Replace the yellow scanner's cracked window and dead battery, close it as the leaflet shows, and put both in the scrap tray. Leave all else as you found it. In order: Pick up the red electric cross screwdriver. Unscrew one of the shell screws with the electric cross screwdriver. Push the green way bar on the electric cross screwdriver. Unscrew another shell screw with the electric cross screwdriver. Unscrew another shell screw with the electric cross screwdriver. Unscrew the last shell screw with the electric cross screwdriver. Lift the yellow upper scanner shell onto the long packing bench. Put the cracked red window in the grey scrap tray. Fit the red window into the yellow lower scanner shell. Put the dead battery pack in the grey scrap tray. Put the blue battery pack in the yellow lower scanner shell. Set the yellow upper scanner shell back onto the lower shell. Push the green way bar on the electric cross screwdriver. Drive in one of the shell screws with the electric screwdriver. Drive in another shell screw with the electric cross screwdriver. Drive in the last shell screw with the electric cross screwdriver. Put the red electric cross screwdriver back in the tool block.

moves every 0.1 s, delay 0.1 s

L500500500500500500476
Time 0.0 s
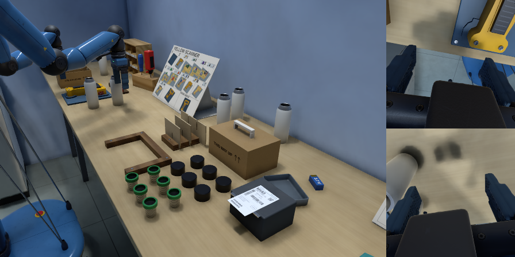C526 R416598573500600500554500416094e374554507 L318604636500600500554500416094e292571565

R503498494500500499500 L507498500500499500500
R507496484501500498500 L518496499501496499500
R513494472502500497500 L531494499501494499500
R519492461502500496500 L543491499502492499500
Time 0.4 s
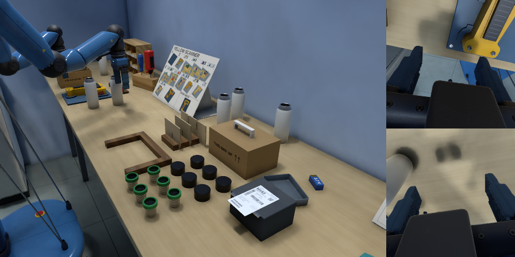C526 R419596566503600502554500416094e373557502 L326603636501600501559500419070e294570567

R522490455501500495500 L550489499502490498500
R522490453501500495500 L552489499502489498500
R522490453502500495500 L552489499502489498500
R522490453502500494500 L552489499502490498500
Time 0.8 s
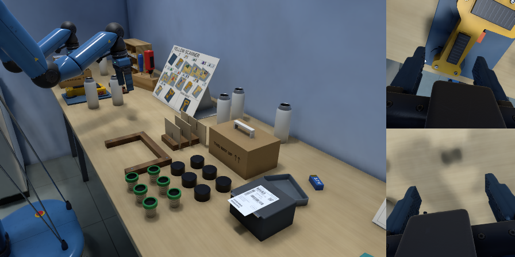C526 R429592546510599505554498416094e372563490 L348598635502600505571502429070e302568573

R522490453501500494500 L552489499501490497500
R522490453501500495500 L552489499501489497500
R522489453502500495500 L552489499502489498500
R522489453502500494500 L552489499502490498500
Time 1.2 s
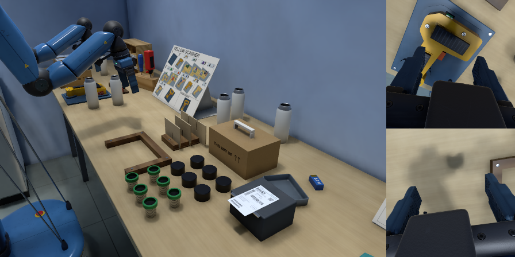C526 R439587525518598508554497416094e370566479 L371593635504600508581501442070e315563579

R522490454501500494500 L551490499502490498500
R521490457501501495500 L548490500502490498500
R517492465501501496500 L539491500502492498500
R512494475501500497500 L527494500501495498500
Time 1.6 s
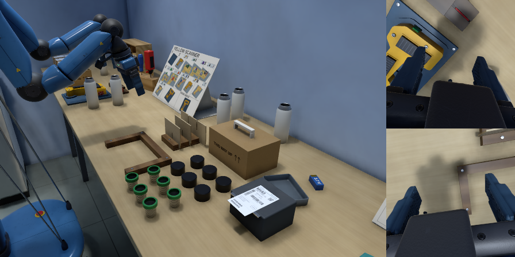C526 R448583507526596510553495416094e370568473 L392589635505599511589501454070e328556583

R506497486 L515497499500497499500
R502498495500500499500 L505498500500499499500
hold
hold
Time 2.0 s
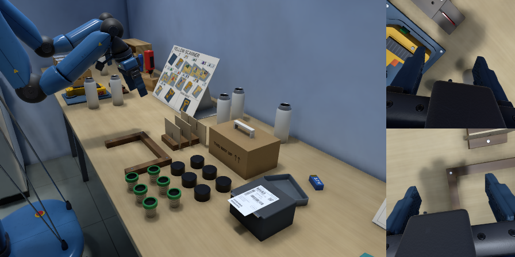C526 R449582503527596511554494416094e370568472 L396588635506599511590500456070e330554584

R499500500
B501504495
B503516483
B507531468
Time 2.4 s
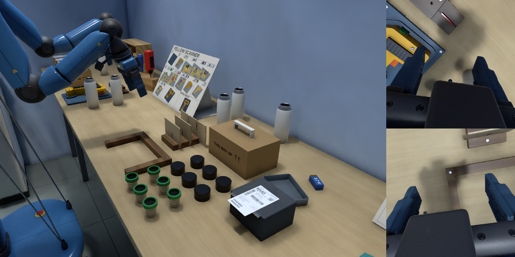C526 R449583501528596511551495414094e368568473 L398588634506599512589500454070e331554586

B510543456
B512551448
B513554445
B513551447
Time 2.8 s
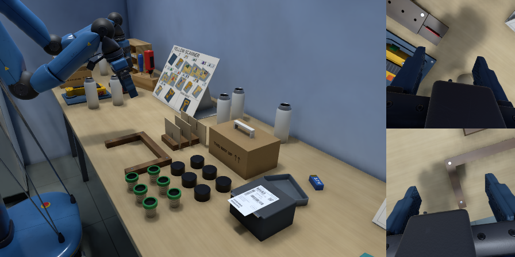C526 R441582501529596506538494408094e357568483 L410589640508599510581500441070e338554600

B511542455
B507530467
B503516482
hold
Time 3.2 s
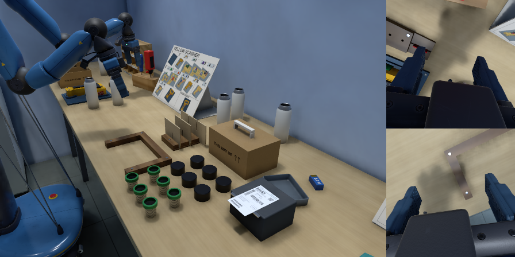C526 R436582501529596503528494404094e351568491 L421589642508599509575500433070e344554610

hold
hold
hold
hold
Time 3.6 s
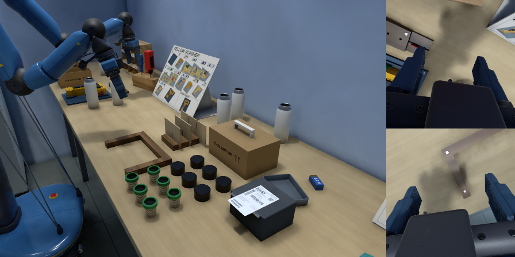C526 R436582499529596503528495404094e351568491 L420588640509599510575500433070e344554609

hold
hold
hold
hold
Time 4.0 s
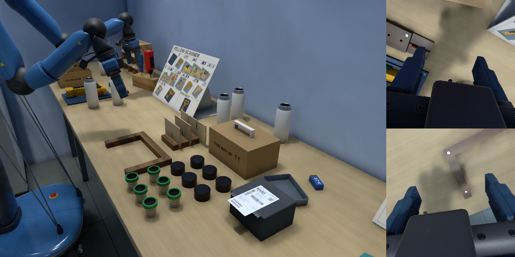C526 R436582500529596503528494404094e351568491 L420589641509599509575500433070e343554610

L501500501
L506503508
L513505517
L519507523
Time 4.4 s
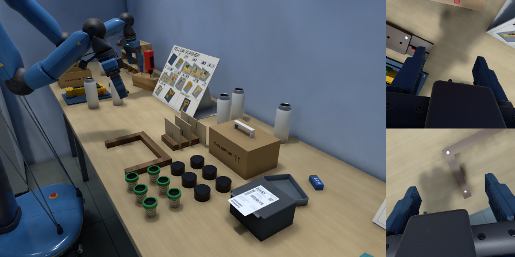C526 R436582500529596503528494404094e351568491 L423590644508599509575500433070e346552611

L521507526
L519505523
L517502520501501499500
L516501518
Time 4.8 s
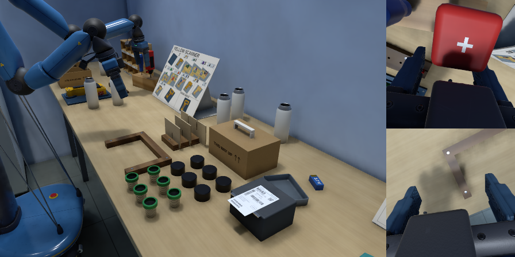C526 R436582500529596503528494404094e351568491 L432592655508599509574500433070e354543617

L515500517
L514500515
L512500513
L506500507
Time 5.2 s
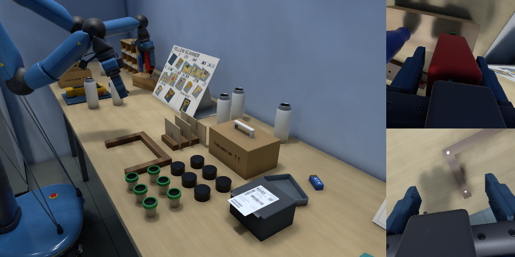C526 R436582500529596503528494404094e351568491 L438593661509599510574500433070e360534622

L502499502
hold
L499499500500500500460
L499500500500500500460
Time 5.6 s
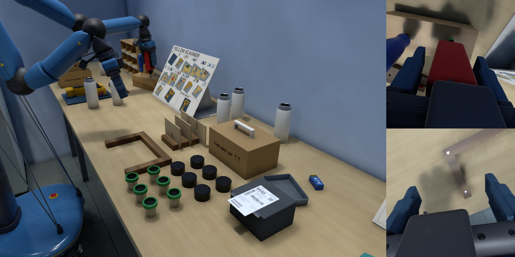C526 R436582500529596503528494404094e351568491 L438593662509599510574500433070e361533623

L500500500500500500460
hold
L500500500500500500460
L500500499500500500460
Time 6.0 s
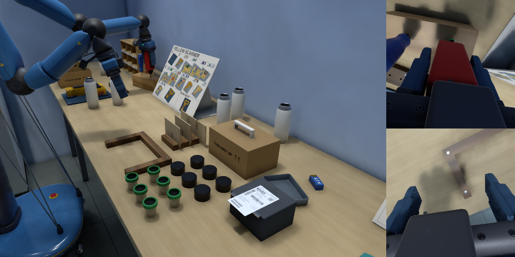C526 R436582500529596503528494404094e351568491 L438593662509599510574500433046e361533623

L499499499500500500490
L499499500500500500490
L500499500500500500490
hold
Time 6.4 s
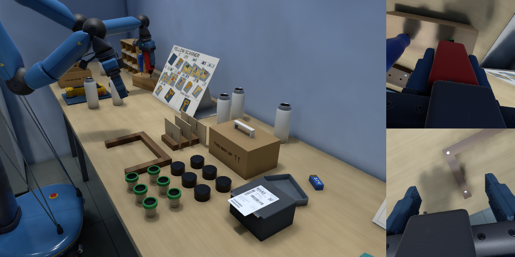C526 R436582500529596503528494404094e351568491 L438593662509599510574500433046e360534622

hold
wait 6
R498499508502496497488 L500488500
R495499518504492494500 L500476500
R493499524505489492500 L499468500
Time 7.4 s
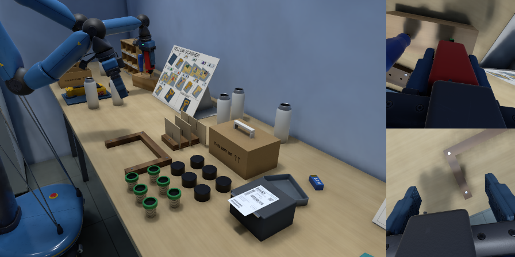C526 R436582502532595506532495405094e348569491 L439590662509599510574500433046e361533623

R492498528507487491500 L499463500
R492498530507486491500 L499463500
R492499530507486490500 L500467499
R492499530508486490500 L499475497500501500500
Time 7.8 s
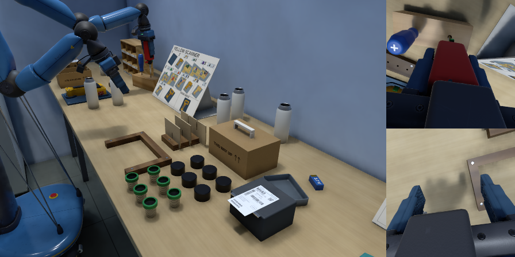C526 R432582515541588522550498413082e339570491 L438575662509599510574500433046e362531623

R492498530508486491500 L497482494500502499500
R491498530507486491500 L493488487501505497500
R491498530507486490500 L489491479502508495500
R490498530507486490500 L483492470503511494500
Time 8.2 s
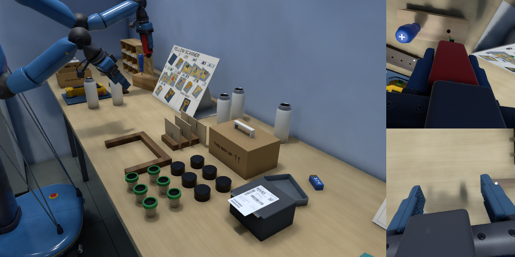C526 R429581529547579541567499426082e331571490 L437568658513599510570498429046e358538620

R490497530507487490500 L479490464504513493500
R490497530508487490500 L478490460504515492500
R489498529508486491500 L479490460504515492500
R490498529507486490500 L479490459504515492500
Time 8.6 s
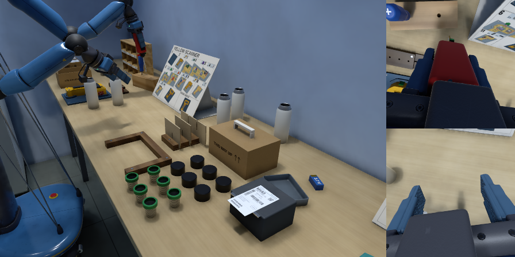C526 R425580542547566558580495441082e325572488 L428564642527596512554496416046e347552610

R490498530507486490500 L479490460504516491500
R489497530507486491500 L478490460503516491500
R489497529507486491500 L478489459503515492500
R489497529507486490500 L479489458504515492500
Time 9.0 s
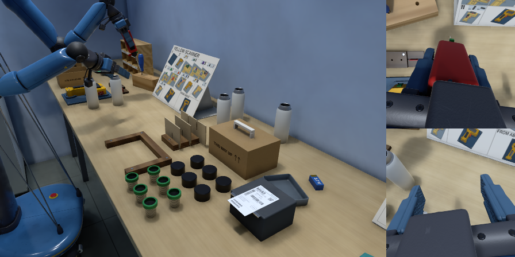C526 R420580555542553574590488458082e323572488 L418560624542590510532495405046e335561602

R488498529507486490500 L479489459504516491500
R488498529508486491500 L479490460504515491500
R488497529508486491500 L480490462503514492500
R489497529507486490500 L485492470502511494500
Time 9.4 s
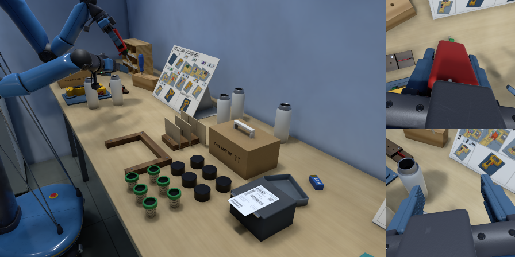C526 R416579568531538587594478476082e325572488 L409556607555584504510499400046e323567596

R488497529507486490500 L490494480502508496500
R488498528507487491500 L496497490
R489498527506487491500
R491498521505489493500
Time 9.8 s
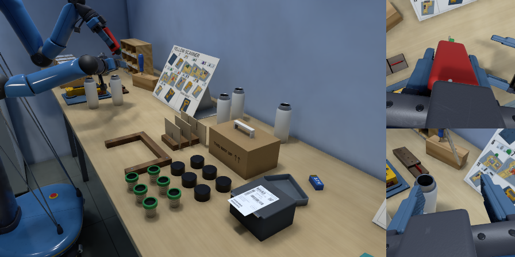C526 R410578581517526595594466492082e330571491 L405554599559581501500501400046e320568594

R493498515504492495500
R495499507502496497500
R498499502
hold
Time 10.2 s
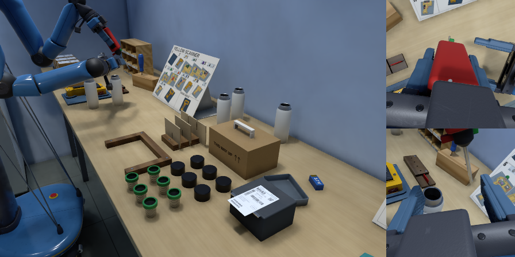C526 R408577587509520598591459500082e332571492 L405554599559581501500501400046e320568594

L499499499
hold
R500496500e500496500 L499495500e500496500
R499488500e500488500 L499487500e500489500
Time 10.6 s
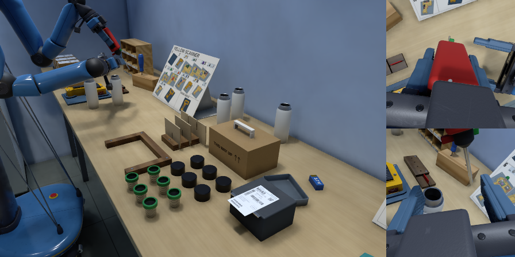C526 R408577587509520598591459500082e332571492 L405554599559581501500501400046e320567594

R499480500e500482500 L499479500e501481500
R499475499e501479500 L499474500e503478501
R499475499e501479500 L499473500e504478501
R500477500e501480500 L500476500e502479500
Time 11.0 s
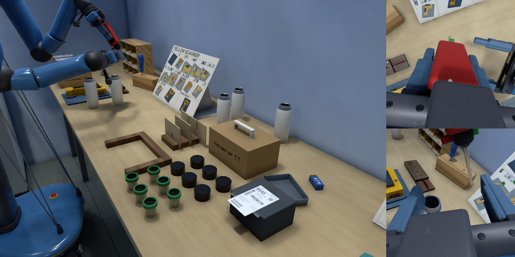C526 R408568587509520598591459500082e332562492 L405544599559581501500501400046e321558594

R500480500e501480500 L500479500e500480500
R500480500e500480500 L500480500e499480500
R500479500e500480500 L500478499e500480500
R499479500e500480500 L499478499e500480500
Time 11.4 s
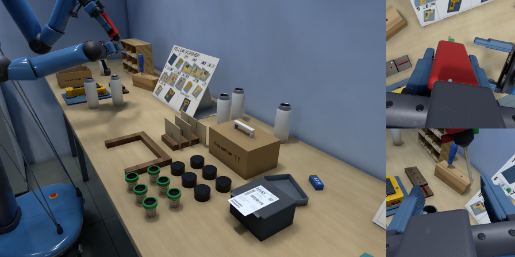C526 R408559587509520598591459500082e332553492 L405535599559581501500501400046e321549594

R499482500e500480500 L499481500e498481500
R499487500e500481500 L499487500e493483500
hold
hold
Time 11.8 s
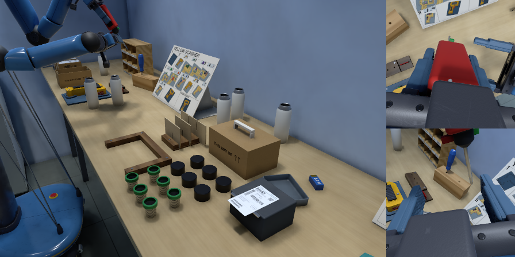C526 R408552587509520598591459500082e332546492 L405528599559581501500501400046e319542594

R500500499
L500497500
hold
B500500501
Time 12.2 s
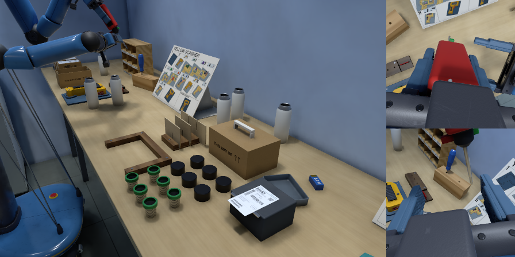C526 R408552587509520597591459500082e332546492 L405529599559581501500501400046e320543594

B500500509
B500500522
B500500537
B500500549
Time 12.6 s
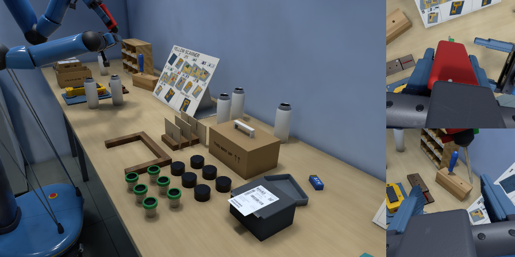C526 R406552592505520598591459504082e335546495 L402528604559581504505501400046e316542596

B500500559
B500500567
B500500571
R499499500 B500500571
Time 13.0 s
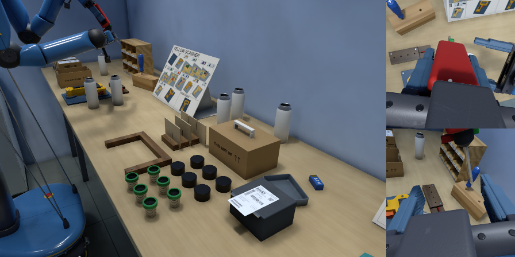C526 R393552613486520597589459521082e342546504 L387529625557581514523501403046e303542600

B500500568
B500500561
B500500552
B500500540
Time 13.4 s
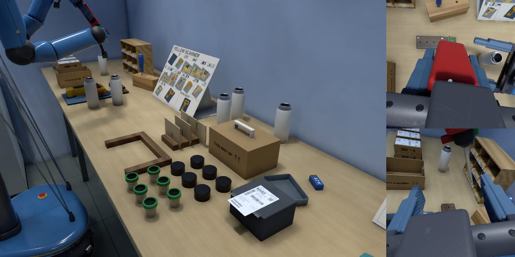C526 R375552632468520592583459538082e346546515 L367529642553581525542501409046e291543601

B500500527
B500500512
hold
hold
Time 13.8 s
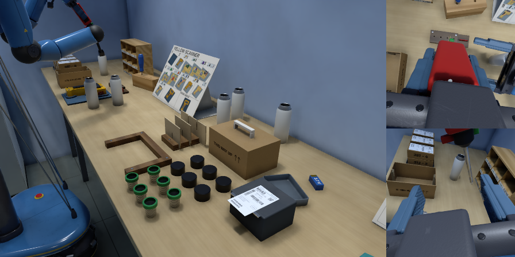C526 R368552637461520590580459543082e347546517 L360529647552581529548500412046e287543601

R500508499 L500507499500500501500
R500516500 L499516499499500501500
R500517500 L499526499499500502500
R500513500 L499533500498500502500
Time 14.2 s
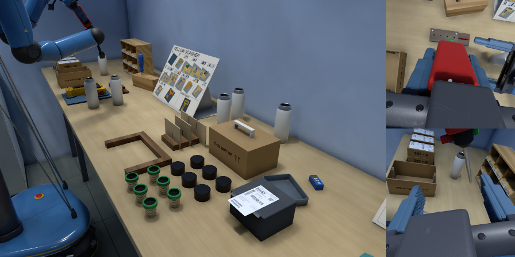C526 R369557637461520590580459544082e347546517 L360534646550582528548501412046e284544598

R500508500 L499535499498500502500
L499531498499500503500
L499523498499500502500
L499514499499500501500
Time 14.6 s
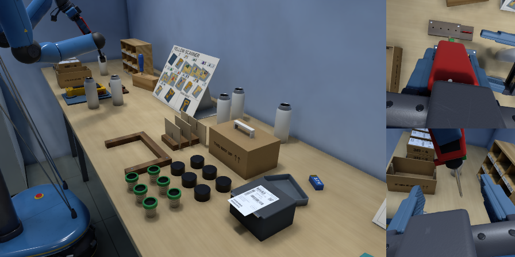C526 R369560637462520590580459543082e347546517 L360549646547584526548501412046e278545594

L499507500
hold
hold
hold
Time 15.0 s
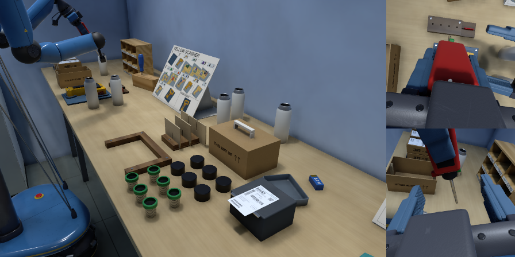C526 R369560637462520590580459543082e347546517 L360552646546585525548500412046e277545594

hold
R495501508
R491504517501500499500
R489505523
R489505524
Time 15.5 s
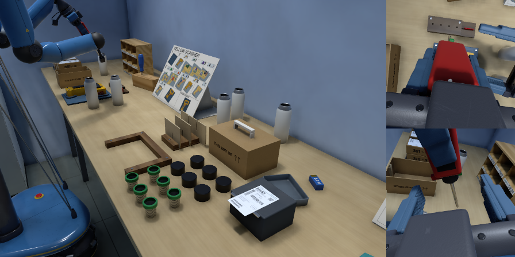C526 R366561642462520590580458543082e348546521 L360552646546585525548500412046e277545594

R491504520
R494502514501499499500
R500500508
R505497505500500500500
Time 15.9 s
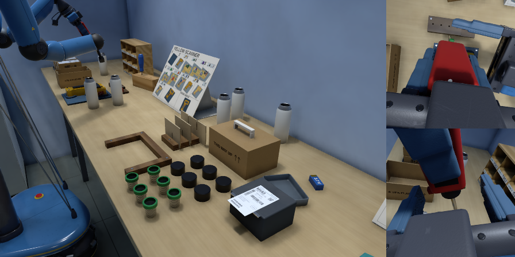C526 R363562650461519590579457543082e350545526 L360552646546585525548500412046e277545594

R507495504
R508495504
R506496503
hold
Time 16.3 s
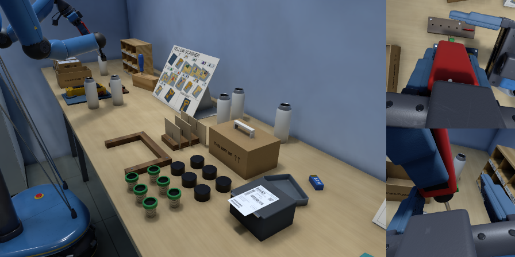C526 R366561652461519590579458543082e352544529 L360551646547585526548500412046e277545594

R500500500
hold
R500499498
R503498489
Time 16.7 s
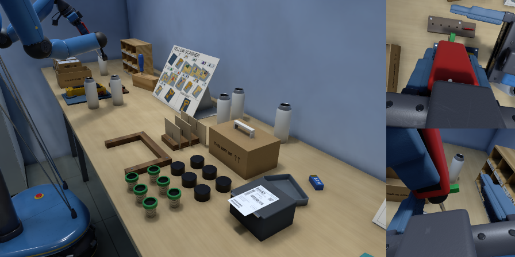C526 R366561652461519590580458543082e352544529 L360552646546585525548500412046e277545594

R507496479
R511494471499501500500
R515494467498503501500 L499499498
R519498470494507503500 L493503493499500502500
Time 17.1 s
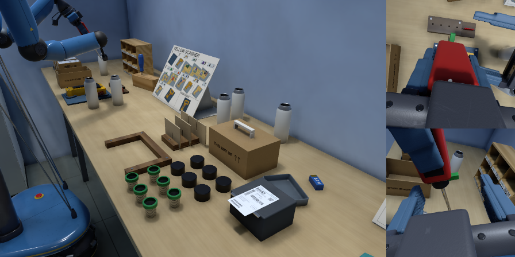C526 R371559641463521591581459542082e349546520 L360552646546585525548500412046e277545594

R521501476491511505500 L486507487498500505500
R522502480489513505500 L478512481496499507500
R522503481488513505500 L471517475494499509500
R522503480489513505500 L467519472494499510500
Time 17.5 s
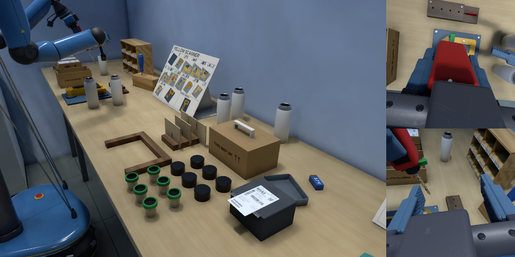C526 R381560631478533592590471532082e345546514 L351557638537591521549500413046e271546590

R521503479489513505500 L466520471494499510500
R521504479488513506500 L466520470494499511500
R522503480488513506500 L467520471494498511500
R522503479489513505500 L469518473494498510500
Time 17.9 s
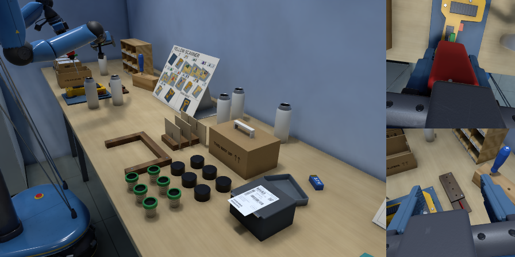C526 R391561622492548588597484518082e343546511 L336567626522597513551500414046e261546584

R522504479489513505500 L472516476494499509500
R521504479488513505500 L479512482496500507500
R521503479488513505500 L486507488497500504500
R522503478488513505500 L493503494498499502500
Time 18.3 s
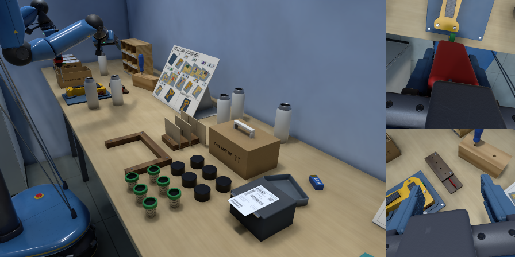C526 R400563612504562578600493500082e343546511 L326572617511599507551500414046e254546580

R521504478488513505500
R521503478488513505500
R521503478489513505500
R521503478488513505500
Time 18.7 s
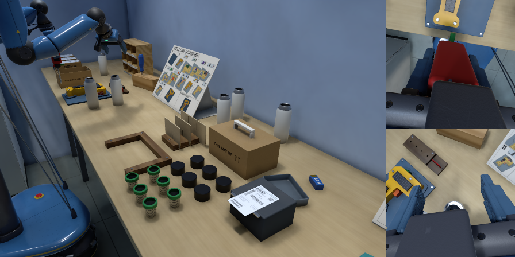C526 R409564602513575564598500480082e346546514 L326573617511599506552500415046e254545580

R520503478488513505500
R520502477488513505500
R520502477488514505500
R520502477488513505500
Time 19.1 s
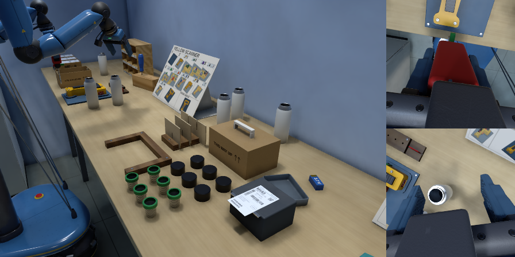C526 R418566592518587546592502460082e351546518 L326573617511599506552500415046e254545580

R520502477488513505500
R519502477488513505500
R519502477489513505500
R519502477489513506500
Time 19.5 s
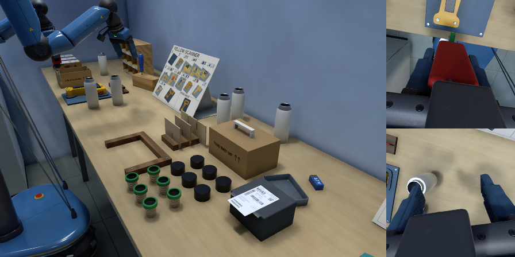C526 R427567582518595527582501443082e358544522 L326573617511599506552500415046e254545580

R518502478489512505500
R514501482490510504500
R510500486493508503500
R505500493496504501500
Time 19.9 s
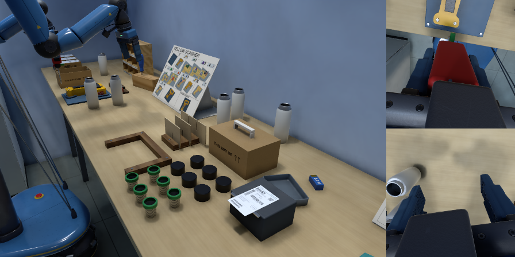C526 R434567574514598511572497431082e365542526 L326573617511599506552500415046e254545580

R501500498
hold
hold
hold
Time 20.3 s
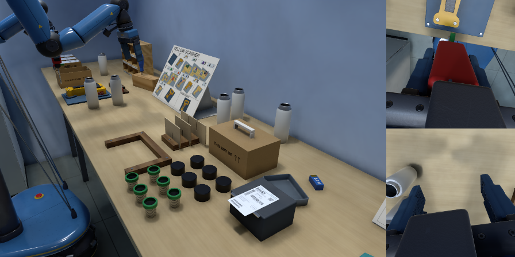C526 R434567573515598510571496430082e365542526 L326573617511599506552500415046e254545580

hold
hold
L500499499
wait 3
L507503501
L515507503
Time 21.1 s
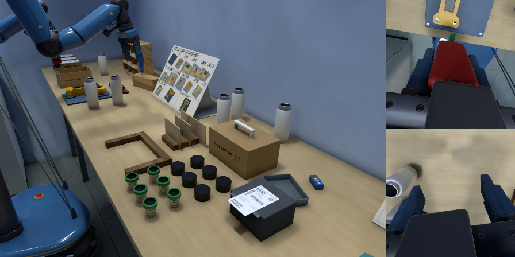C526 R434567573515598510572496430082e365542526 L327574617511599506552500415046e254546581

L518508504501500500500
L516507503
L509509502
R500499499 L502511500
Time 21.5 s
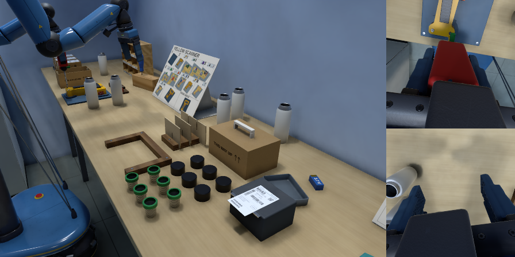C526 R434568573515598510571496430082e365542526 L334578619510599507552501415046e259546583

L499510499
L499507499
L499505500
L500505500
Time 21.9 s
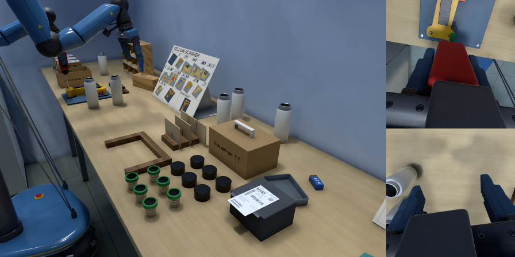C526 R434567573515598510571496430082e365542526 L333582618511599507552500415046e257546582

L500506500
L500508500
hold
hold
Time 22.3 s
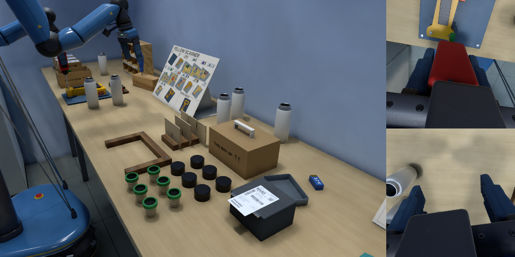C526 R434567573515598510571496430082e365542526 L333581618511599507552501415046e257546582

hold
hold
L500509501
hold
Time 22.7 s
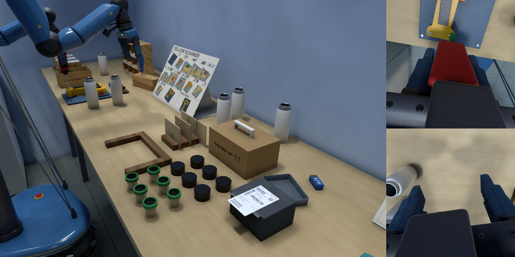C526 R434567573515598510572496430082e365542526 L333581618511599507552501415046e258546582

hold
hold
hold
hold
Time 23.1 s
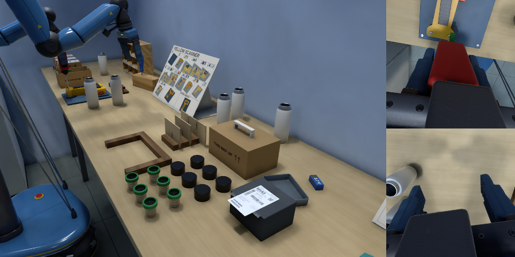C526 R434567573515598510571496430082e365542526 L333581618511599507552501415046e258546582

hold
hold
hold
hold
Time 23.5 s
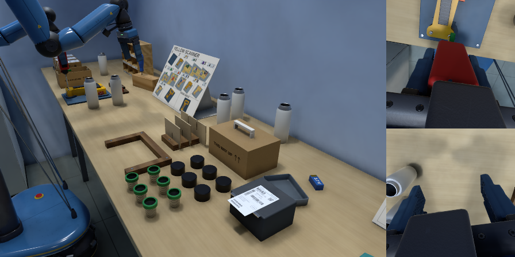C526 R434567573515598510571496430082e365542526 L333581618511599507552501415046e258546583

hold
hold
hold
hold
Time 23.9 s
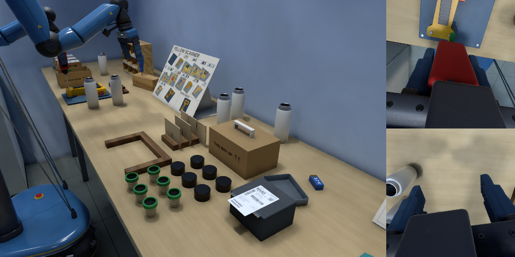C526 R434567573515598510571496430082e365542526 L333581618511599507552501415046e258546583

hold
hold
hold
hold
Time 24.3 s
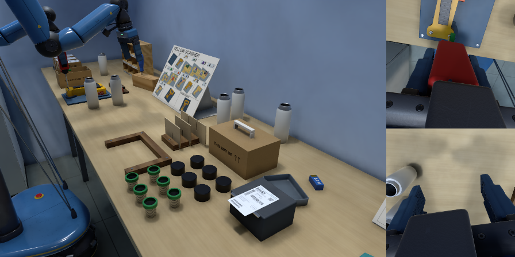C526 R434567573515598510571496430082e365542526 L333581618511599507552501415046e258546583

hold
hold
hold
hold
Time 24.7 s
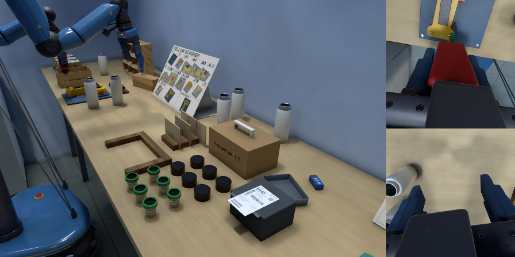C526 R434567573515598510571496430082e365542526 L333581618511599507552501415046e258546583

hold
hold
hold
hold
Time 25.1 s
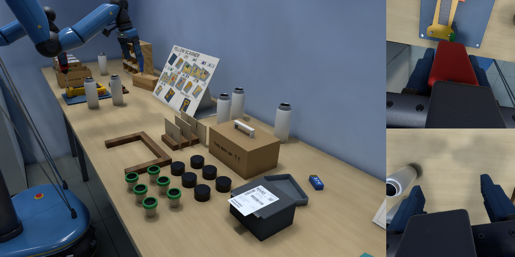C526 R434567573515598510571496430082e365542526 L333581618511599507552501415046e258546583

hold
hold
hold
hold
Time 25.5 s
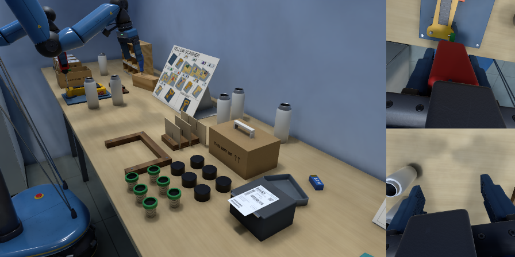C526 R434567573515598510571496430082e365542526 L333581618511599507552501415046e258546583

hold
hold
hold
L499504501
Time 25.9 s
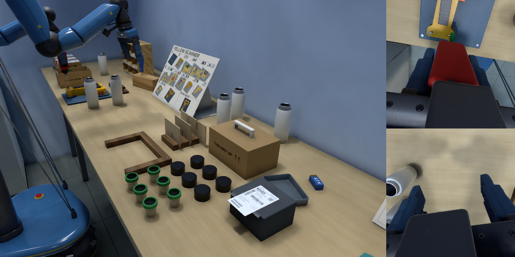C526 R434567573515598510571496430082e365542526 L333581618511599507552501415046e258546583

L499496501
L500490501
L500486501
L496490504
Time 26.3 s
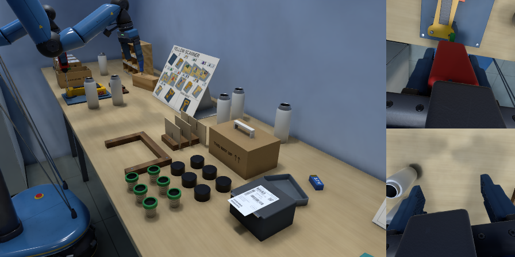C526 R434567574515598510572496430082e365542526 L333577619511599507552500415046e259546583

L492496510
L489499516
L488500520
L489500518
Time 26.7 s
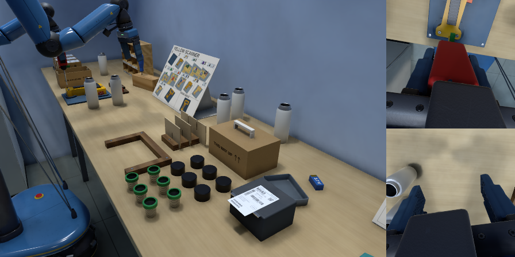C526 R434567573515598510571496430082e365542526 L329577625511599507552500415046e259546582

L492501513
L496505506
L499510501
L500510499
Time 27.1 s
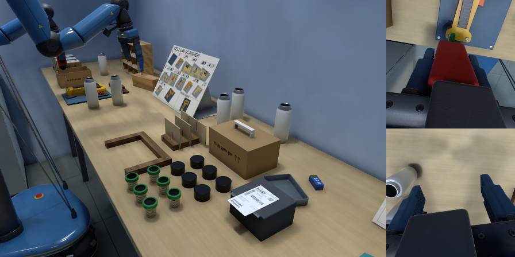C526 R434567573515598510572496430082e365542526 L327579629510599507552500415046e258546581

L500508499
L500506500
L500505500
L500507500
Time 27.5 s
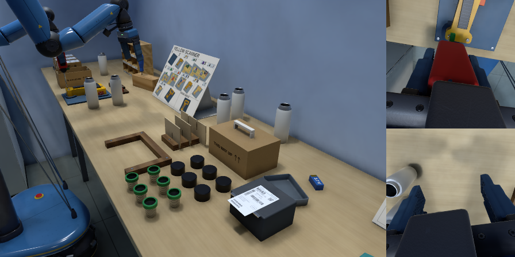C526 R434567573515598510571496430082e365542526 L327581628511599507552500415046e258546581

L500509501
L499509501
hold
hold
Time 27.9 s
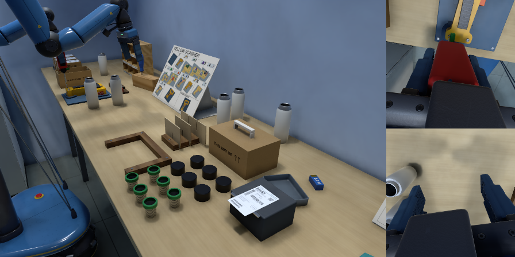C526 R434567573515598510571496430082e365542526 L327582628511599507552500415046e258546581

hold
hold
hold
hold
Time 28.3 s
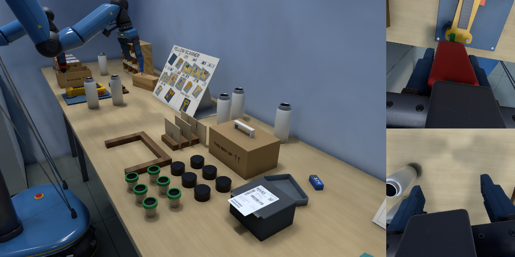C526 R434567573515598510571496430082e365542526 L327581628511599507552500415046e258546581

hold
hold
hold
hold
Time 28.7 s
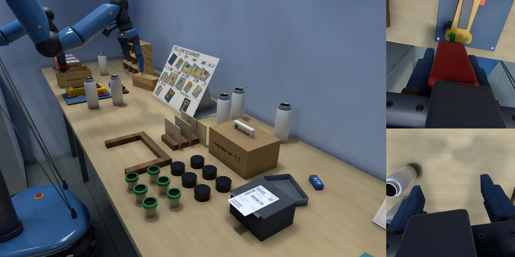C526 R434567573515598510571496430082e365542526 L327581628511599507552500415046e258546581

hold
hold
hold
hold
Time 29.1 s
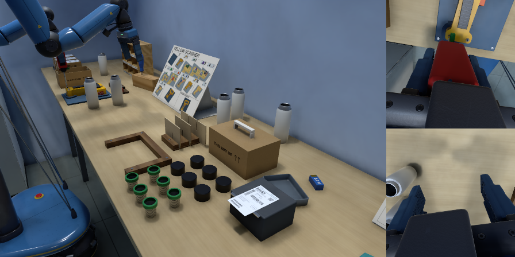C526 R434567573515598510571496430082e365542526 L327581628511599507552500415046e258546581

hold
hold
hold
hold
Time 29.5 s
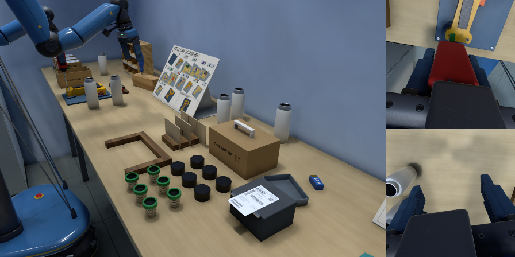C526 R434567573515598510571496430082e365542526 L327581628511599507552500415046e258546581

hold
hold
hold
hold
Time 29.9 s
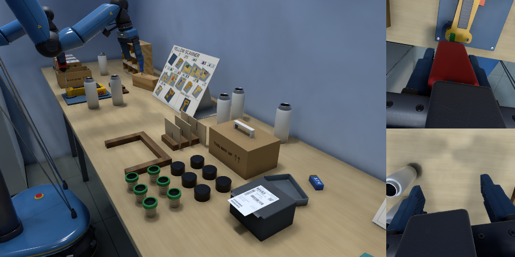C526 R434567573515598510571496430082e365542526 L327581628511599507552500415046e258546581

hold
hold
hold
hold
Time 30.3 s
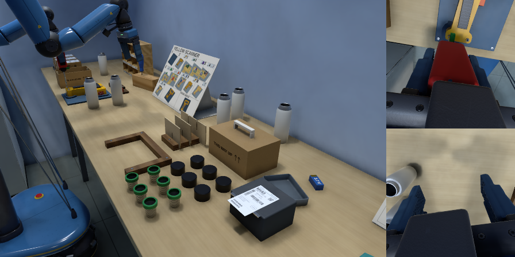C526 R434567573515598510571496430082e365542526 L327581628511599507552501415046e258546581

hold
hold
hold
hold
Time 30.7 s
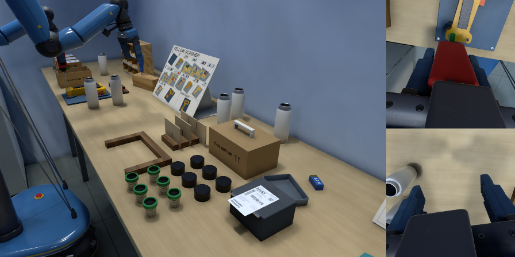C526 R434567573515598510571496430082e365542526 L327581628511599507552501415046e258546581

hold
hold
L500511501
L500504501
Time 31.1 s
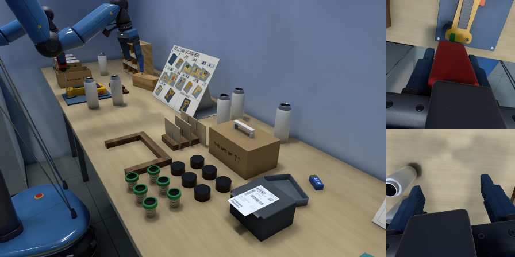C526 R434567573515598510571496430082e365542526 L327581628511599507552501415046e258546581

L500496501
L500490500
L501486501
L509490505
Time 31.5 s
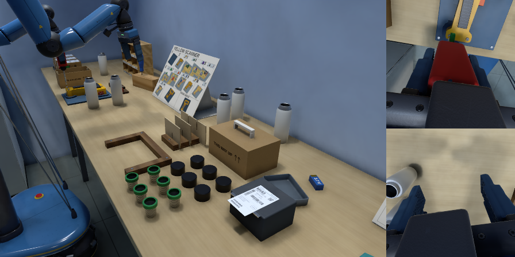C526 R434567574515598510572496430082e365542526 L327578629511599507552500415046e259546582

L518495512
L530498520
L539498527
L541498529
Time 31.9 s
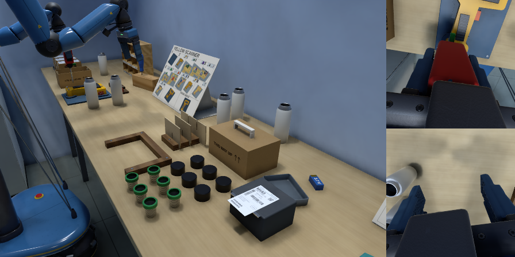C526 R434567573515598510571496430082e365542526 L339576637510599507552500415046e272546590

L538498527
L529498519
L518497512
L508497505
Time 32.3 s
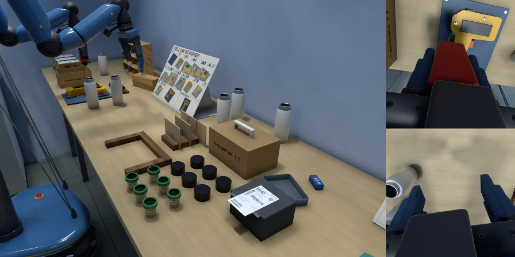C526 R434567574515598510572496430082e365542526 L353576646510599507552500415046e284544599

hold
hold
hold
hold
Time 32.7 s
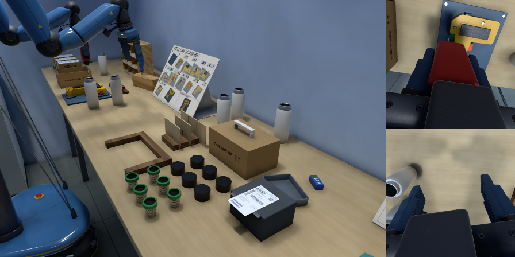C526 R434567573515598510572496430082e365542526 L353576647511599507552500415046e285543599

hold
L506500500
L511501500
L513501501
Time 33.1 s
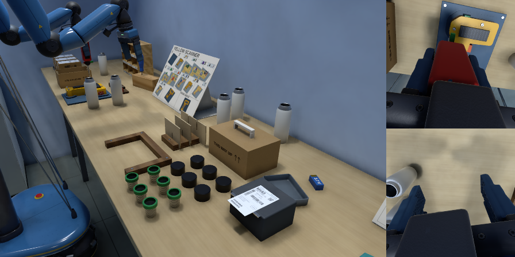C526 R434567573515598510571496430082e365542526 L356577647510599507552500415046e286543600

L512501501
L507506500
L502510500
L500510500
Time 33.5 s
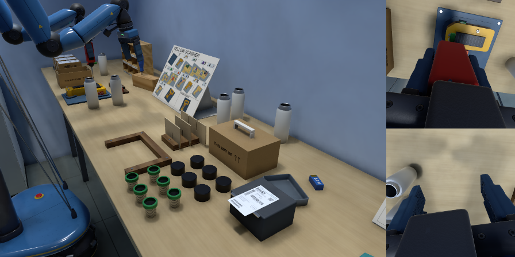C526 R434567573515598510572496430082e365542526 L359580647510599507552500415046e288542601

L499507499
L499505499
L500505500
L500507500
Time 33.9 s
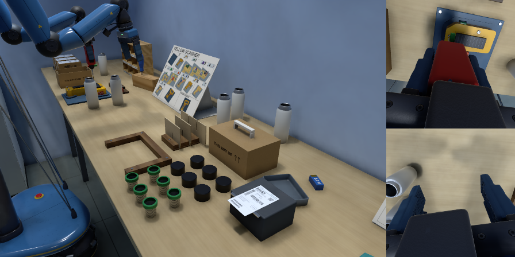C526 R434567573515598510571496430082e365542526 L359581647511599507552500415046e288542601

L500509500
hold
L499509501
hold
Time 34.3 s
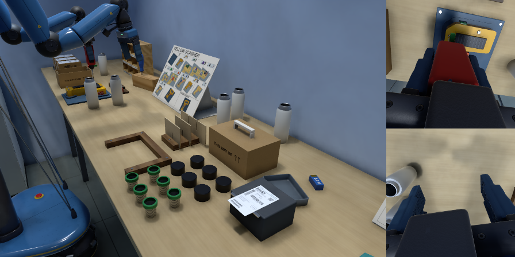C526 R434567573515598510571496430082e365542526 L359582647510599507552501415046e288542601

hold
hold
hold
hold
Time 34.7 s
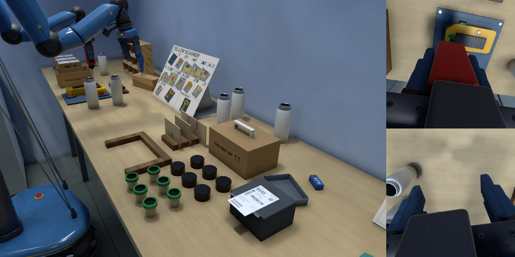C526 R434567573515598510571496430082e365542526 L359581647511599507552500415046e288542601

hold
hold
hold
hold
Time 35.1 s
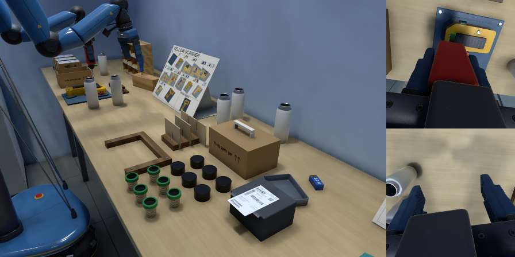C526 R434567573515598510571496430082e365542526 L359581647511599507552500415046e288542601

hold
hold
hold
hold
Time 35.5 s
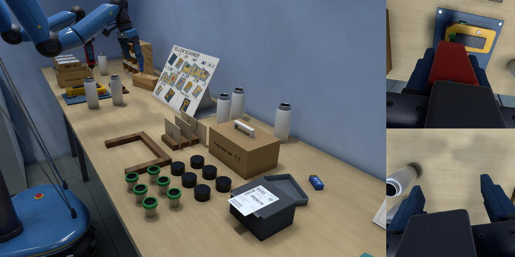C526 R434567573515598510571496430082e365542526 L359581647511599507552500415046e288542601

hold
hold
hold
hold
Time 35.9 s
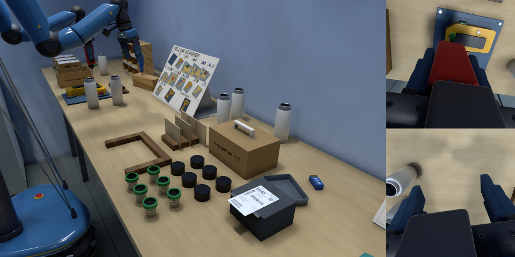C526 R434567573515598510571496430082e365542526 L359581647511599507552500415046e288542601

hold
hold
hold
hold
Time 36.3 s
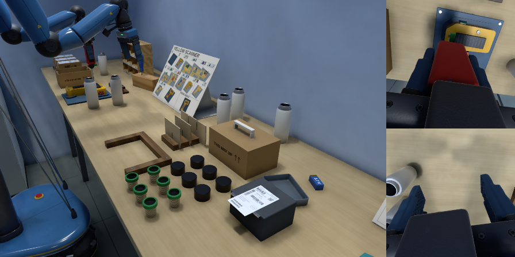C526 R434567573515598510571496430082e365542526 L359581647511599507552500415046e288542601

hold
hold
hold
hold
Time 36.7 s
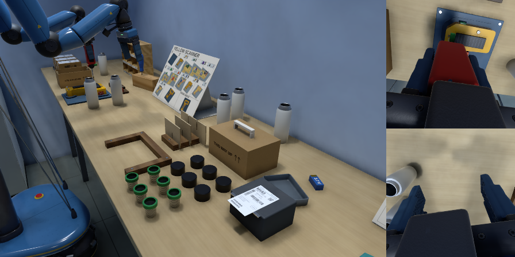C526 R434567573515598510571496430082e365542526 L359581647511599507552501415046e288542601

hold
hold
hold
hold
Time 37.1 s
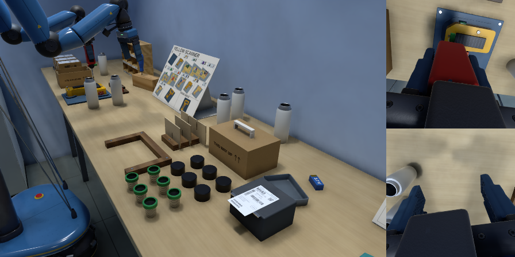C526 R434567573515598510571496430082e365542526 L359581647511599507552501415046e288542601

hold
hold
hold
L500511501
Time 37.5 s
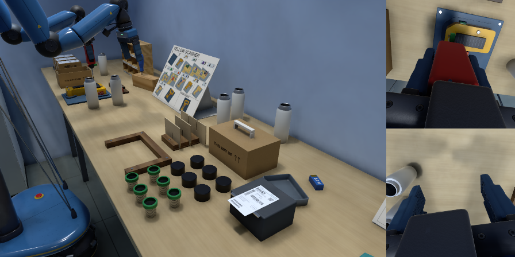C526 R434567573515598510571496430082e365542526 L359581647511599507552501415046e288542601

L500504500
L499496500
L500490501
L501486499
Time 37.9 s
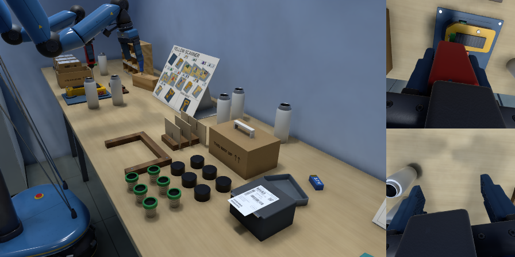C526 R434567574515598510572496430082e365542526 L359579647511599507552500415046e288542601

L507490493
L515495486
L523498480
L528500476
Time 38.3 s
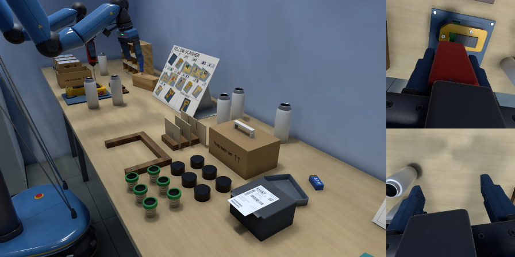C526 R434567573515598510571496430082e365542526 L365577642510599507552501415046e292541601

L525500479
L518500485
L509505492499500499500
L502510497
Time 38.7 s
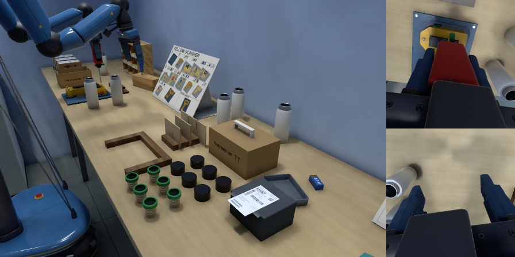C526 R434567573515598510571496430082e365542526 L374578635511599507552500415046e297540600

L498510500
L498507500
L500505500
L500505499
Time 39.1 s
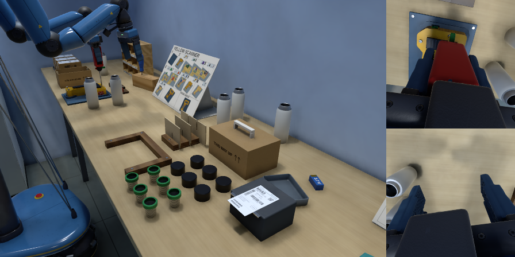C526 R434567573515598510572496430082e365542526 L373582635511599506552500415046e296540599

L500506500
L500508500
hold
hold
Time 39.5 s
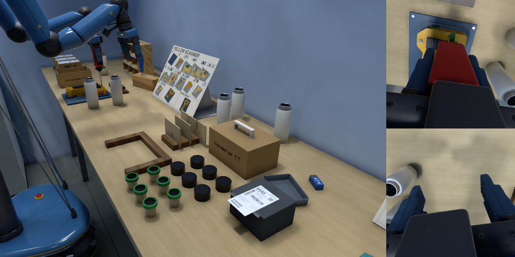C526 R434567573515598510571496430082e365542526 L373582635511599507552500415046e296540600

L500509500
hold
hold
hold
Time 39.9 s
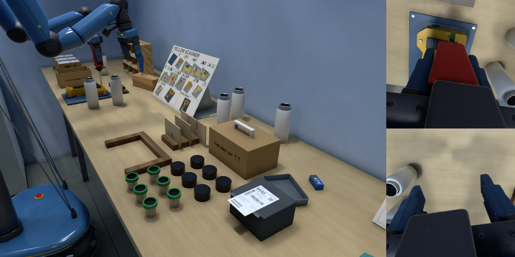C526 R434567573515598510572496430082e365542526 L373581635511599507552500415046e296540600

hold
hold
hold
hold
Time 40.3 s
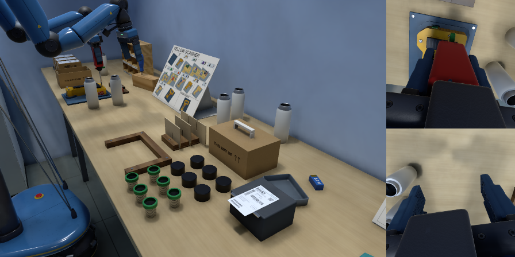C526 R434567573515598510571496430082e365542526 L373581635511599507552500415046e296540600

hold
hold
hold
hold
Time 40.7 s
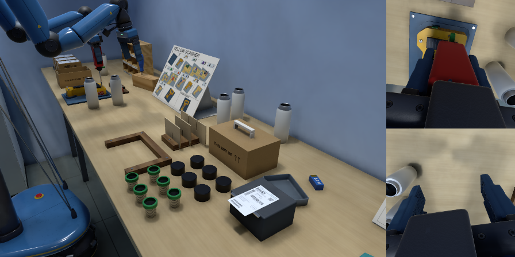C526 R434567573515598510571496430082e365542526 L373581635511599507552500415046e296540600

hold
hold
hold
hold
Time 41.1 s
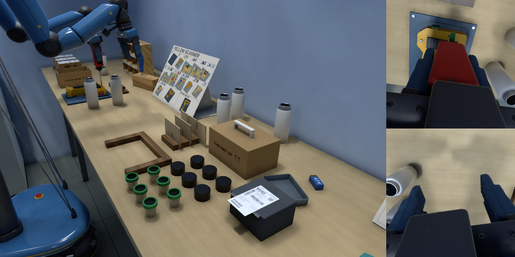C526 R434567573515598510571496430082e365542526 L373581635511599507552500415046e296540600

hold
hold
hold
hold
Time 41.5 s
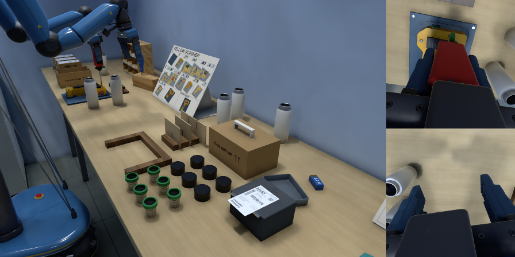C526 R433567573515598510571496430082e365542526 L373581635511599507552500415046e296540600

hold
hold
hold
hold
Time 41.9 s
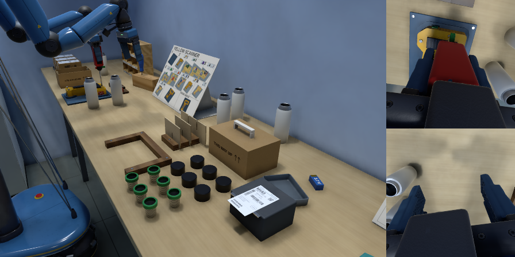C526 R434567573515598510571496430082e365542526 L374581635511599507552500415046e296540600

hold
hold
hold
hold
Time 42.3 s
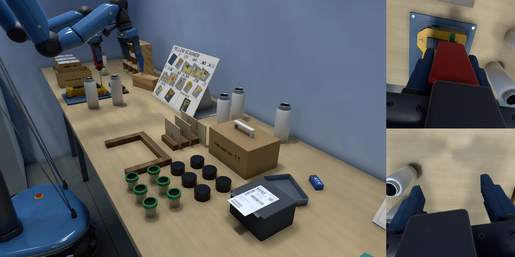C526 R434567573515598510571496430082e365542526 L374581635511599507552500415046e296540600

hold
hold
hold
hold
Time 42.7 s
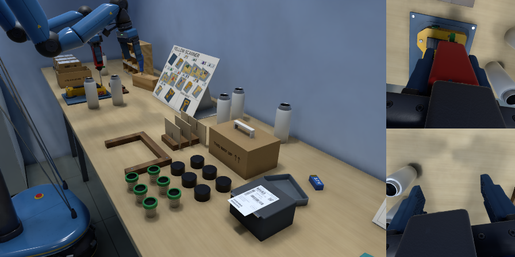C526 R434567573515598510571496430082e365542526 L374581635511599507552500415046e296540600

hold
hold
hold
hold
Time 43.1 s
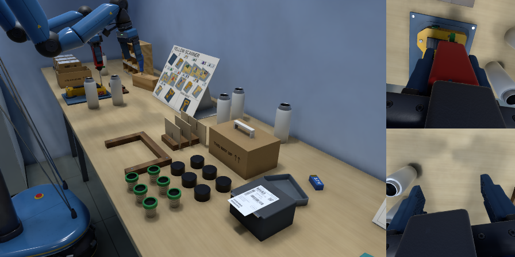C526 R434567573515598510571496430082e365542526 L374581635511599507552500415046e296540600

hold
L499504500
L499496500
L500490500
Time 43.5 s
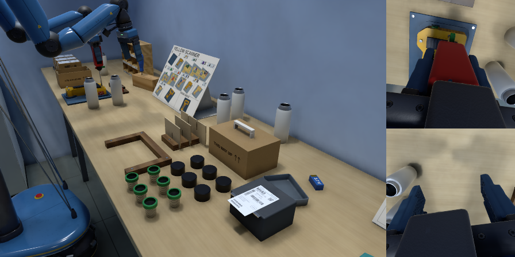C526 R434567573515598510571496430082e365542526 L373580635511599507552500415046e296540599

L500486500
L499490499
hold
hold
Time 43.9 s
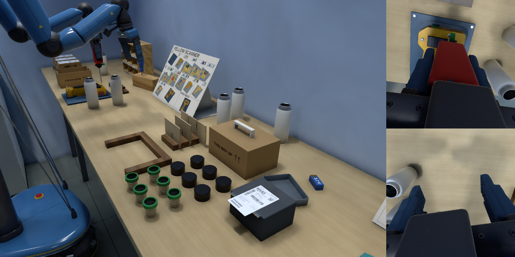C526 R434567573515598510571496430082e365542526 L373577635511599506552500415046e297540600

hold
hold
hold
hold
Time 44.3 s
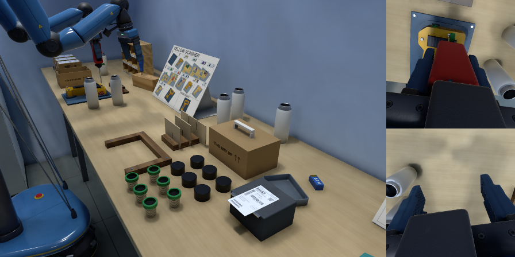C526 R434567573515598510572496430082e365542526 L374577635511599506552500415046e296540600

L499499500
hold
hold
hold
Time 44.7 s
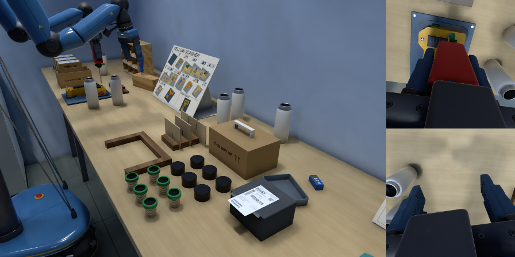C526 R434567573515598510571496430082e365542526 L373577635511599506552500415046e296540600

R491504506500501501488 L500492500
R480507512500502501500 L500485501
R469510518499503501500 L496484503
R461513523499504502500 L492487506501499500500
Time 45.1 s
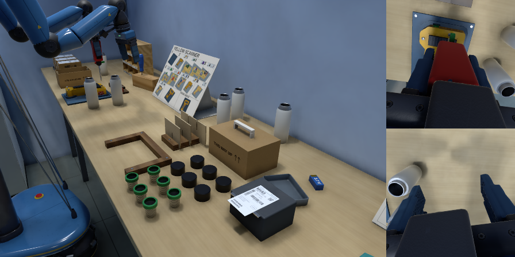C526 R426570578514599509569497428078e361543526 L373572636511599506552500415046e297539601

R457514526500505502500 L486491512502498499500
R456515526500505503500 L480493518502497499500
R457516526499505503500 L473493525502496499500
R457516526499505502500 L469492530502495499500
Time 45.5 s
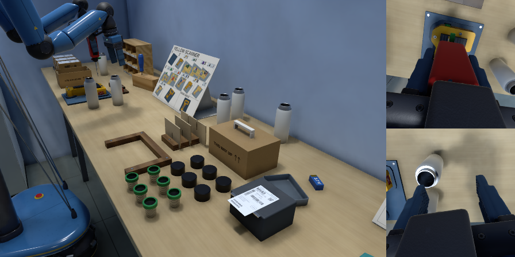C526 R407577590511599506564498423070e355544526 L365569644512599510556501417046e293541601

R457517526499504502500 L465491533502495499500
R457517526500504503500 L464490534503494498500
R457517526500505503500 L464491533503494498500
R457517527500505503500 L465491533503494499500
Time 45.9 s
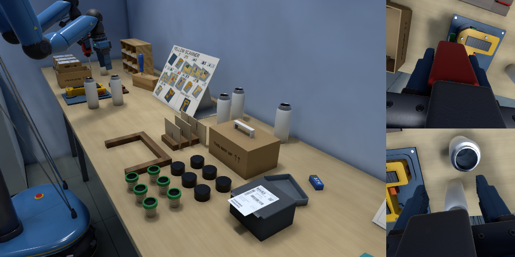C526 R389585601508600504558498419070e351544528 L349566658514598514563502422046e286542603

R457518527500504503500 L465490533503495499500
R458519526499504502500 L465491533504495499500
R458519526499505502500 L466492531503495499500
R458519526500505503500 L470492528503495499500
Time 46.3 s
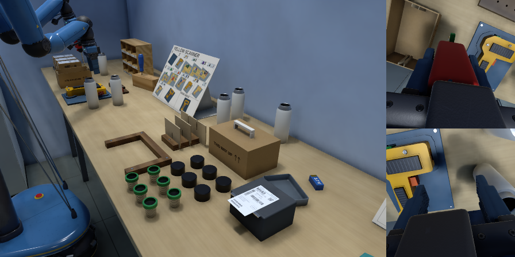C526 R370593613506600502552498415070e348543535 L334562673515597519569504427046e281543606

R458519526500504503500 L477493521502496499500
R459519525500504503500 L485495513501498500500
R460518524500504503500 L493497506501499500500
R463517522500504502500
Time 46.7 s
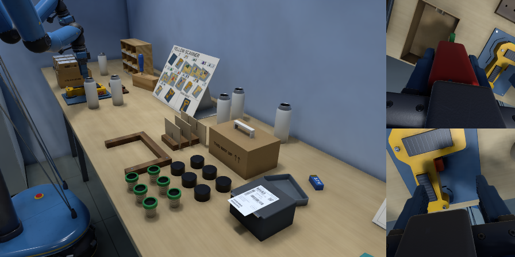C526 R352602624502600500546499411070e345540544 L327560680515596522572505430046e280543608

R472513518500503502500
R482508512500502501500
R491503506
L500498499
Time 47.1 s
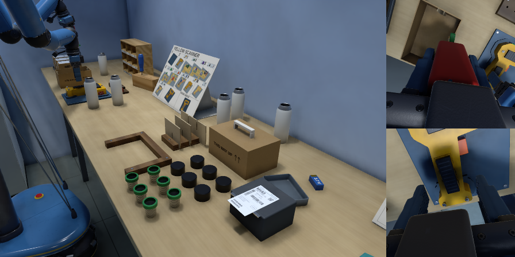C526 R343606630501600500543499410070e342537551 L327560680515596522572505430046e280543608

hold
hold
hold
hold
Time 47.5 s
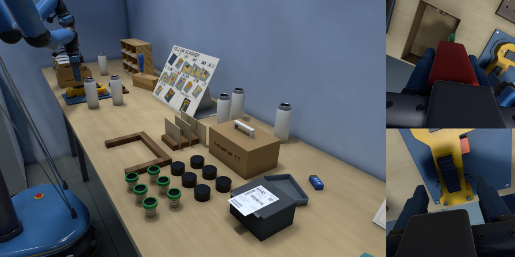C526 R343606630501600500543500410070e342537551 L327560680515596522572505430046e280543608

hold
R500500499 L499498499
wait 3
R500508500500500501500
R500517500500501501500
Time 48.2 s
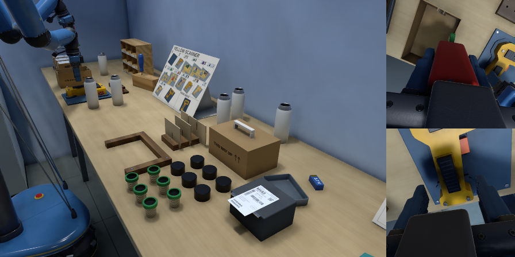C526 R343607630501600500544500410070e342537551 L327560679515596522572505430046e280543608

R500521500
R500522500
R500520499
R500517499
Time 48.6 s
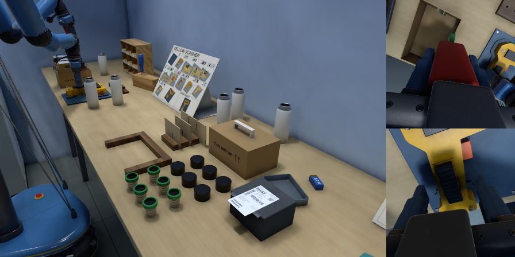C526 R343616630500600500543500410070e343536553 L327560680515596522572505430046e280543608

R500515499
R500512500
R500506500
hold
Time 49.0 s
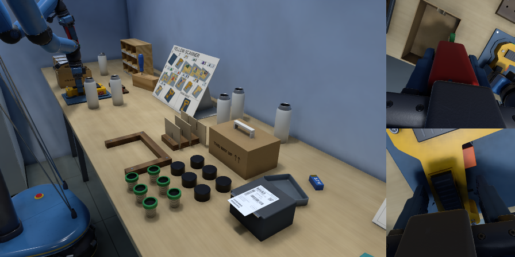C526 R343622630500600500543500410070e343535555 L327560679515596522572505430046e280543608

hold
R500500499500500500460
R500500499500500500460
R499499500501500500460
R499499500500500500460
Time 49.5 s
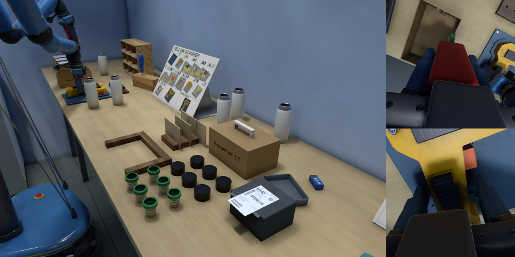C526 R343622630500600500543500410057e343535555 L327560679515596522572505430046e280543608

R500500499500500500460
R500500499500500500490
R500500499500500500490
R500500500500500500490
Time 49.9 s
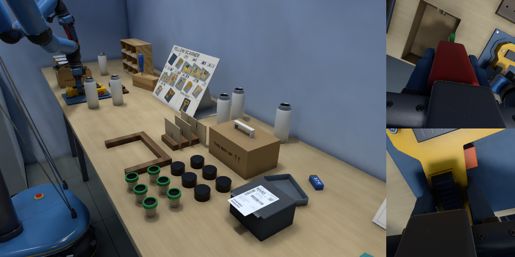C526 R343622630500600500543500410045e343535554 L327560679515596522572505430046e280543608

hold
hold
hold
hold
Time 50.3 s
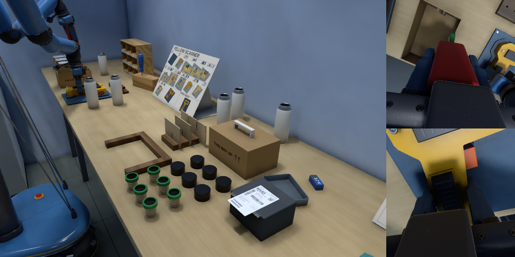C526 R343622630500600501543501410045e343535555 L327560679515596522572505430046e280543608

R500491500
R500482500
R500477500
R500474498
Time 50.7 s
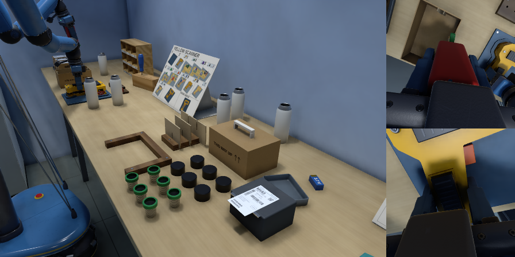C526 R343616630500600501543501410045e343536552 L327560680515596522572505430046e280543608

R503466494501500500500
R506458491
R508453487502500500500
R510451485503500499500
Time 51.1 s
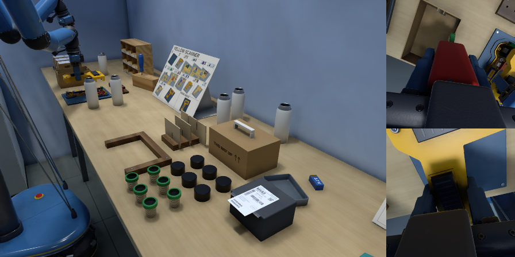C526 R345599626499600503543503410045e343540544 L327560680515596522572505430046e280543608

R512452480503500499500
R515456476502500499500
R519464470502500499500
R523472463
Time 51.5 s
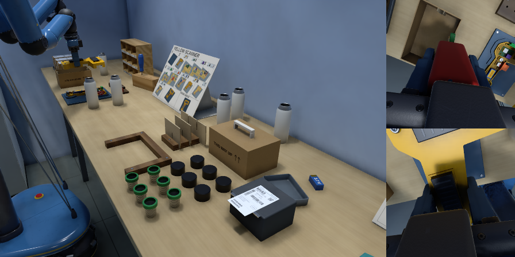C526 R352580616501600508543507410045e345543535 L327560680515596522572505430046e280543608

R526483458501500499500
R528492455501500498500
R529497454500500497500
R529499454
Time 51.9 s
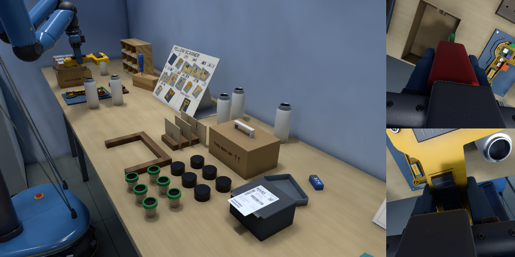C526 R363575597502600510543508410045e345546519 L327560679515596522572505430046e280543608

R529501454500500498500
R528503454500500498500
R527509455499500498500
R527517456
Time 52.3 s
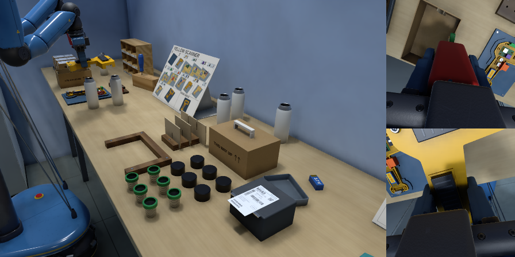C526 R376577577504599510543507410045e339546505 L327560679515596522572505430046e280543608

R524527461498500499500
R520535466497500500500
R516543473497500500500
R512548479497501501500
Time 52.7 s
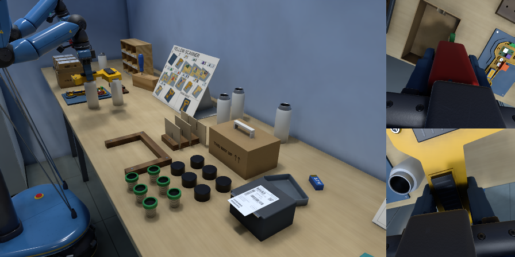C526 R384591562503600507543505410045e332545498 L327560679515596522572505430046e280543608

R510550483496500501500
R508551484496500501500
R507549486497500501500
R506544489498500501500
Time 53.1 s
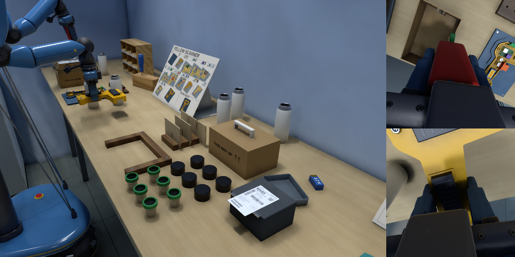C526 R388613556500600501543501410045e331545499 L327560679515596522572505430046e280543608

R503535493
R501525498
R500519500
R500515500
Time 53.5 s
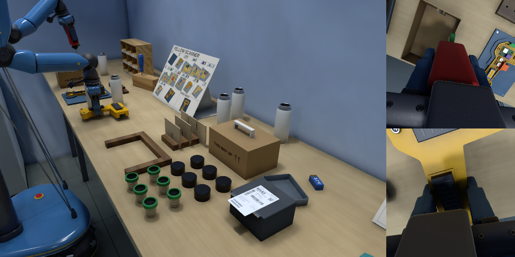C526 R389626554500600500543500410045e333545502 L327560679515596522572505430046e280543608

R500508499
R500502499
hold
hold
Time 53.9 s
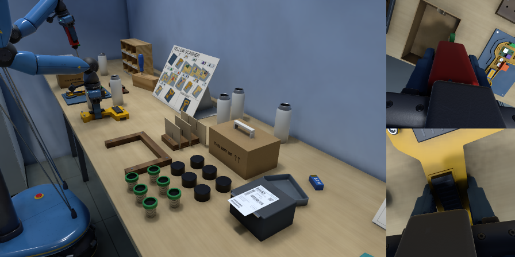C526 R389628554500600500543500410045e333546502 L327560679515596522572505430046e280543608

R500500500500500500523
hold
hold
hold
hold
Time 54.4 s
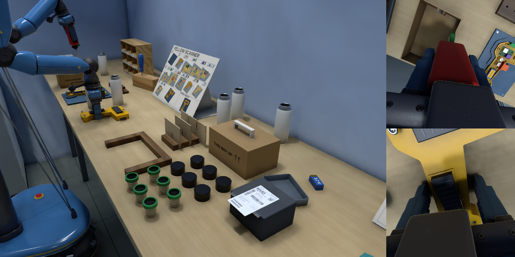C526 R389628554500600500543500410068e333546502 L327560679515596522572505430046e280543608

hold
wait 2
R499488499
R499475500500500500488
R499464503500502500500
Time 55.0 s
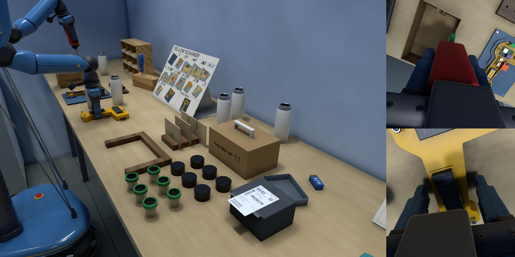C526 R389623554500600501543501410068e332545501 L327560679515596522572505430046e280543608

R498457506500504500500
R498452511500506500500
R497450515500509500500
R496451520501512500500
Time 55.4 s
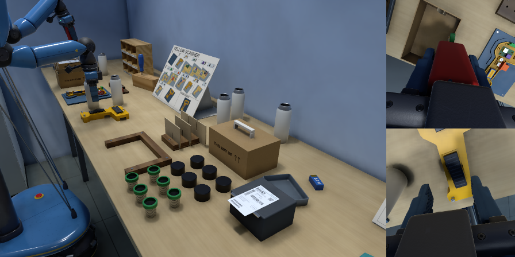C526 R388603559501600501534500406056e333545500 L327560679515596522572505430046e280543608

R495455523501514500500
R494464526500516501500
R493474529500518501500
R493483531500519500500
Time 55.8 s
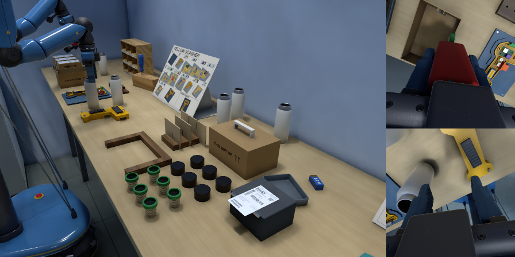C526 R385587570501600501510501401056e339546506 L327560679515596522572505430046e280543608

R493490531500519500500
R493494530501518501500
R493497530501518501500
R493499530500518501500
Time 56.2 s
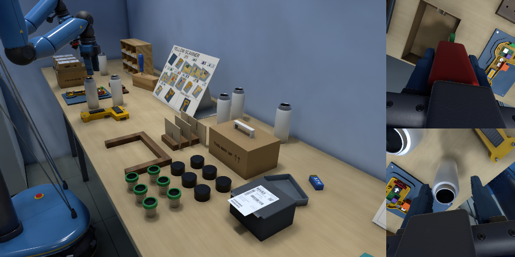C526 R383584583501600501482501402056e345546515 L327560679515596522572505430046e280543608

R493500530500518501500
R493502529500519500500
R493504529500519500500
R493506529501518500500
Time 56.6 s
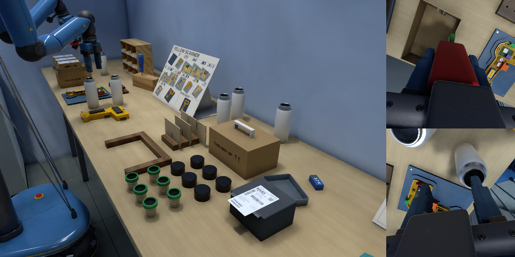C526 R380585597501600500455500411056e349545525 L327560679515596522572505430046e280543608

R493509530501518500500
R493514529500518501500
R493518529501518501500
R493526529501518500500
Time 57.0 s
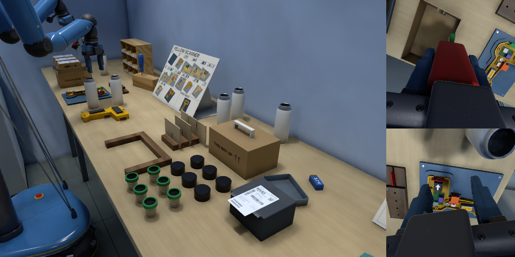C526 R377591610500600500432500427056e351543535 L327560679515596522572505430046e280543608

R493533528501517500500
R495538524501515500500
R496540519501512500500
R497533513501508500500
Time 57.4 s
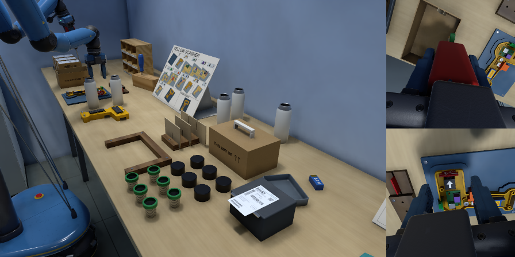C526 R374608621500600500417500444056e352539544 L327560680515596522572505430046e280543608

R498522508501505500500
R499511503
hold
hold
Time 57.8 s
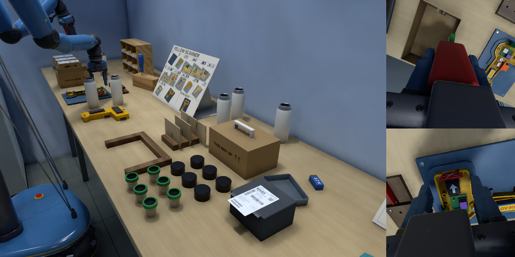C526 R374614623500600500415500448056e353538547 L327560680515596522572505430046e280543608

R500499499500500500500
R500501500
R499507500
R499513500
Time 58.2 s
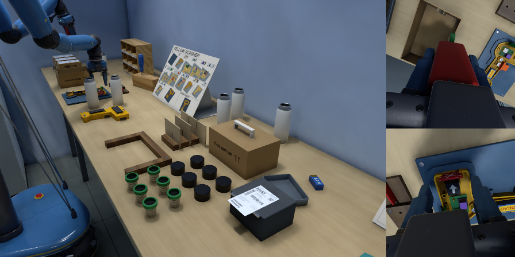C526 R373615623500600500415500448056e353538548 L327560679515596522572505430046e280543608

R499516500
R500516500
R500514499
R500510499
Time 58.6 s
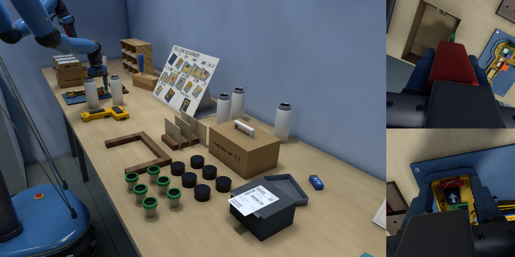C526 R373622623500600500415500448056e353537550 L327560679515596522572505430046e280543608

R500505500
hold
hold
R499500499500500500460
R499500499500500500460
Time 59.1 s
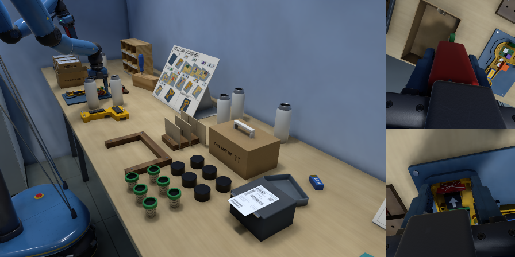C526 R373623623500600500415500448056e353536551 L327560679515596522572505430046e280543608

R500500499500500500460
hold
R500499500500500500460
R500499500500500500490
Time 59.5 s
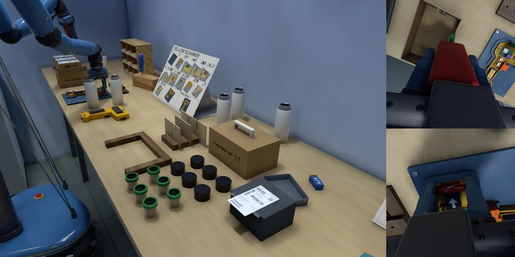C526 R373624623500600500415500448039e353536551 L327560679515596522572505430046e280543608

R500499500500500500490
R500500499500500500490
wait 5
R500491500 L500490500502500499500
R500482500 L501481501505500497500
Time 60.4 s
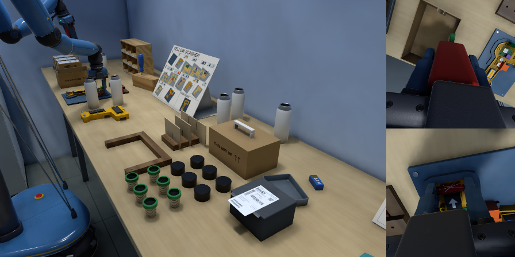C526 R373623623500600500415500448039e353537550 L327560680515596522572505430046e280543608

R500475499 L501471501508500495500
R502470497500499500500 L501464501510500493500
R509465492501497499500 L501462502510500493500
R515460488501496499500 L501465502509500494500
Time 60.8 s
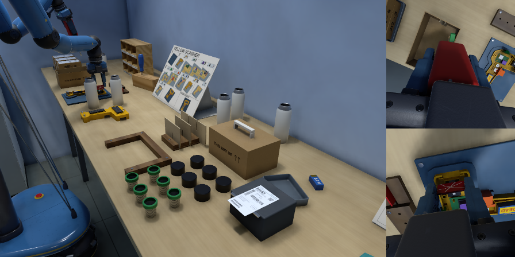C526 R374611622500600501415501447039e352539545 L327547680523591534572508431046e280543608

R519457485501495499500 L502473501507500496500
R522456484501494499500 L501482501505500497500
R524457482501493499500 L501491500503500498500
R525459480501492499500 L500496500
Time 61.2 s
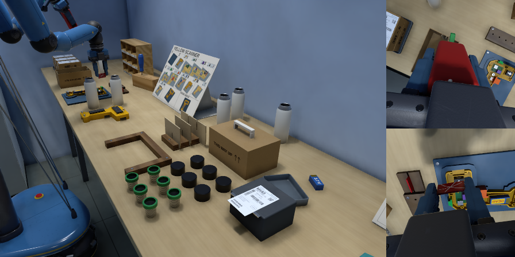C526 R383593616502600504420504440039e354541539 L328537681528586543573510432046e280542608

R529464477501492499500
R533470473500491499500
R537478470500489499500
R540486468499488500500 L500499499
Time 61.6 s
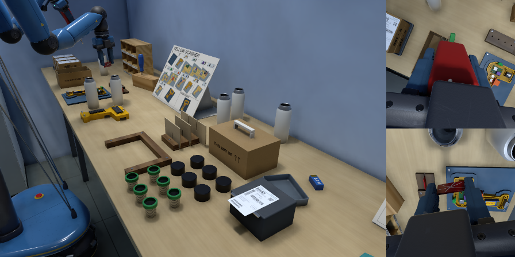C526 R396578605503600506429506430039e357542535 L328536681528586543573510432046e280542609

R541493467499488500500
R541497467499488499500
R541499467498488499500
R541499467498488500500
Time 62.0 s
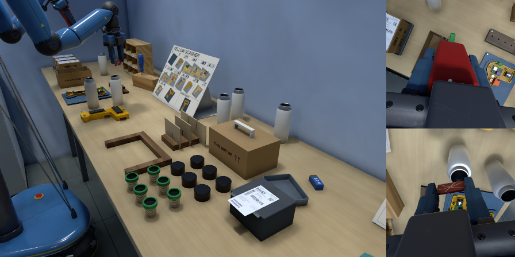C526 R414575591502600505443505418039e363542532 L328537681528586543573510432046e280542608

R541500467499488500500
R541500467499489499500
R541500467498489499500
R541499467498488500500
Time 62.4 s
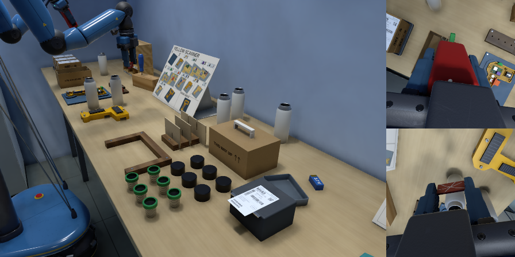C526 R432575577501600504458504409039e371540530 L328537681528586543573510432046e280542608

R541499467499488500500
R541499467499488499500
R541500467499488499500
R541500467499488499500
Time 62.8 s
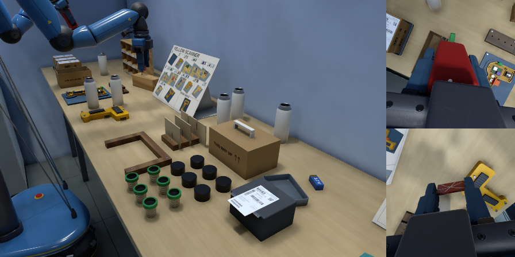C526 R450575562500600502476502403039e381536528 L328537681528586543573510432046e280542608

R541501467499488499500
R540503467498488500500
R540505467499489500500
R540506467499489499500
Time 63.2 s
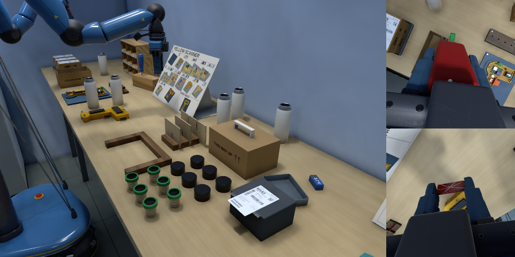C526 R468576548499600501494501400039e394529525 L328537681528586543573510432046e280542608

R538508469499489499500
R534508473500490499500
R526507479500492499500
R517505486500495499500
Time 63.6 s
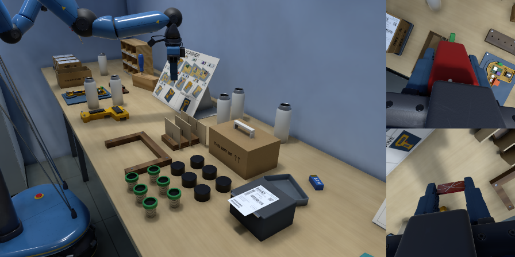C526 R484580535499600500510500400039e406520521 L328537681528586543573510432046e280542608

R508502494
hold
R500499500
hold
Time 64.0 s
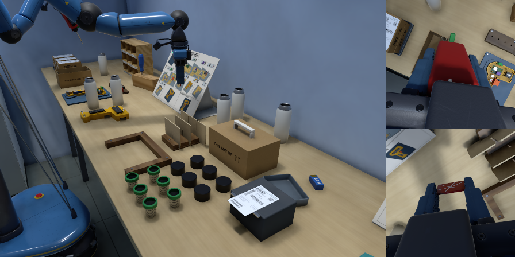C526 R487581532500600500513500401039e408518520 L328537681528586543573510432046e280542608

hold
B499498501
B498494501
B498489500
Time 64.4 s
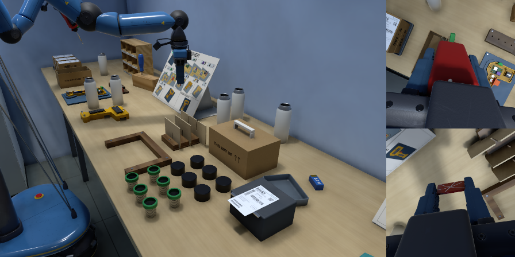C526 R487581532500600500513500401039e409518519 L328537681528586543573510432046e280542607

B497485500
R501501498 B495481500
B494476500
B493472501
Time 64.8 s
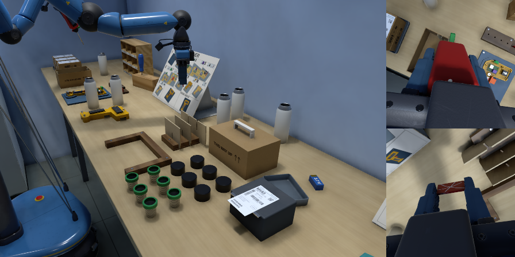C526 R491581526500600500513500401039e413518512 L332537675528586543573510432046e285542600

B492469501
B491466501
R500500499500499500500 B491462500
B490460501
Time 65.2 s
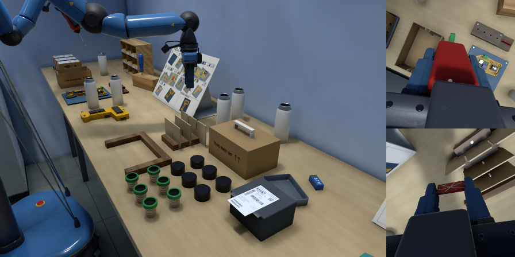C526 R499581514500600500513500401039e421518499 L339537662528586543573510432046e293542587

B489457501
B489454501
B488452500
B487451501
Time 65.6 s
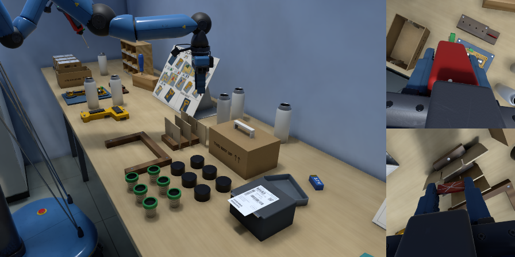C526 R510581497500600500514500401039e432518482 L349537645528586543573510433046e304542570

B487449501
B488448501
B487448501
B487448501
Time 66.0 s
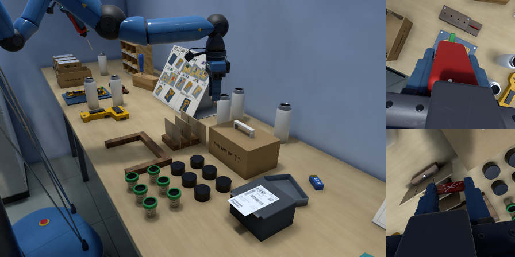C526 R522581478500600500514500401039e444518463 L361536625528586543573510433046e316542550

B487448501
B487448501
B487449500
B488451500
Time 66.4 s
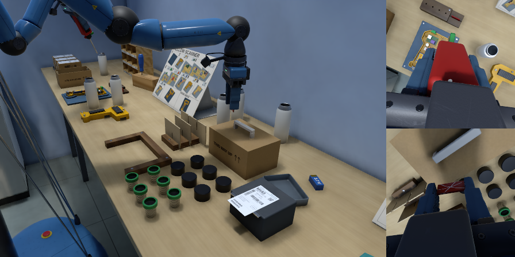C526 R534581458500600500515500401039e457518443 L373537605528586543574510433046e328542530

B488453501
B488454501
B489456501
B490459501
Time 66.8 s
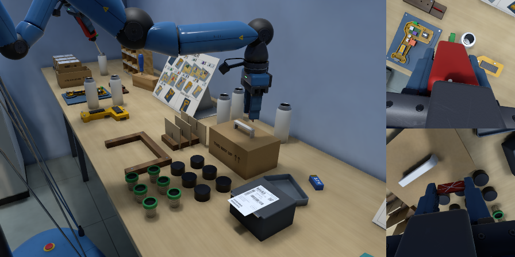C526 R546581440500600500515500401039e468518426 L385536587528586543574510433046e339542512

B491462501
B491465500
B492469500
B493473500
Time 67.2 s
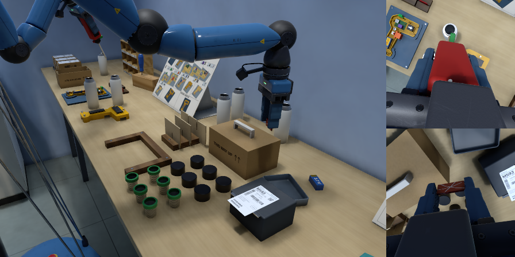C526 R555581426500600500515500401039e477518412 L394536573528586543574510433046e348542498

B495477501
B495480501
B496485500
B497489500
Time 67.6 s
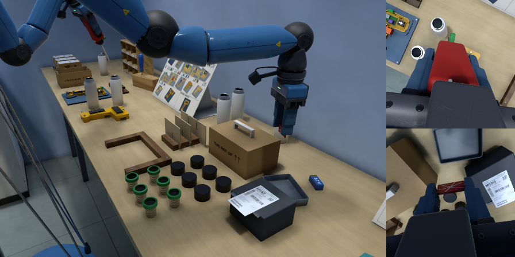C526 R560581418500600500515500401039e482518405 L399536564528586543574510433046e352542490

B499493500
hold
hold
hold
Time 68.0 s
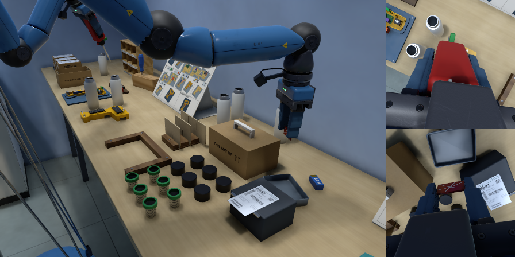C526 R562581416500600500515500401039e483518403 L400536562528586543574510433046e353542489

hold
hold
hold
L500499498
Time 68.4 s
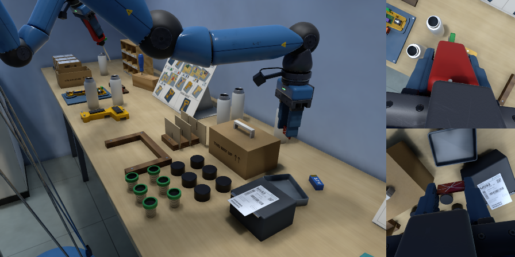C526 R562581417500600500515500401039e483518403 L400537563528586543574510433046e353542489

R500504500e500504500 L500503499e500504500
R500511500e500511500 L499510500e501511501
R499518500e500518500 L499517500e500518501
R500523500e500521500 L500522500e499521499
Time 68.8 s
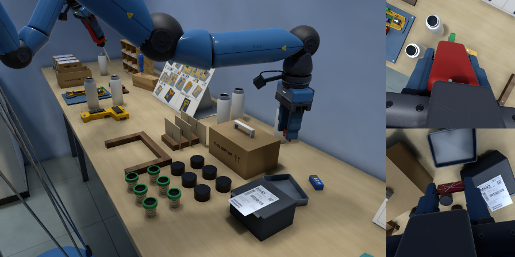C526 R562585416500600500515500401039e483522403 L400540563528586543574510433046e353547489

R500526500e500521500 L500525500e498522497
R500523499e500520500 L500522499e499521498
R500519499e500520500 L500518499e500520500
R500518499e500520500 L500517499e501520501
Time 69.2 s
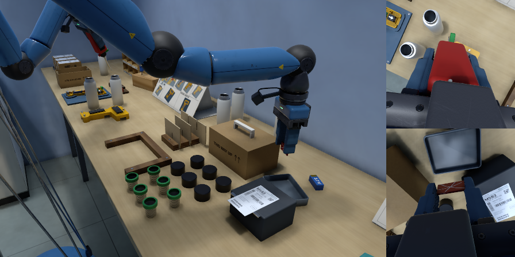C526 R562595417500600500515500401039e483531403 L400551563528586543574510433046e353556488

R499520500e500521500 L499519499e500520501
R500520500e500521500 L499519500e500520500
R500519500e500520500 L500518500e501520501
R500519500e500520500 L500518500e501520501
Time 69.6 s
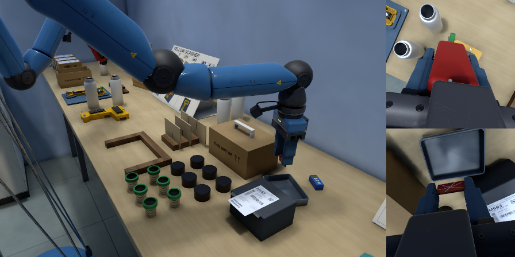C526 R562604417500600500515500401039e483540403 L400560563528586543574510433046e353565488

R500518500e500521500 L500517499e501520502
R500513499e499521500 L499512499e503518504
R499506499e499512500 L499505499e502510503
hold
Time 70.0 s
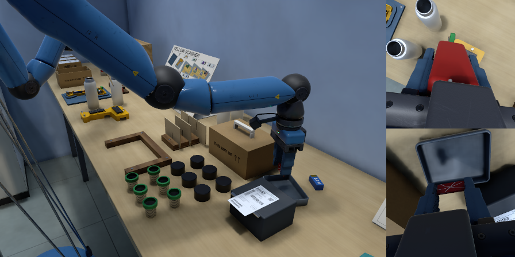C526 R562611417500600500515500401039e483548403 L400566563528586543574510433046e353573489

R500499500
hold
hold
R497500493500501500500
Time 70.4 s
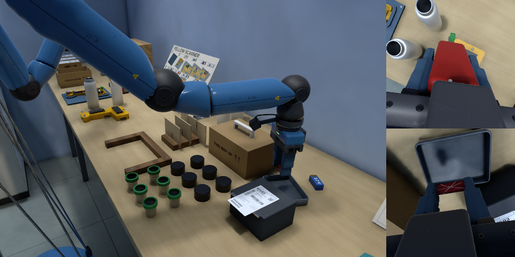C526 R562611417500600500515500401039e483548403 L400566563528586543574510433046e353572489

R495500488
R497500491500501500500
R499500497
hold
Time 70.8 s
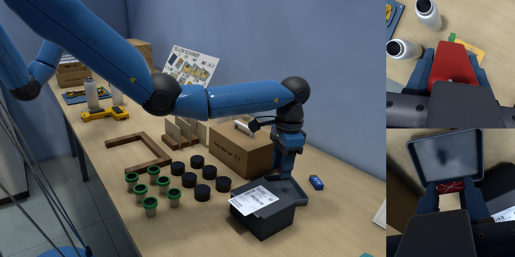C526 R561611413500600500514500401039e481549402 L400567563528586543574510433046e353572489

L500499500
R500501501500500499500
R502503503501500495500
R505506505502500491500
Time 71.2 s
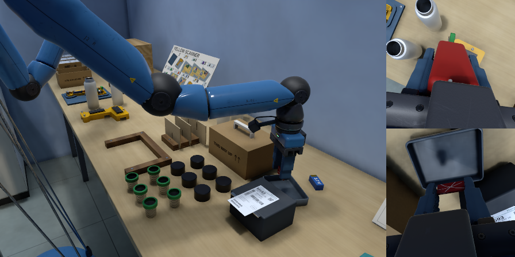C526 R561611414502600500514500401039e480551402 L400567563528586543574510433046e353572489

R508509508502499487500
R509512510502499484500
R509512510502500484500
R508513508502500486500
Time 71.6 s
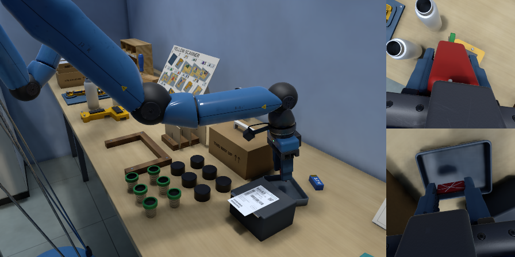C526 R564616417521598503515500401039e472558402 L400567563528586543574510433046e353572489

R505515505502500491500
R502517502501500496500
R501516500
R500514500500500500510
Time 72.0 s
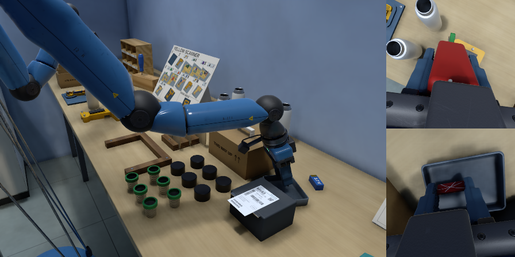C526 R566623420532595505514500401039e469560402 L400567563528586543574510433046e353572489

R499508500500500500508
hold
hold
R500499499
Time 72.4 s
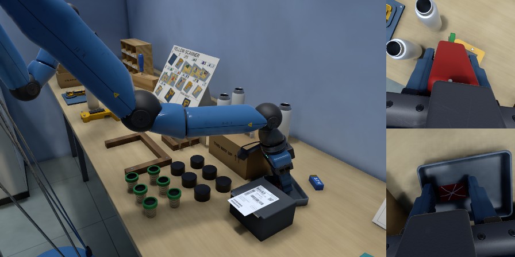C526 R566626420532595505514500401049e469560402 L400567563528586543574510433046e353572489

hold
hold
hold
hold
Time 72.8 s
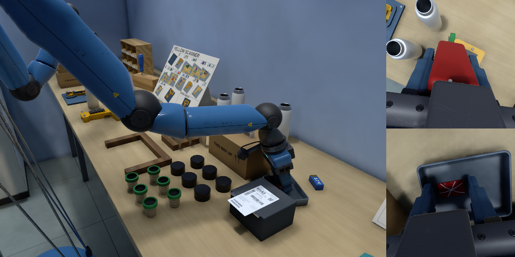C526 R566626419532595505514500401047e469560402 L400567563528586543574510433046e353572489

hold
hold
R500489500 L500489500503500498500
R499476500500500500478 L501479500505500497500
R497466503500498500500 L501471501507500496500
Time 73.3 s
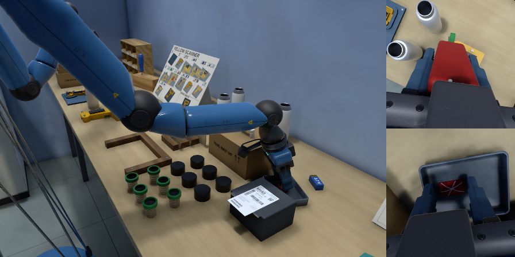C526 R566621420532594505514500401047e469560402 L400562563530583546574511434046e354572490

R495459507499496501500 L501468501508500495500
R491454512499494501500 L501473501507500495500
R488453517498491502500 L500481500505500496500
R484455522498489502500 L500490500
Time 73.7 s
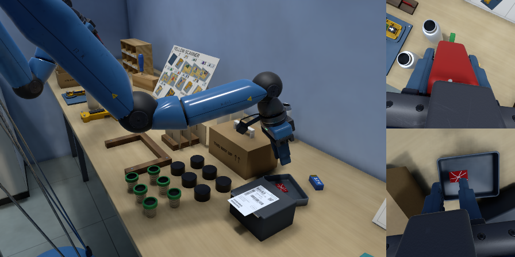C526 R562602425531595506524498403025e468560404 L401551563535576554575512435046e355571492

R483457526498487502500 L500496500
R480465530497485502500
R477474533497483502500
R476484535497482502500
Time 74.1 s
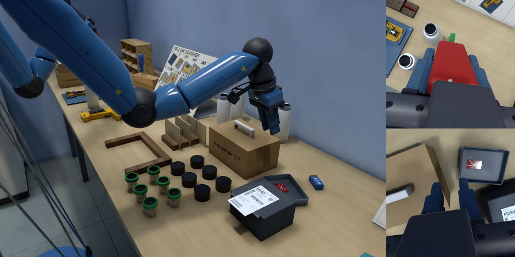C526 R554586437527596509545495411025e468560409 L401551563535576555575512435046e355571492

R476491536497482502500
R475496536497482502500
R475499535497482502500
R476500535497482502500
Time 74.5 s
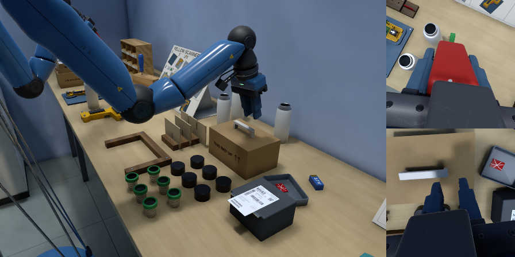C526 R543584453522597510567493427025e465560415 L401551563535576555575512435046e355571492

R476500535497482501500
R475500534497482501500
R475499534498483502500
R476499535498483502500
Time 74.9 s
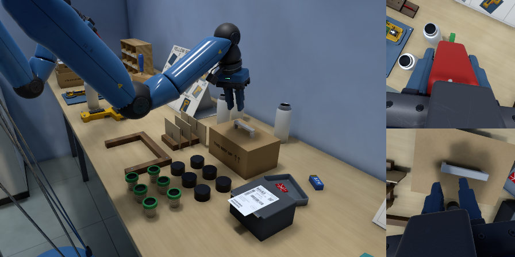C526 R532584469517598511585491448025e462559422 L401551563535576555575512435046e355571492

R476500535497482501500
R476502534497482502500
R476504533497482503500
R476506533496483503500
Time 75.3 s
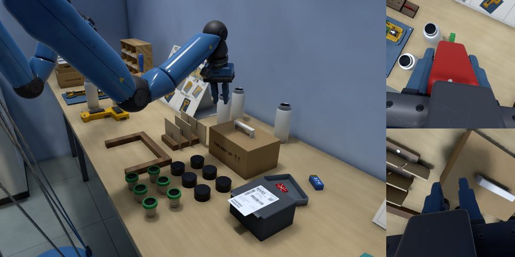C526 R522585484511599510596492473025e460557429 L401551563535576555575512435046e355571492

R476509532495483503500
R477513530495484504500
R478515528494485505500
R482513522495488505500
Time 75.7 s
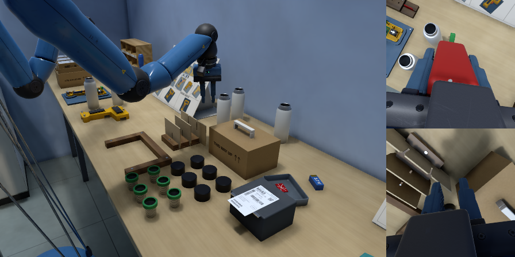C526 R512590498503600503600497498025e458552438 L401551563535576555575512435046e355571492

R488509515497492503500
R494505507499496502500
L500498499501500500500
R500499499500500500500
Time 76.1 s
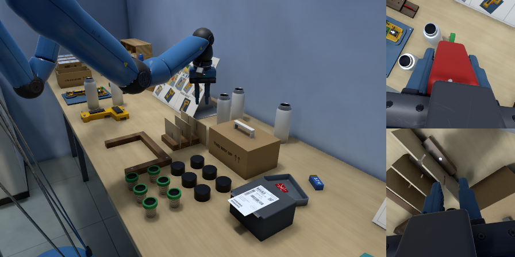C526 R508593502499600500600501506025e459550441 L401551564535576555575512435046e355571492

hold
B500501501
B503507505
B507519514
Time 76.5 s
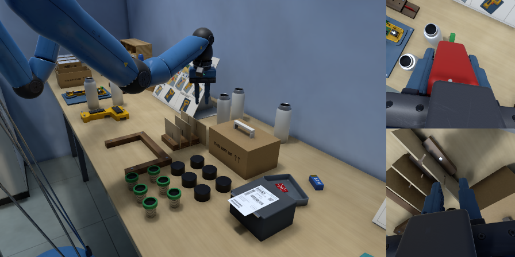C526 R508593503499600500600501506025e458550443 L400550564535575556575513436046e354571493

B512533524
B516544532
B518551537
B519556540
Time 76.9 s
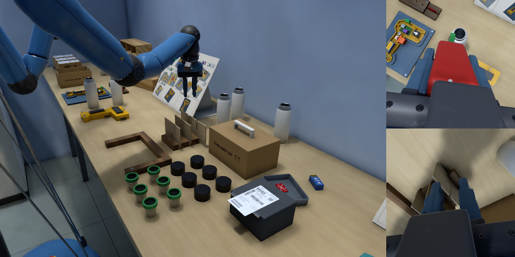C526 R490593533499600500599501515025e446550468 L377551584529576558581513443046e338571508

B519556540
B518552538
B515544533
B512534526
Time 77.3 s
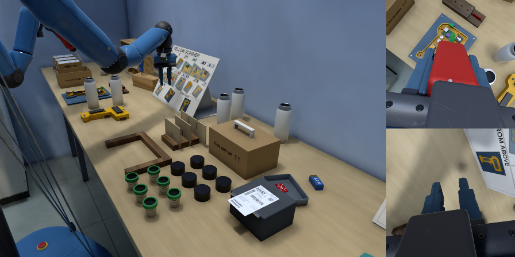C526 R463593569500600500596500527025e428550499 L345551606523576561587512452046e316571526

L502497496 B508522517
B504510508
B504506506
B509512511
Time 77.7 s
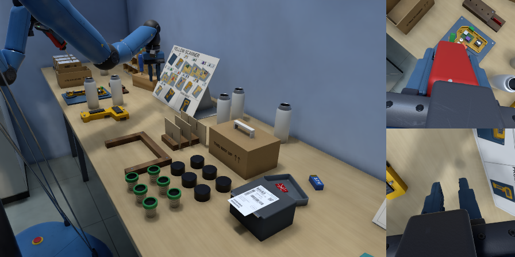C526 R455593578500600500595500530025e422550507 L335551611521576562589512455046e309571530

B516523519
B522532527
B526539533
B529544536
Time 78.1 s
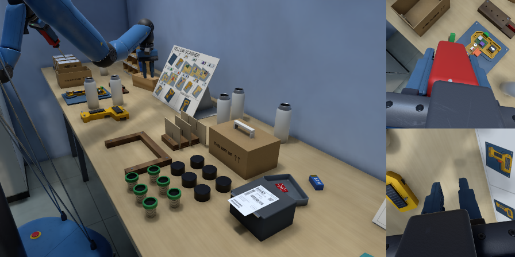C526 R439593600499600500593501537025e411550527 L317551624515576564592513463046e297571542

B529545537
B528543536
B526540534
B523535530
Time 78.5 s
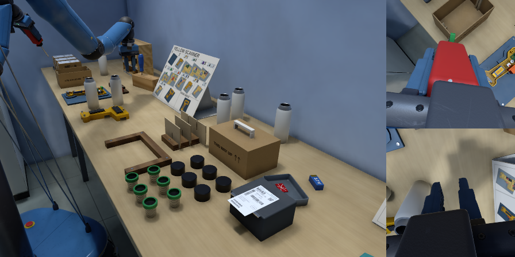C526 R411593631500600500588500547025e391550555 L287551641509576565595513473046e277571557

B519529525
B514520518
B507510509
hold
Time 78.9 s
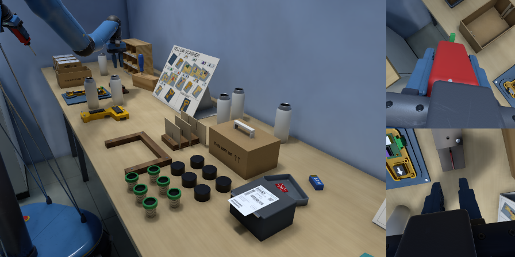C526 R395593646500600499585500552025e381550568 L271552649505576565597512478046e266571563

hold
hold
hold
hold
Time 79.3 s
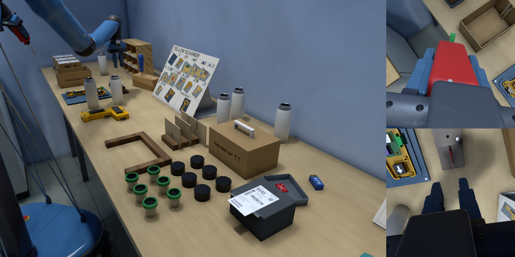C526 R397593644499600500585500552025e381550567 L273550647505575566597513478046e266571563

hold
hold
hold
hold
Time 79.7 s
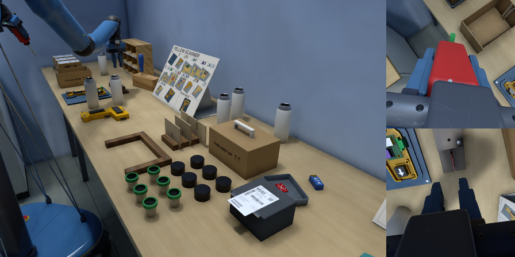C526 R396593645500600500585500552025e381550568 L272551648505576565597513478046e266571563

R501501499
R500508500
R500516500
R501525498
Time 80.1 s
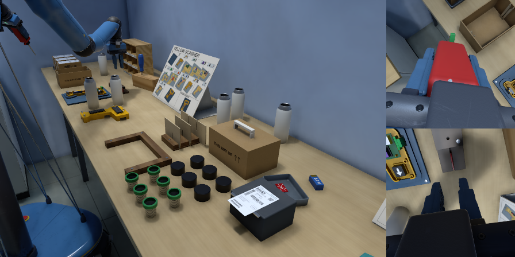C526 R397597644500600500585500552025e381550567 L272551648505576565597513478046e266571563

R502532497
R503534497
R503532498
R502524499
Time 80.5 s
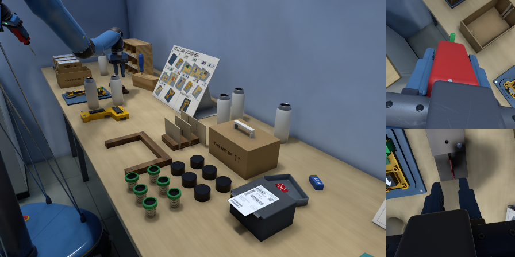C526 R398611644499600500585501552025e381552566 L272551648505576565597513478046e266571563

R500514499
R500506499
R500502499
hold
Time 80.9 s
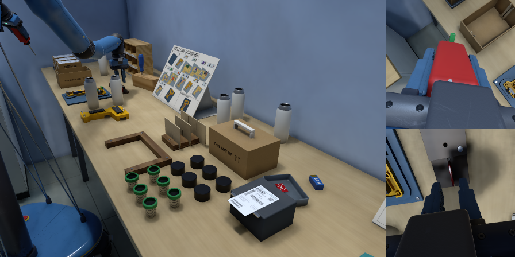C526 R398615643500600500585500552025e381552565 L272551648505576565597513478046e266571563

hold
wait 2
R500499500
R499499500
hold
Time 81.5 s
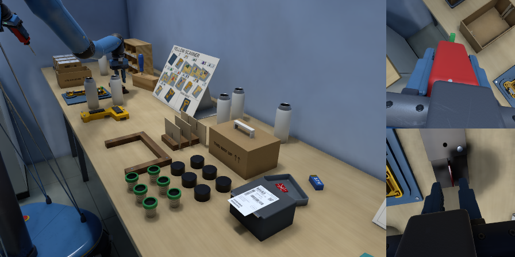C526 R398615643500600500585500552025e381552565 L272551648505576565597513478046e266571563

R500499500
hold
hold
R500509500501501499500
R501519500
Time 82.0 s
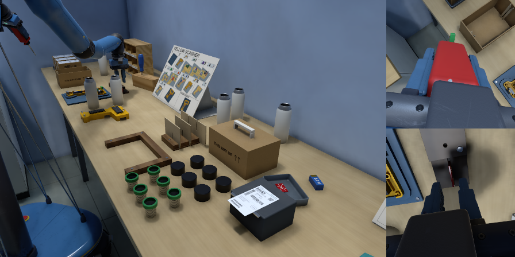C526 R398617644500600501586500552025e381552565 L272551648505576565597513478046e266571563

R501521500
R501516501
R500509500
hold
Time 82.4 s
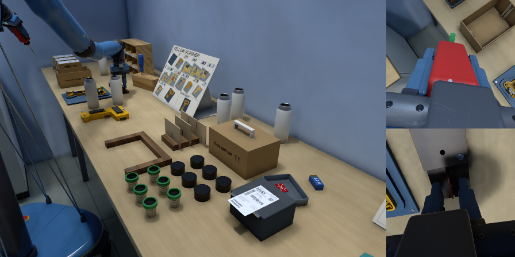C526 R398624644500600501586499551025e381551567 L272551648505576565597513478046e266571563

hold
R500499499500500500475
hold
hold
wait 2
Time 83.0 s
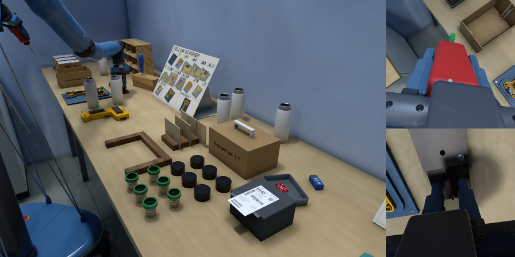C526 R398624644501600501586499551009e381551567 L272551648505576565597513478046e266571563

hold
hold
hold
R500491499
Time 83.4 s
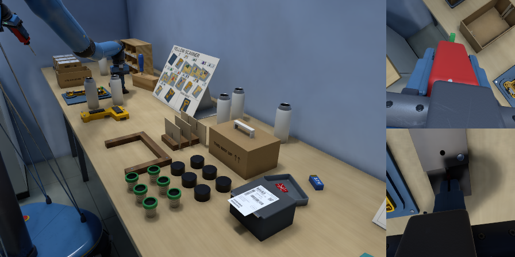C526 R398624644501600501586499551002e381551567 L272551648505576565597513478046e266571563

R500483499
R499480499500502500500
R497481497500505500500
R494486495500510500500
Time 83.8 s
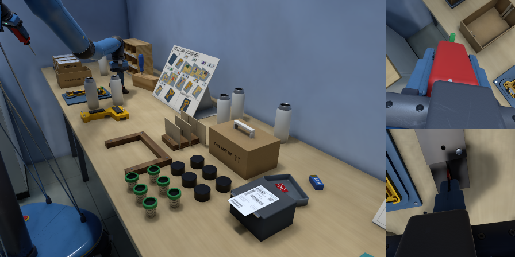C526 R398616643501600501588499548002e381553565 L272551648505576565597513478046e266571563

R492492493500515500500
R491495491500517500500
R491495491500518500500
R490495491499518500500
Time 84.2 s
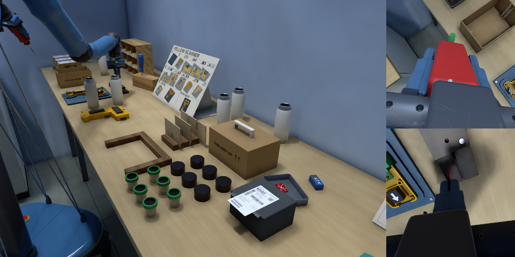C526 R394613640501600501597499525002e378556561 L272551648505576565597513478046e266571563

R490495492500518500500
R490496491500518500500
R491497491500517501500
R491497491500517501500
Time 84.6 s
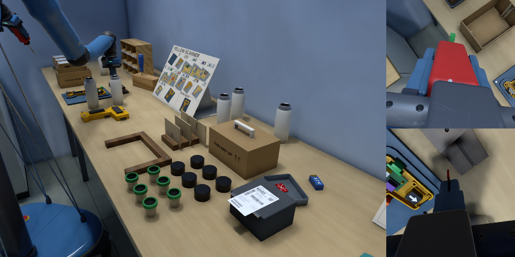C526 R389612636501600501600499498002e376559557 L272551648505576565597513478046e266571563

R491497491500518500500
R490497491500518500500
R490498491500517500500
R490499492500518500500
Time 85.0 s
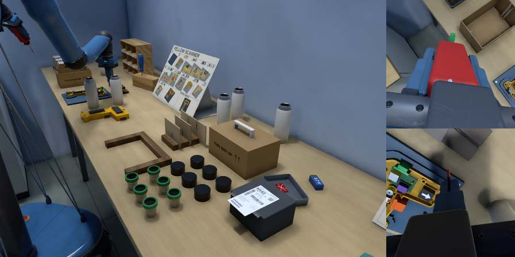C526 R385610633501600501596499471002e374562554 L272551648505576565597513478046e266571563

R491500491499518500500
R491500491500517500500
R490500492500517500500
R490500491500518500500
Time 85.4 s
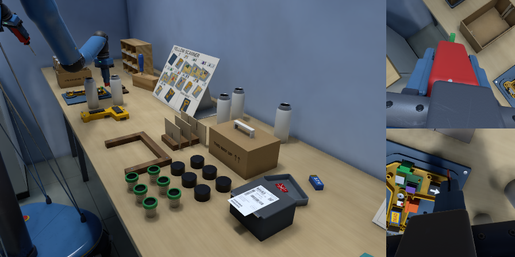C526 R381611629501600500585499447002e372564550 L272551648505576565597513478046e266571563

R491500491500518501500
R491501491500518501500
R490501492500517500500
R490502492500517500500
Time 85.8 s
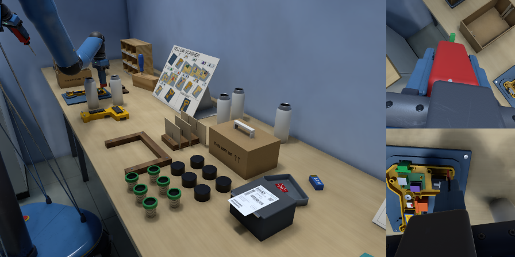C526 R377611625501600500567499426002e371566547 L272551648505576565597513478046e266571563

R492503492500516500500
R494506494500511500500
R496509496500506500500
R499513498
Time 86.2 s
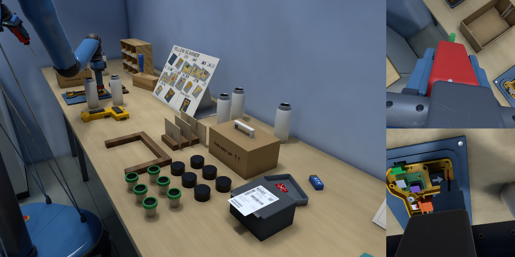C526 R374614623501600500553499415002e370567544 L272551648505576565597513478046e266571563

R500514499500501500500
R500509500
hold
hold
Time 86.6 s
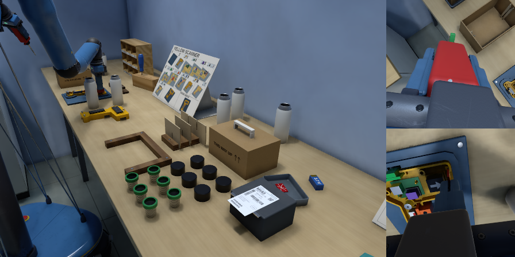C526 R374618623501600499552499414002e370568544 L272551648505576565597513478046e266571563

hold
R500501499
R499504499501500501500
R499506499
R500506500
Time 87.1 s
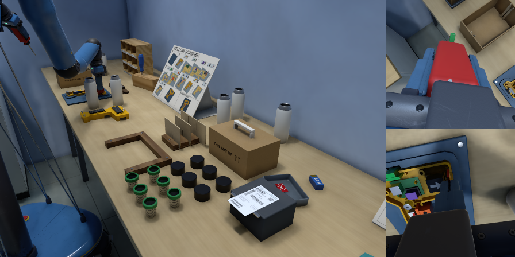C526 R373619623500600500552500414002e370568543 L272551648505576565597513478046e266571563

R500506500
R500506500
hold
hold
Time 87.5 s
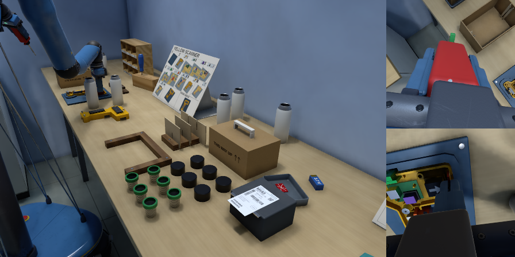C526 R373622623500600500552500414002e370568543 L272551648505576565597513478046e266571563

hold
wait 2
R500499499500499500510
hold
R500499500500500500500
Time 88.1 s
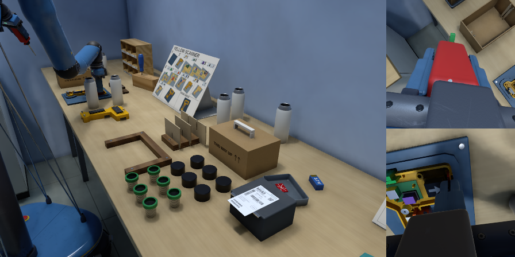C526 R373622623500600500553500415002e370568543 L272551648505576565597513478046e266571563

hold
hold
hold
hold
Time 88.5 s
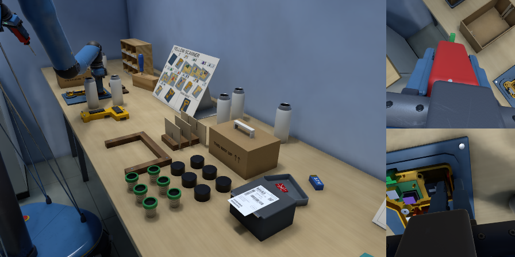C526 R373622623500600500552500415012e370568543 L272551648505576565597513478046e266571563

hold
hold
hold
R500491499
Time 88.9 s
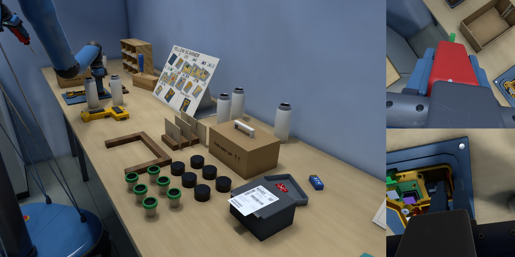C526 R373622623500600500552500415012e370568543 L272551648505576565597513478046e266571563

R500483499
R499481500
R497484500500500500524
R492489501
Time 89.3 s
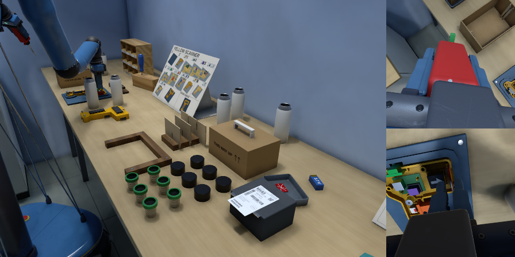C526 R373614623500600501552500415012e370568543 L272551648505576565597513478046e266571563

R487494502
R478498503
R469500505
R461500506
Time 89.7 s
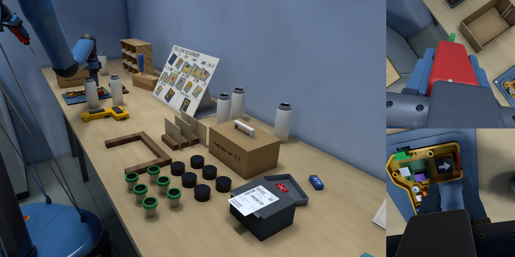C526 R363613624500600500552500415036e366567545 L272551648505576565597513478046e266571563

R456500507
R456501507
R460501506
R470500504
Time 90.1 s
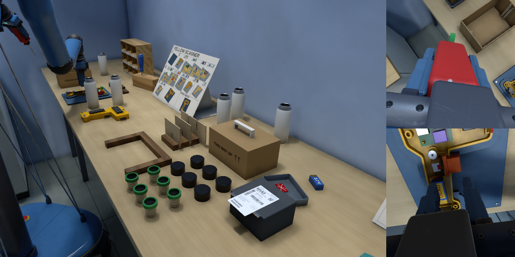C526 R345614628501600500552500415036e359564549 L272551648505576565597513478046e266571563

R481499503
R491499502
R497500500
hold
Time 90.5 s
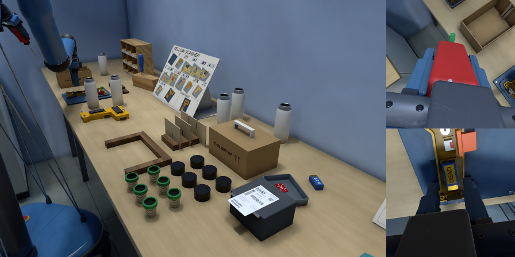C526 R339614628500600500552500415036e357563551 L272551648505576565597513478046e266571563

hold
R500507499
R500514499500501500500
R500517499
R500516499
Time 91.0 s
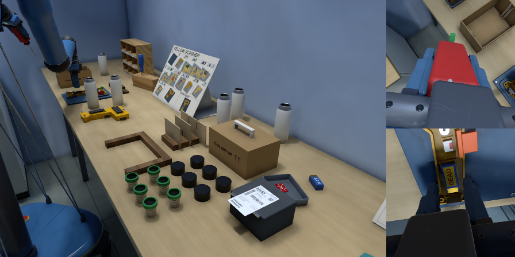C526 R339618628500600500552500414036e357563550 L272551648505576565597513478046e266571563

R500514499
R500511499
R500506500
hold
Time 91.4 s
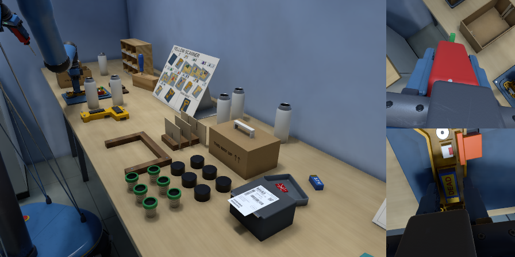C526 R339624628500600500552500414036e357564550 L272551648505576565597513478046e266571563

hold
R501499500500500500464
hold
hold
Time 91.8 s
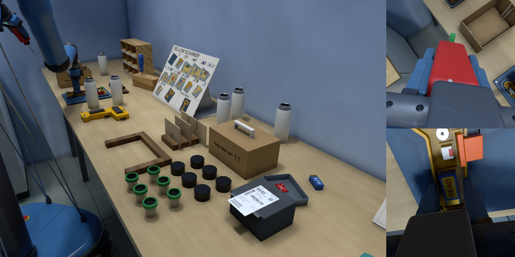C526 R339624628500600500552500414036e357563550 L272551648505576565597513478046e266571563

hold
hold
hold
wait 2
R500491499
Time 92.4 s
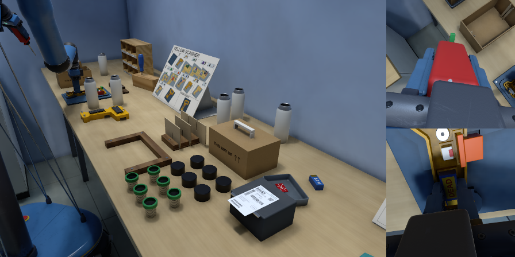C526 R339624628500600500552500414021e357563550 L272551648505576565597513478046e266571563

R500482499
R500478499
R502477499
R508479496501501499500
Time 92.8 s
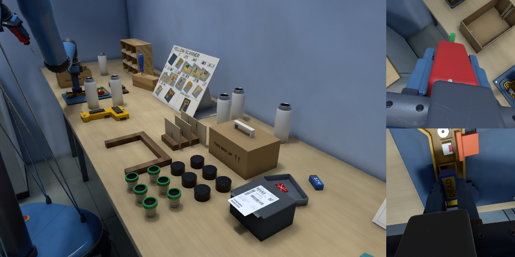C526 R340616628500600500552500414021e358564550 L272551648505576565597513478046e266571563

R516482493503501499500
R526482488505502498500
R535479484507502496500
R541476482508502495500
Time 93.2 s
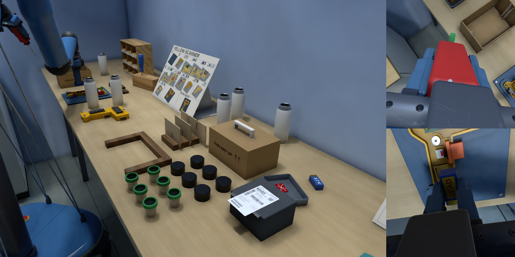C526 R348608624503600506550504413021e362568542 L272551648505576565597513478046e266571563

R543475481508503495500
R543474481508503496500
R544474481508503496500
R544474481508503495500
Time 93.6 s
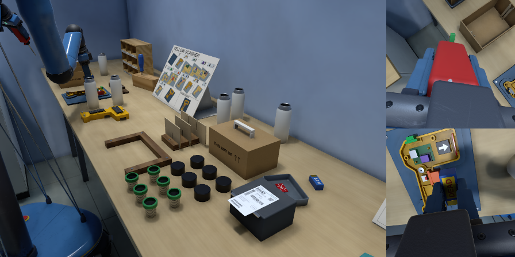C526 R367596616509598519547513413021e367572531 L272551648505576565597513478046e266571563

R544474481508503495500
R545475480508503495500
R546477479507504496500
R546480479505504496500
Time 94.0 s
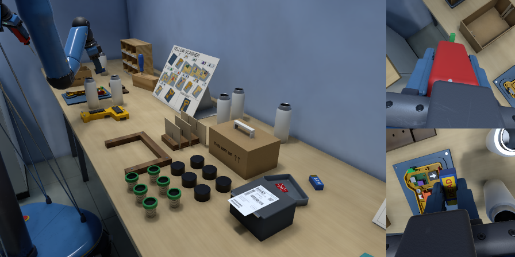C526 R386585607516594530544521413021e370575523 L272551648505576565597513478046e266571563

R547484479504503496500
R548488478503503497500
R549491477502503498500
R549495476500503498500
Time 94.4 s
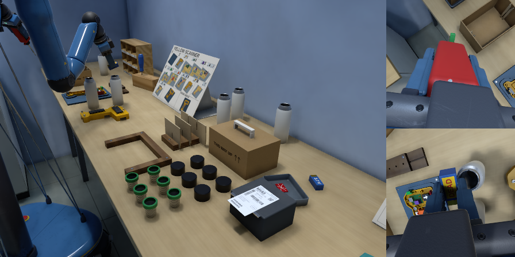C526 R407579598521591535541524412021e373575518 L272551648505576565597513478046e266571563

R549498475499504498500
R549502475497504499500
R549505475496503500500
R549507475495503500500
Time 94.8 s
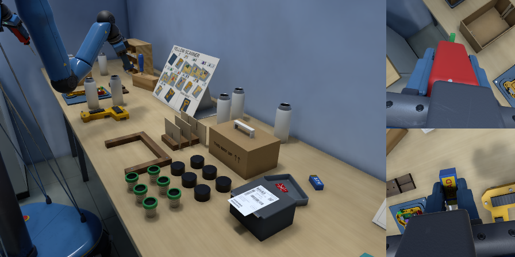C526 R428579587524592532537521410021e378575518 L272551648505576565597513478046e266571563

R549508475495504500500
R548509475494504500500
R548509475494503500500
R546508476495503500500
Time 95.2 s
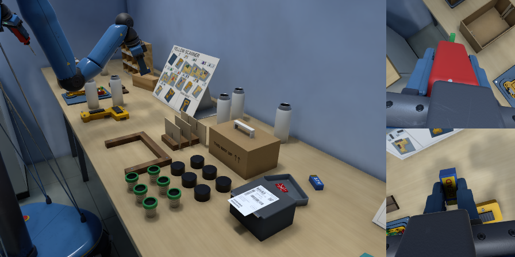C526 R449583576525594523532515406021e386573520 L272551648505576565597513478046e266571563

R543507478496503500500
R533505483496502500500
R522503488497502500500
R510502494
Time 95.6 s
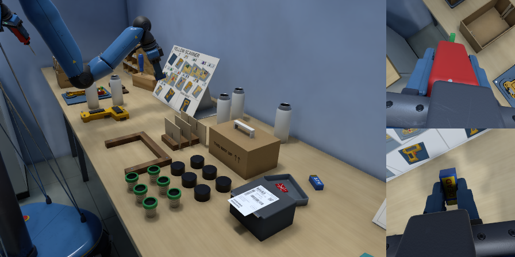C526 R465585567525596517529509405021e394571521 L273551648505576565597513478046e266571563

R503500498
hold
hold
hold
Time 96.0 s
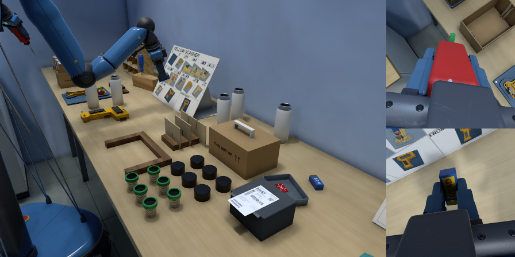C526 R467586566525596516528508404021e394571521 L272551648505576565597513478046e266571563

B498498500
B493493499
B488487498
B483482497
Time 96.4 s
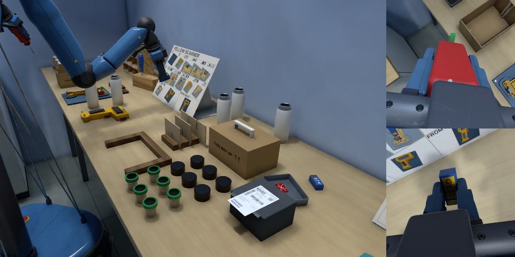C526 R469586563525596515528508404021e396571517 L274551645505576565597512478046e268571560

B478478497
B474474496
B471470495
B469468495
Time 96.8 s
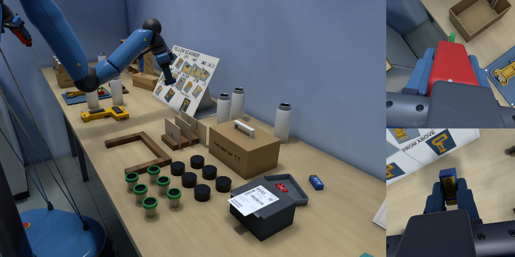C526 R478586547525596515526508404021e404571503 L285551631506576565596513477046e277571547

B467466495
B465464494
B464463494
B464464494
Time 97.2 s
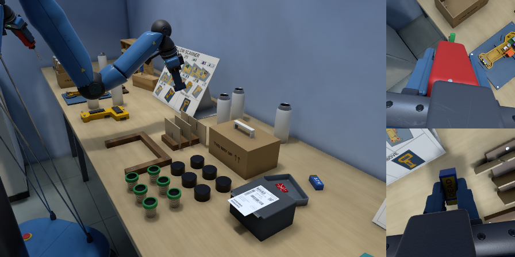C526 R490586526525596515525508403021e415571482 L298551613507576565596513475046e289571528

B465465494
B466466495
B469468495
B472471495
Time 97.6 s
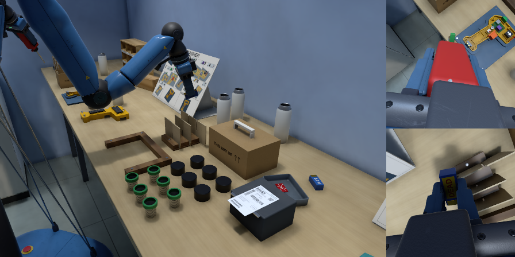C526 R501586504526596515523509403021e426571462 L310550594508576565596513473046e300571510

B476475496
B480479497
B484484498
B489489498
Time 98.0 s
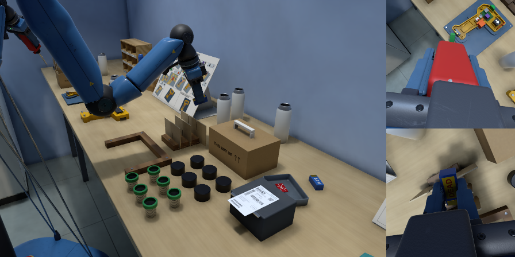C526 R508586490526596515522509403021e432571450 L318550583509575565595513473046e307571499

B494494499
B497496499
B496493499
B492486498
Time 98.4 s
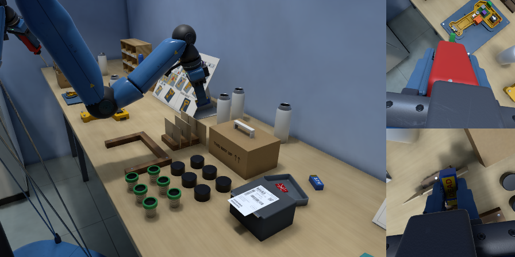C526 R509586488526596514522508403021e434571446 L320551581509576565595512472046e309571496

B487478498
B483472497
B480467496
B478463495
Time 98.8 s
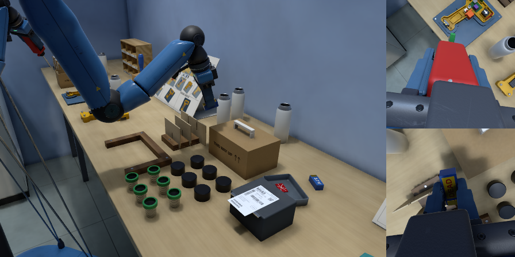C526 R519586475526596514521508403021e443571435 L331551570510576565595513471046e318571486

B477461495
B477460495
B478462495
B479464495
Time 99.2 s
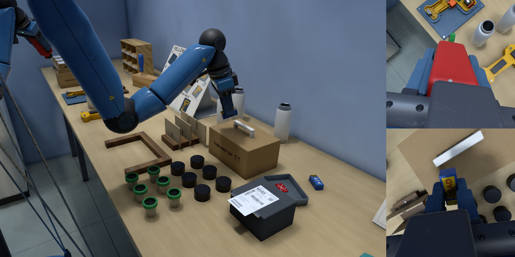C526 R532586457526596514519509402021e456571419 L346551555511576565594513470046e332571472

B481468496
B484473496
B489481497
B493488498
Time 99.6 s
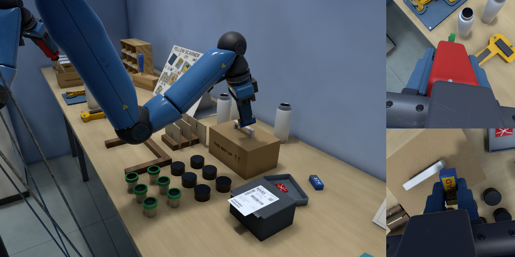C526 R542586444526596514518509402021e465571407 L357550544511575565594513469046e342571461

hold
hold
B500500500
B499498500
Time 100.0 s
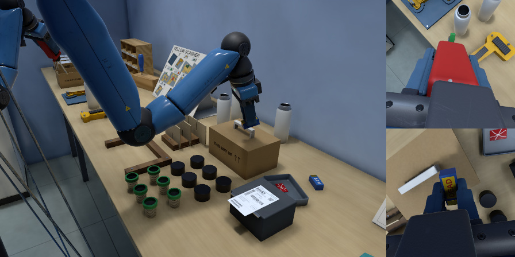C526 R542586444527596513518508402021e466571406 L357551544512576564594512468046e343571460

B498497500
B498496500
B497495499
B497495499
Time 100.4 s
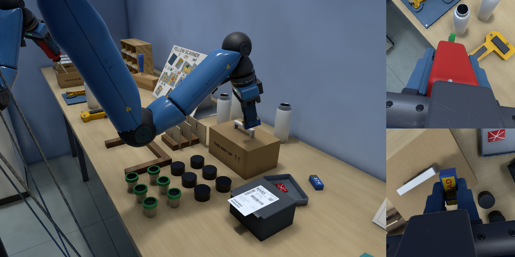C526 R544586442526596513518509402021e467571404 L359551542511576565594513468046e344571459

B497494499
B497494500
B496493499
B495493499
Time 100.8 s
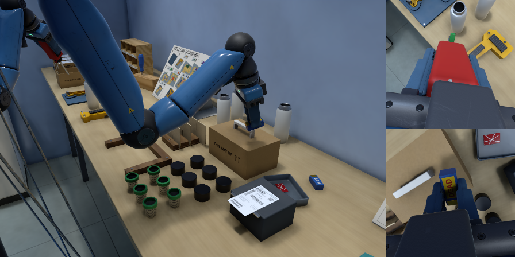C526 R546586439527596513518508402021e469571402 L361551540512576564594513468046e346571457

B495492499
B495492499
B495491499
B495491499
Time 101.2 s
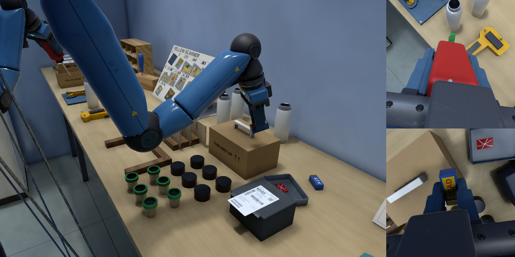C526 R549586435527596513518509402021e471571398 L364551537512576564594513468046e349571453

B495491499
B495491499
B495491499
B495491498
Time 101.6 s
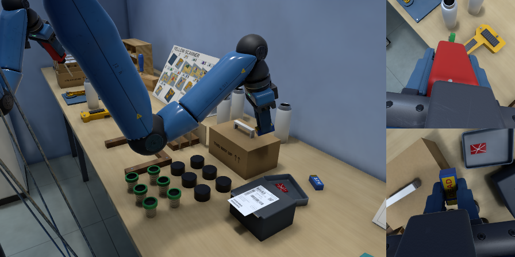C526 R552586431527596513517509402021e474571394 L368551533512576564594513468046e352571450

B494491498
B494491499
B495491499
B496492499
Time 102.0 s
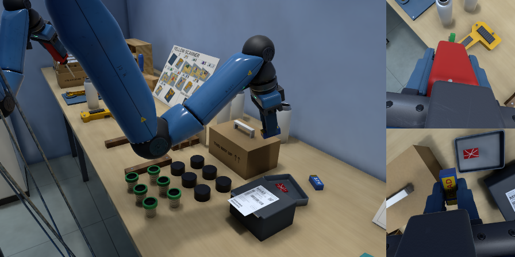C526 R555586427527596513517509402021e477571390 L371551530512576564594513467046e355571446

B495492499
B495492499
B496493499
B497494499
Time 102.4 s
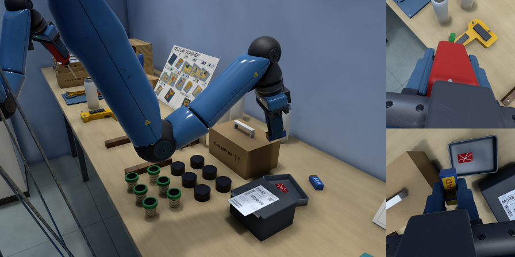C526 R557586423527596513516509402021e480571387 L374551527513576564593513467046e358571443

B496494499
B496494500
B497495500
B498496499
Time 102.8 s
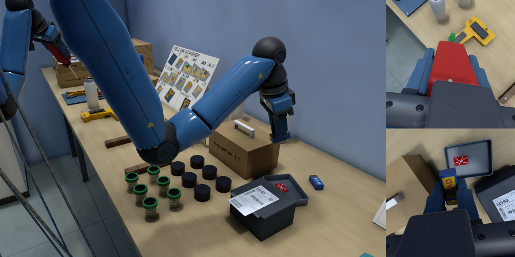C526 R559586421527596513516509402021e481571384 L376551524513576564593513467046e359571441

B498497499
B499498500
B499498500
hold
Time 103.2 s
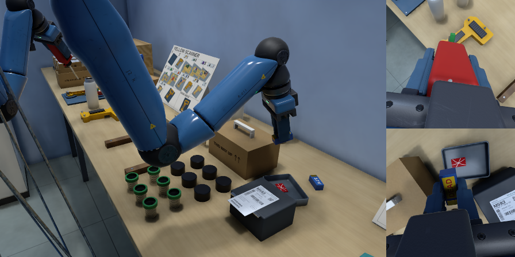C526 R560586419527596513516509402021e482571383 L377551524513576564593513467046e360571440

hold
hold
hold
hold
hold
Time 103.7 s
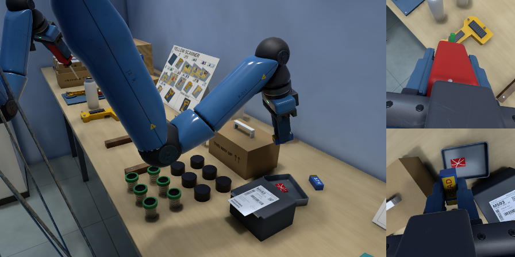C526 R560586419527596513516509402021e482571383 L377551523513576564593513467046e360571440

hold
hold
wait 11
R499509497499500503500
R499519495497500506500
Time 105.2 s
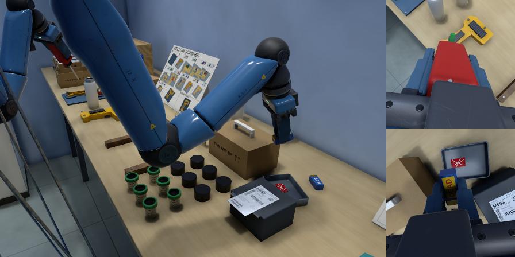C526 R560587419525596512516508402021e482571383 L377551523513576564593513467046e360571440

R499529493496500509500
R498537491495500511500
R498539490494500512500
R498536491494500511500
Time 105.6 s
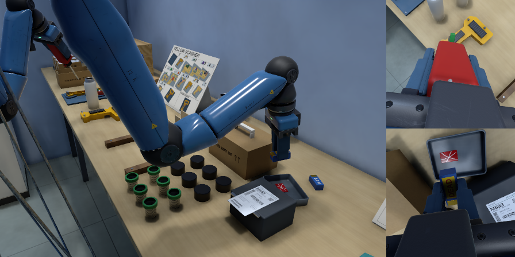C526 R559603415509599505515503401021e484570383 L377551523513576564593513467046e360571440

R498527493496501508500
R499517495498501505500
R499507497499500503500
R499501499
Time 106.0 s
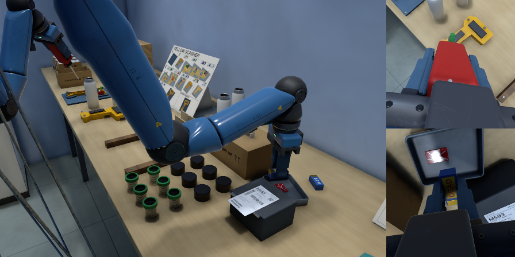C526 R559611413500600500514500401021e487569383 L377551523513576564593513467046e360571440

hold
hold
R507506495
R514513489
R517516487
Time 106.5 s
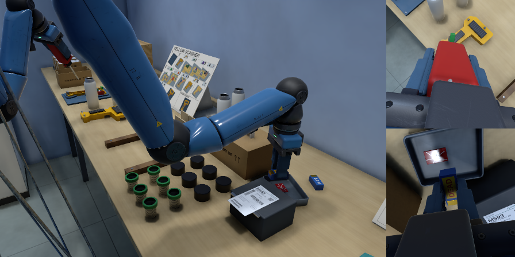C526 R560613412500600500514500401021e488569383 L377551523513576564593513467046e360571440

R515516488
R509517492
R504517497
R501516499
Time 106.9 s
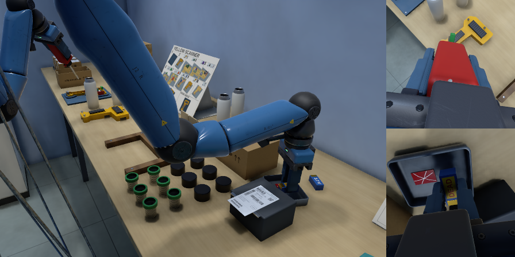C526 R566621408499600500514500401021e491568382 L377551523513576564593513467046e360571440

R500514500500501499510
R499508500500501500509
R500502500500500500500
hold
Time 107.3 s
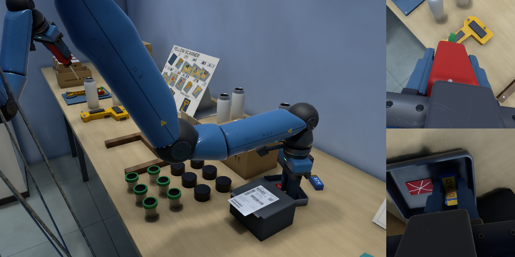C526 R566626408500600500514500401021e490568382 L377551523513576564593513467046e360571440

R500500499
hold
hold
hold
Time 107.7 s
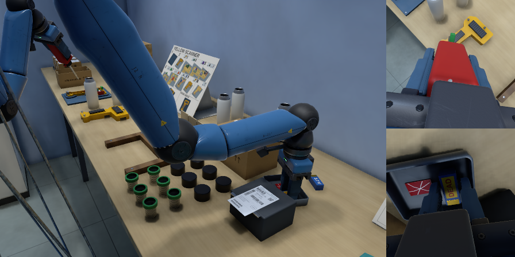C526 R566626408500600500514500401030e490568382 L377551523513576564593513467046e360571440

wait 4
R500488499
R500477499
R501474500500502500500
R503477501500504500508
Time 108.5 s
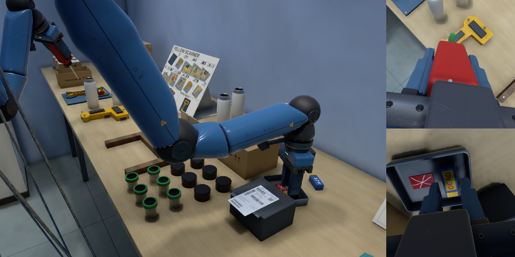C526 R566618407500600500513500401030e491568382 L377551523513576564593513467046e360571440

R506484504500509500500
R509491505500515501500
R510495506500518501500
R511495506500519500500
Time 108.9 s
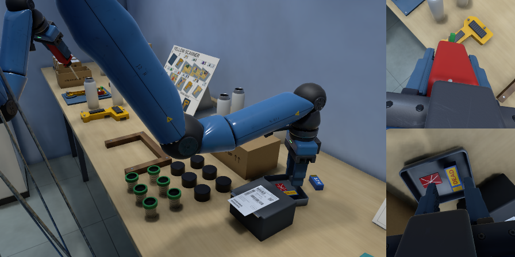C526 R570613410500600500493500400038e495566384 L377551523513576564593513467046e360571440

R511495506500519500500
R511495506500518500500
R511495507500518499500
R511495506500518499500
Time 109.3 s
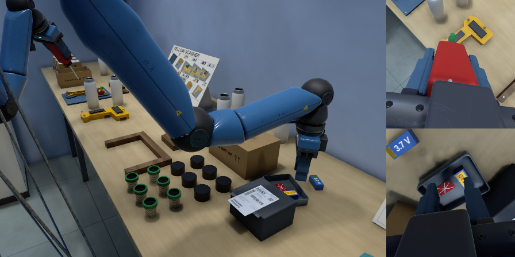C526 R575611413500600500465500406038e500563386 L377551523513576564593513467046e360571440

R511495506500519500500
R510495506500519500500
R511495506501518500500
R511496506501518500500
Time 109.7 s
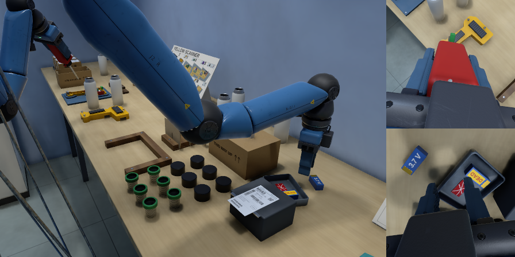C526 R579609415500600500440500420038e505559388 L377551523513576564593513467046e360571440

R511495506500519500500
R510495506500519500500
R511495506500518500500
R511495506500518500500
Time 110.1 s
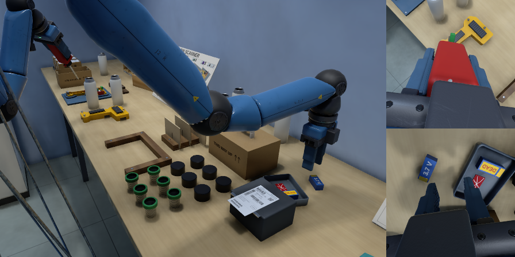C526 R584607418500600500420500441038e510555390 L377551523513576564593513467046e360571440

R511495506500518499500
R511495507500518499500
R510495507500518500500
R511494506500519500500
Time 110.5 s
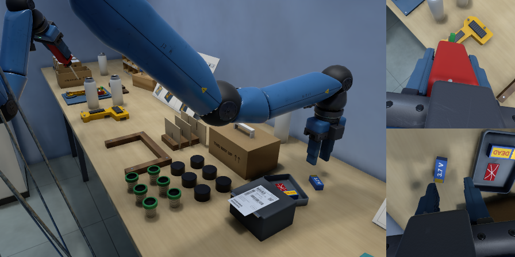C526 R589605421500600500406500465038e514550393 L377551523513576564593513467046e360571440

R511495506500519500500
R510496506500517500500
R508496505500514500500
R506496503501510499500
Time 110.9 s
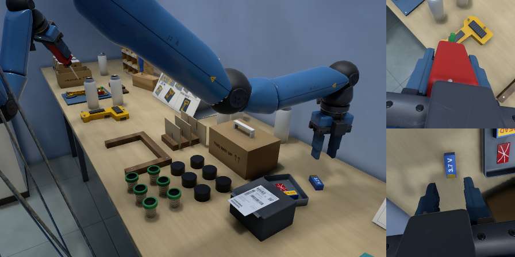C526 R593604424500600500400500491038e519544395 L377551523513576564593513467046e360571440

R503498501501506499500
R501499500500502500500
hold
hold
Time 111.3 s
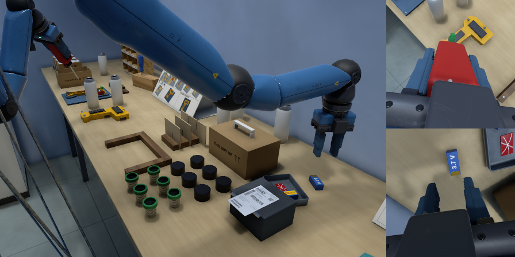C526 R594603424500600500400500496038e520543395 L377551523513576564593513467046e360571440

R500501499
R500505499e500506500 L500504499e500505501
R500513499e500514500 L500512499e500513501
R500520500e500520500 L500519499e500520500
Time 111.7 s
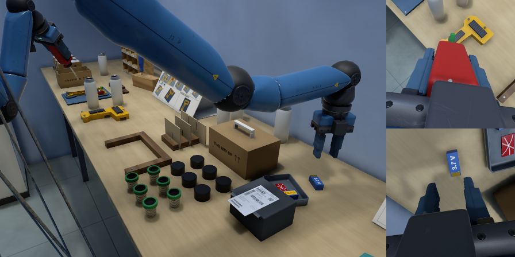C526 R594606424500600500400500496038e520546395 L377554523513576564593513467046e360574440

R500522500e500521500 L500522500e500522499
R500521500e500521500 L500521500e500521500
R500516500e500519500 L500515499e501518503
R500508499 L500506499e500510503
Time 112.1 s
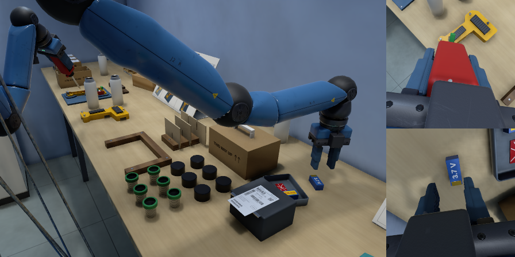C526 R594615424500600500400500496038e520555395 L377563523513576564593513467046e360583440

R500501499
hold
hold
hold
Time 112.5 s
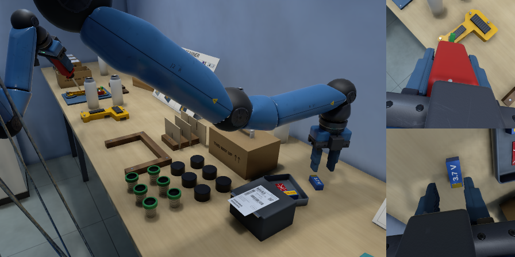C526 R594616424500600500400500496038e520556395 L377563523513576564593513467046e360584440

R498508500
R495516500
R495520499
R496519499
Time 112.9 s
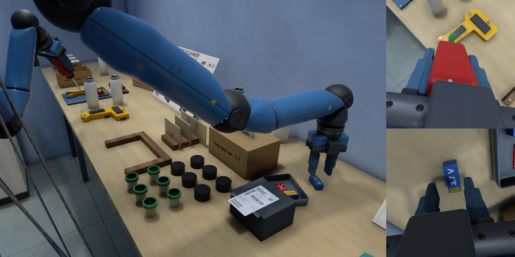C526 R593621424500600500400500495038e519557395 L377563523513576564593513467046e360584440

R497516499
R499513499
R500507499
hold
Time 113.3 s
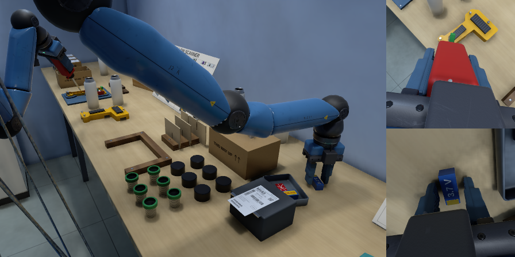C526 R592627424500600500400500495038e518558395 L377563523513576564593513467046e360584440

hold
R500500500500500500462
hold
hold
hold
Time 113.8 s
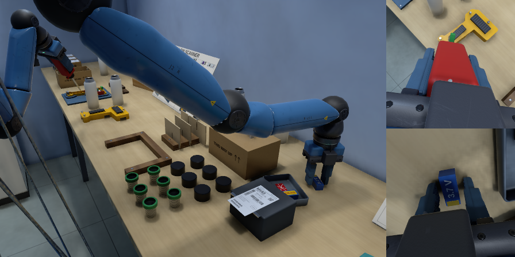C526 R592627424500600500400500495023e519557395 L377563523513576564593513467046e360584440

hold
hold
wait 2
R500491500
R500481500
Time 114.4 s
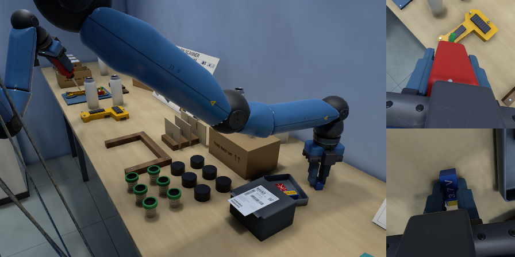C526 R592626424500600500400500495021e518558395 L377563523513576564593513467046e360584440

R497477500501499499500
R493475501501497498500 L499499499
R485474503501494495500
R476474505502491492500
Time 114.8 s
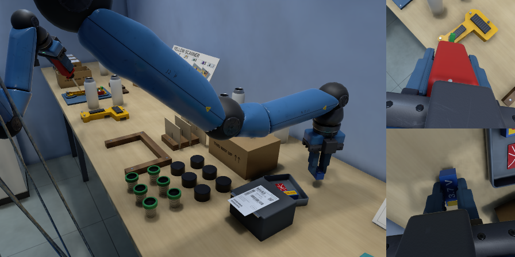C526 R589615425505600502401505491021e513564394 L377563523513576564593513467046e360584440

R469472507503488491500
R466468508504486490500
R463469509504486490500
R461473510503485491500
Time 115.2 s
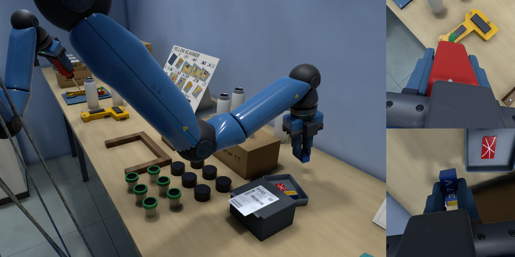C526 R575602428519598509406521472021e497576391 L377563523513576564593513467046e360584440

R459478510503484492500
R456482510503484493500
R454487511502483495500
R452491511501482496500
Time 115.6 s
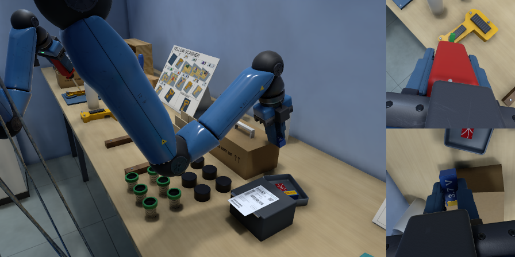C526 R556593433527595519419533452021e483582387 L377563523513576564593513467046e360584440

R451496511501482497500
R450499512502482498500
R450500512501482498500
R449500511501482498500
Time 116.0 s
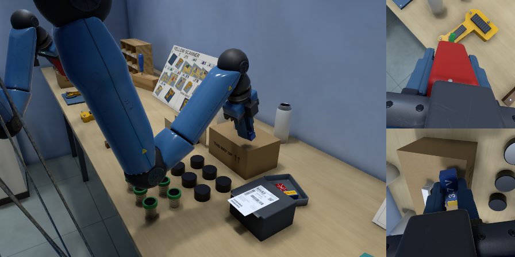C526 R534592438525593527436537433021e470587382 L377563523513576564593513467046e360584440

R449500511501481499500
R449500511500481499500
R449501511500482499500
R449501511501482499500
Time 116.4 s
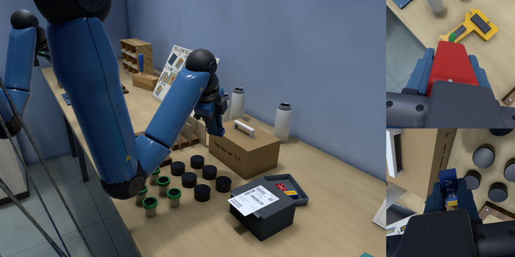C526 R511592443519592534458539418021e460589376 L377563523513576564593513467046e360584440

R449501511501481499500
R448500511500481499500
R448500511500482499500
R448500511500482499500
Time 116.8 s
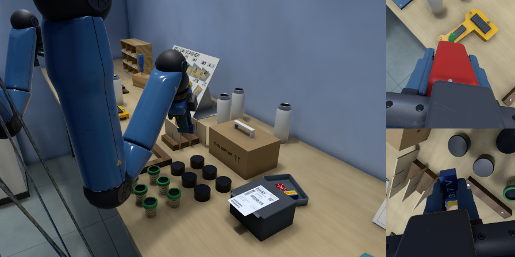C526 R489592447512592538483540410021e454589370 L377563523513576564593513467046e360584440

R449501510500481499500
R449500510501481499500
R448500511501482499500
R448501511501482499500
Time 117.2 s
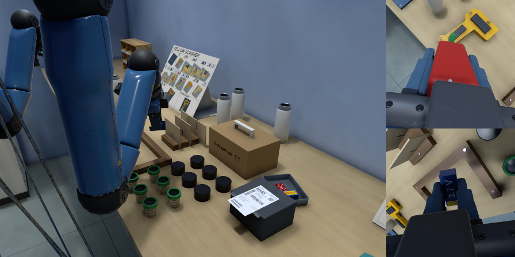C526 R467592452503591541509540409021e454589367 L377563523513576564593513467046e360584440

R448502511500481499500
R448504510499481498500
R449507509498482498500
R450510509497482498500
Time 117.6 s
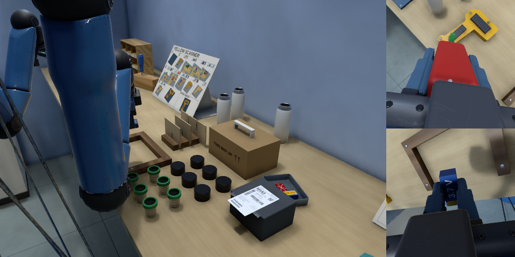C526 R444594456496592539535538414021e454589370 L377563523513576564593513467046e360584440

R452513508495482498500
R453517508493483497500
R455521507492484496500
R458523506491485496500
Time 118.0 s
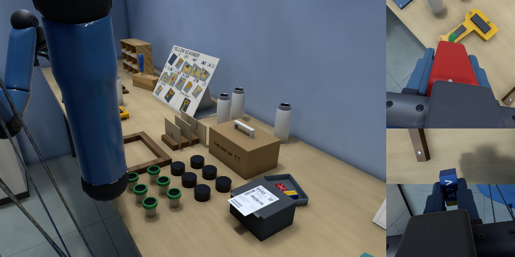C526 R424601459492596528557528423021e451588379 L377563523513576564593513467046e360584440

R461526505490486496500
R463528504489486495500
R466528503489487495500
R470527503489489495500
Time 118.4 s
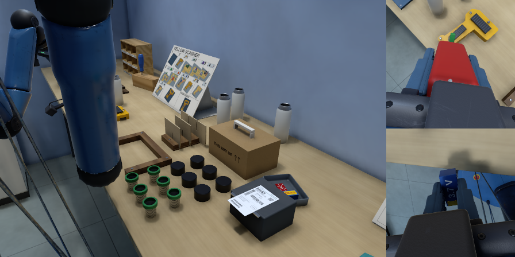C526 R408613461495599511574511433021e444586389 L377563523513576564593513467046e360584440

R477523503491491496500
R484515502494494497500
R492507500
R497502499500499500500
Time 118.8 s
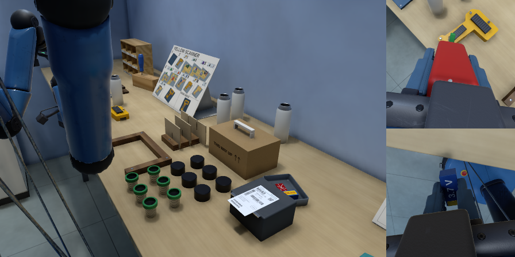C526 R401620462500600501580501440021e440584395 L377563523513576564593513467046e360584440

R500500499
hold
hold
R500496500e500497500 L500496500e500496501
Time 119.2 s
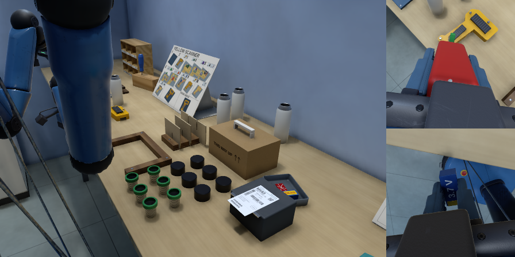C526 R401620462499600501580501440021e440584395 L377563523513576564593513467046e360584440

R500491500e500491500 L500490500e500491501
R500485500e500485500 L500484499e500485500
R500480499e500481501 L500479498e500481501
R500475499e499479501 L500474499e501478504
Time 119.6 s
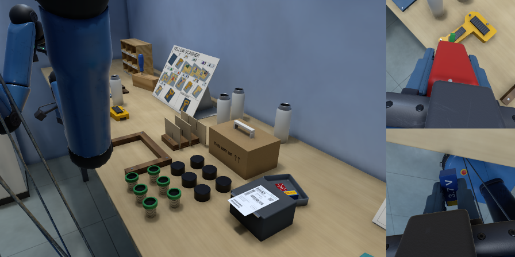C526 R401614462499600501580501440021e440578395 L377557523513576564593513467046e360578440

R500474499e499479501 L500473499e501477505
R500477500e500479501 L500476499e501479502
R500479500e500480501 L500479500e500480500
R500479500e500480501 L500479500e500480500
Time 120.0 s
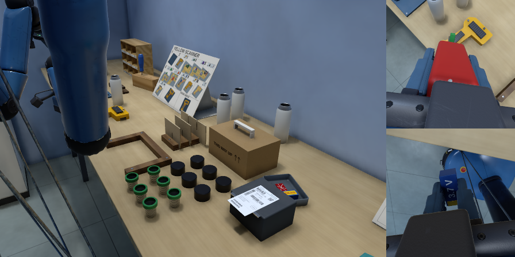C526 R401604462500600501580501440021e439569396 L377547523513576564593513467046e361568442

R500479499e500480500 L500478499e500479501
R500481499e500480500 L500480499e500480499
R500481499e500480500 L500480499e500480499
R500480500e500480500 L500479499e500480500
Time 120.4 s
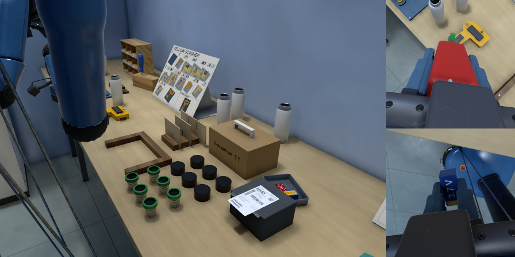C526 R401595462500600501580501440021e439560395 L377538523513576564593513467046e361560442

R500479500e500480501 L500479499e500480500
R500479500e500480501 L500479499e500480501
R500480499e500480500 L500479499e500480500
R500481499e500480500 L500479499e500480500
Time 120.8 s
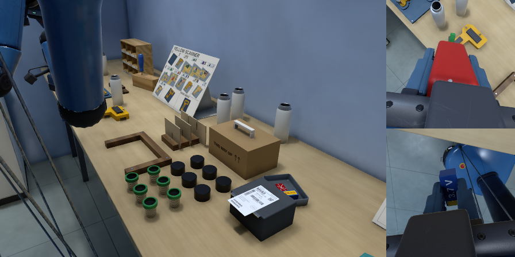C526 R401586462500600501580501440021e439551396 L377529523513576564593513467046e361551442

R500481499e500480500 L500480499e500480500
R500481500e500480500 L500481499e500480499
R500485500e501480499 L500485500e499482495
R501491500e501486499 L500490500e499488495
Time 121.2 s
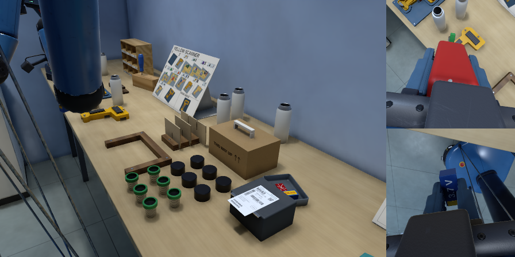C526 R400578462499600501580501440021e440543395 L377522523513576564593513467046e360542441

R501497499
hold
hold
hold
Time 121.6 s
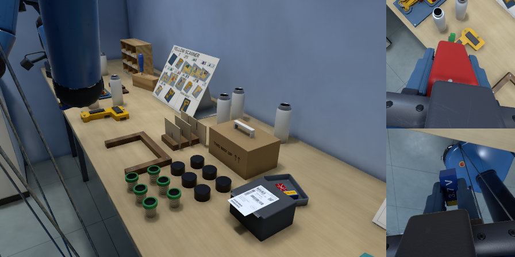C526 R401578462500600501580501440021e440542395 L377521523513576564593513467046e360541440

hold
B501502499
B503507498
B505512496
B508518495
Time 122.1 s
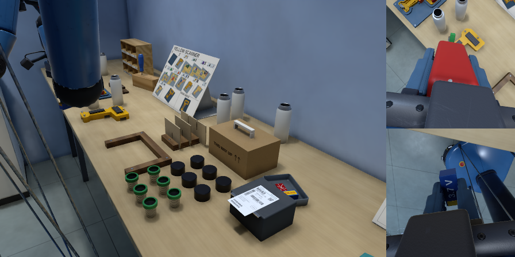C526 R400578463499600502580502440021e438542397 L377520524513575564593513466046e359541442

B510523493
B512529491
B515533490
B517538488
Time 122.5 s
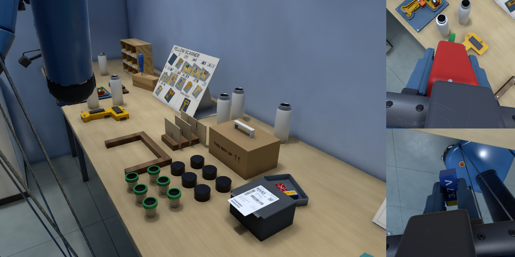C526 R394578472499600501578501438021e429542405 L371521534514576564592513464046e351541453

L500499500 B519542487
B521547485
B523550484
B524553483
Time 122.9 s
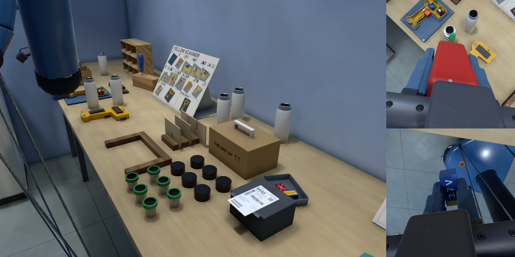C526 R384578487499600502576501435021e416542420 L364520550517575563591513460046e340541471

B525557483
B526560482
B528562480
B529563480
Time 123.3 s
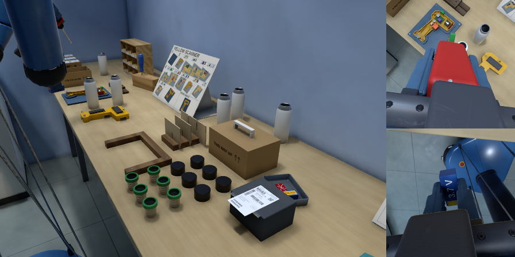C526 R371578508500600501572501431021e399542440 L355521572521576562588513455046e326541495

B529564480
B530566479
B530566479
B530566479
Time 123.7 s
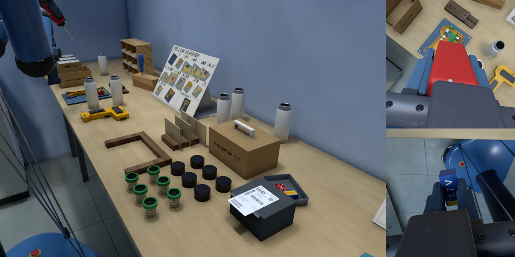C526 R358578533500600502567501426021e382542463 L346521598525576561585513450046e313541523

B529565480
B529565480
B529564480
B528562480
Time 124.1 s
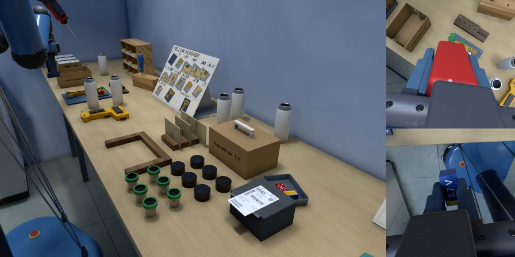C526 R346578559500600501563501422021e366542487 L339521624528576559582513444046e301541551

B527559481
B526556482
B524554483
B522550485
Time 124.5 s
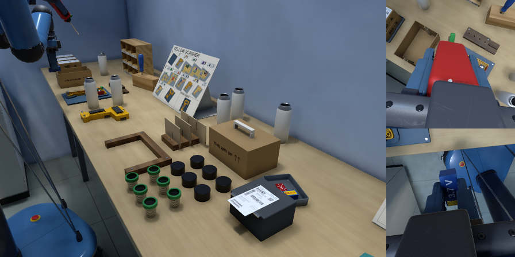C526 R338578582500600501558501419021e354542509 L334521648532576557579512440046e292541576

B520546486
B519542487
B517538488
B515533490
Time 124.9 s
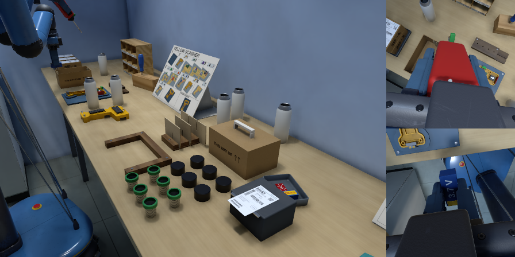C526 R332578600500600501555501416021e345542525 L331521666534576556576512436046e287541595

B512528491
B510523492
B508518494
B505513497
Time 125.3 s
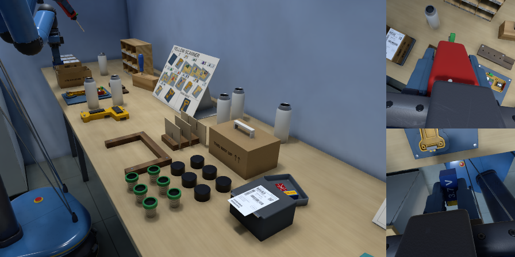C526 R329578611500600501552501415021e341542535 L330521677536576555574512434046e284541606

B503507498
hold
hold
hold
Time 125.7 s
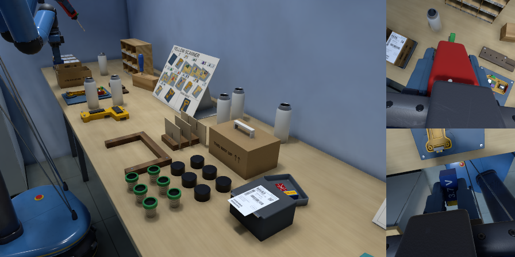C526 R329578614500600501552501414021e340542537 L329521679536576555574512434046e283541608

hold
hold
hold
R502508504
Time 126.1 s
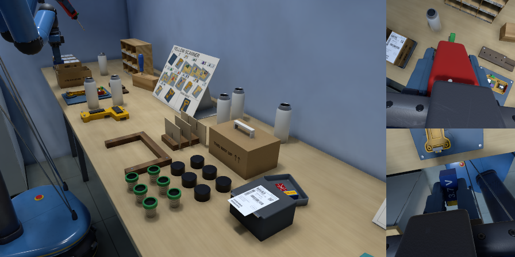C526 R329578613500600502552501414021e340542536 L330521679536576555574513434046e283541608

R505519507
R509529511
R511536515500500500500
R511540518
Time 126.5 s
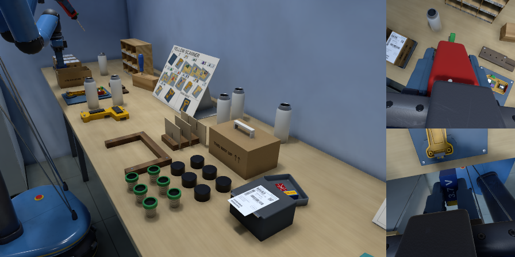C526 R332588617500600501552501414021e341541539 L330521679536576555574513434046e283541608

R511541519
R512542519
R512541517500500499500
R509536513
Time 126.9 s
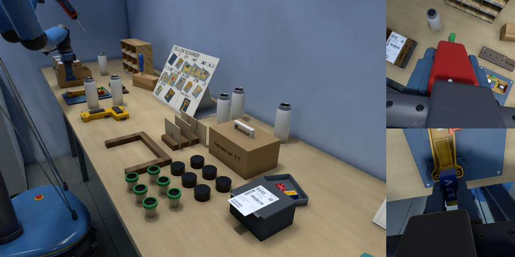C526 R337607625500600500552500414021e342537548 L330521679536576555574513434046e283541608

R506529508501500500500
R503522504
R500515501
R499507500
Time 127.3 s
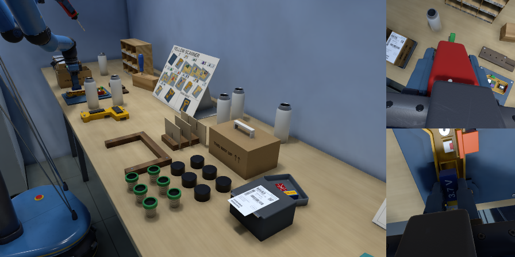C526 R339619629500600500552500414021e342534553 L330521679536576555574513434046e283541608

hold
R500499500
hold
R500500499
R501501499
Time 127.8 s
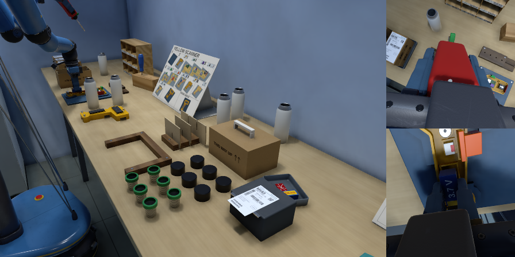C526 R339620629501600500552500414021e342534553 L330521679536576555574513434046e283541608

R502503499
R501504499
R500505499
R500506499
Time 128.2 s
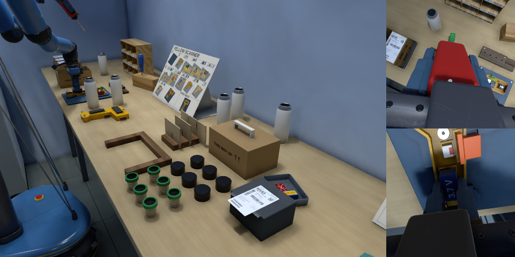C526 R340622628500600500552500414021e342534554 L330521679536576555574513434046e283541608

R500506500
R500505500
hold
R500500499
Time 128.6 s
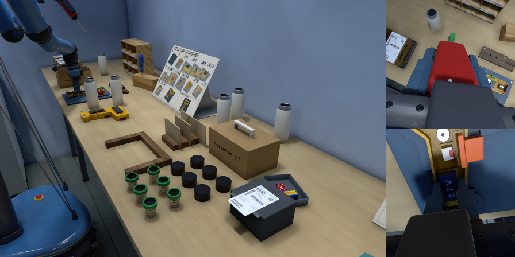C526 R340624628500600500552500415021e342533555 L330521679536576555574513434046e283541608

hold
hold
R500500499500500500511
hold
hold
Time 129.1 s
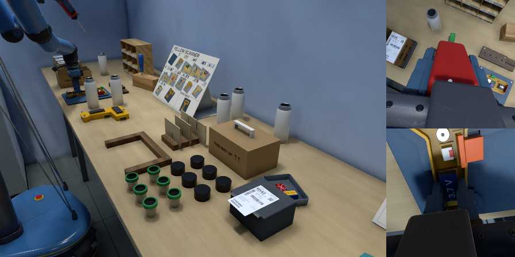C526 R340624628500600500552500414021e342533555 L330521679536576555574513434046e283541608

hold
hold
hold
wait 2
R500490500
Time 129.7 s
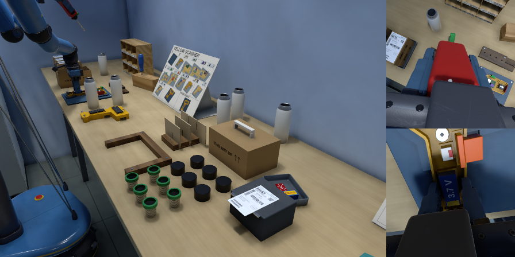C526 R340624628500600500552500414032e342533555 L330521679536576555574513434046e283541608

R500478499500500500538
R502465496
R505456492
R508451488
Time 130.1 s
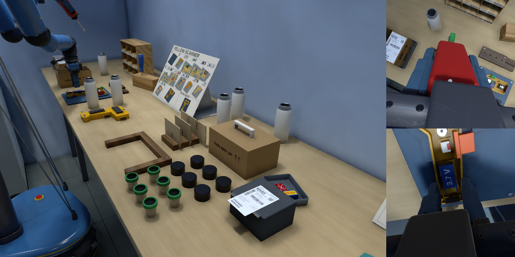C526 R341610627500600501552500415037e343537547 L330521679536576555574513434046e283541608

R510450484
R513452479499501500500
R517457473
R521468464500501500500
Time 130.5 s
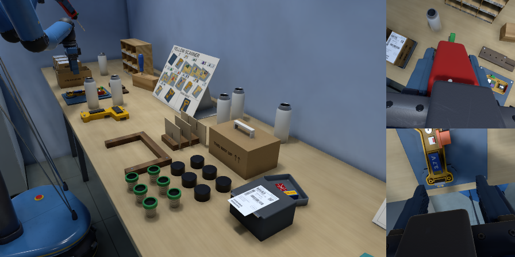C526 R346589618500600501551500414070e345541538 L330521679536576555574513434046e283541608

R525480457500502500500
R527490453
R527496452
R527499451499501499500
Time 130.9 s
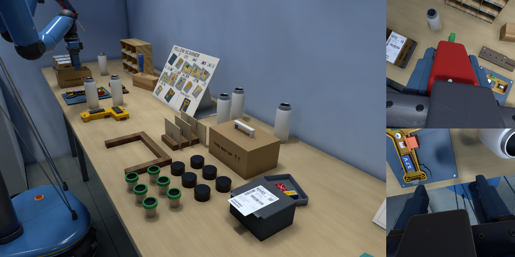C526 R357584598500600501550501413070e346545521 L330521679536576555574513434046e283541608

R527500451
R528500451500501500500
R528500452500502500500
R530501454500502499500
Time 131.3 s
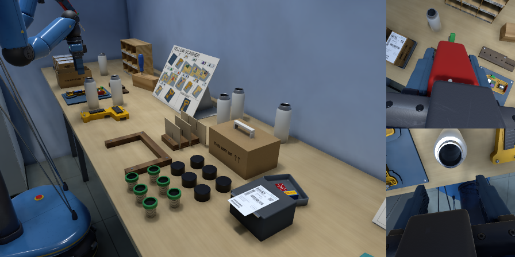C526 R369584577500600502548501412070e343546504 L330521679536576555574513434046e283541608

R532502458500502499500
R532507467499503499500
R529515476499503499500
R521529481499502499500
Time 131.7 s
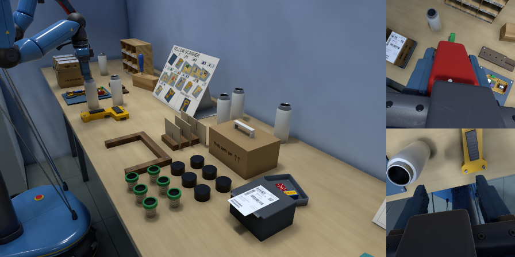C526 R382587563500600502545501411070e337545498 L330521679536576555574513434046e283541608

R514541484
R511546485499501500500
R510545484
R508535488
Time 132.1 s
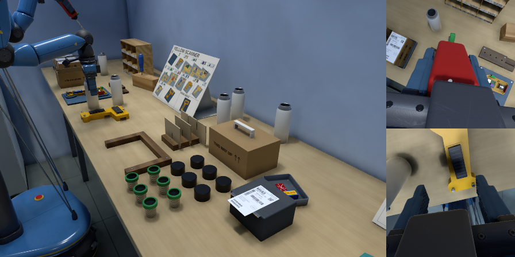C526 R388606556500600500543500410070e334545497 L330521679536576555574513434046e283541608

R505523492
R502511496
hold
R500500500500501500500
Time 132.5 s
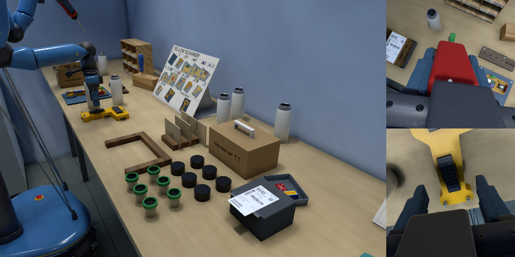C526 R389612554500600500543500410070e333545497 L330521679536576555574513434046e283541608

hold
hold
R500508499
R500517500
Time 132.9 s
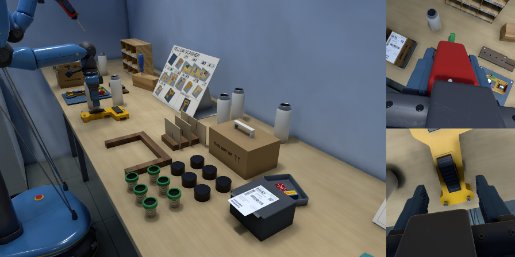C526 R389613554500600500543500410070e334545497 L330521679536576555574513434046e283541608

R500522500
R500522500
R500520499
R500517499500500499500
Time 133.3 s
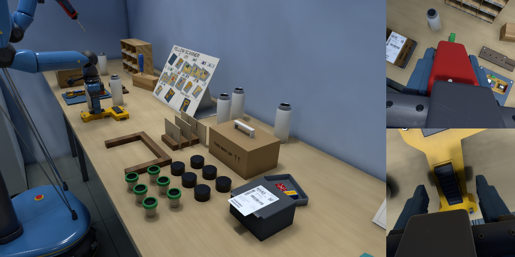C526 R389623554500600500543500410070e335545498 L330521679536576555574513434046e283541608

R500515500
R499512500
R499506499
hold
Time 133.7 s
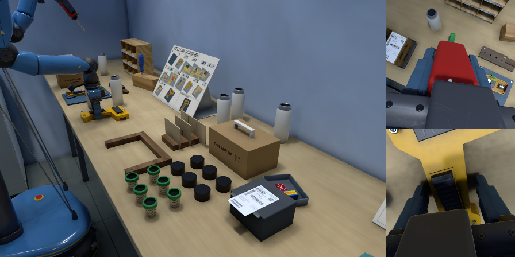C526 R389628554501600500543500410070e336545499 L330521679536576555574513434046e283541608

R500500500
R500500500500500500460
R500500500500500500460
R500500499500500500460
R500499499500500500460
R500499500500500500460
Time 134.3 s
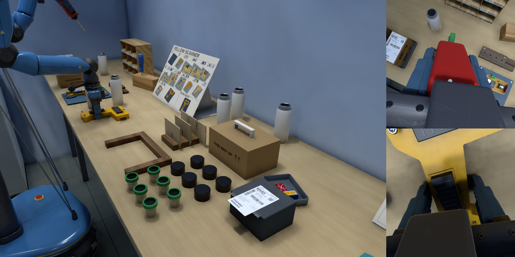C526 R389628554501600500543500410047e336545499 L330521679536576555574513434046e283541608

R500500500500500500490
R500500500500500500490
R500499499500500500490
hold
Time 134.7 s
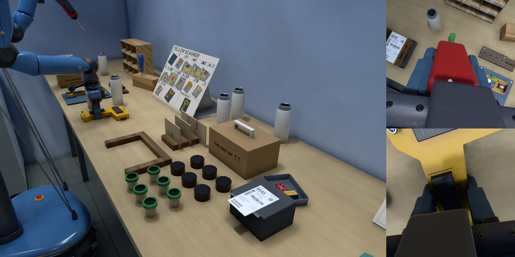C526 R389628554501600500543500410045e336545499 L330521679536576555574513434046e283541608

hold
hold
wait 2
R500490500
R500480501
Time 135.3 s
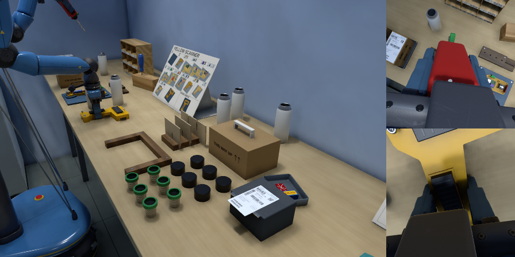C526 R389627554500600500543500410045e336545499 L330521679536576555574513434046e283541608

R499471501
R498464502501500499500
R497457505502500499500
R496452508503500498500
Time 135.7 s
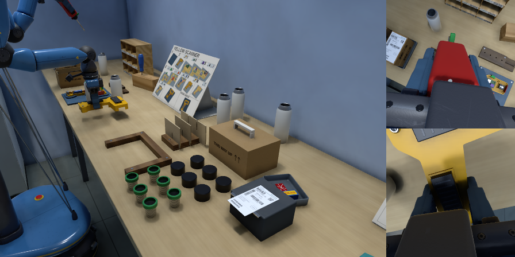C526 R389611555502600502543501410045e333545496 L330521679536576555574513434046e283541608

R495450509503500498500
R495450509503500498500
R494450510503500498500
R493452513503500498500
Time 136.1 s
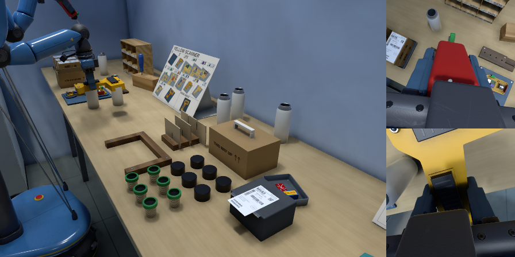C526 R386589559505600506542504410045e333545494 L330521679536576555574513434046e283541608

R488459522503500498500
R482469531503500499500
R477481538503499500500
R473491542502499502500
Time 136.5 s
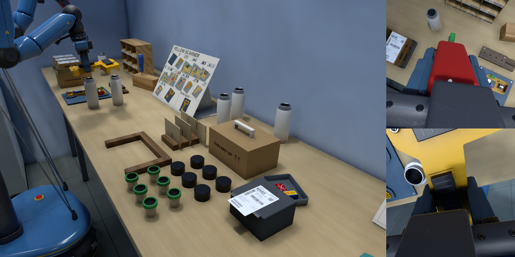C526 R379575572507599511543506410045e340546499 L330521679536576555574513434046e283541608

R472497544
R472500544501500502500
R472500544501500502500
R472501544500499502500
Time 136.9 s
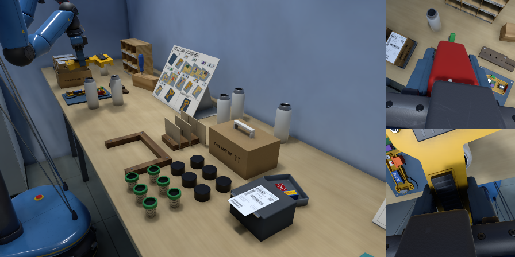C526 R367575591504599511543508410045e345546512 L330521679536576555574513434046e283541608

R473507542499499502500
R475515539498500503500
R479527531497500502500
R484539523496500501500
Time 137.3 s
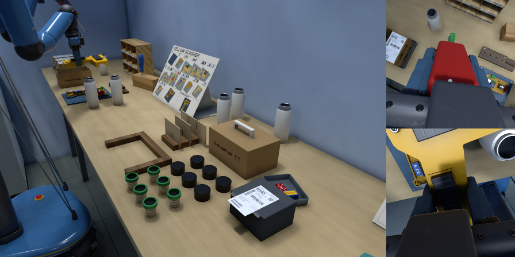C526 R356582607501600507543506410045e346544526 L330521679536576555574513434046e283541608

R490546515496500501500
R493548509495500501500
R494547507495500501500
R495543507496500500500
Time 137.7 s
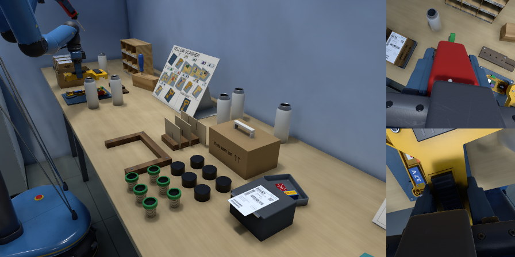C526 R352602612499600499543499410045e346543533 L330521679536576555574513434046e283541608

R496533505498500500500
R497521503499500500500
R499510501499500500500
hold
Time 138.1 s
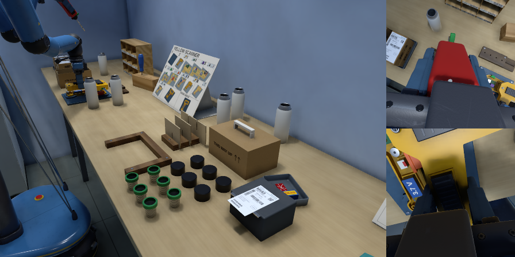C526 R351613614499600495543496410045e346541538 L330521679536576555574513434046e283541608

hold
hold
R500500500
R499500501
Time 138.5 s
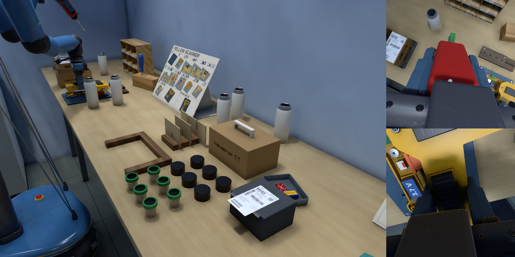C526 R351613614499600495543496410045e346541538 L330521679536576555574513434046e283541608

R495500509
R490501518
R486501525
R485501528501500499500
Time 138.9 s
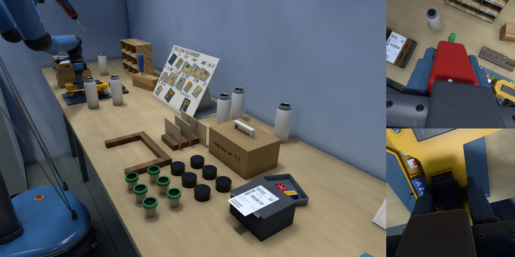C526 R347614621499600495543496410045e345538546 L330521679536576555574513434046e283541608

R487501524
R490501516
R495502509
R497504504
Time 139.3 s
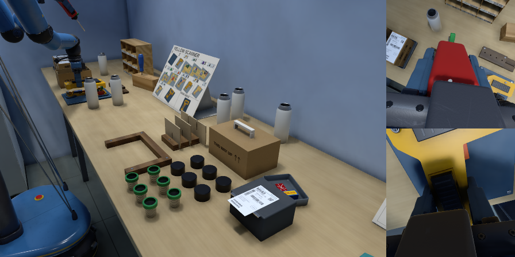C526 R343615630500600496543496410045e344533555 L330521679536576555574513434046e283541608

R499504501499499500500
R500503501497499500500
R500502501497500501500
R500502500
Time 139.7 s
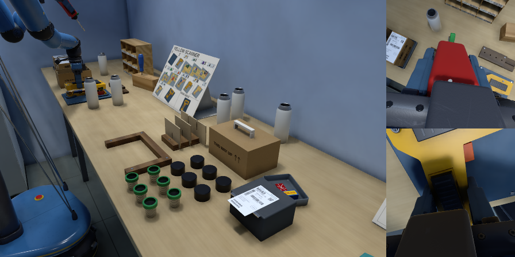C526 R343617630499600493544494410045e344530559 L330521679536576555574513434046e283541608

R500502500499500501500
R500501499
R500500498
R501500498500500501500
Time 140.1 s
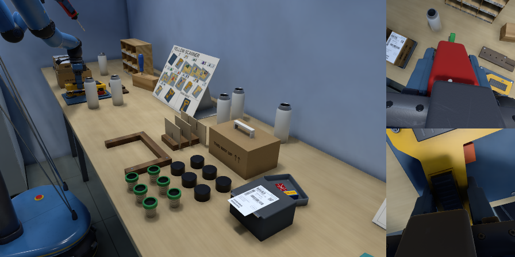C526 R343618630498600492544494410045e344530560 L330521679536576555574513434046e283541608

R501500498
R500501498499501501500
R500501498
R501501497
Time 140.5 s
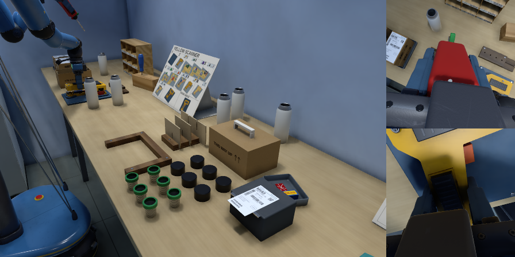C526 R343618630498600492543494410045e344530560 L330521679536576555574513434046e283541608

R500501497501500502500
R500502497502500503500
R500501499503500502500
R500500499503500501500
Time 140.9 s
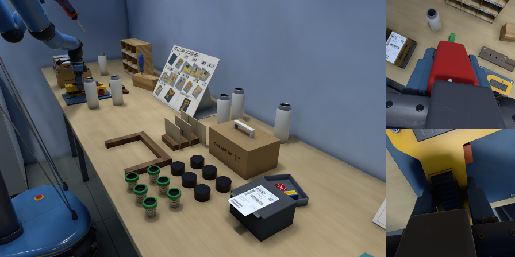C526 R343619629495600495544497410045e345532557 L330521679536576555574513434046e283541608

R499500499502500501500
R499500499501500500500
R499500500
R498500500
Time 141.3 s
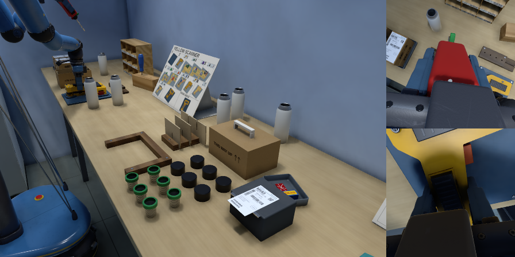C526 R343619629495600497544499410045e345533556 L330521679536576555574513434046e283541608

R499500500
hold
R500500499
R500501499500500500500
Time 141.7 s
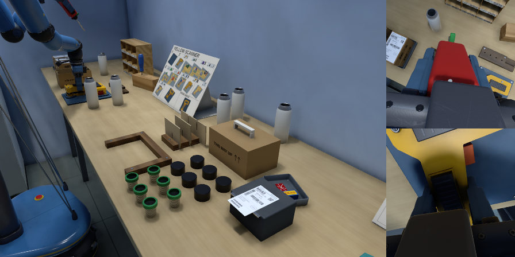C526 R343620629495600497544499410045e345533556 L330521679536576555574513434046e283541608

hold
hold
R500499499
hold
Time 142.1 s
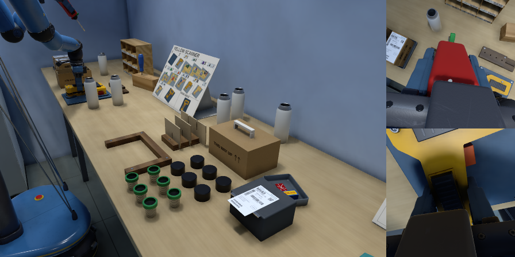C526 R343620629495600497544500410045e345532556 L330521679536576555574513434046e283541608

hold
R499500498
R499501499501500500500
R499501499502500500500
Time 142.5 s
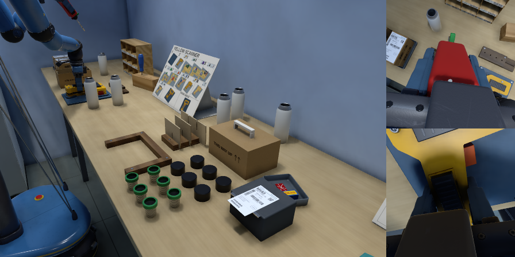C526 R343620629495600498544500410045e345532556 L330521679536576555574513434046e283541608

R500501499502500499500
R499501499
R499502500501501499500
hold
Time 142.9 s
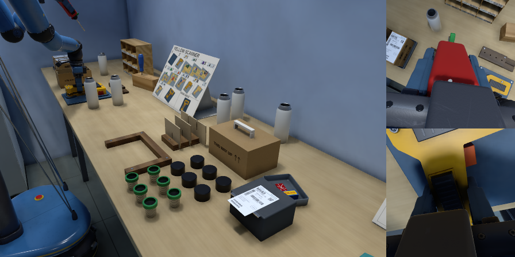C526 R342620629494600499543501410045e345533556 L330521679536576555574513434046e283541608

R499502500501502499500
R499502501501502498500
hold
R499500500
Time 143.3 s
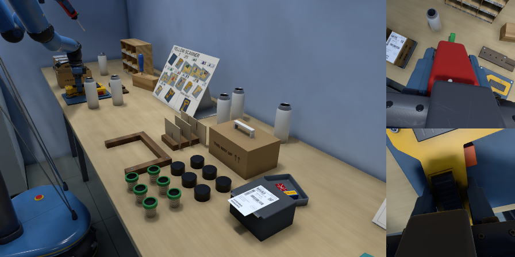C526 R342621630497600500542501409045e344533556 L330521679536576555574513434046e283541608

R500500499500500499500
R500501499500499498500
R501501499
R500501499500499499500
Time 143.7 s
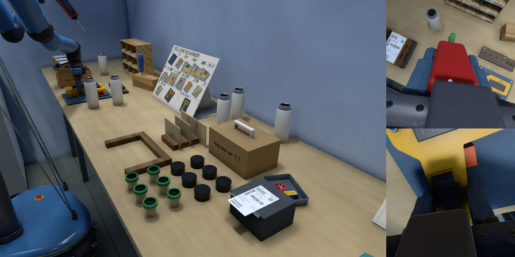C526 R342622630499600499542500409045e344533556 L330521679536576555574513434046e283541608

R500502500
R500503500501500499500
R500503500501500499500
hold
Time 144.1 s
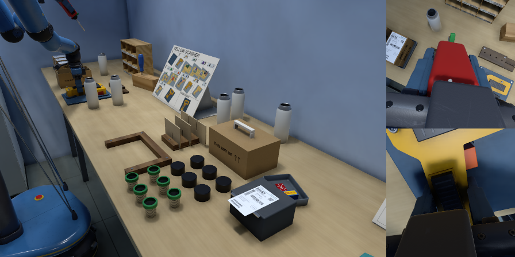C526 R342622630500600500543499410045e343532556 L330521679536576555574513434046e283541608

hold
R500502499
hold
R500502499501500500523
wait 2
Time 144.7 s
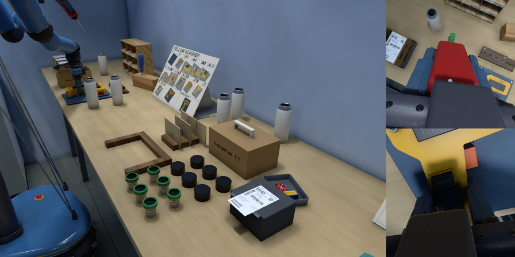C526 R342622630500600500543500410045e344532556 L330521679536576555574513434046e283541608

hold
hold
hold
hold
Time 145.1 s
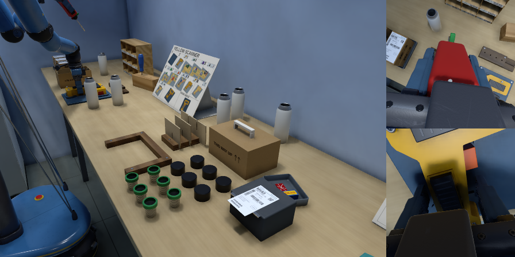C526 R343623630500600500543500410068e343533556 L330521679536576555574513434046e283541608

hold
R500490499
R500479500500500500514 L501500498
R502473500501498499500 L506505492499502500500
R504472500503495498500 L512511485498504500500
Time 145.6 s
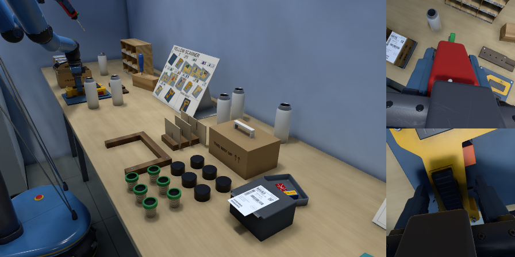C526 R343617630501600501543500410070e344535552 L330521679536576554574512434046e283542607

R506476500507491495500 L520519476496506501500
R509482501510489493500 L526525469495508501500
R510486502511487493500 L529528466495509501500
R510486502511486493500 L530528465495510501500
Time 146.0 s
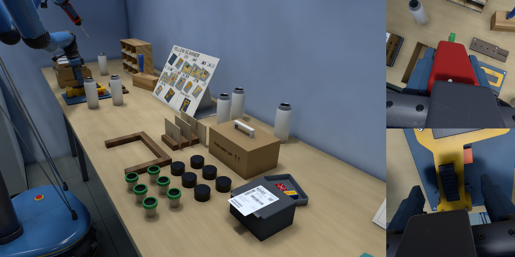C526 R346608630507599513556507417082e343540542 L340531668540579546567509426046e281544599

R510486502511487493500 L529528465494510501500
R509486503511487493500 L529528466494509501500
R509486503511487493500 L528527468495509500500
R509486502511487493500 L525525470495508500500
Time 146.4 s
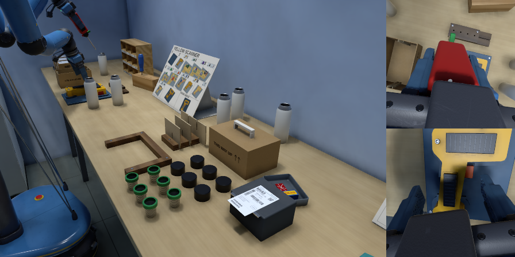C526 R350601631513594531573513432082e344543532 L353544653544584533555504417046e279545593

R509486502511487492500 L518518477496506500500
R508485502511487492500 L512511485498504500500
R508485502511487493500 L506505493499502500500
R508485502511487493500
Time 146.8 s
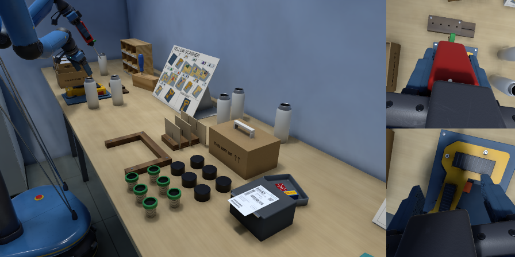C526 R354595632515586549586513451082e344545522 L360552644546585526549500413046e278545591

R508485503511487493500
R508485502511487493500
R508485502511487493500
R507485501511487493500
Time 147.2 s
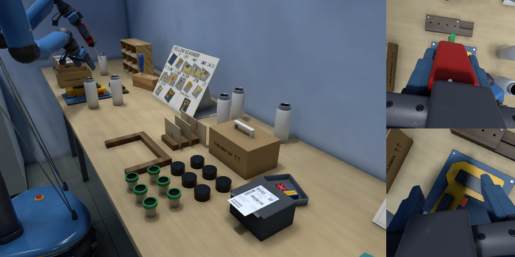C526 R357588633512575565595510471082e345546515 L360552644546585525548500412046e278545591

R507484501511487493500
R507485501511487493500
R507484502512487493500
R507485501511487493500
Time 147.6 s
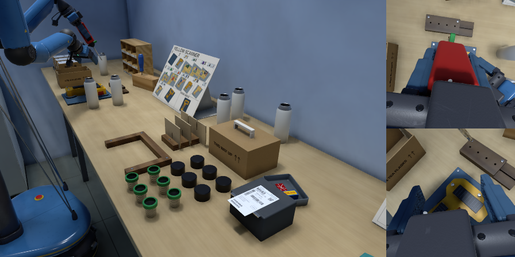C526 R361582634504562578600503492082e344546509 L361552644546585525548500413046e278545591

R506484501511487493500
R506484501511487493500
R506484500511487493500
R506485500511487493500
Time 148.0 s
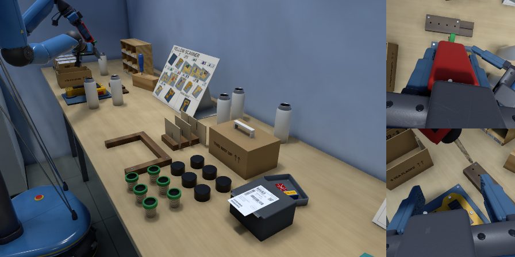C526 R364575635494548587599492512082e344546507 L360552644546585525548500413046e278545591

R506485500512486493500
R506484500512486492500
R506484500511487492500
R505484500511487493500
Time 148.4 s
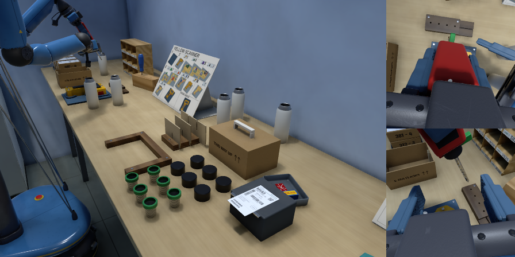C526 R366568635480534592593478529082e345546509 L360552644546585525548500413046e278545591

R505484499511487493500
R505485499511487493500
R504488499509489494500
R503492499506492496500
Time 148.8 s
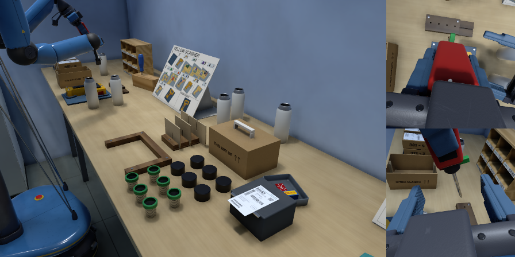C526 R369562634465522591583463541082e348546513 L360552644546585525548500413046e278545591

R502496499
R501498500
hold
hold
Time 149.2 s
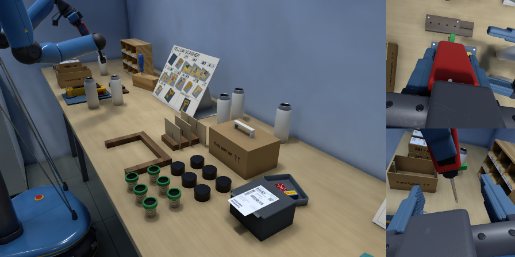C526 R370560634461520590580459544082e349546515 L361552644546585525548500413046e278545591

hold
hold
L500499499
L501498499
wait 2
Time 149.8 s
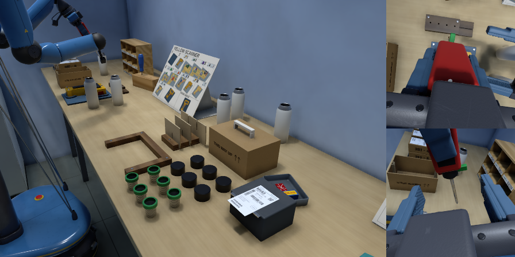C526 R370560634461520590580459544082e349546515 L361552644546585525548500412046e279545591

hold
R495501509
R491503518
R490505524501500499500
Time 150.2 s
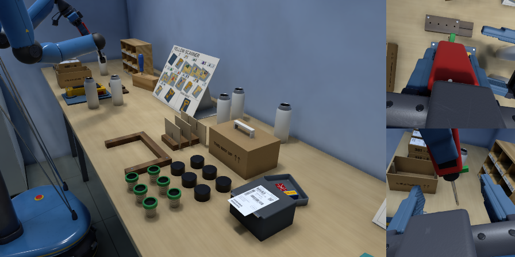C526 R368561638461520590580460544082e350546517 L361552644546585525548500413046e279545591

R489505525
R490504520
R493503512
R493503504
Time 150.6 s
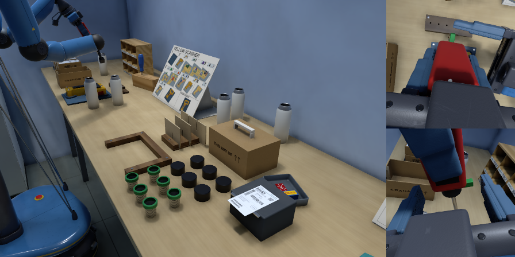C526 R364563647461519590580458544082e352545523 L361552644546585525548500413046e279545591

R492503499
R492503496
R492503495
R494503496
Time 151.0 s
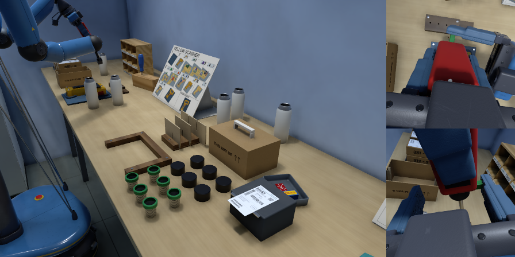C526 R361564646461519590580458543083e350545521 L361552644545586525548500412046e279545591

hold
hold
R500499500
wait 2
R504497490
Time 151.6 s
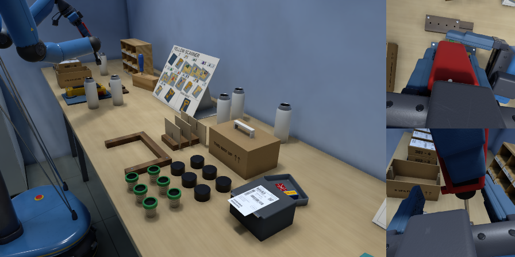C526 R360565646461519590580458544082e350545520 L361552644546585525548500413046e279545591

R510495480
R515493472499501500500
R518493469498502501500 L498500498
R521496472494506503500 L493503494499500502500
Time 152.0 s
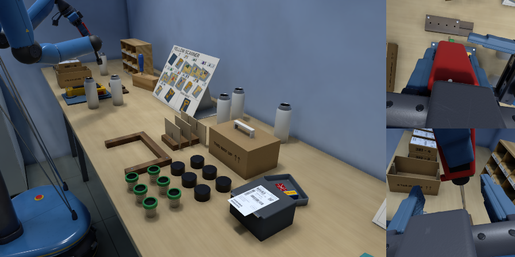C526 R366562635462521590581460543082e347546513 L361552644546585525548500412046e278545591

R523500478490511504500 L486507488497500504500
R524501481489513505500 L477513482496499507500
R524502481489513505500 L469517477495499509500
R524502481488513505500 L466519474494499510500
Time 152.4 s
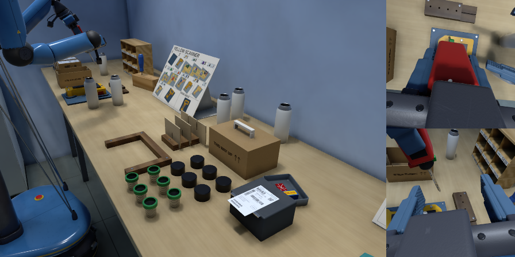C526 R377563626477533591590472533082e344546507 L351558637537591521549500413046e273546587

R524502481488514505500 L465520472494499510500
R525502480488514505500 L465520472494499511500
R524502480489513505500 L465520472494499511500
R524502480489513505500 L467518474494499510500
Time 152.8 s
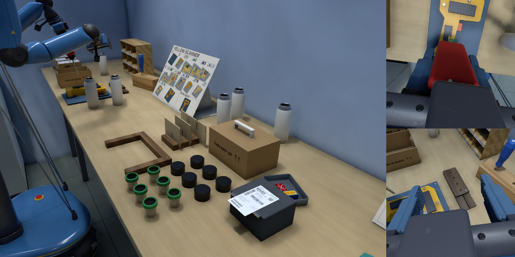C526 R387564617492548588597484518082e342546504 L336567625522597513551500414046e262546580

R524503480488513505500 L471516477494499509500
R524503480488513505500 L478512483496499507500
R524502480488513505500 L486507489498500504500
R524502480488513505500 L493502495499500502500
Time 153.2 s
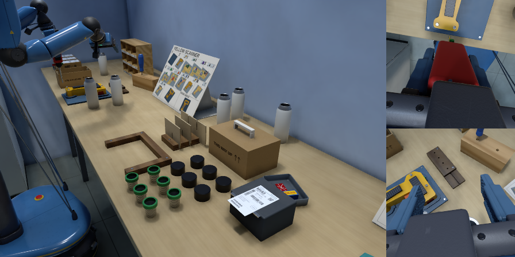C526 R398565608504562578600494500082e342546505 L326573617512599507552500414046e255545576

R524502480488513505500
R523502479488513505500 L500499500
R523502479489513505500
R523502479489513505500
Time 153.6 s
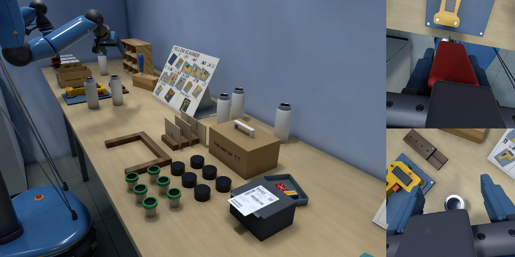C526 R408566599513575564598500481082e345546509 L325573617511599507552500415046e255545576

R522502478488513505500
R522501478488513505500
R522501478488513505500
R522501478488513505500
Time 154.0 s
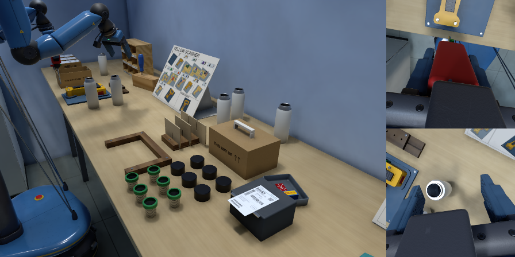C526 R418567589517587547592503461082e351546514 L325573617511599507552500415046e255545576

R522501478488513505500
R522501478488513505500
R521501478488513505500
R521501478488513505500
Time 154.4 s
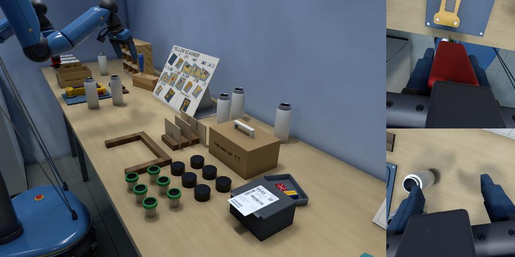C526 R428567579517595527582501443082e359544519 L325573617511599507552500415046e255545576

R520500478489512505500
R516500482491510504500
R512500487493508503500
R506500494496504501500
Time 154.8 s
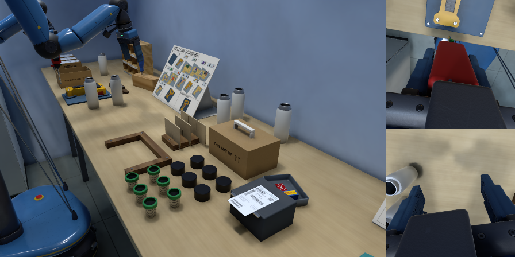C526 R435567571514598511572497431082e367542523 L325573617511599507552500415046e255545576

hold
R499499500
R499499500500500500500
L501500500
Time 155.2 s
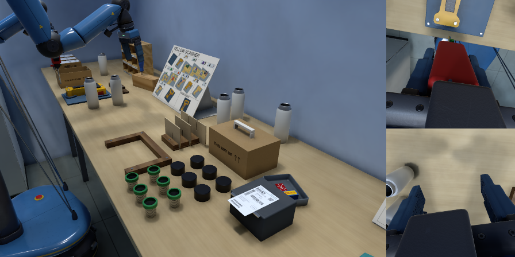C526 R435567571514598510572496430082e367542524 L325573617511599507552500415046e255545576

L508503501
L515506503
L518507504
L516507504
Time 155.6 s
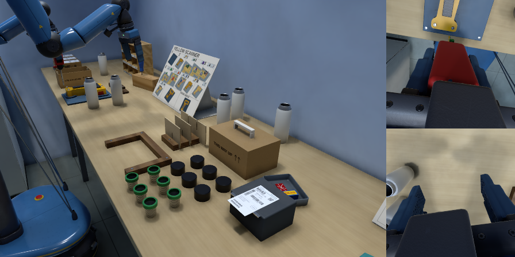C526 R435567571514598510572497430082e367542524 L331576618511599507552500415046e259546578

L509507502
L503508500500499499500
L499508499
L498506499500500500500
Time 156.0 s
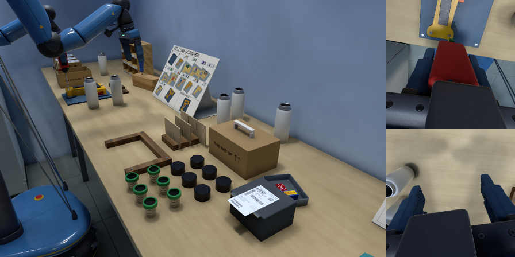C526 R435567571514598510572497431082e367542524 L333580618511599507553500415046e259546579

L499505500
L500505500
L500506500
L500508500
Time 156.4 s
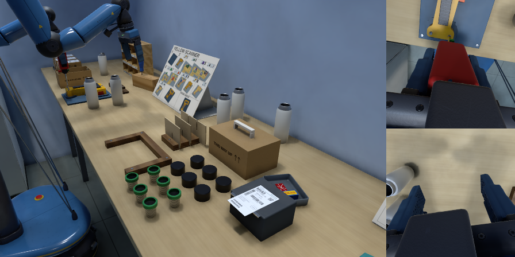C526 R435567571514598510572497431082e367542524 L333580618511599507552500415046e259546579

hold
L499509500
hold
R501500501
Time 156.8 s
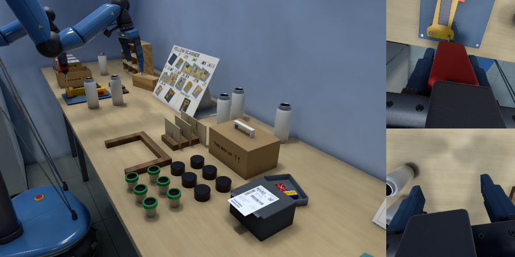C526 R435567571514598510572497431082e367542524 L333581618511599507552500415046e259546579

L500509500
L500509500
hold
hold
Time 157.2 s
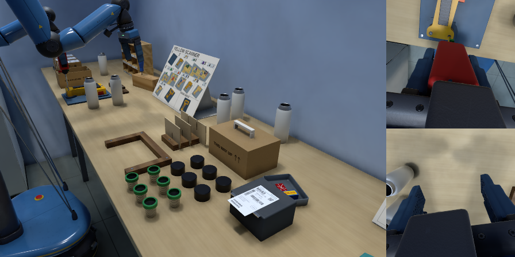C526 R435567571514598510572497431082e367542524 L333581618511599507552500415046e259546579

L500510501
hold
hold
L499510500
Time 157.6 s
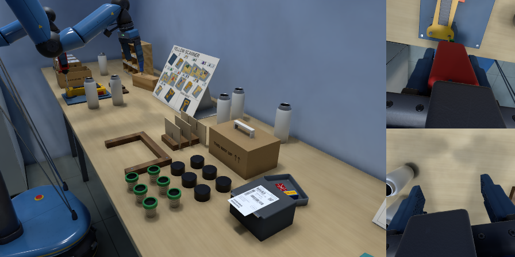C526 R435567571514598510572497431082e367542524 L333581618511599507552500415046e259546579

hold
hold
hold
hold
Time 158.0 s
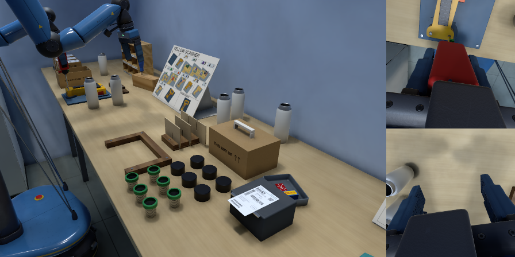C526 R435567571514598510572497431082e367542524 L333581618511599507552500415046e259546579

hold
hold
hold
hold
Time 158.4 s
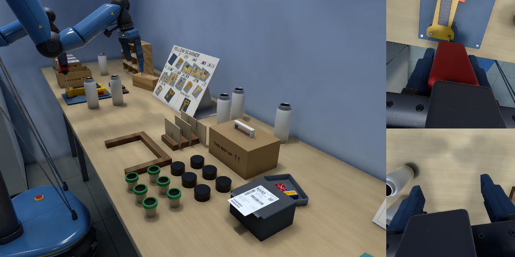C526 R435567571514598510572497431082e367542524 L333581618511599507552500415046e259546579

hold
hold
hold
hold
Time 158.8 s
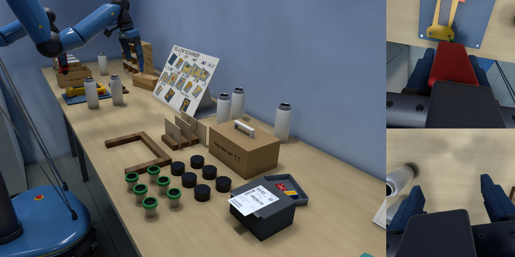C526 R435567571514598510572497431082e367542524 L333582618511599507553500415046e259546579

hold
hold
hold
hold
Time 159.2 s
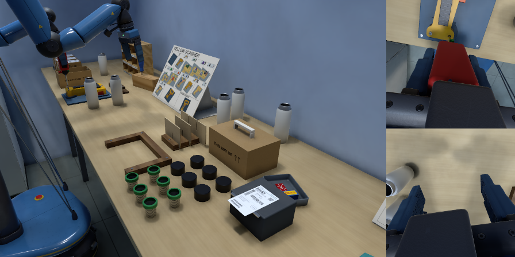C526 R435567571514598510572497431082e367542524 L333582618511599507554500416046e259546579

hold
hold
hold
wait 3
L500503500499495500500
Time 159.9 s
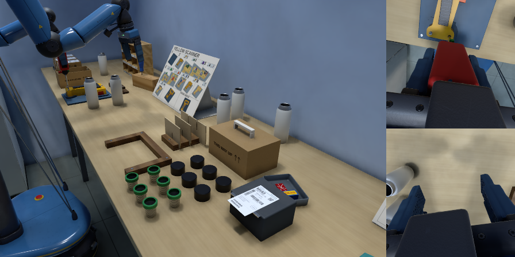C526 R435567571514598510572497431082e367542524 L333582618511599507554500416046e259546579

L500498500499488500500
L500490500499490500500
L499483501
L496487505500502500500
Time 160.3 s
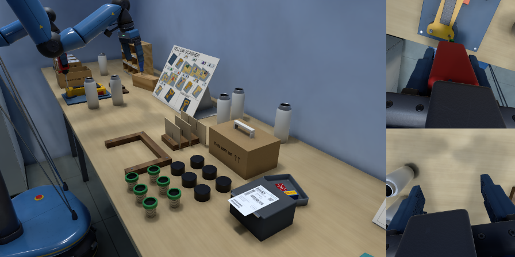C526 R436567571514598510572497431082e367542524 L333579619510599508564499423046e260546579

L493494510500504500500
L490498516500506500500
L488498520501508500500
L489498517501507500500
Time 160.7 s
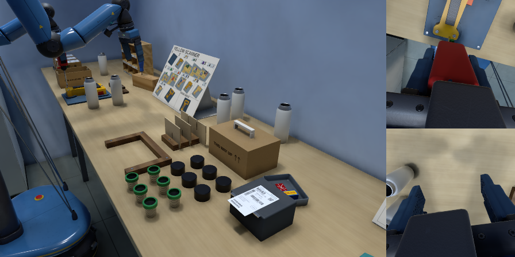C526 R435567571514598510572497431082e367542524 L330577624511599507558499418046e261546579

L492499512500505500500
L496504506
L499507502
L499508500
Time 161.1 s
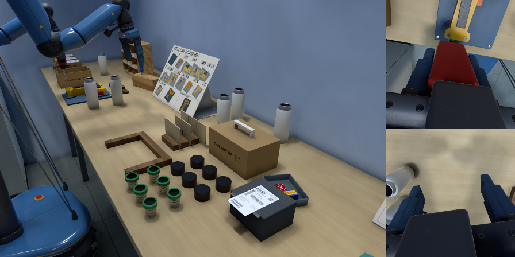C526 R436567571514598510572497431082e367542524 L327578629511599506552499415046e261546578

L499507499
L500506499
L500505500
L500506500
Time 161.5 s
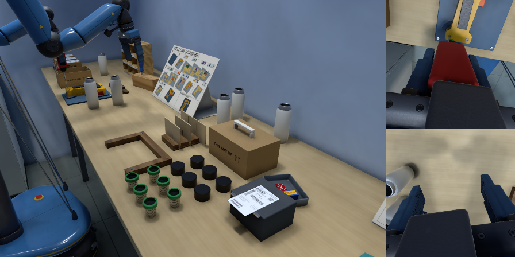C526 R435567571514598510572497431082e367542524 L327580629511599507553500415046e260546578

L500508500
hold
L500508500
hold
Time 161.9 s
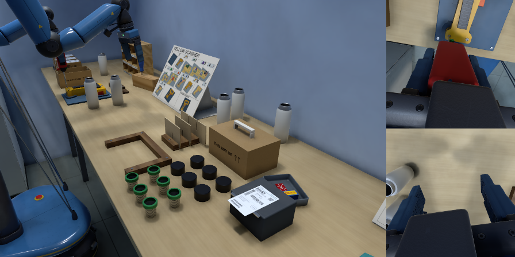C526 R435567571514598510572497431082e367542523 L327581628511599507553500415046e260546578

L500509500
hold
L500509500
hold
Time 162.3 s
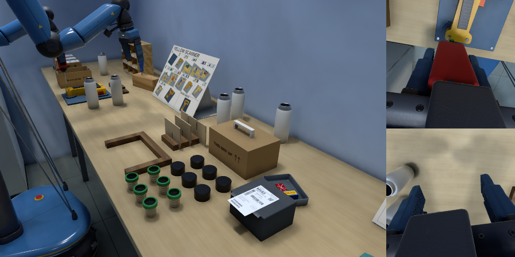C526 R435567571514598510572497431082e367542524 L327581628511599507553500415046e260546578

hold
L500509500
L500509500
hold
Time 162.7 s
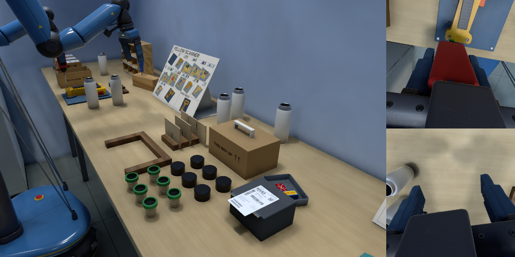C526 R435567571514598510572497431082e367542524 L327581628511599507553500415046e260546578

L500510500
hold
L500509500
hold
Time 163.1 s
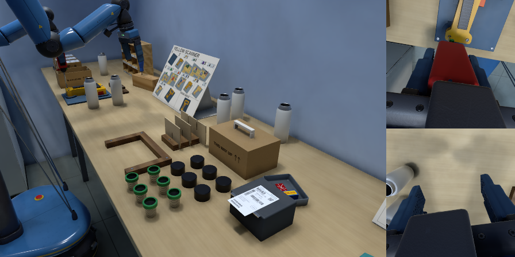C526 R435567571514598510572497431082e367542524 L327581628511599507553500415046e260546578

hold
hold
hold
hold
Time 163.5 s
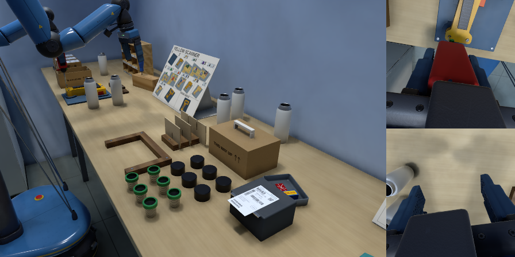C526 R435567571514598510572497431082e367542524 L327581628511599507553500415046e260546578

hold
hold
hold
hold
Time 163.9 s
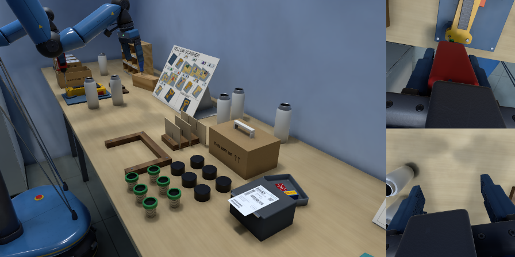C526 R435567571514598510572497431082e367542524 L327582629511599507553500415046e260546578

hold
hold
hold
hold
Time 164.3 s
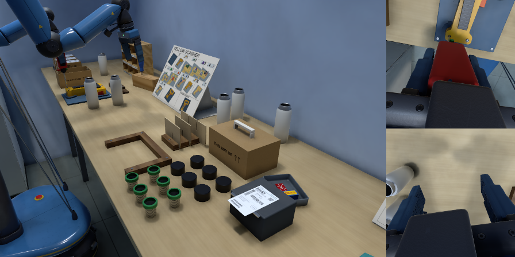C526 R435567571514598510572497431082e367542524 L327582629511599507554500416046e260546578

hold
hold
hold
hold
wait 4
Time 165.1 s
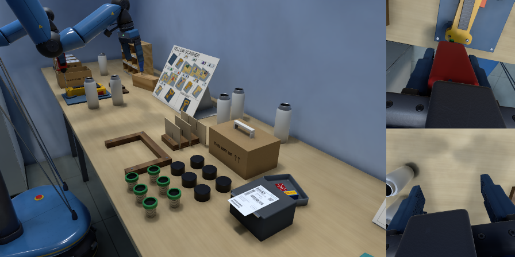C526 R435567571514598510572497431082e367542524 L327582629511599507554500416046e260546577

hold
L500503500500494500500
L500498500500488500500
L500490500499491500500
L502483501
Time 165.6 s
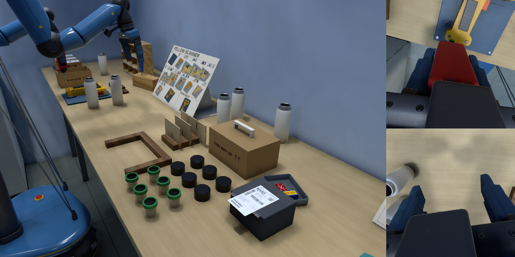C526 R436567571514598510572497431082e367542524 L327580629510599508563499422046e260546578

L509486506500500500500
L518494512500502500500
L530497520500505500500
L539497527500506500500
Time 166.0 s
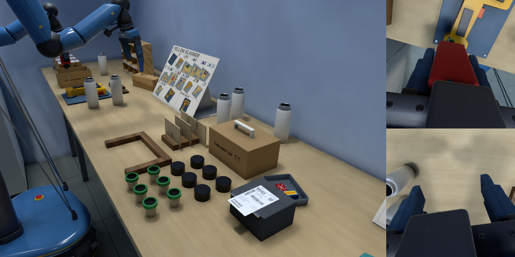C526 R435567571514598510572497431082e367542524 L334577634510599507560499420046e269546584

L541497529501506500500
L538497526501506500500
L529497519500505499500
L519497512500503499500
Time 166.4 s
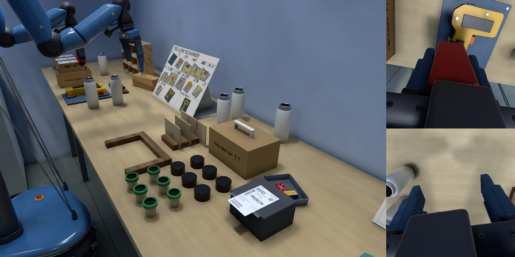C526 R436568571514599510572497431082e367542524 L351576645511599506553499415046e284544596

L508497505
hold
L499499500
hold
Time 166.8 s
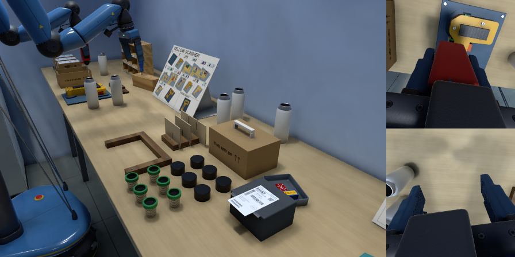C526 R435567571514598510572497431082e367542524 L353576646511599506553499415046e286543597

hold
L505500500
L511501500500501500500
L513501500
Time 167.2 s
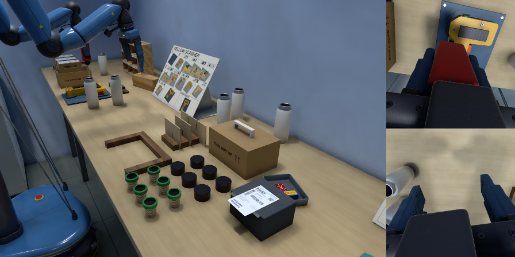C526 R435567571514598510572497431082e367542524 L355576647511599506552499415046e288543598

L511501500501500500500
L506504500
L502507500
L500507500
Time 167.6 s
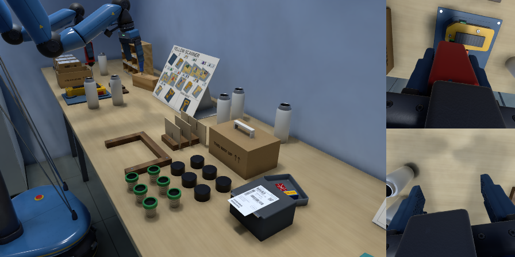C526 R436567571514598510572497431082e367542524 L359579647511599507552500415046e289542599

L499506500
L499505499
L499505499
L500507500
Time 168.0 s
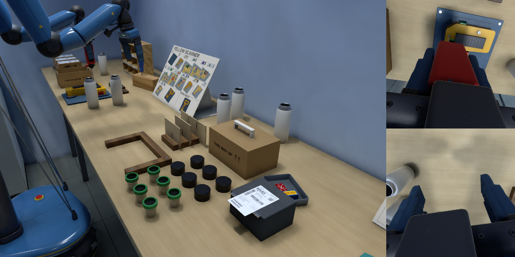C526 R435567571514598510572497431082e367542524 L359580647511599507552500415046e289542598

L500508500
L499509500
hold
hold
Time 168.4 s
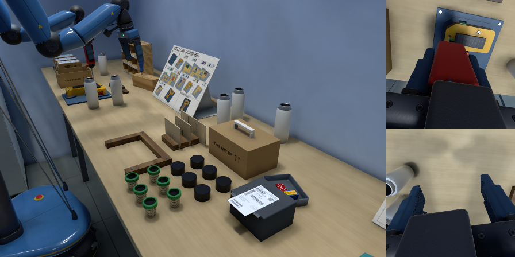C526 R435567571514598510572497431082e367542523 L359581647511599507552500415046e289542598

L499510501
hold
hold
L500510500
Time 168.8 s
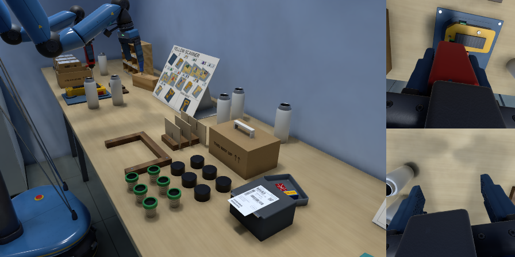C526 R435567570514598510572497431082e367542523 L359581647511599507552500415046e289542598

hold
L499510500
hold
L499510501
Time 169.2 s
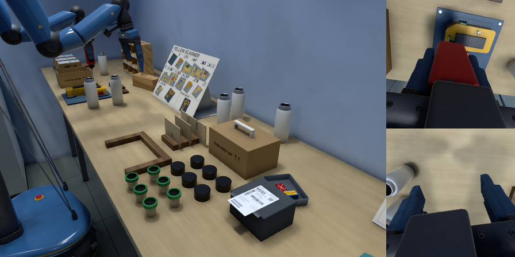C526 R435567571514598510572497431082e367542524 L359581647511599507552500415046e289542598

hold
L499510500
hold
hold
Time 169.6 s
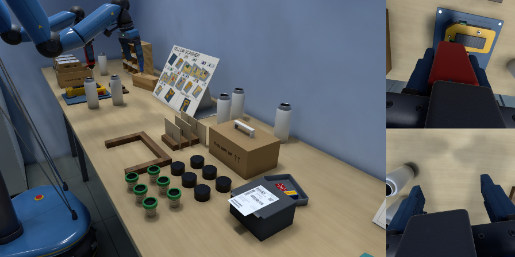C526 R435567571514598510572497431082e367542524 L359581647511599507552500415046e289542598

hold
hold
hold
hold
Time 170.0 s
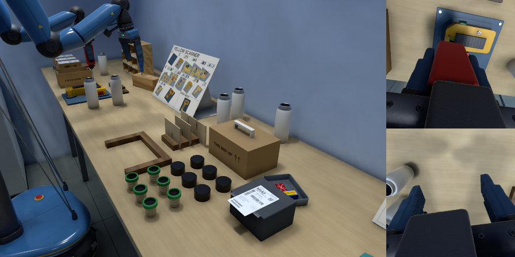C526 R435567571514598510572497431082e367542524 L359581647511599507552500415046e289542598

hold
hold
hold
hold
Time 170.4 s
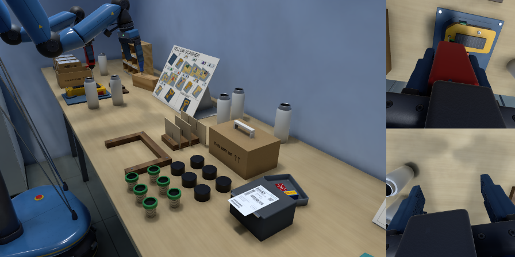C526 R435567571514598510572497431082e367542524 L359582647511599507552500415046e289542598

hold
hold
hold
hold
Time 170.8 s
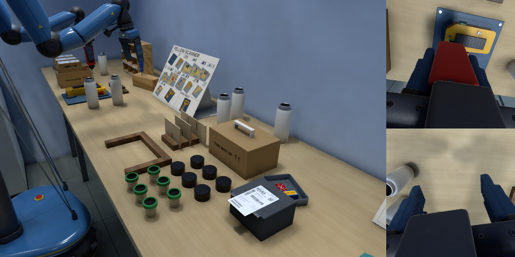C526 R435567571514598510572497431082e367542524 L359582647511599507553500415046e289542598

hold
hold
hold
hold
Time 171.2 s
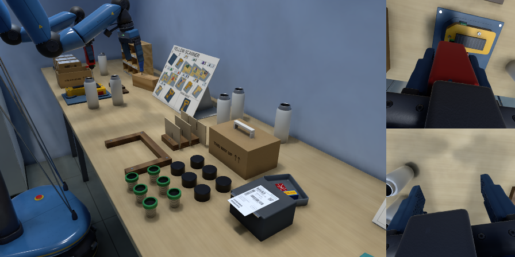C526 R435567571514598510572497431082e367542524 L359582647511599507554500416046e289542598

hold
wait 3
L499504500500495501500
L499499500500488501500
L499491500500490501500
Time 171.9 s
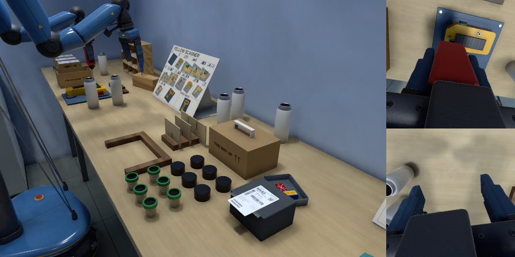C526 R435567571514598510572497430082e367542524 L359582647511599508558500419046e289542598

L501483499
L507486494500502500500
L515494487500505500500
L523497479500507500500
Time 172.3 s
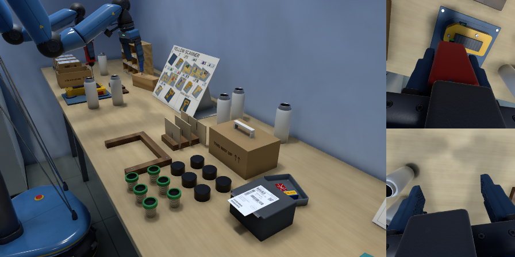C526 R436567571514598510572496431082e367542524 L361577645510599508561500421046e292542598

L528498476500507500500
L526498479500506499500
L519499485499505499500
L509503492499503500500
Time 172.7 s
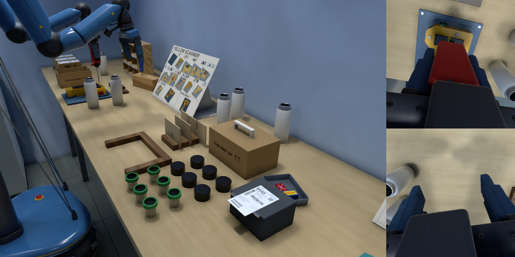C526 R436567571514598510572497431082e367542524 L372577636511599507553500416046e297540598

L502506498
L499507500
L498507500
L499506500
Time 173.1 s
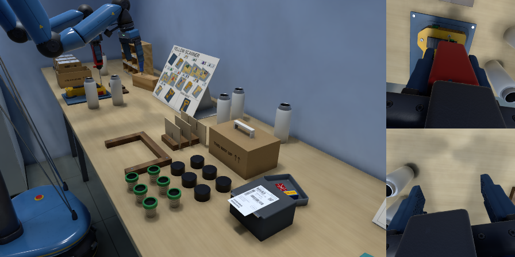C526 R435567571514598510572497431082e367542524 L373580635511599506552500415046e297540597

L499505500
L499506500
L499508500
hold
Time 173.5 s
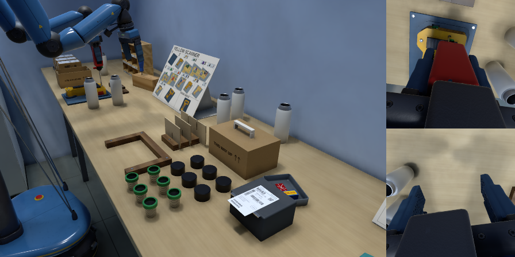C526 R435567571514598510572497431082e367542524 L373581635511599507552500415046e297540597

hold
L499509500
hold
hold
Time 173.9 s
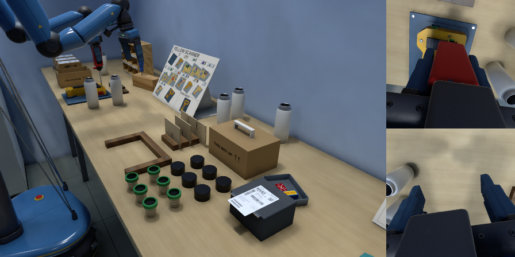C526 R435567571514598510572497431082e367542524 L373581635511599507552500415046e297540597

L499509500
hold
L499509500
hold
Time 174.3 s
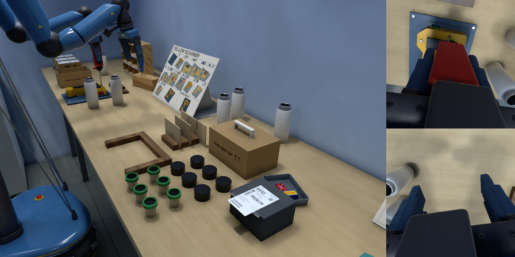C526 R435567571514598510572497431082e367542524 L373581635511599507552500415046e297540597

L499509500
hold
L499510500
hold
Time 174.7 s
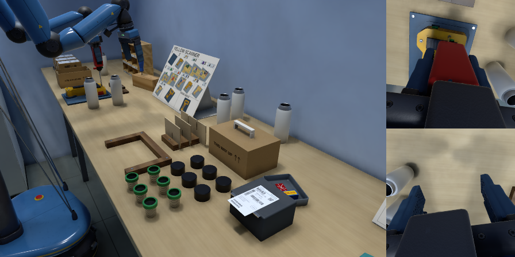C526 R435567571514598510572497431082e367542524 L373581635511599507552500415046e297540597

hold
hold
hold
hold
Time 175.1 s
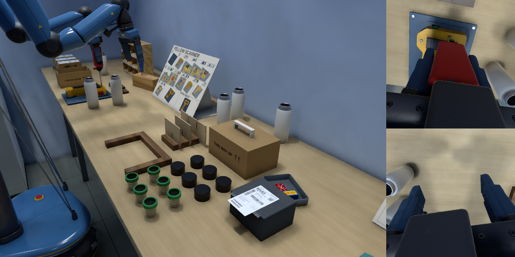C526 R435567571514598510572497431082e367542524 L373581635511599507552500415046e297540597

hold
hold
L499508500
hold
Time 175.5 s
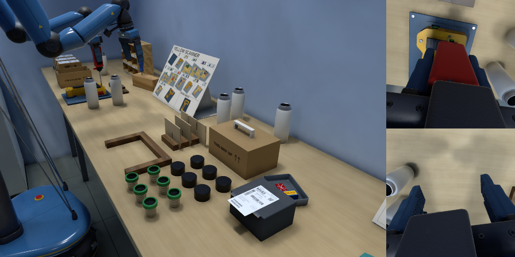C526 R435567571514598510572497431082e367542524 L373582635511599507552500415046e297540597

hold
hold
L499507500500501500500
hold
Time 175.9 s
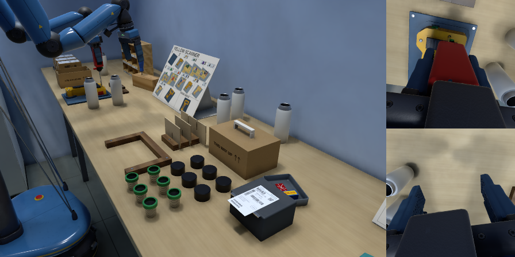C526 R435567571514598510572497431082e367542524 L373582635511599507554500416046e297540597

hold
hold
hold
hold
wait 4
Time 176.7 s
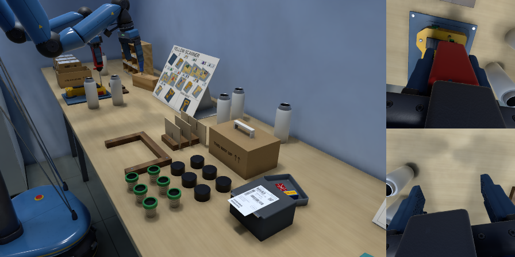C526 R435567571514598510572497431082e367542524 L373582635511599507553500415046e296540597

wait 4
L499507500500501500500
L499504500500494500500
L499499501500488500500
L500491501500490501500
L500483500
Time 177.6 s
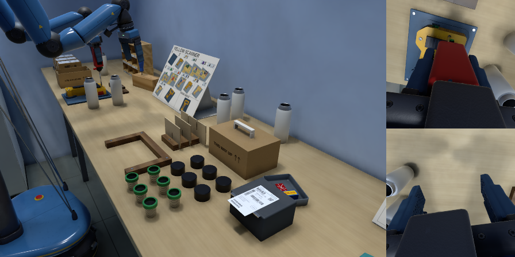C526 R436567571514598510572497431082e367542524 L373581635510599508562500422046e297540597

L500486499
hold
hold
hold
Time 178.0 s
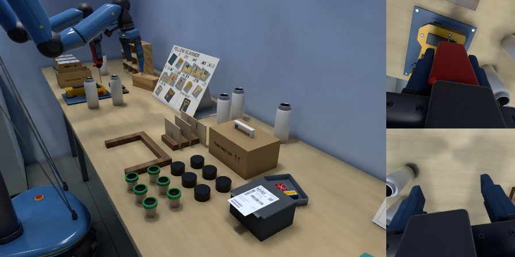C526 R436567571514598510572497431082e367542524 L373577635509599508563501423046e298540597

L500491500
L499484501
L496484504500499500500
L492489507500497500500
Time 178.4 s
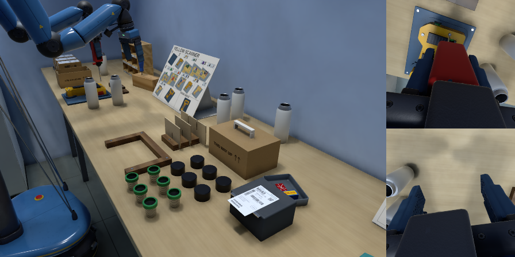C526 R436567571514598510572497431082e367542524 L373573635510599509563501423046e298539598

L486493514500495500500
L479495520500493500500
L472496528500490500500
L467495534500488500500
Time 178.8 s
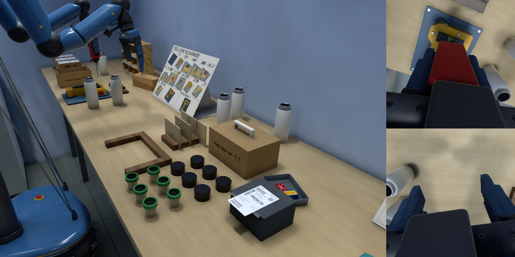C526 R436567571514598510572497431082e367542524 L366571643509599509570500429046e295540600

L465494537500487500500
L464495537500487500500
L464495537500487500500
L464494537500487500500
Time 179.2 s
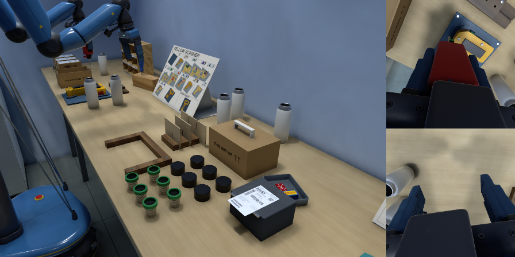C526 R436567571514598510572497431082e367542524 L350569659507599510583499444046e290541604

L465494537501487501500
L465494537501487501500
L464494537500487500500
L464494537500487500500
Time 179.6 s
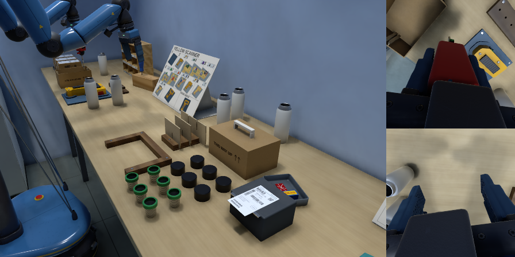C526 R436567571514598510572497431082e367542524 L335567676505599512592500461046e287539611

L464495536500487500500
L465494536501487500500
L464494537501487501500
L465494537500487501500
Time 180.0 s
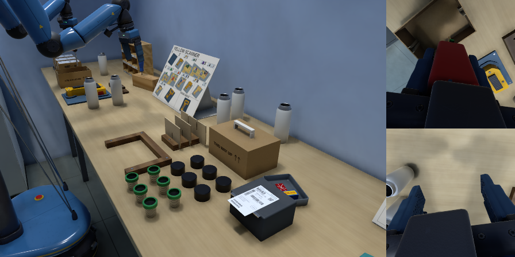C526 R435567571514598510572497431082e367542524 L319565692503599512598500480046e284537620

L467494535500488500500
L469494532501489500500
L476495524501492500500
L485496515501494500500
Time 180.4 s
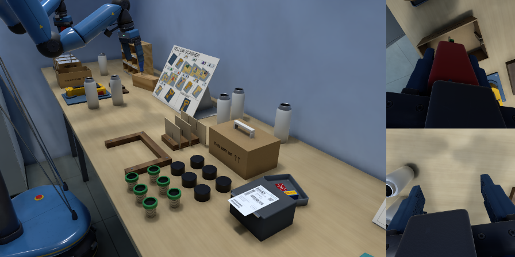C526 R435567571514598510572497431082e367542524 L305563707500599512600500498046e281532629

L493497506
L498497501
hold
hold
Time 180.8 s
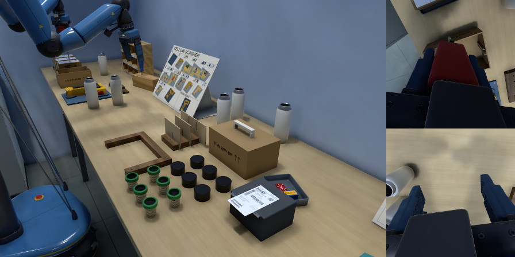C526 R435567571514598510572497431082e367542524 L302563710500599513600500502046e281532630

B500500499
B500500494
B500500484
B500500472
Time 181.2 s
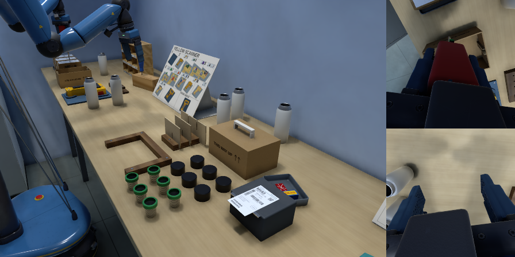C526 R436567569514598510571496430082e367542522 L304563710500599513600500500046e283532630

B500500461
B500500451
B500499442
B500499435
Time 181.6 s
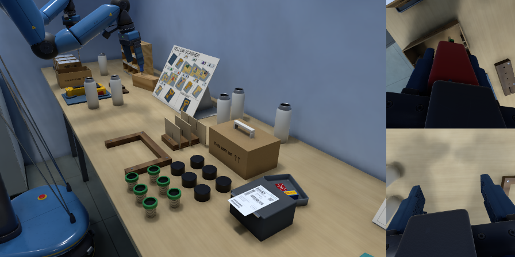C526 R440567550516598508561496421082e365542511 L327563707502599513599500487046e298532630

B500500430
B500500426
B500500423
B500500423
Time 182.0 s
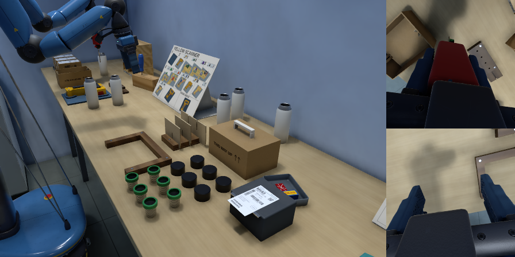C526 R441567517517598504542497410082e359542495 L365563695505599512594500466046e320532627

B500500426
B500500429
B500500434
B500500441
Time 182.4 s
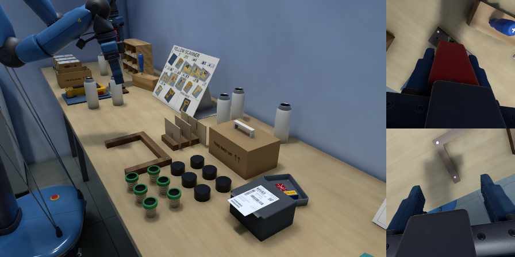C526 R434568484517599500521497402082e349542481 L400563674507599511584500446046e340532618

B500500450
L499499500 B500500460
B500500471
B500500482
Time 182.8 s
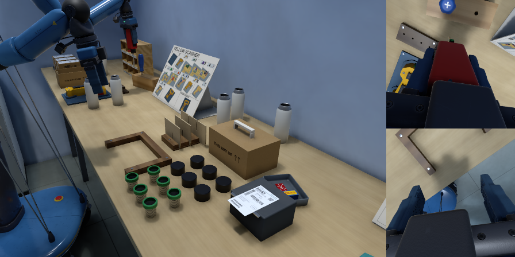C526 R426567465517598498507497400082e343542474 L419563657509599510575500434046e351532611

hold
hold
L501499501 B500500500
L509503501
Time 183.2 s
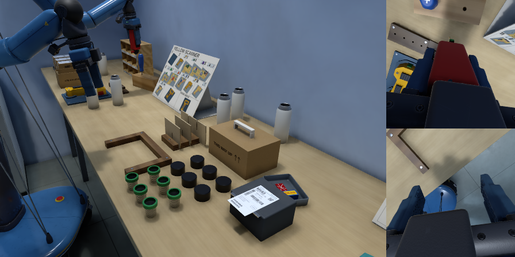C526 R424567462517598497505497400082e342542474 L422563655509599510574500433046e352532611

L519507500
L529510501
L534512502
L529510502
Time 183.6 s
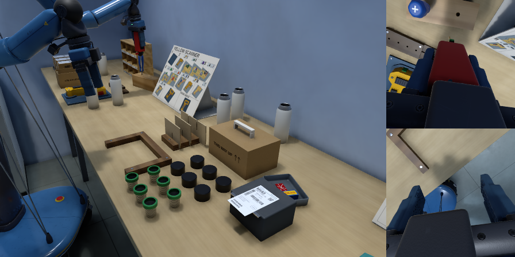C526 R424567462517598497505497400082e342542474 L431567655509599509574500433046e359526613

L520506501
L509501501
hold
hold
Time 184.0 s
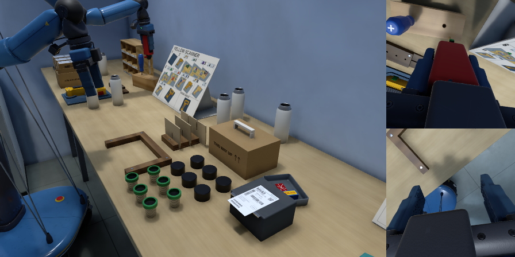C526 R424568462517599497505496400082e342542474 L439570656509599510574500433046e363523614

L499499499500499500500
hold
L500499500
hold
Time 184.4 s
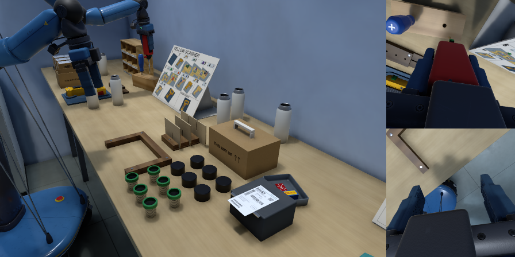C526 R424567462517598497505497400082e342542474 L439570656509599510575500433046e363523613

L499498500
hold
L498497500
hold
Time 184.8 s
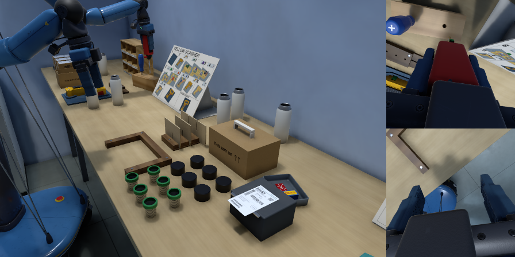C526 R424567462517598497505497400082e342542474 L439570656509599510575500433046e363523614

hold
hold
L500503506
L500506513
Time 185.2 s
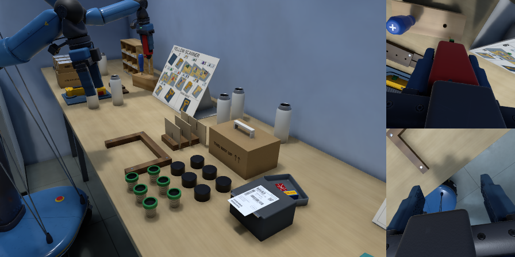C526 R424567462517598497505497400082e342542474 L438571657509599510575500433046e363523614

L500507515
L500507513
L500508508
L500510503
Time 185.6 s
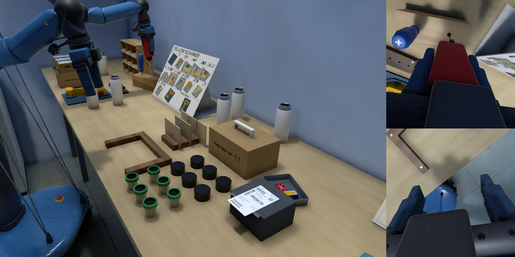C526 R424567462517598497505496400082e342542474 L439575662509599509575500433046e364521617

L500511499
L499509499
L499505499
hold
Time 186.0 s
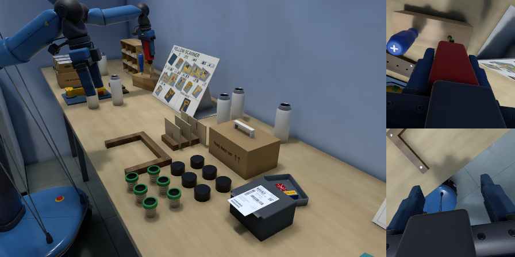C526 R424567462517598497505497400082e342542474 L439579662509599510575500433046e364521617

hold
hold
L499508500
L499518500
L500523500
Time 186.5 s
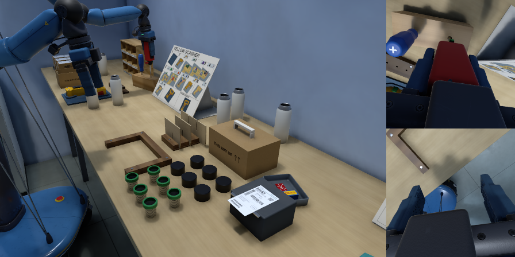C526 R424567462517598497505497400082e342542474 L439582662509599509575500433046e364521617

L500523500
L500518499
L499512500500500500524
L499505500
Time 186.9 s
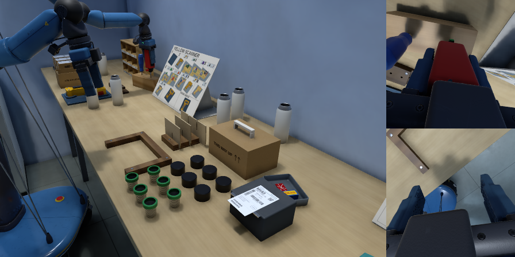C526 R424567462517598497505497400082e342542474 L439592662509599509575500433046e365520618

hold
hold
hold
hold
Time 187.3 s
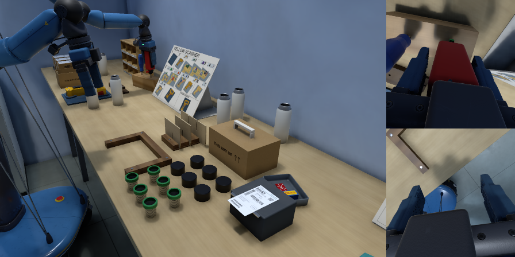C526 R424567462517598497505497400082e342542474 L439593662509599509575500433070e365519618

hold
hold
hold
L500500500
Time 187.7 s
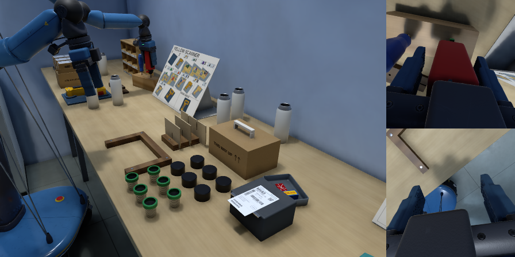C526 R424567462517598497505497400082e342542474 L439593662509599509575500433070e365519618

L501500500
hold
L500500499
hold
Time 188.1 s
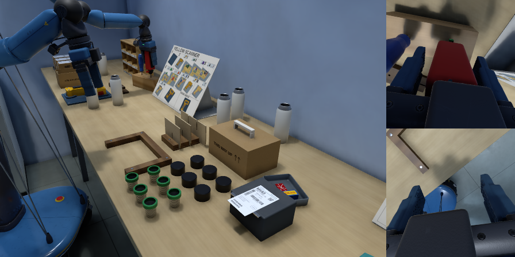C526 R424567462517598497505497400082e342542474 L439593662509599509575500433070e366519618

hold
L494499494
L488498487
L482497480
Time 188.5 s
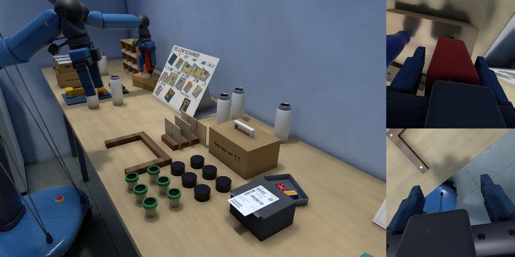C526 R424567462517598497505497400082e342542474 L436593659509599509575500433070e362523615

L479496477
L477496475
L477495474
L477494474
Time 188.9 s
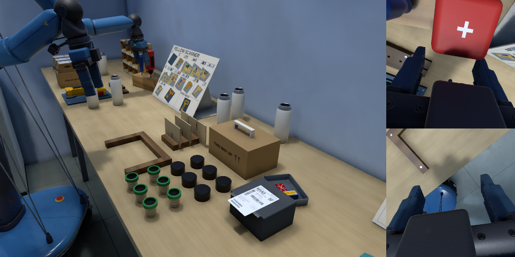C526 R424567462517598497505497400082e342542474 L427591649509599509575500433070e350534607

L478493475
L483494480
L489496487
L495498494
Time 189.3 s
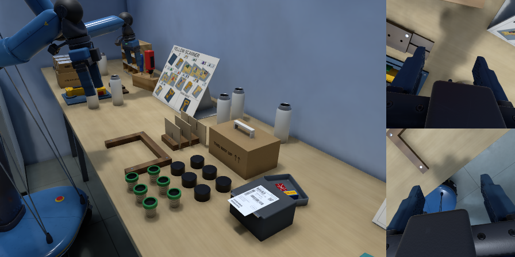C526 R424567462517598497505497400082e342542474 L419588640509599510575500433070e342539601

hold
L500500500
hold
hold
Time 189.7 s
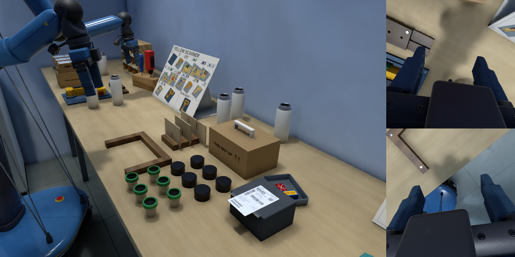C526 R424567462517598497505497400082e342542474 L419588640509599509575500433070e342539601

hold
hold
hold
hold
hold
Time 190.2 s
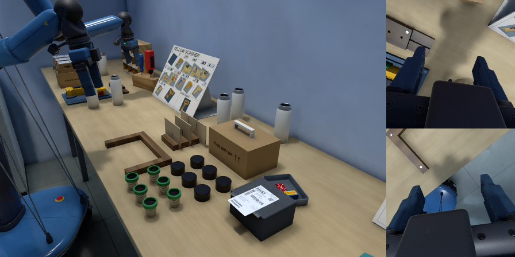C526 R424567462517598497505497400082e342542474 L419588640509599509575500433070e342539601

hold
hold
hold
hold
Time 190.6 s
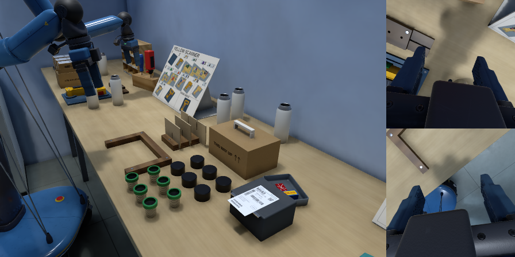C526 R424567462517598497505497400082e342542474 L419588640509599509575500433070e342539601

hold
hold
hold
hold
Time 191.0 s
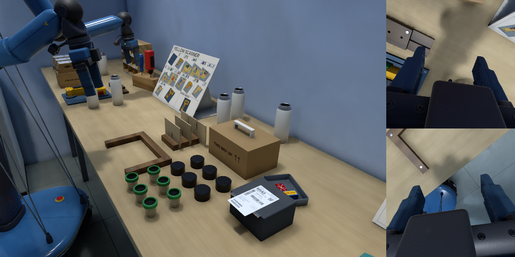C526 R424567462517598497505497400082e342542474 L419588640509599509575500433070e342539601

done
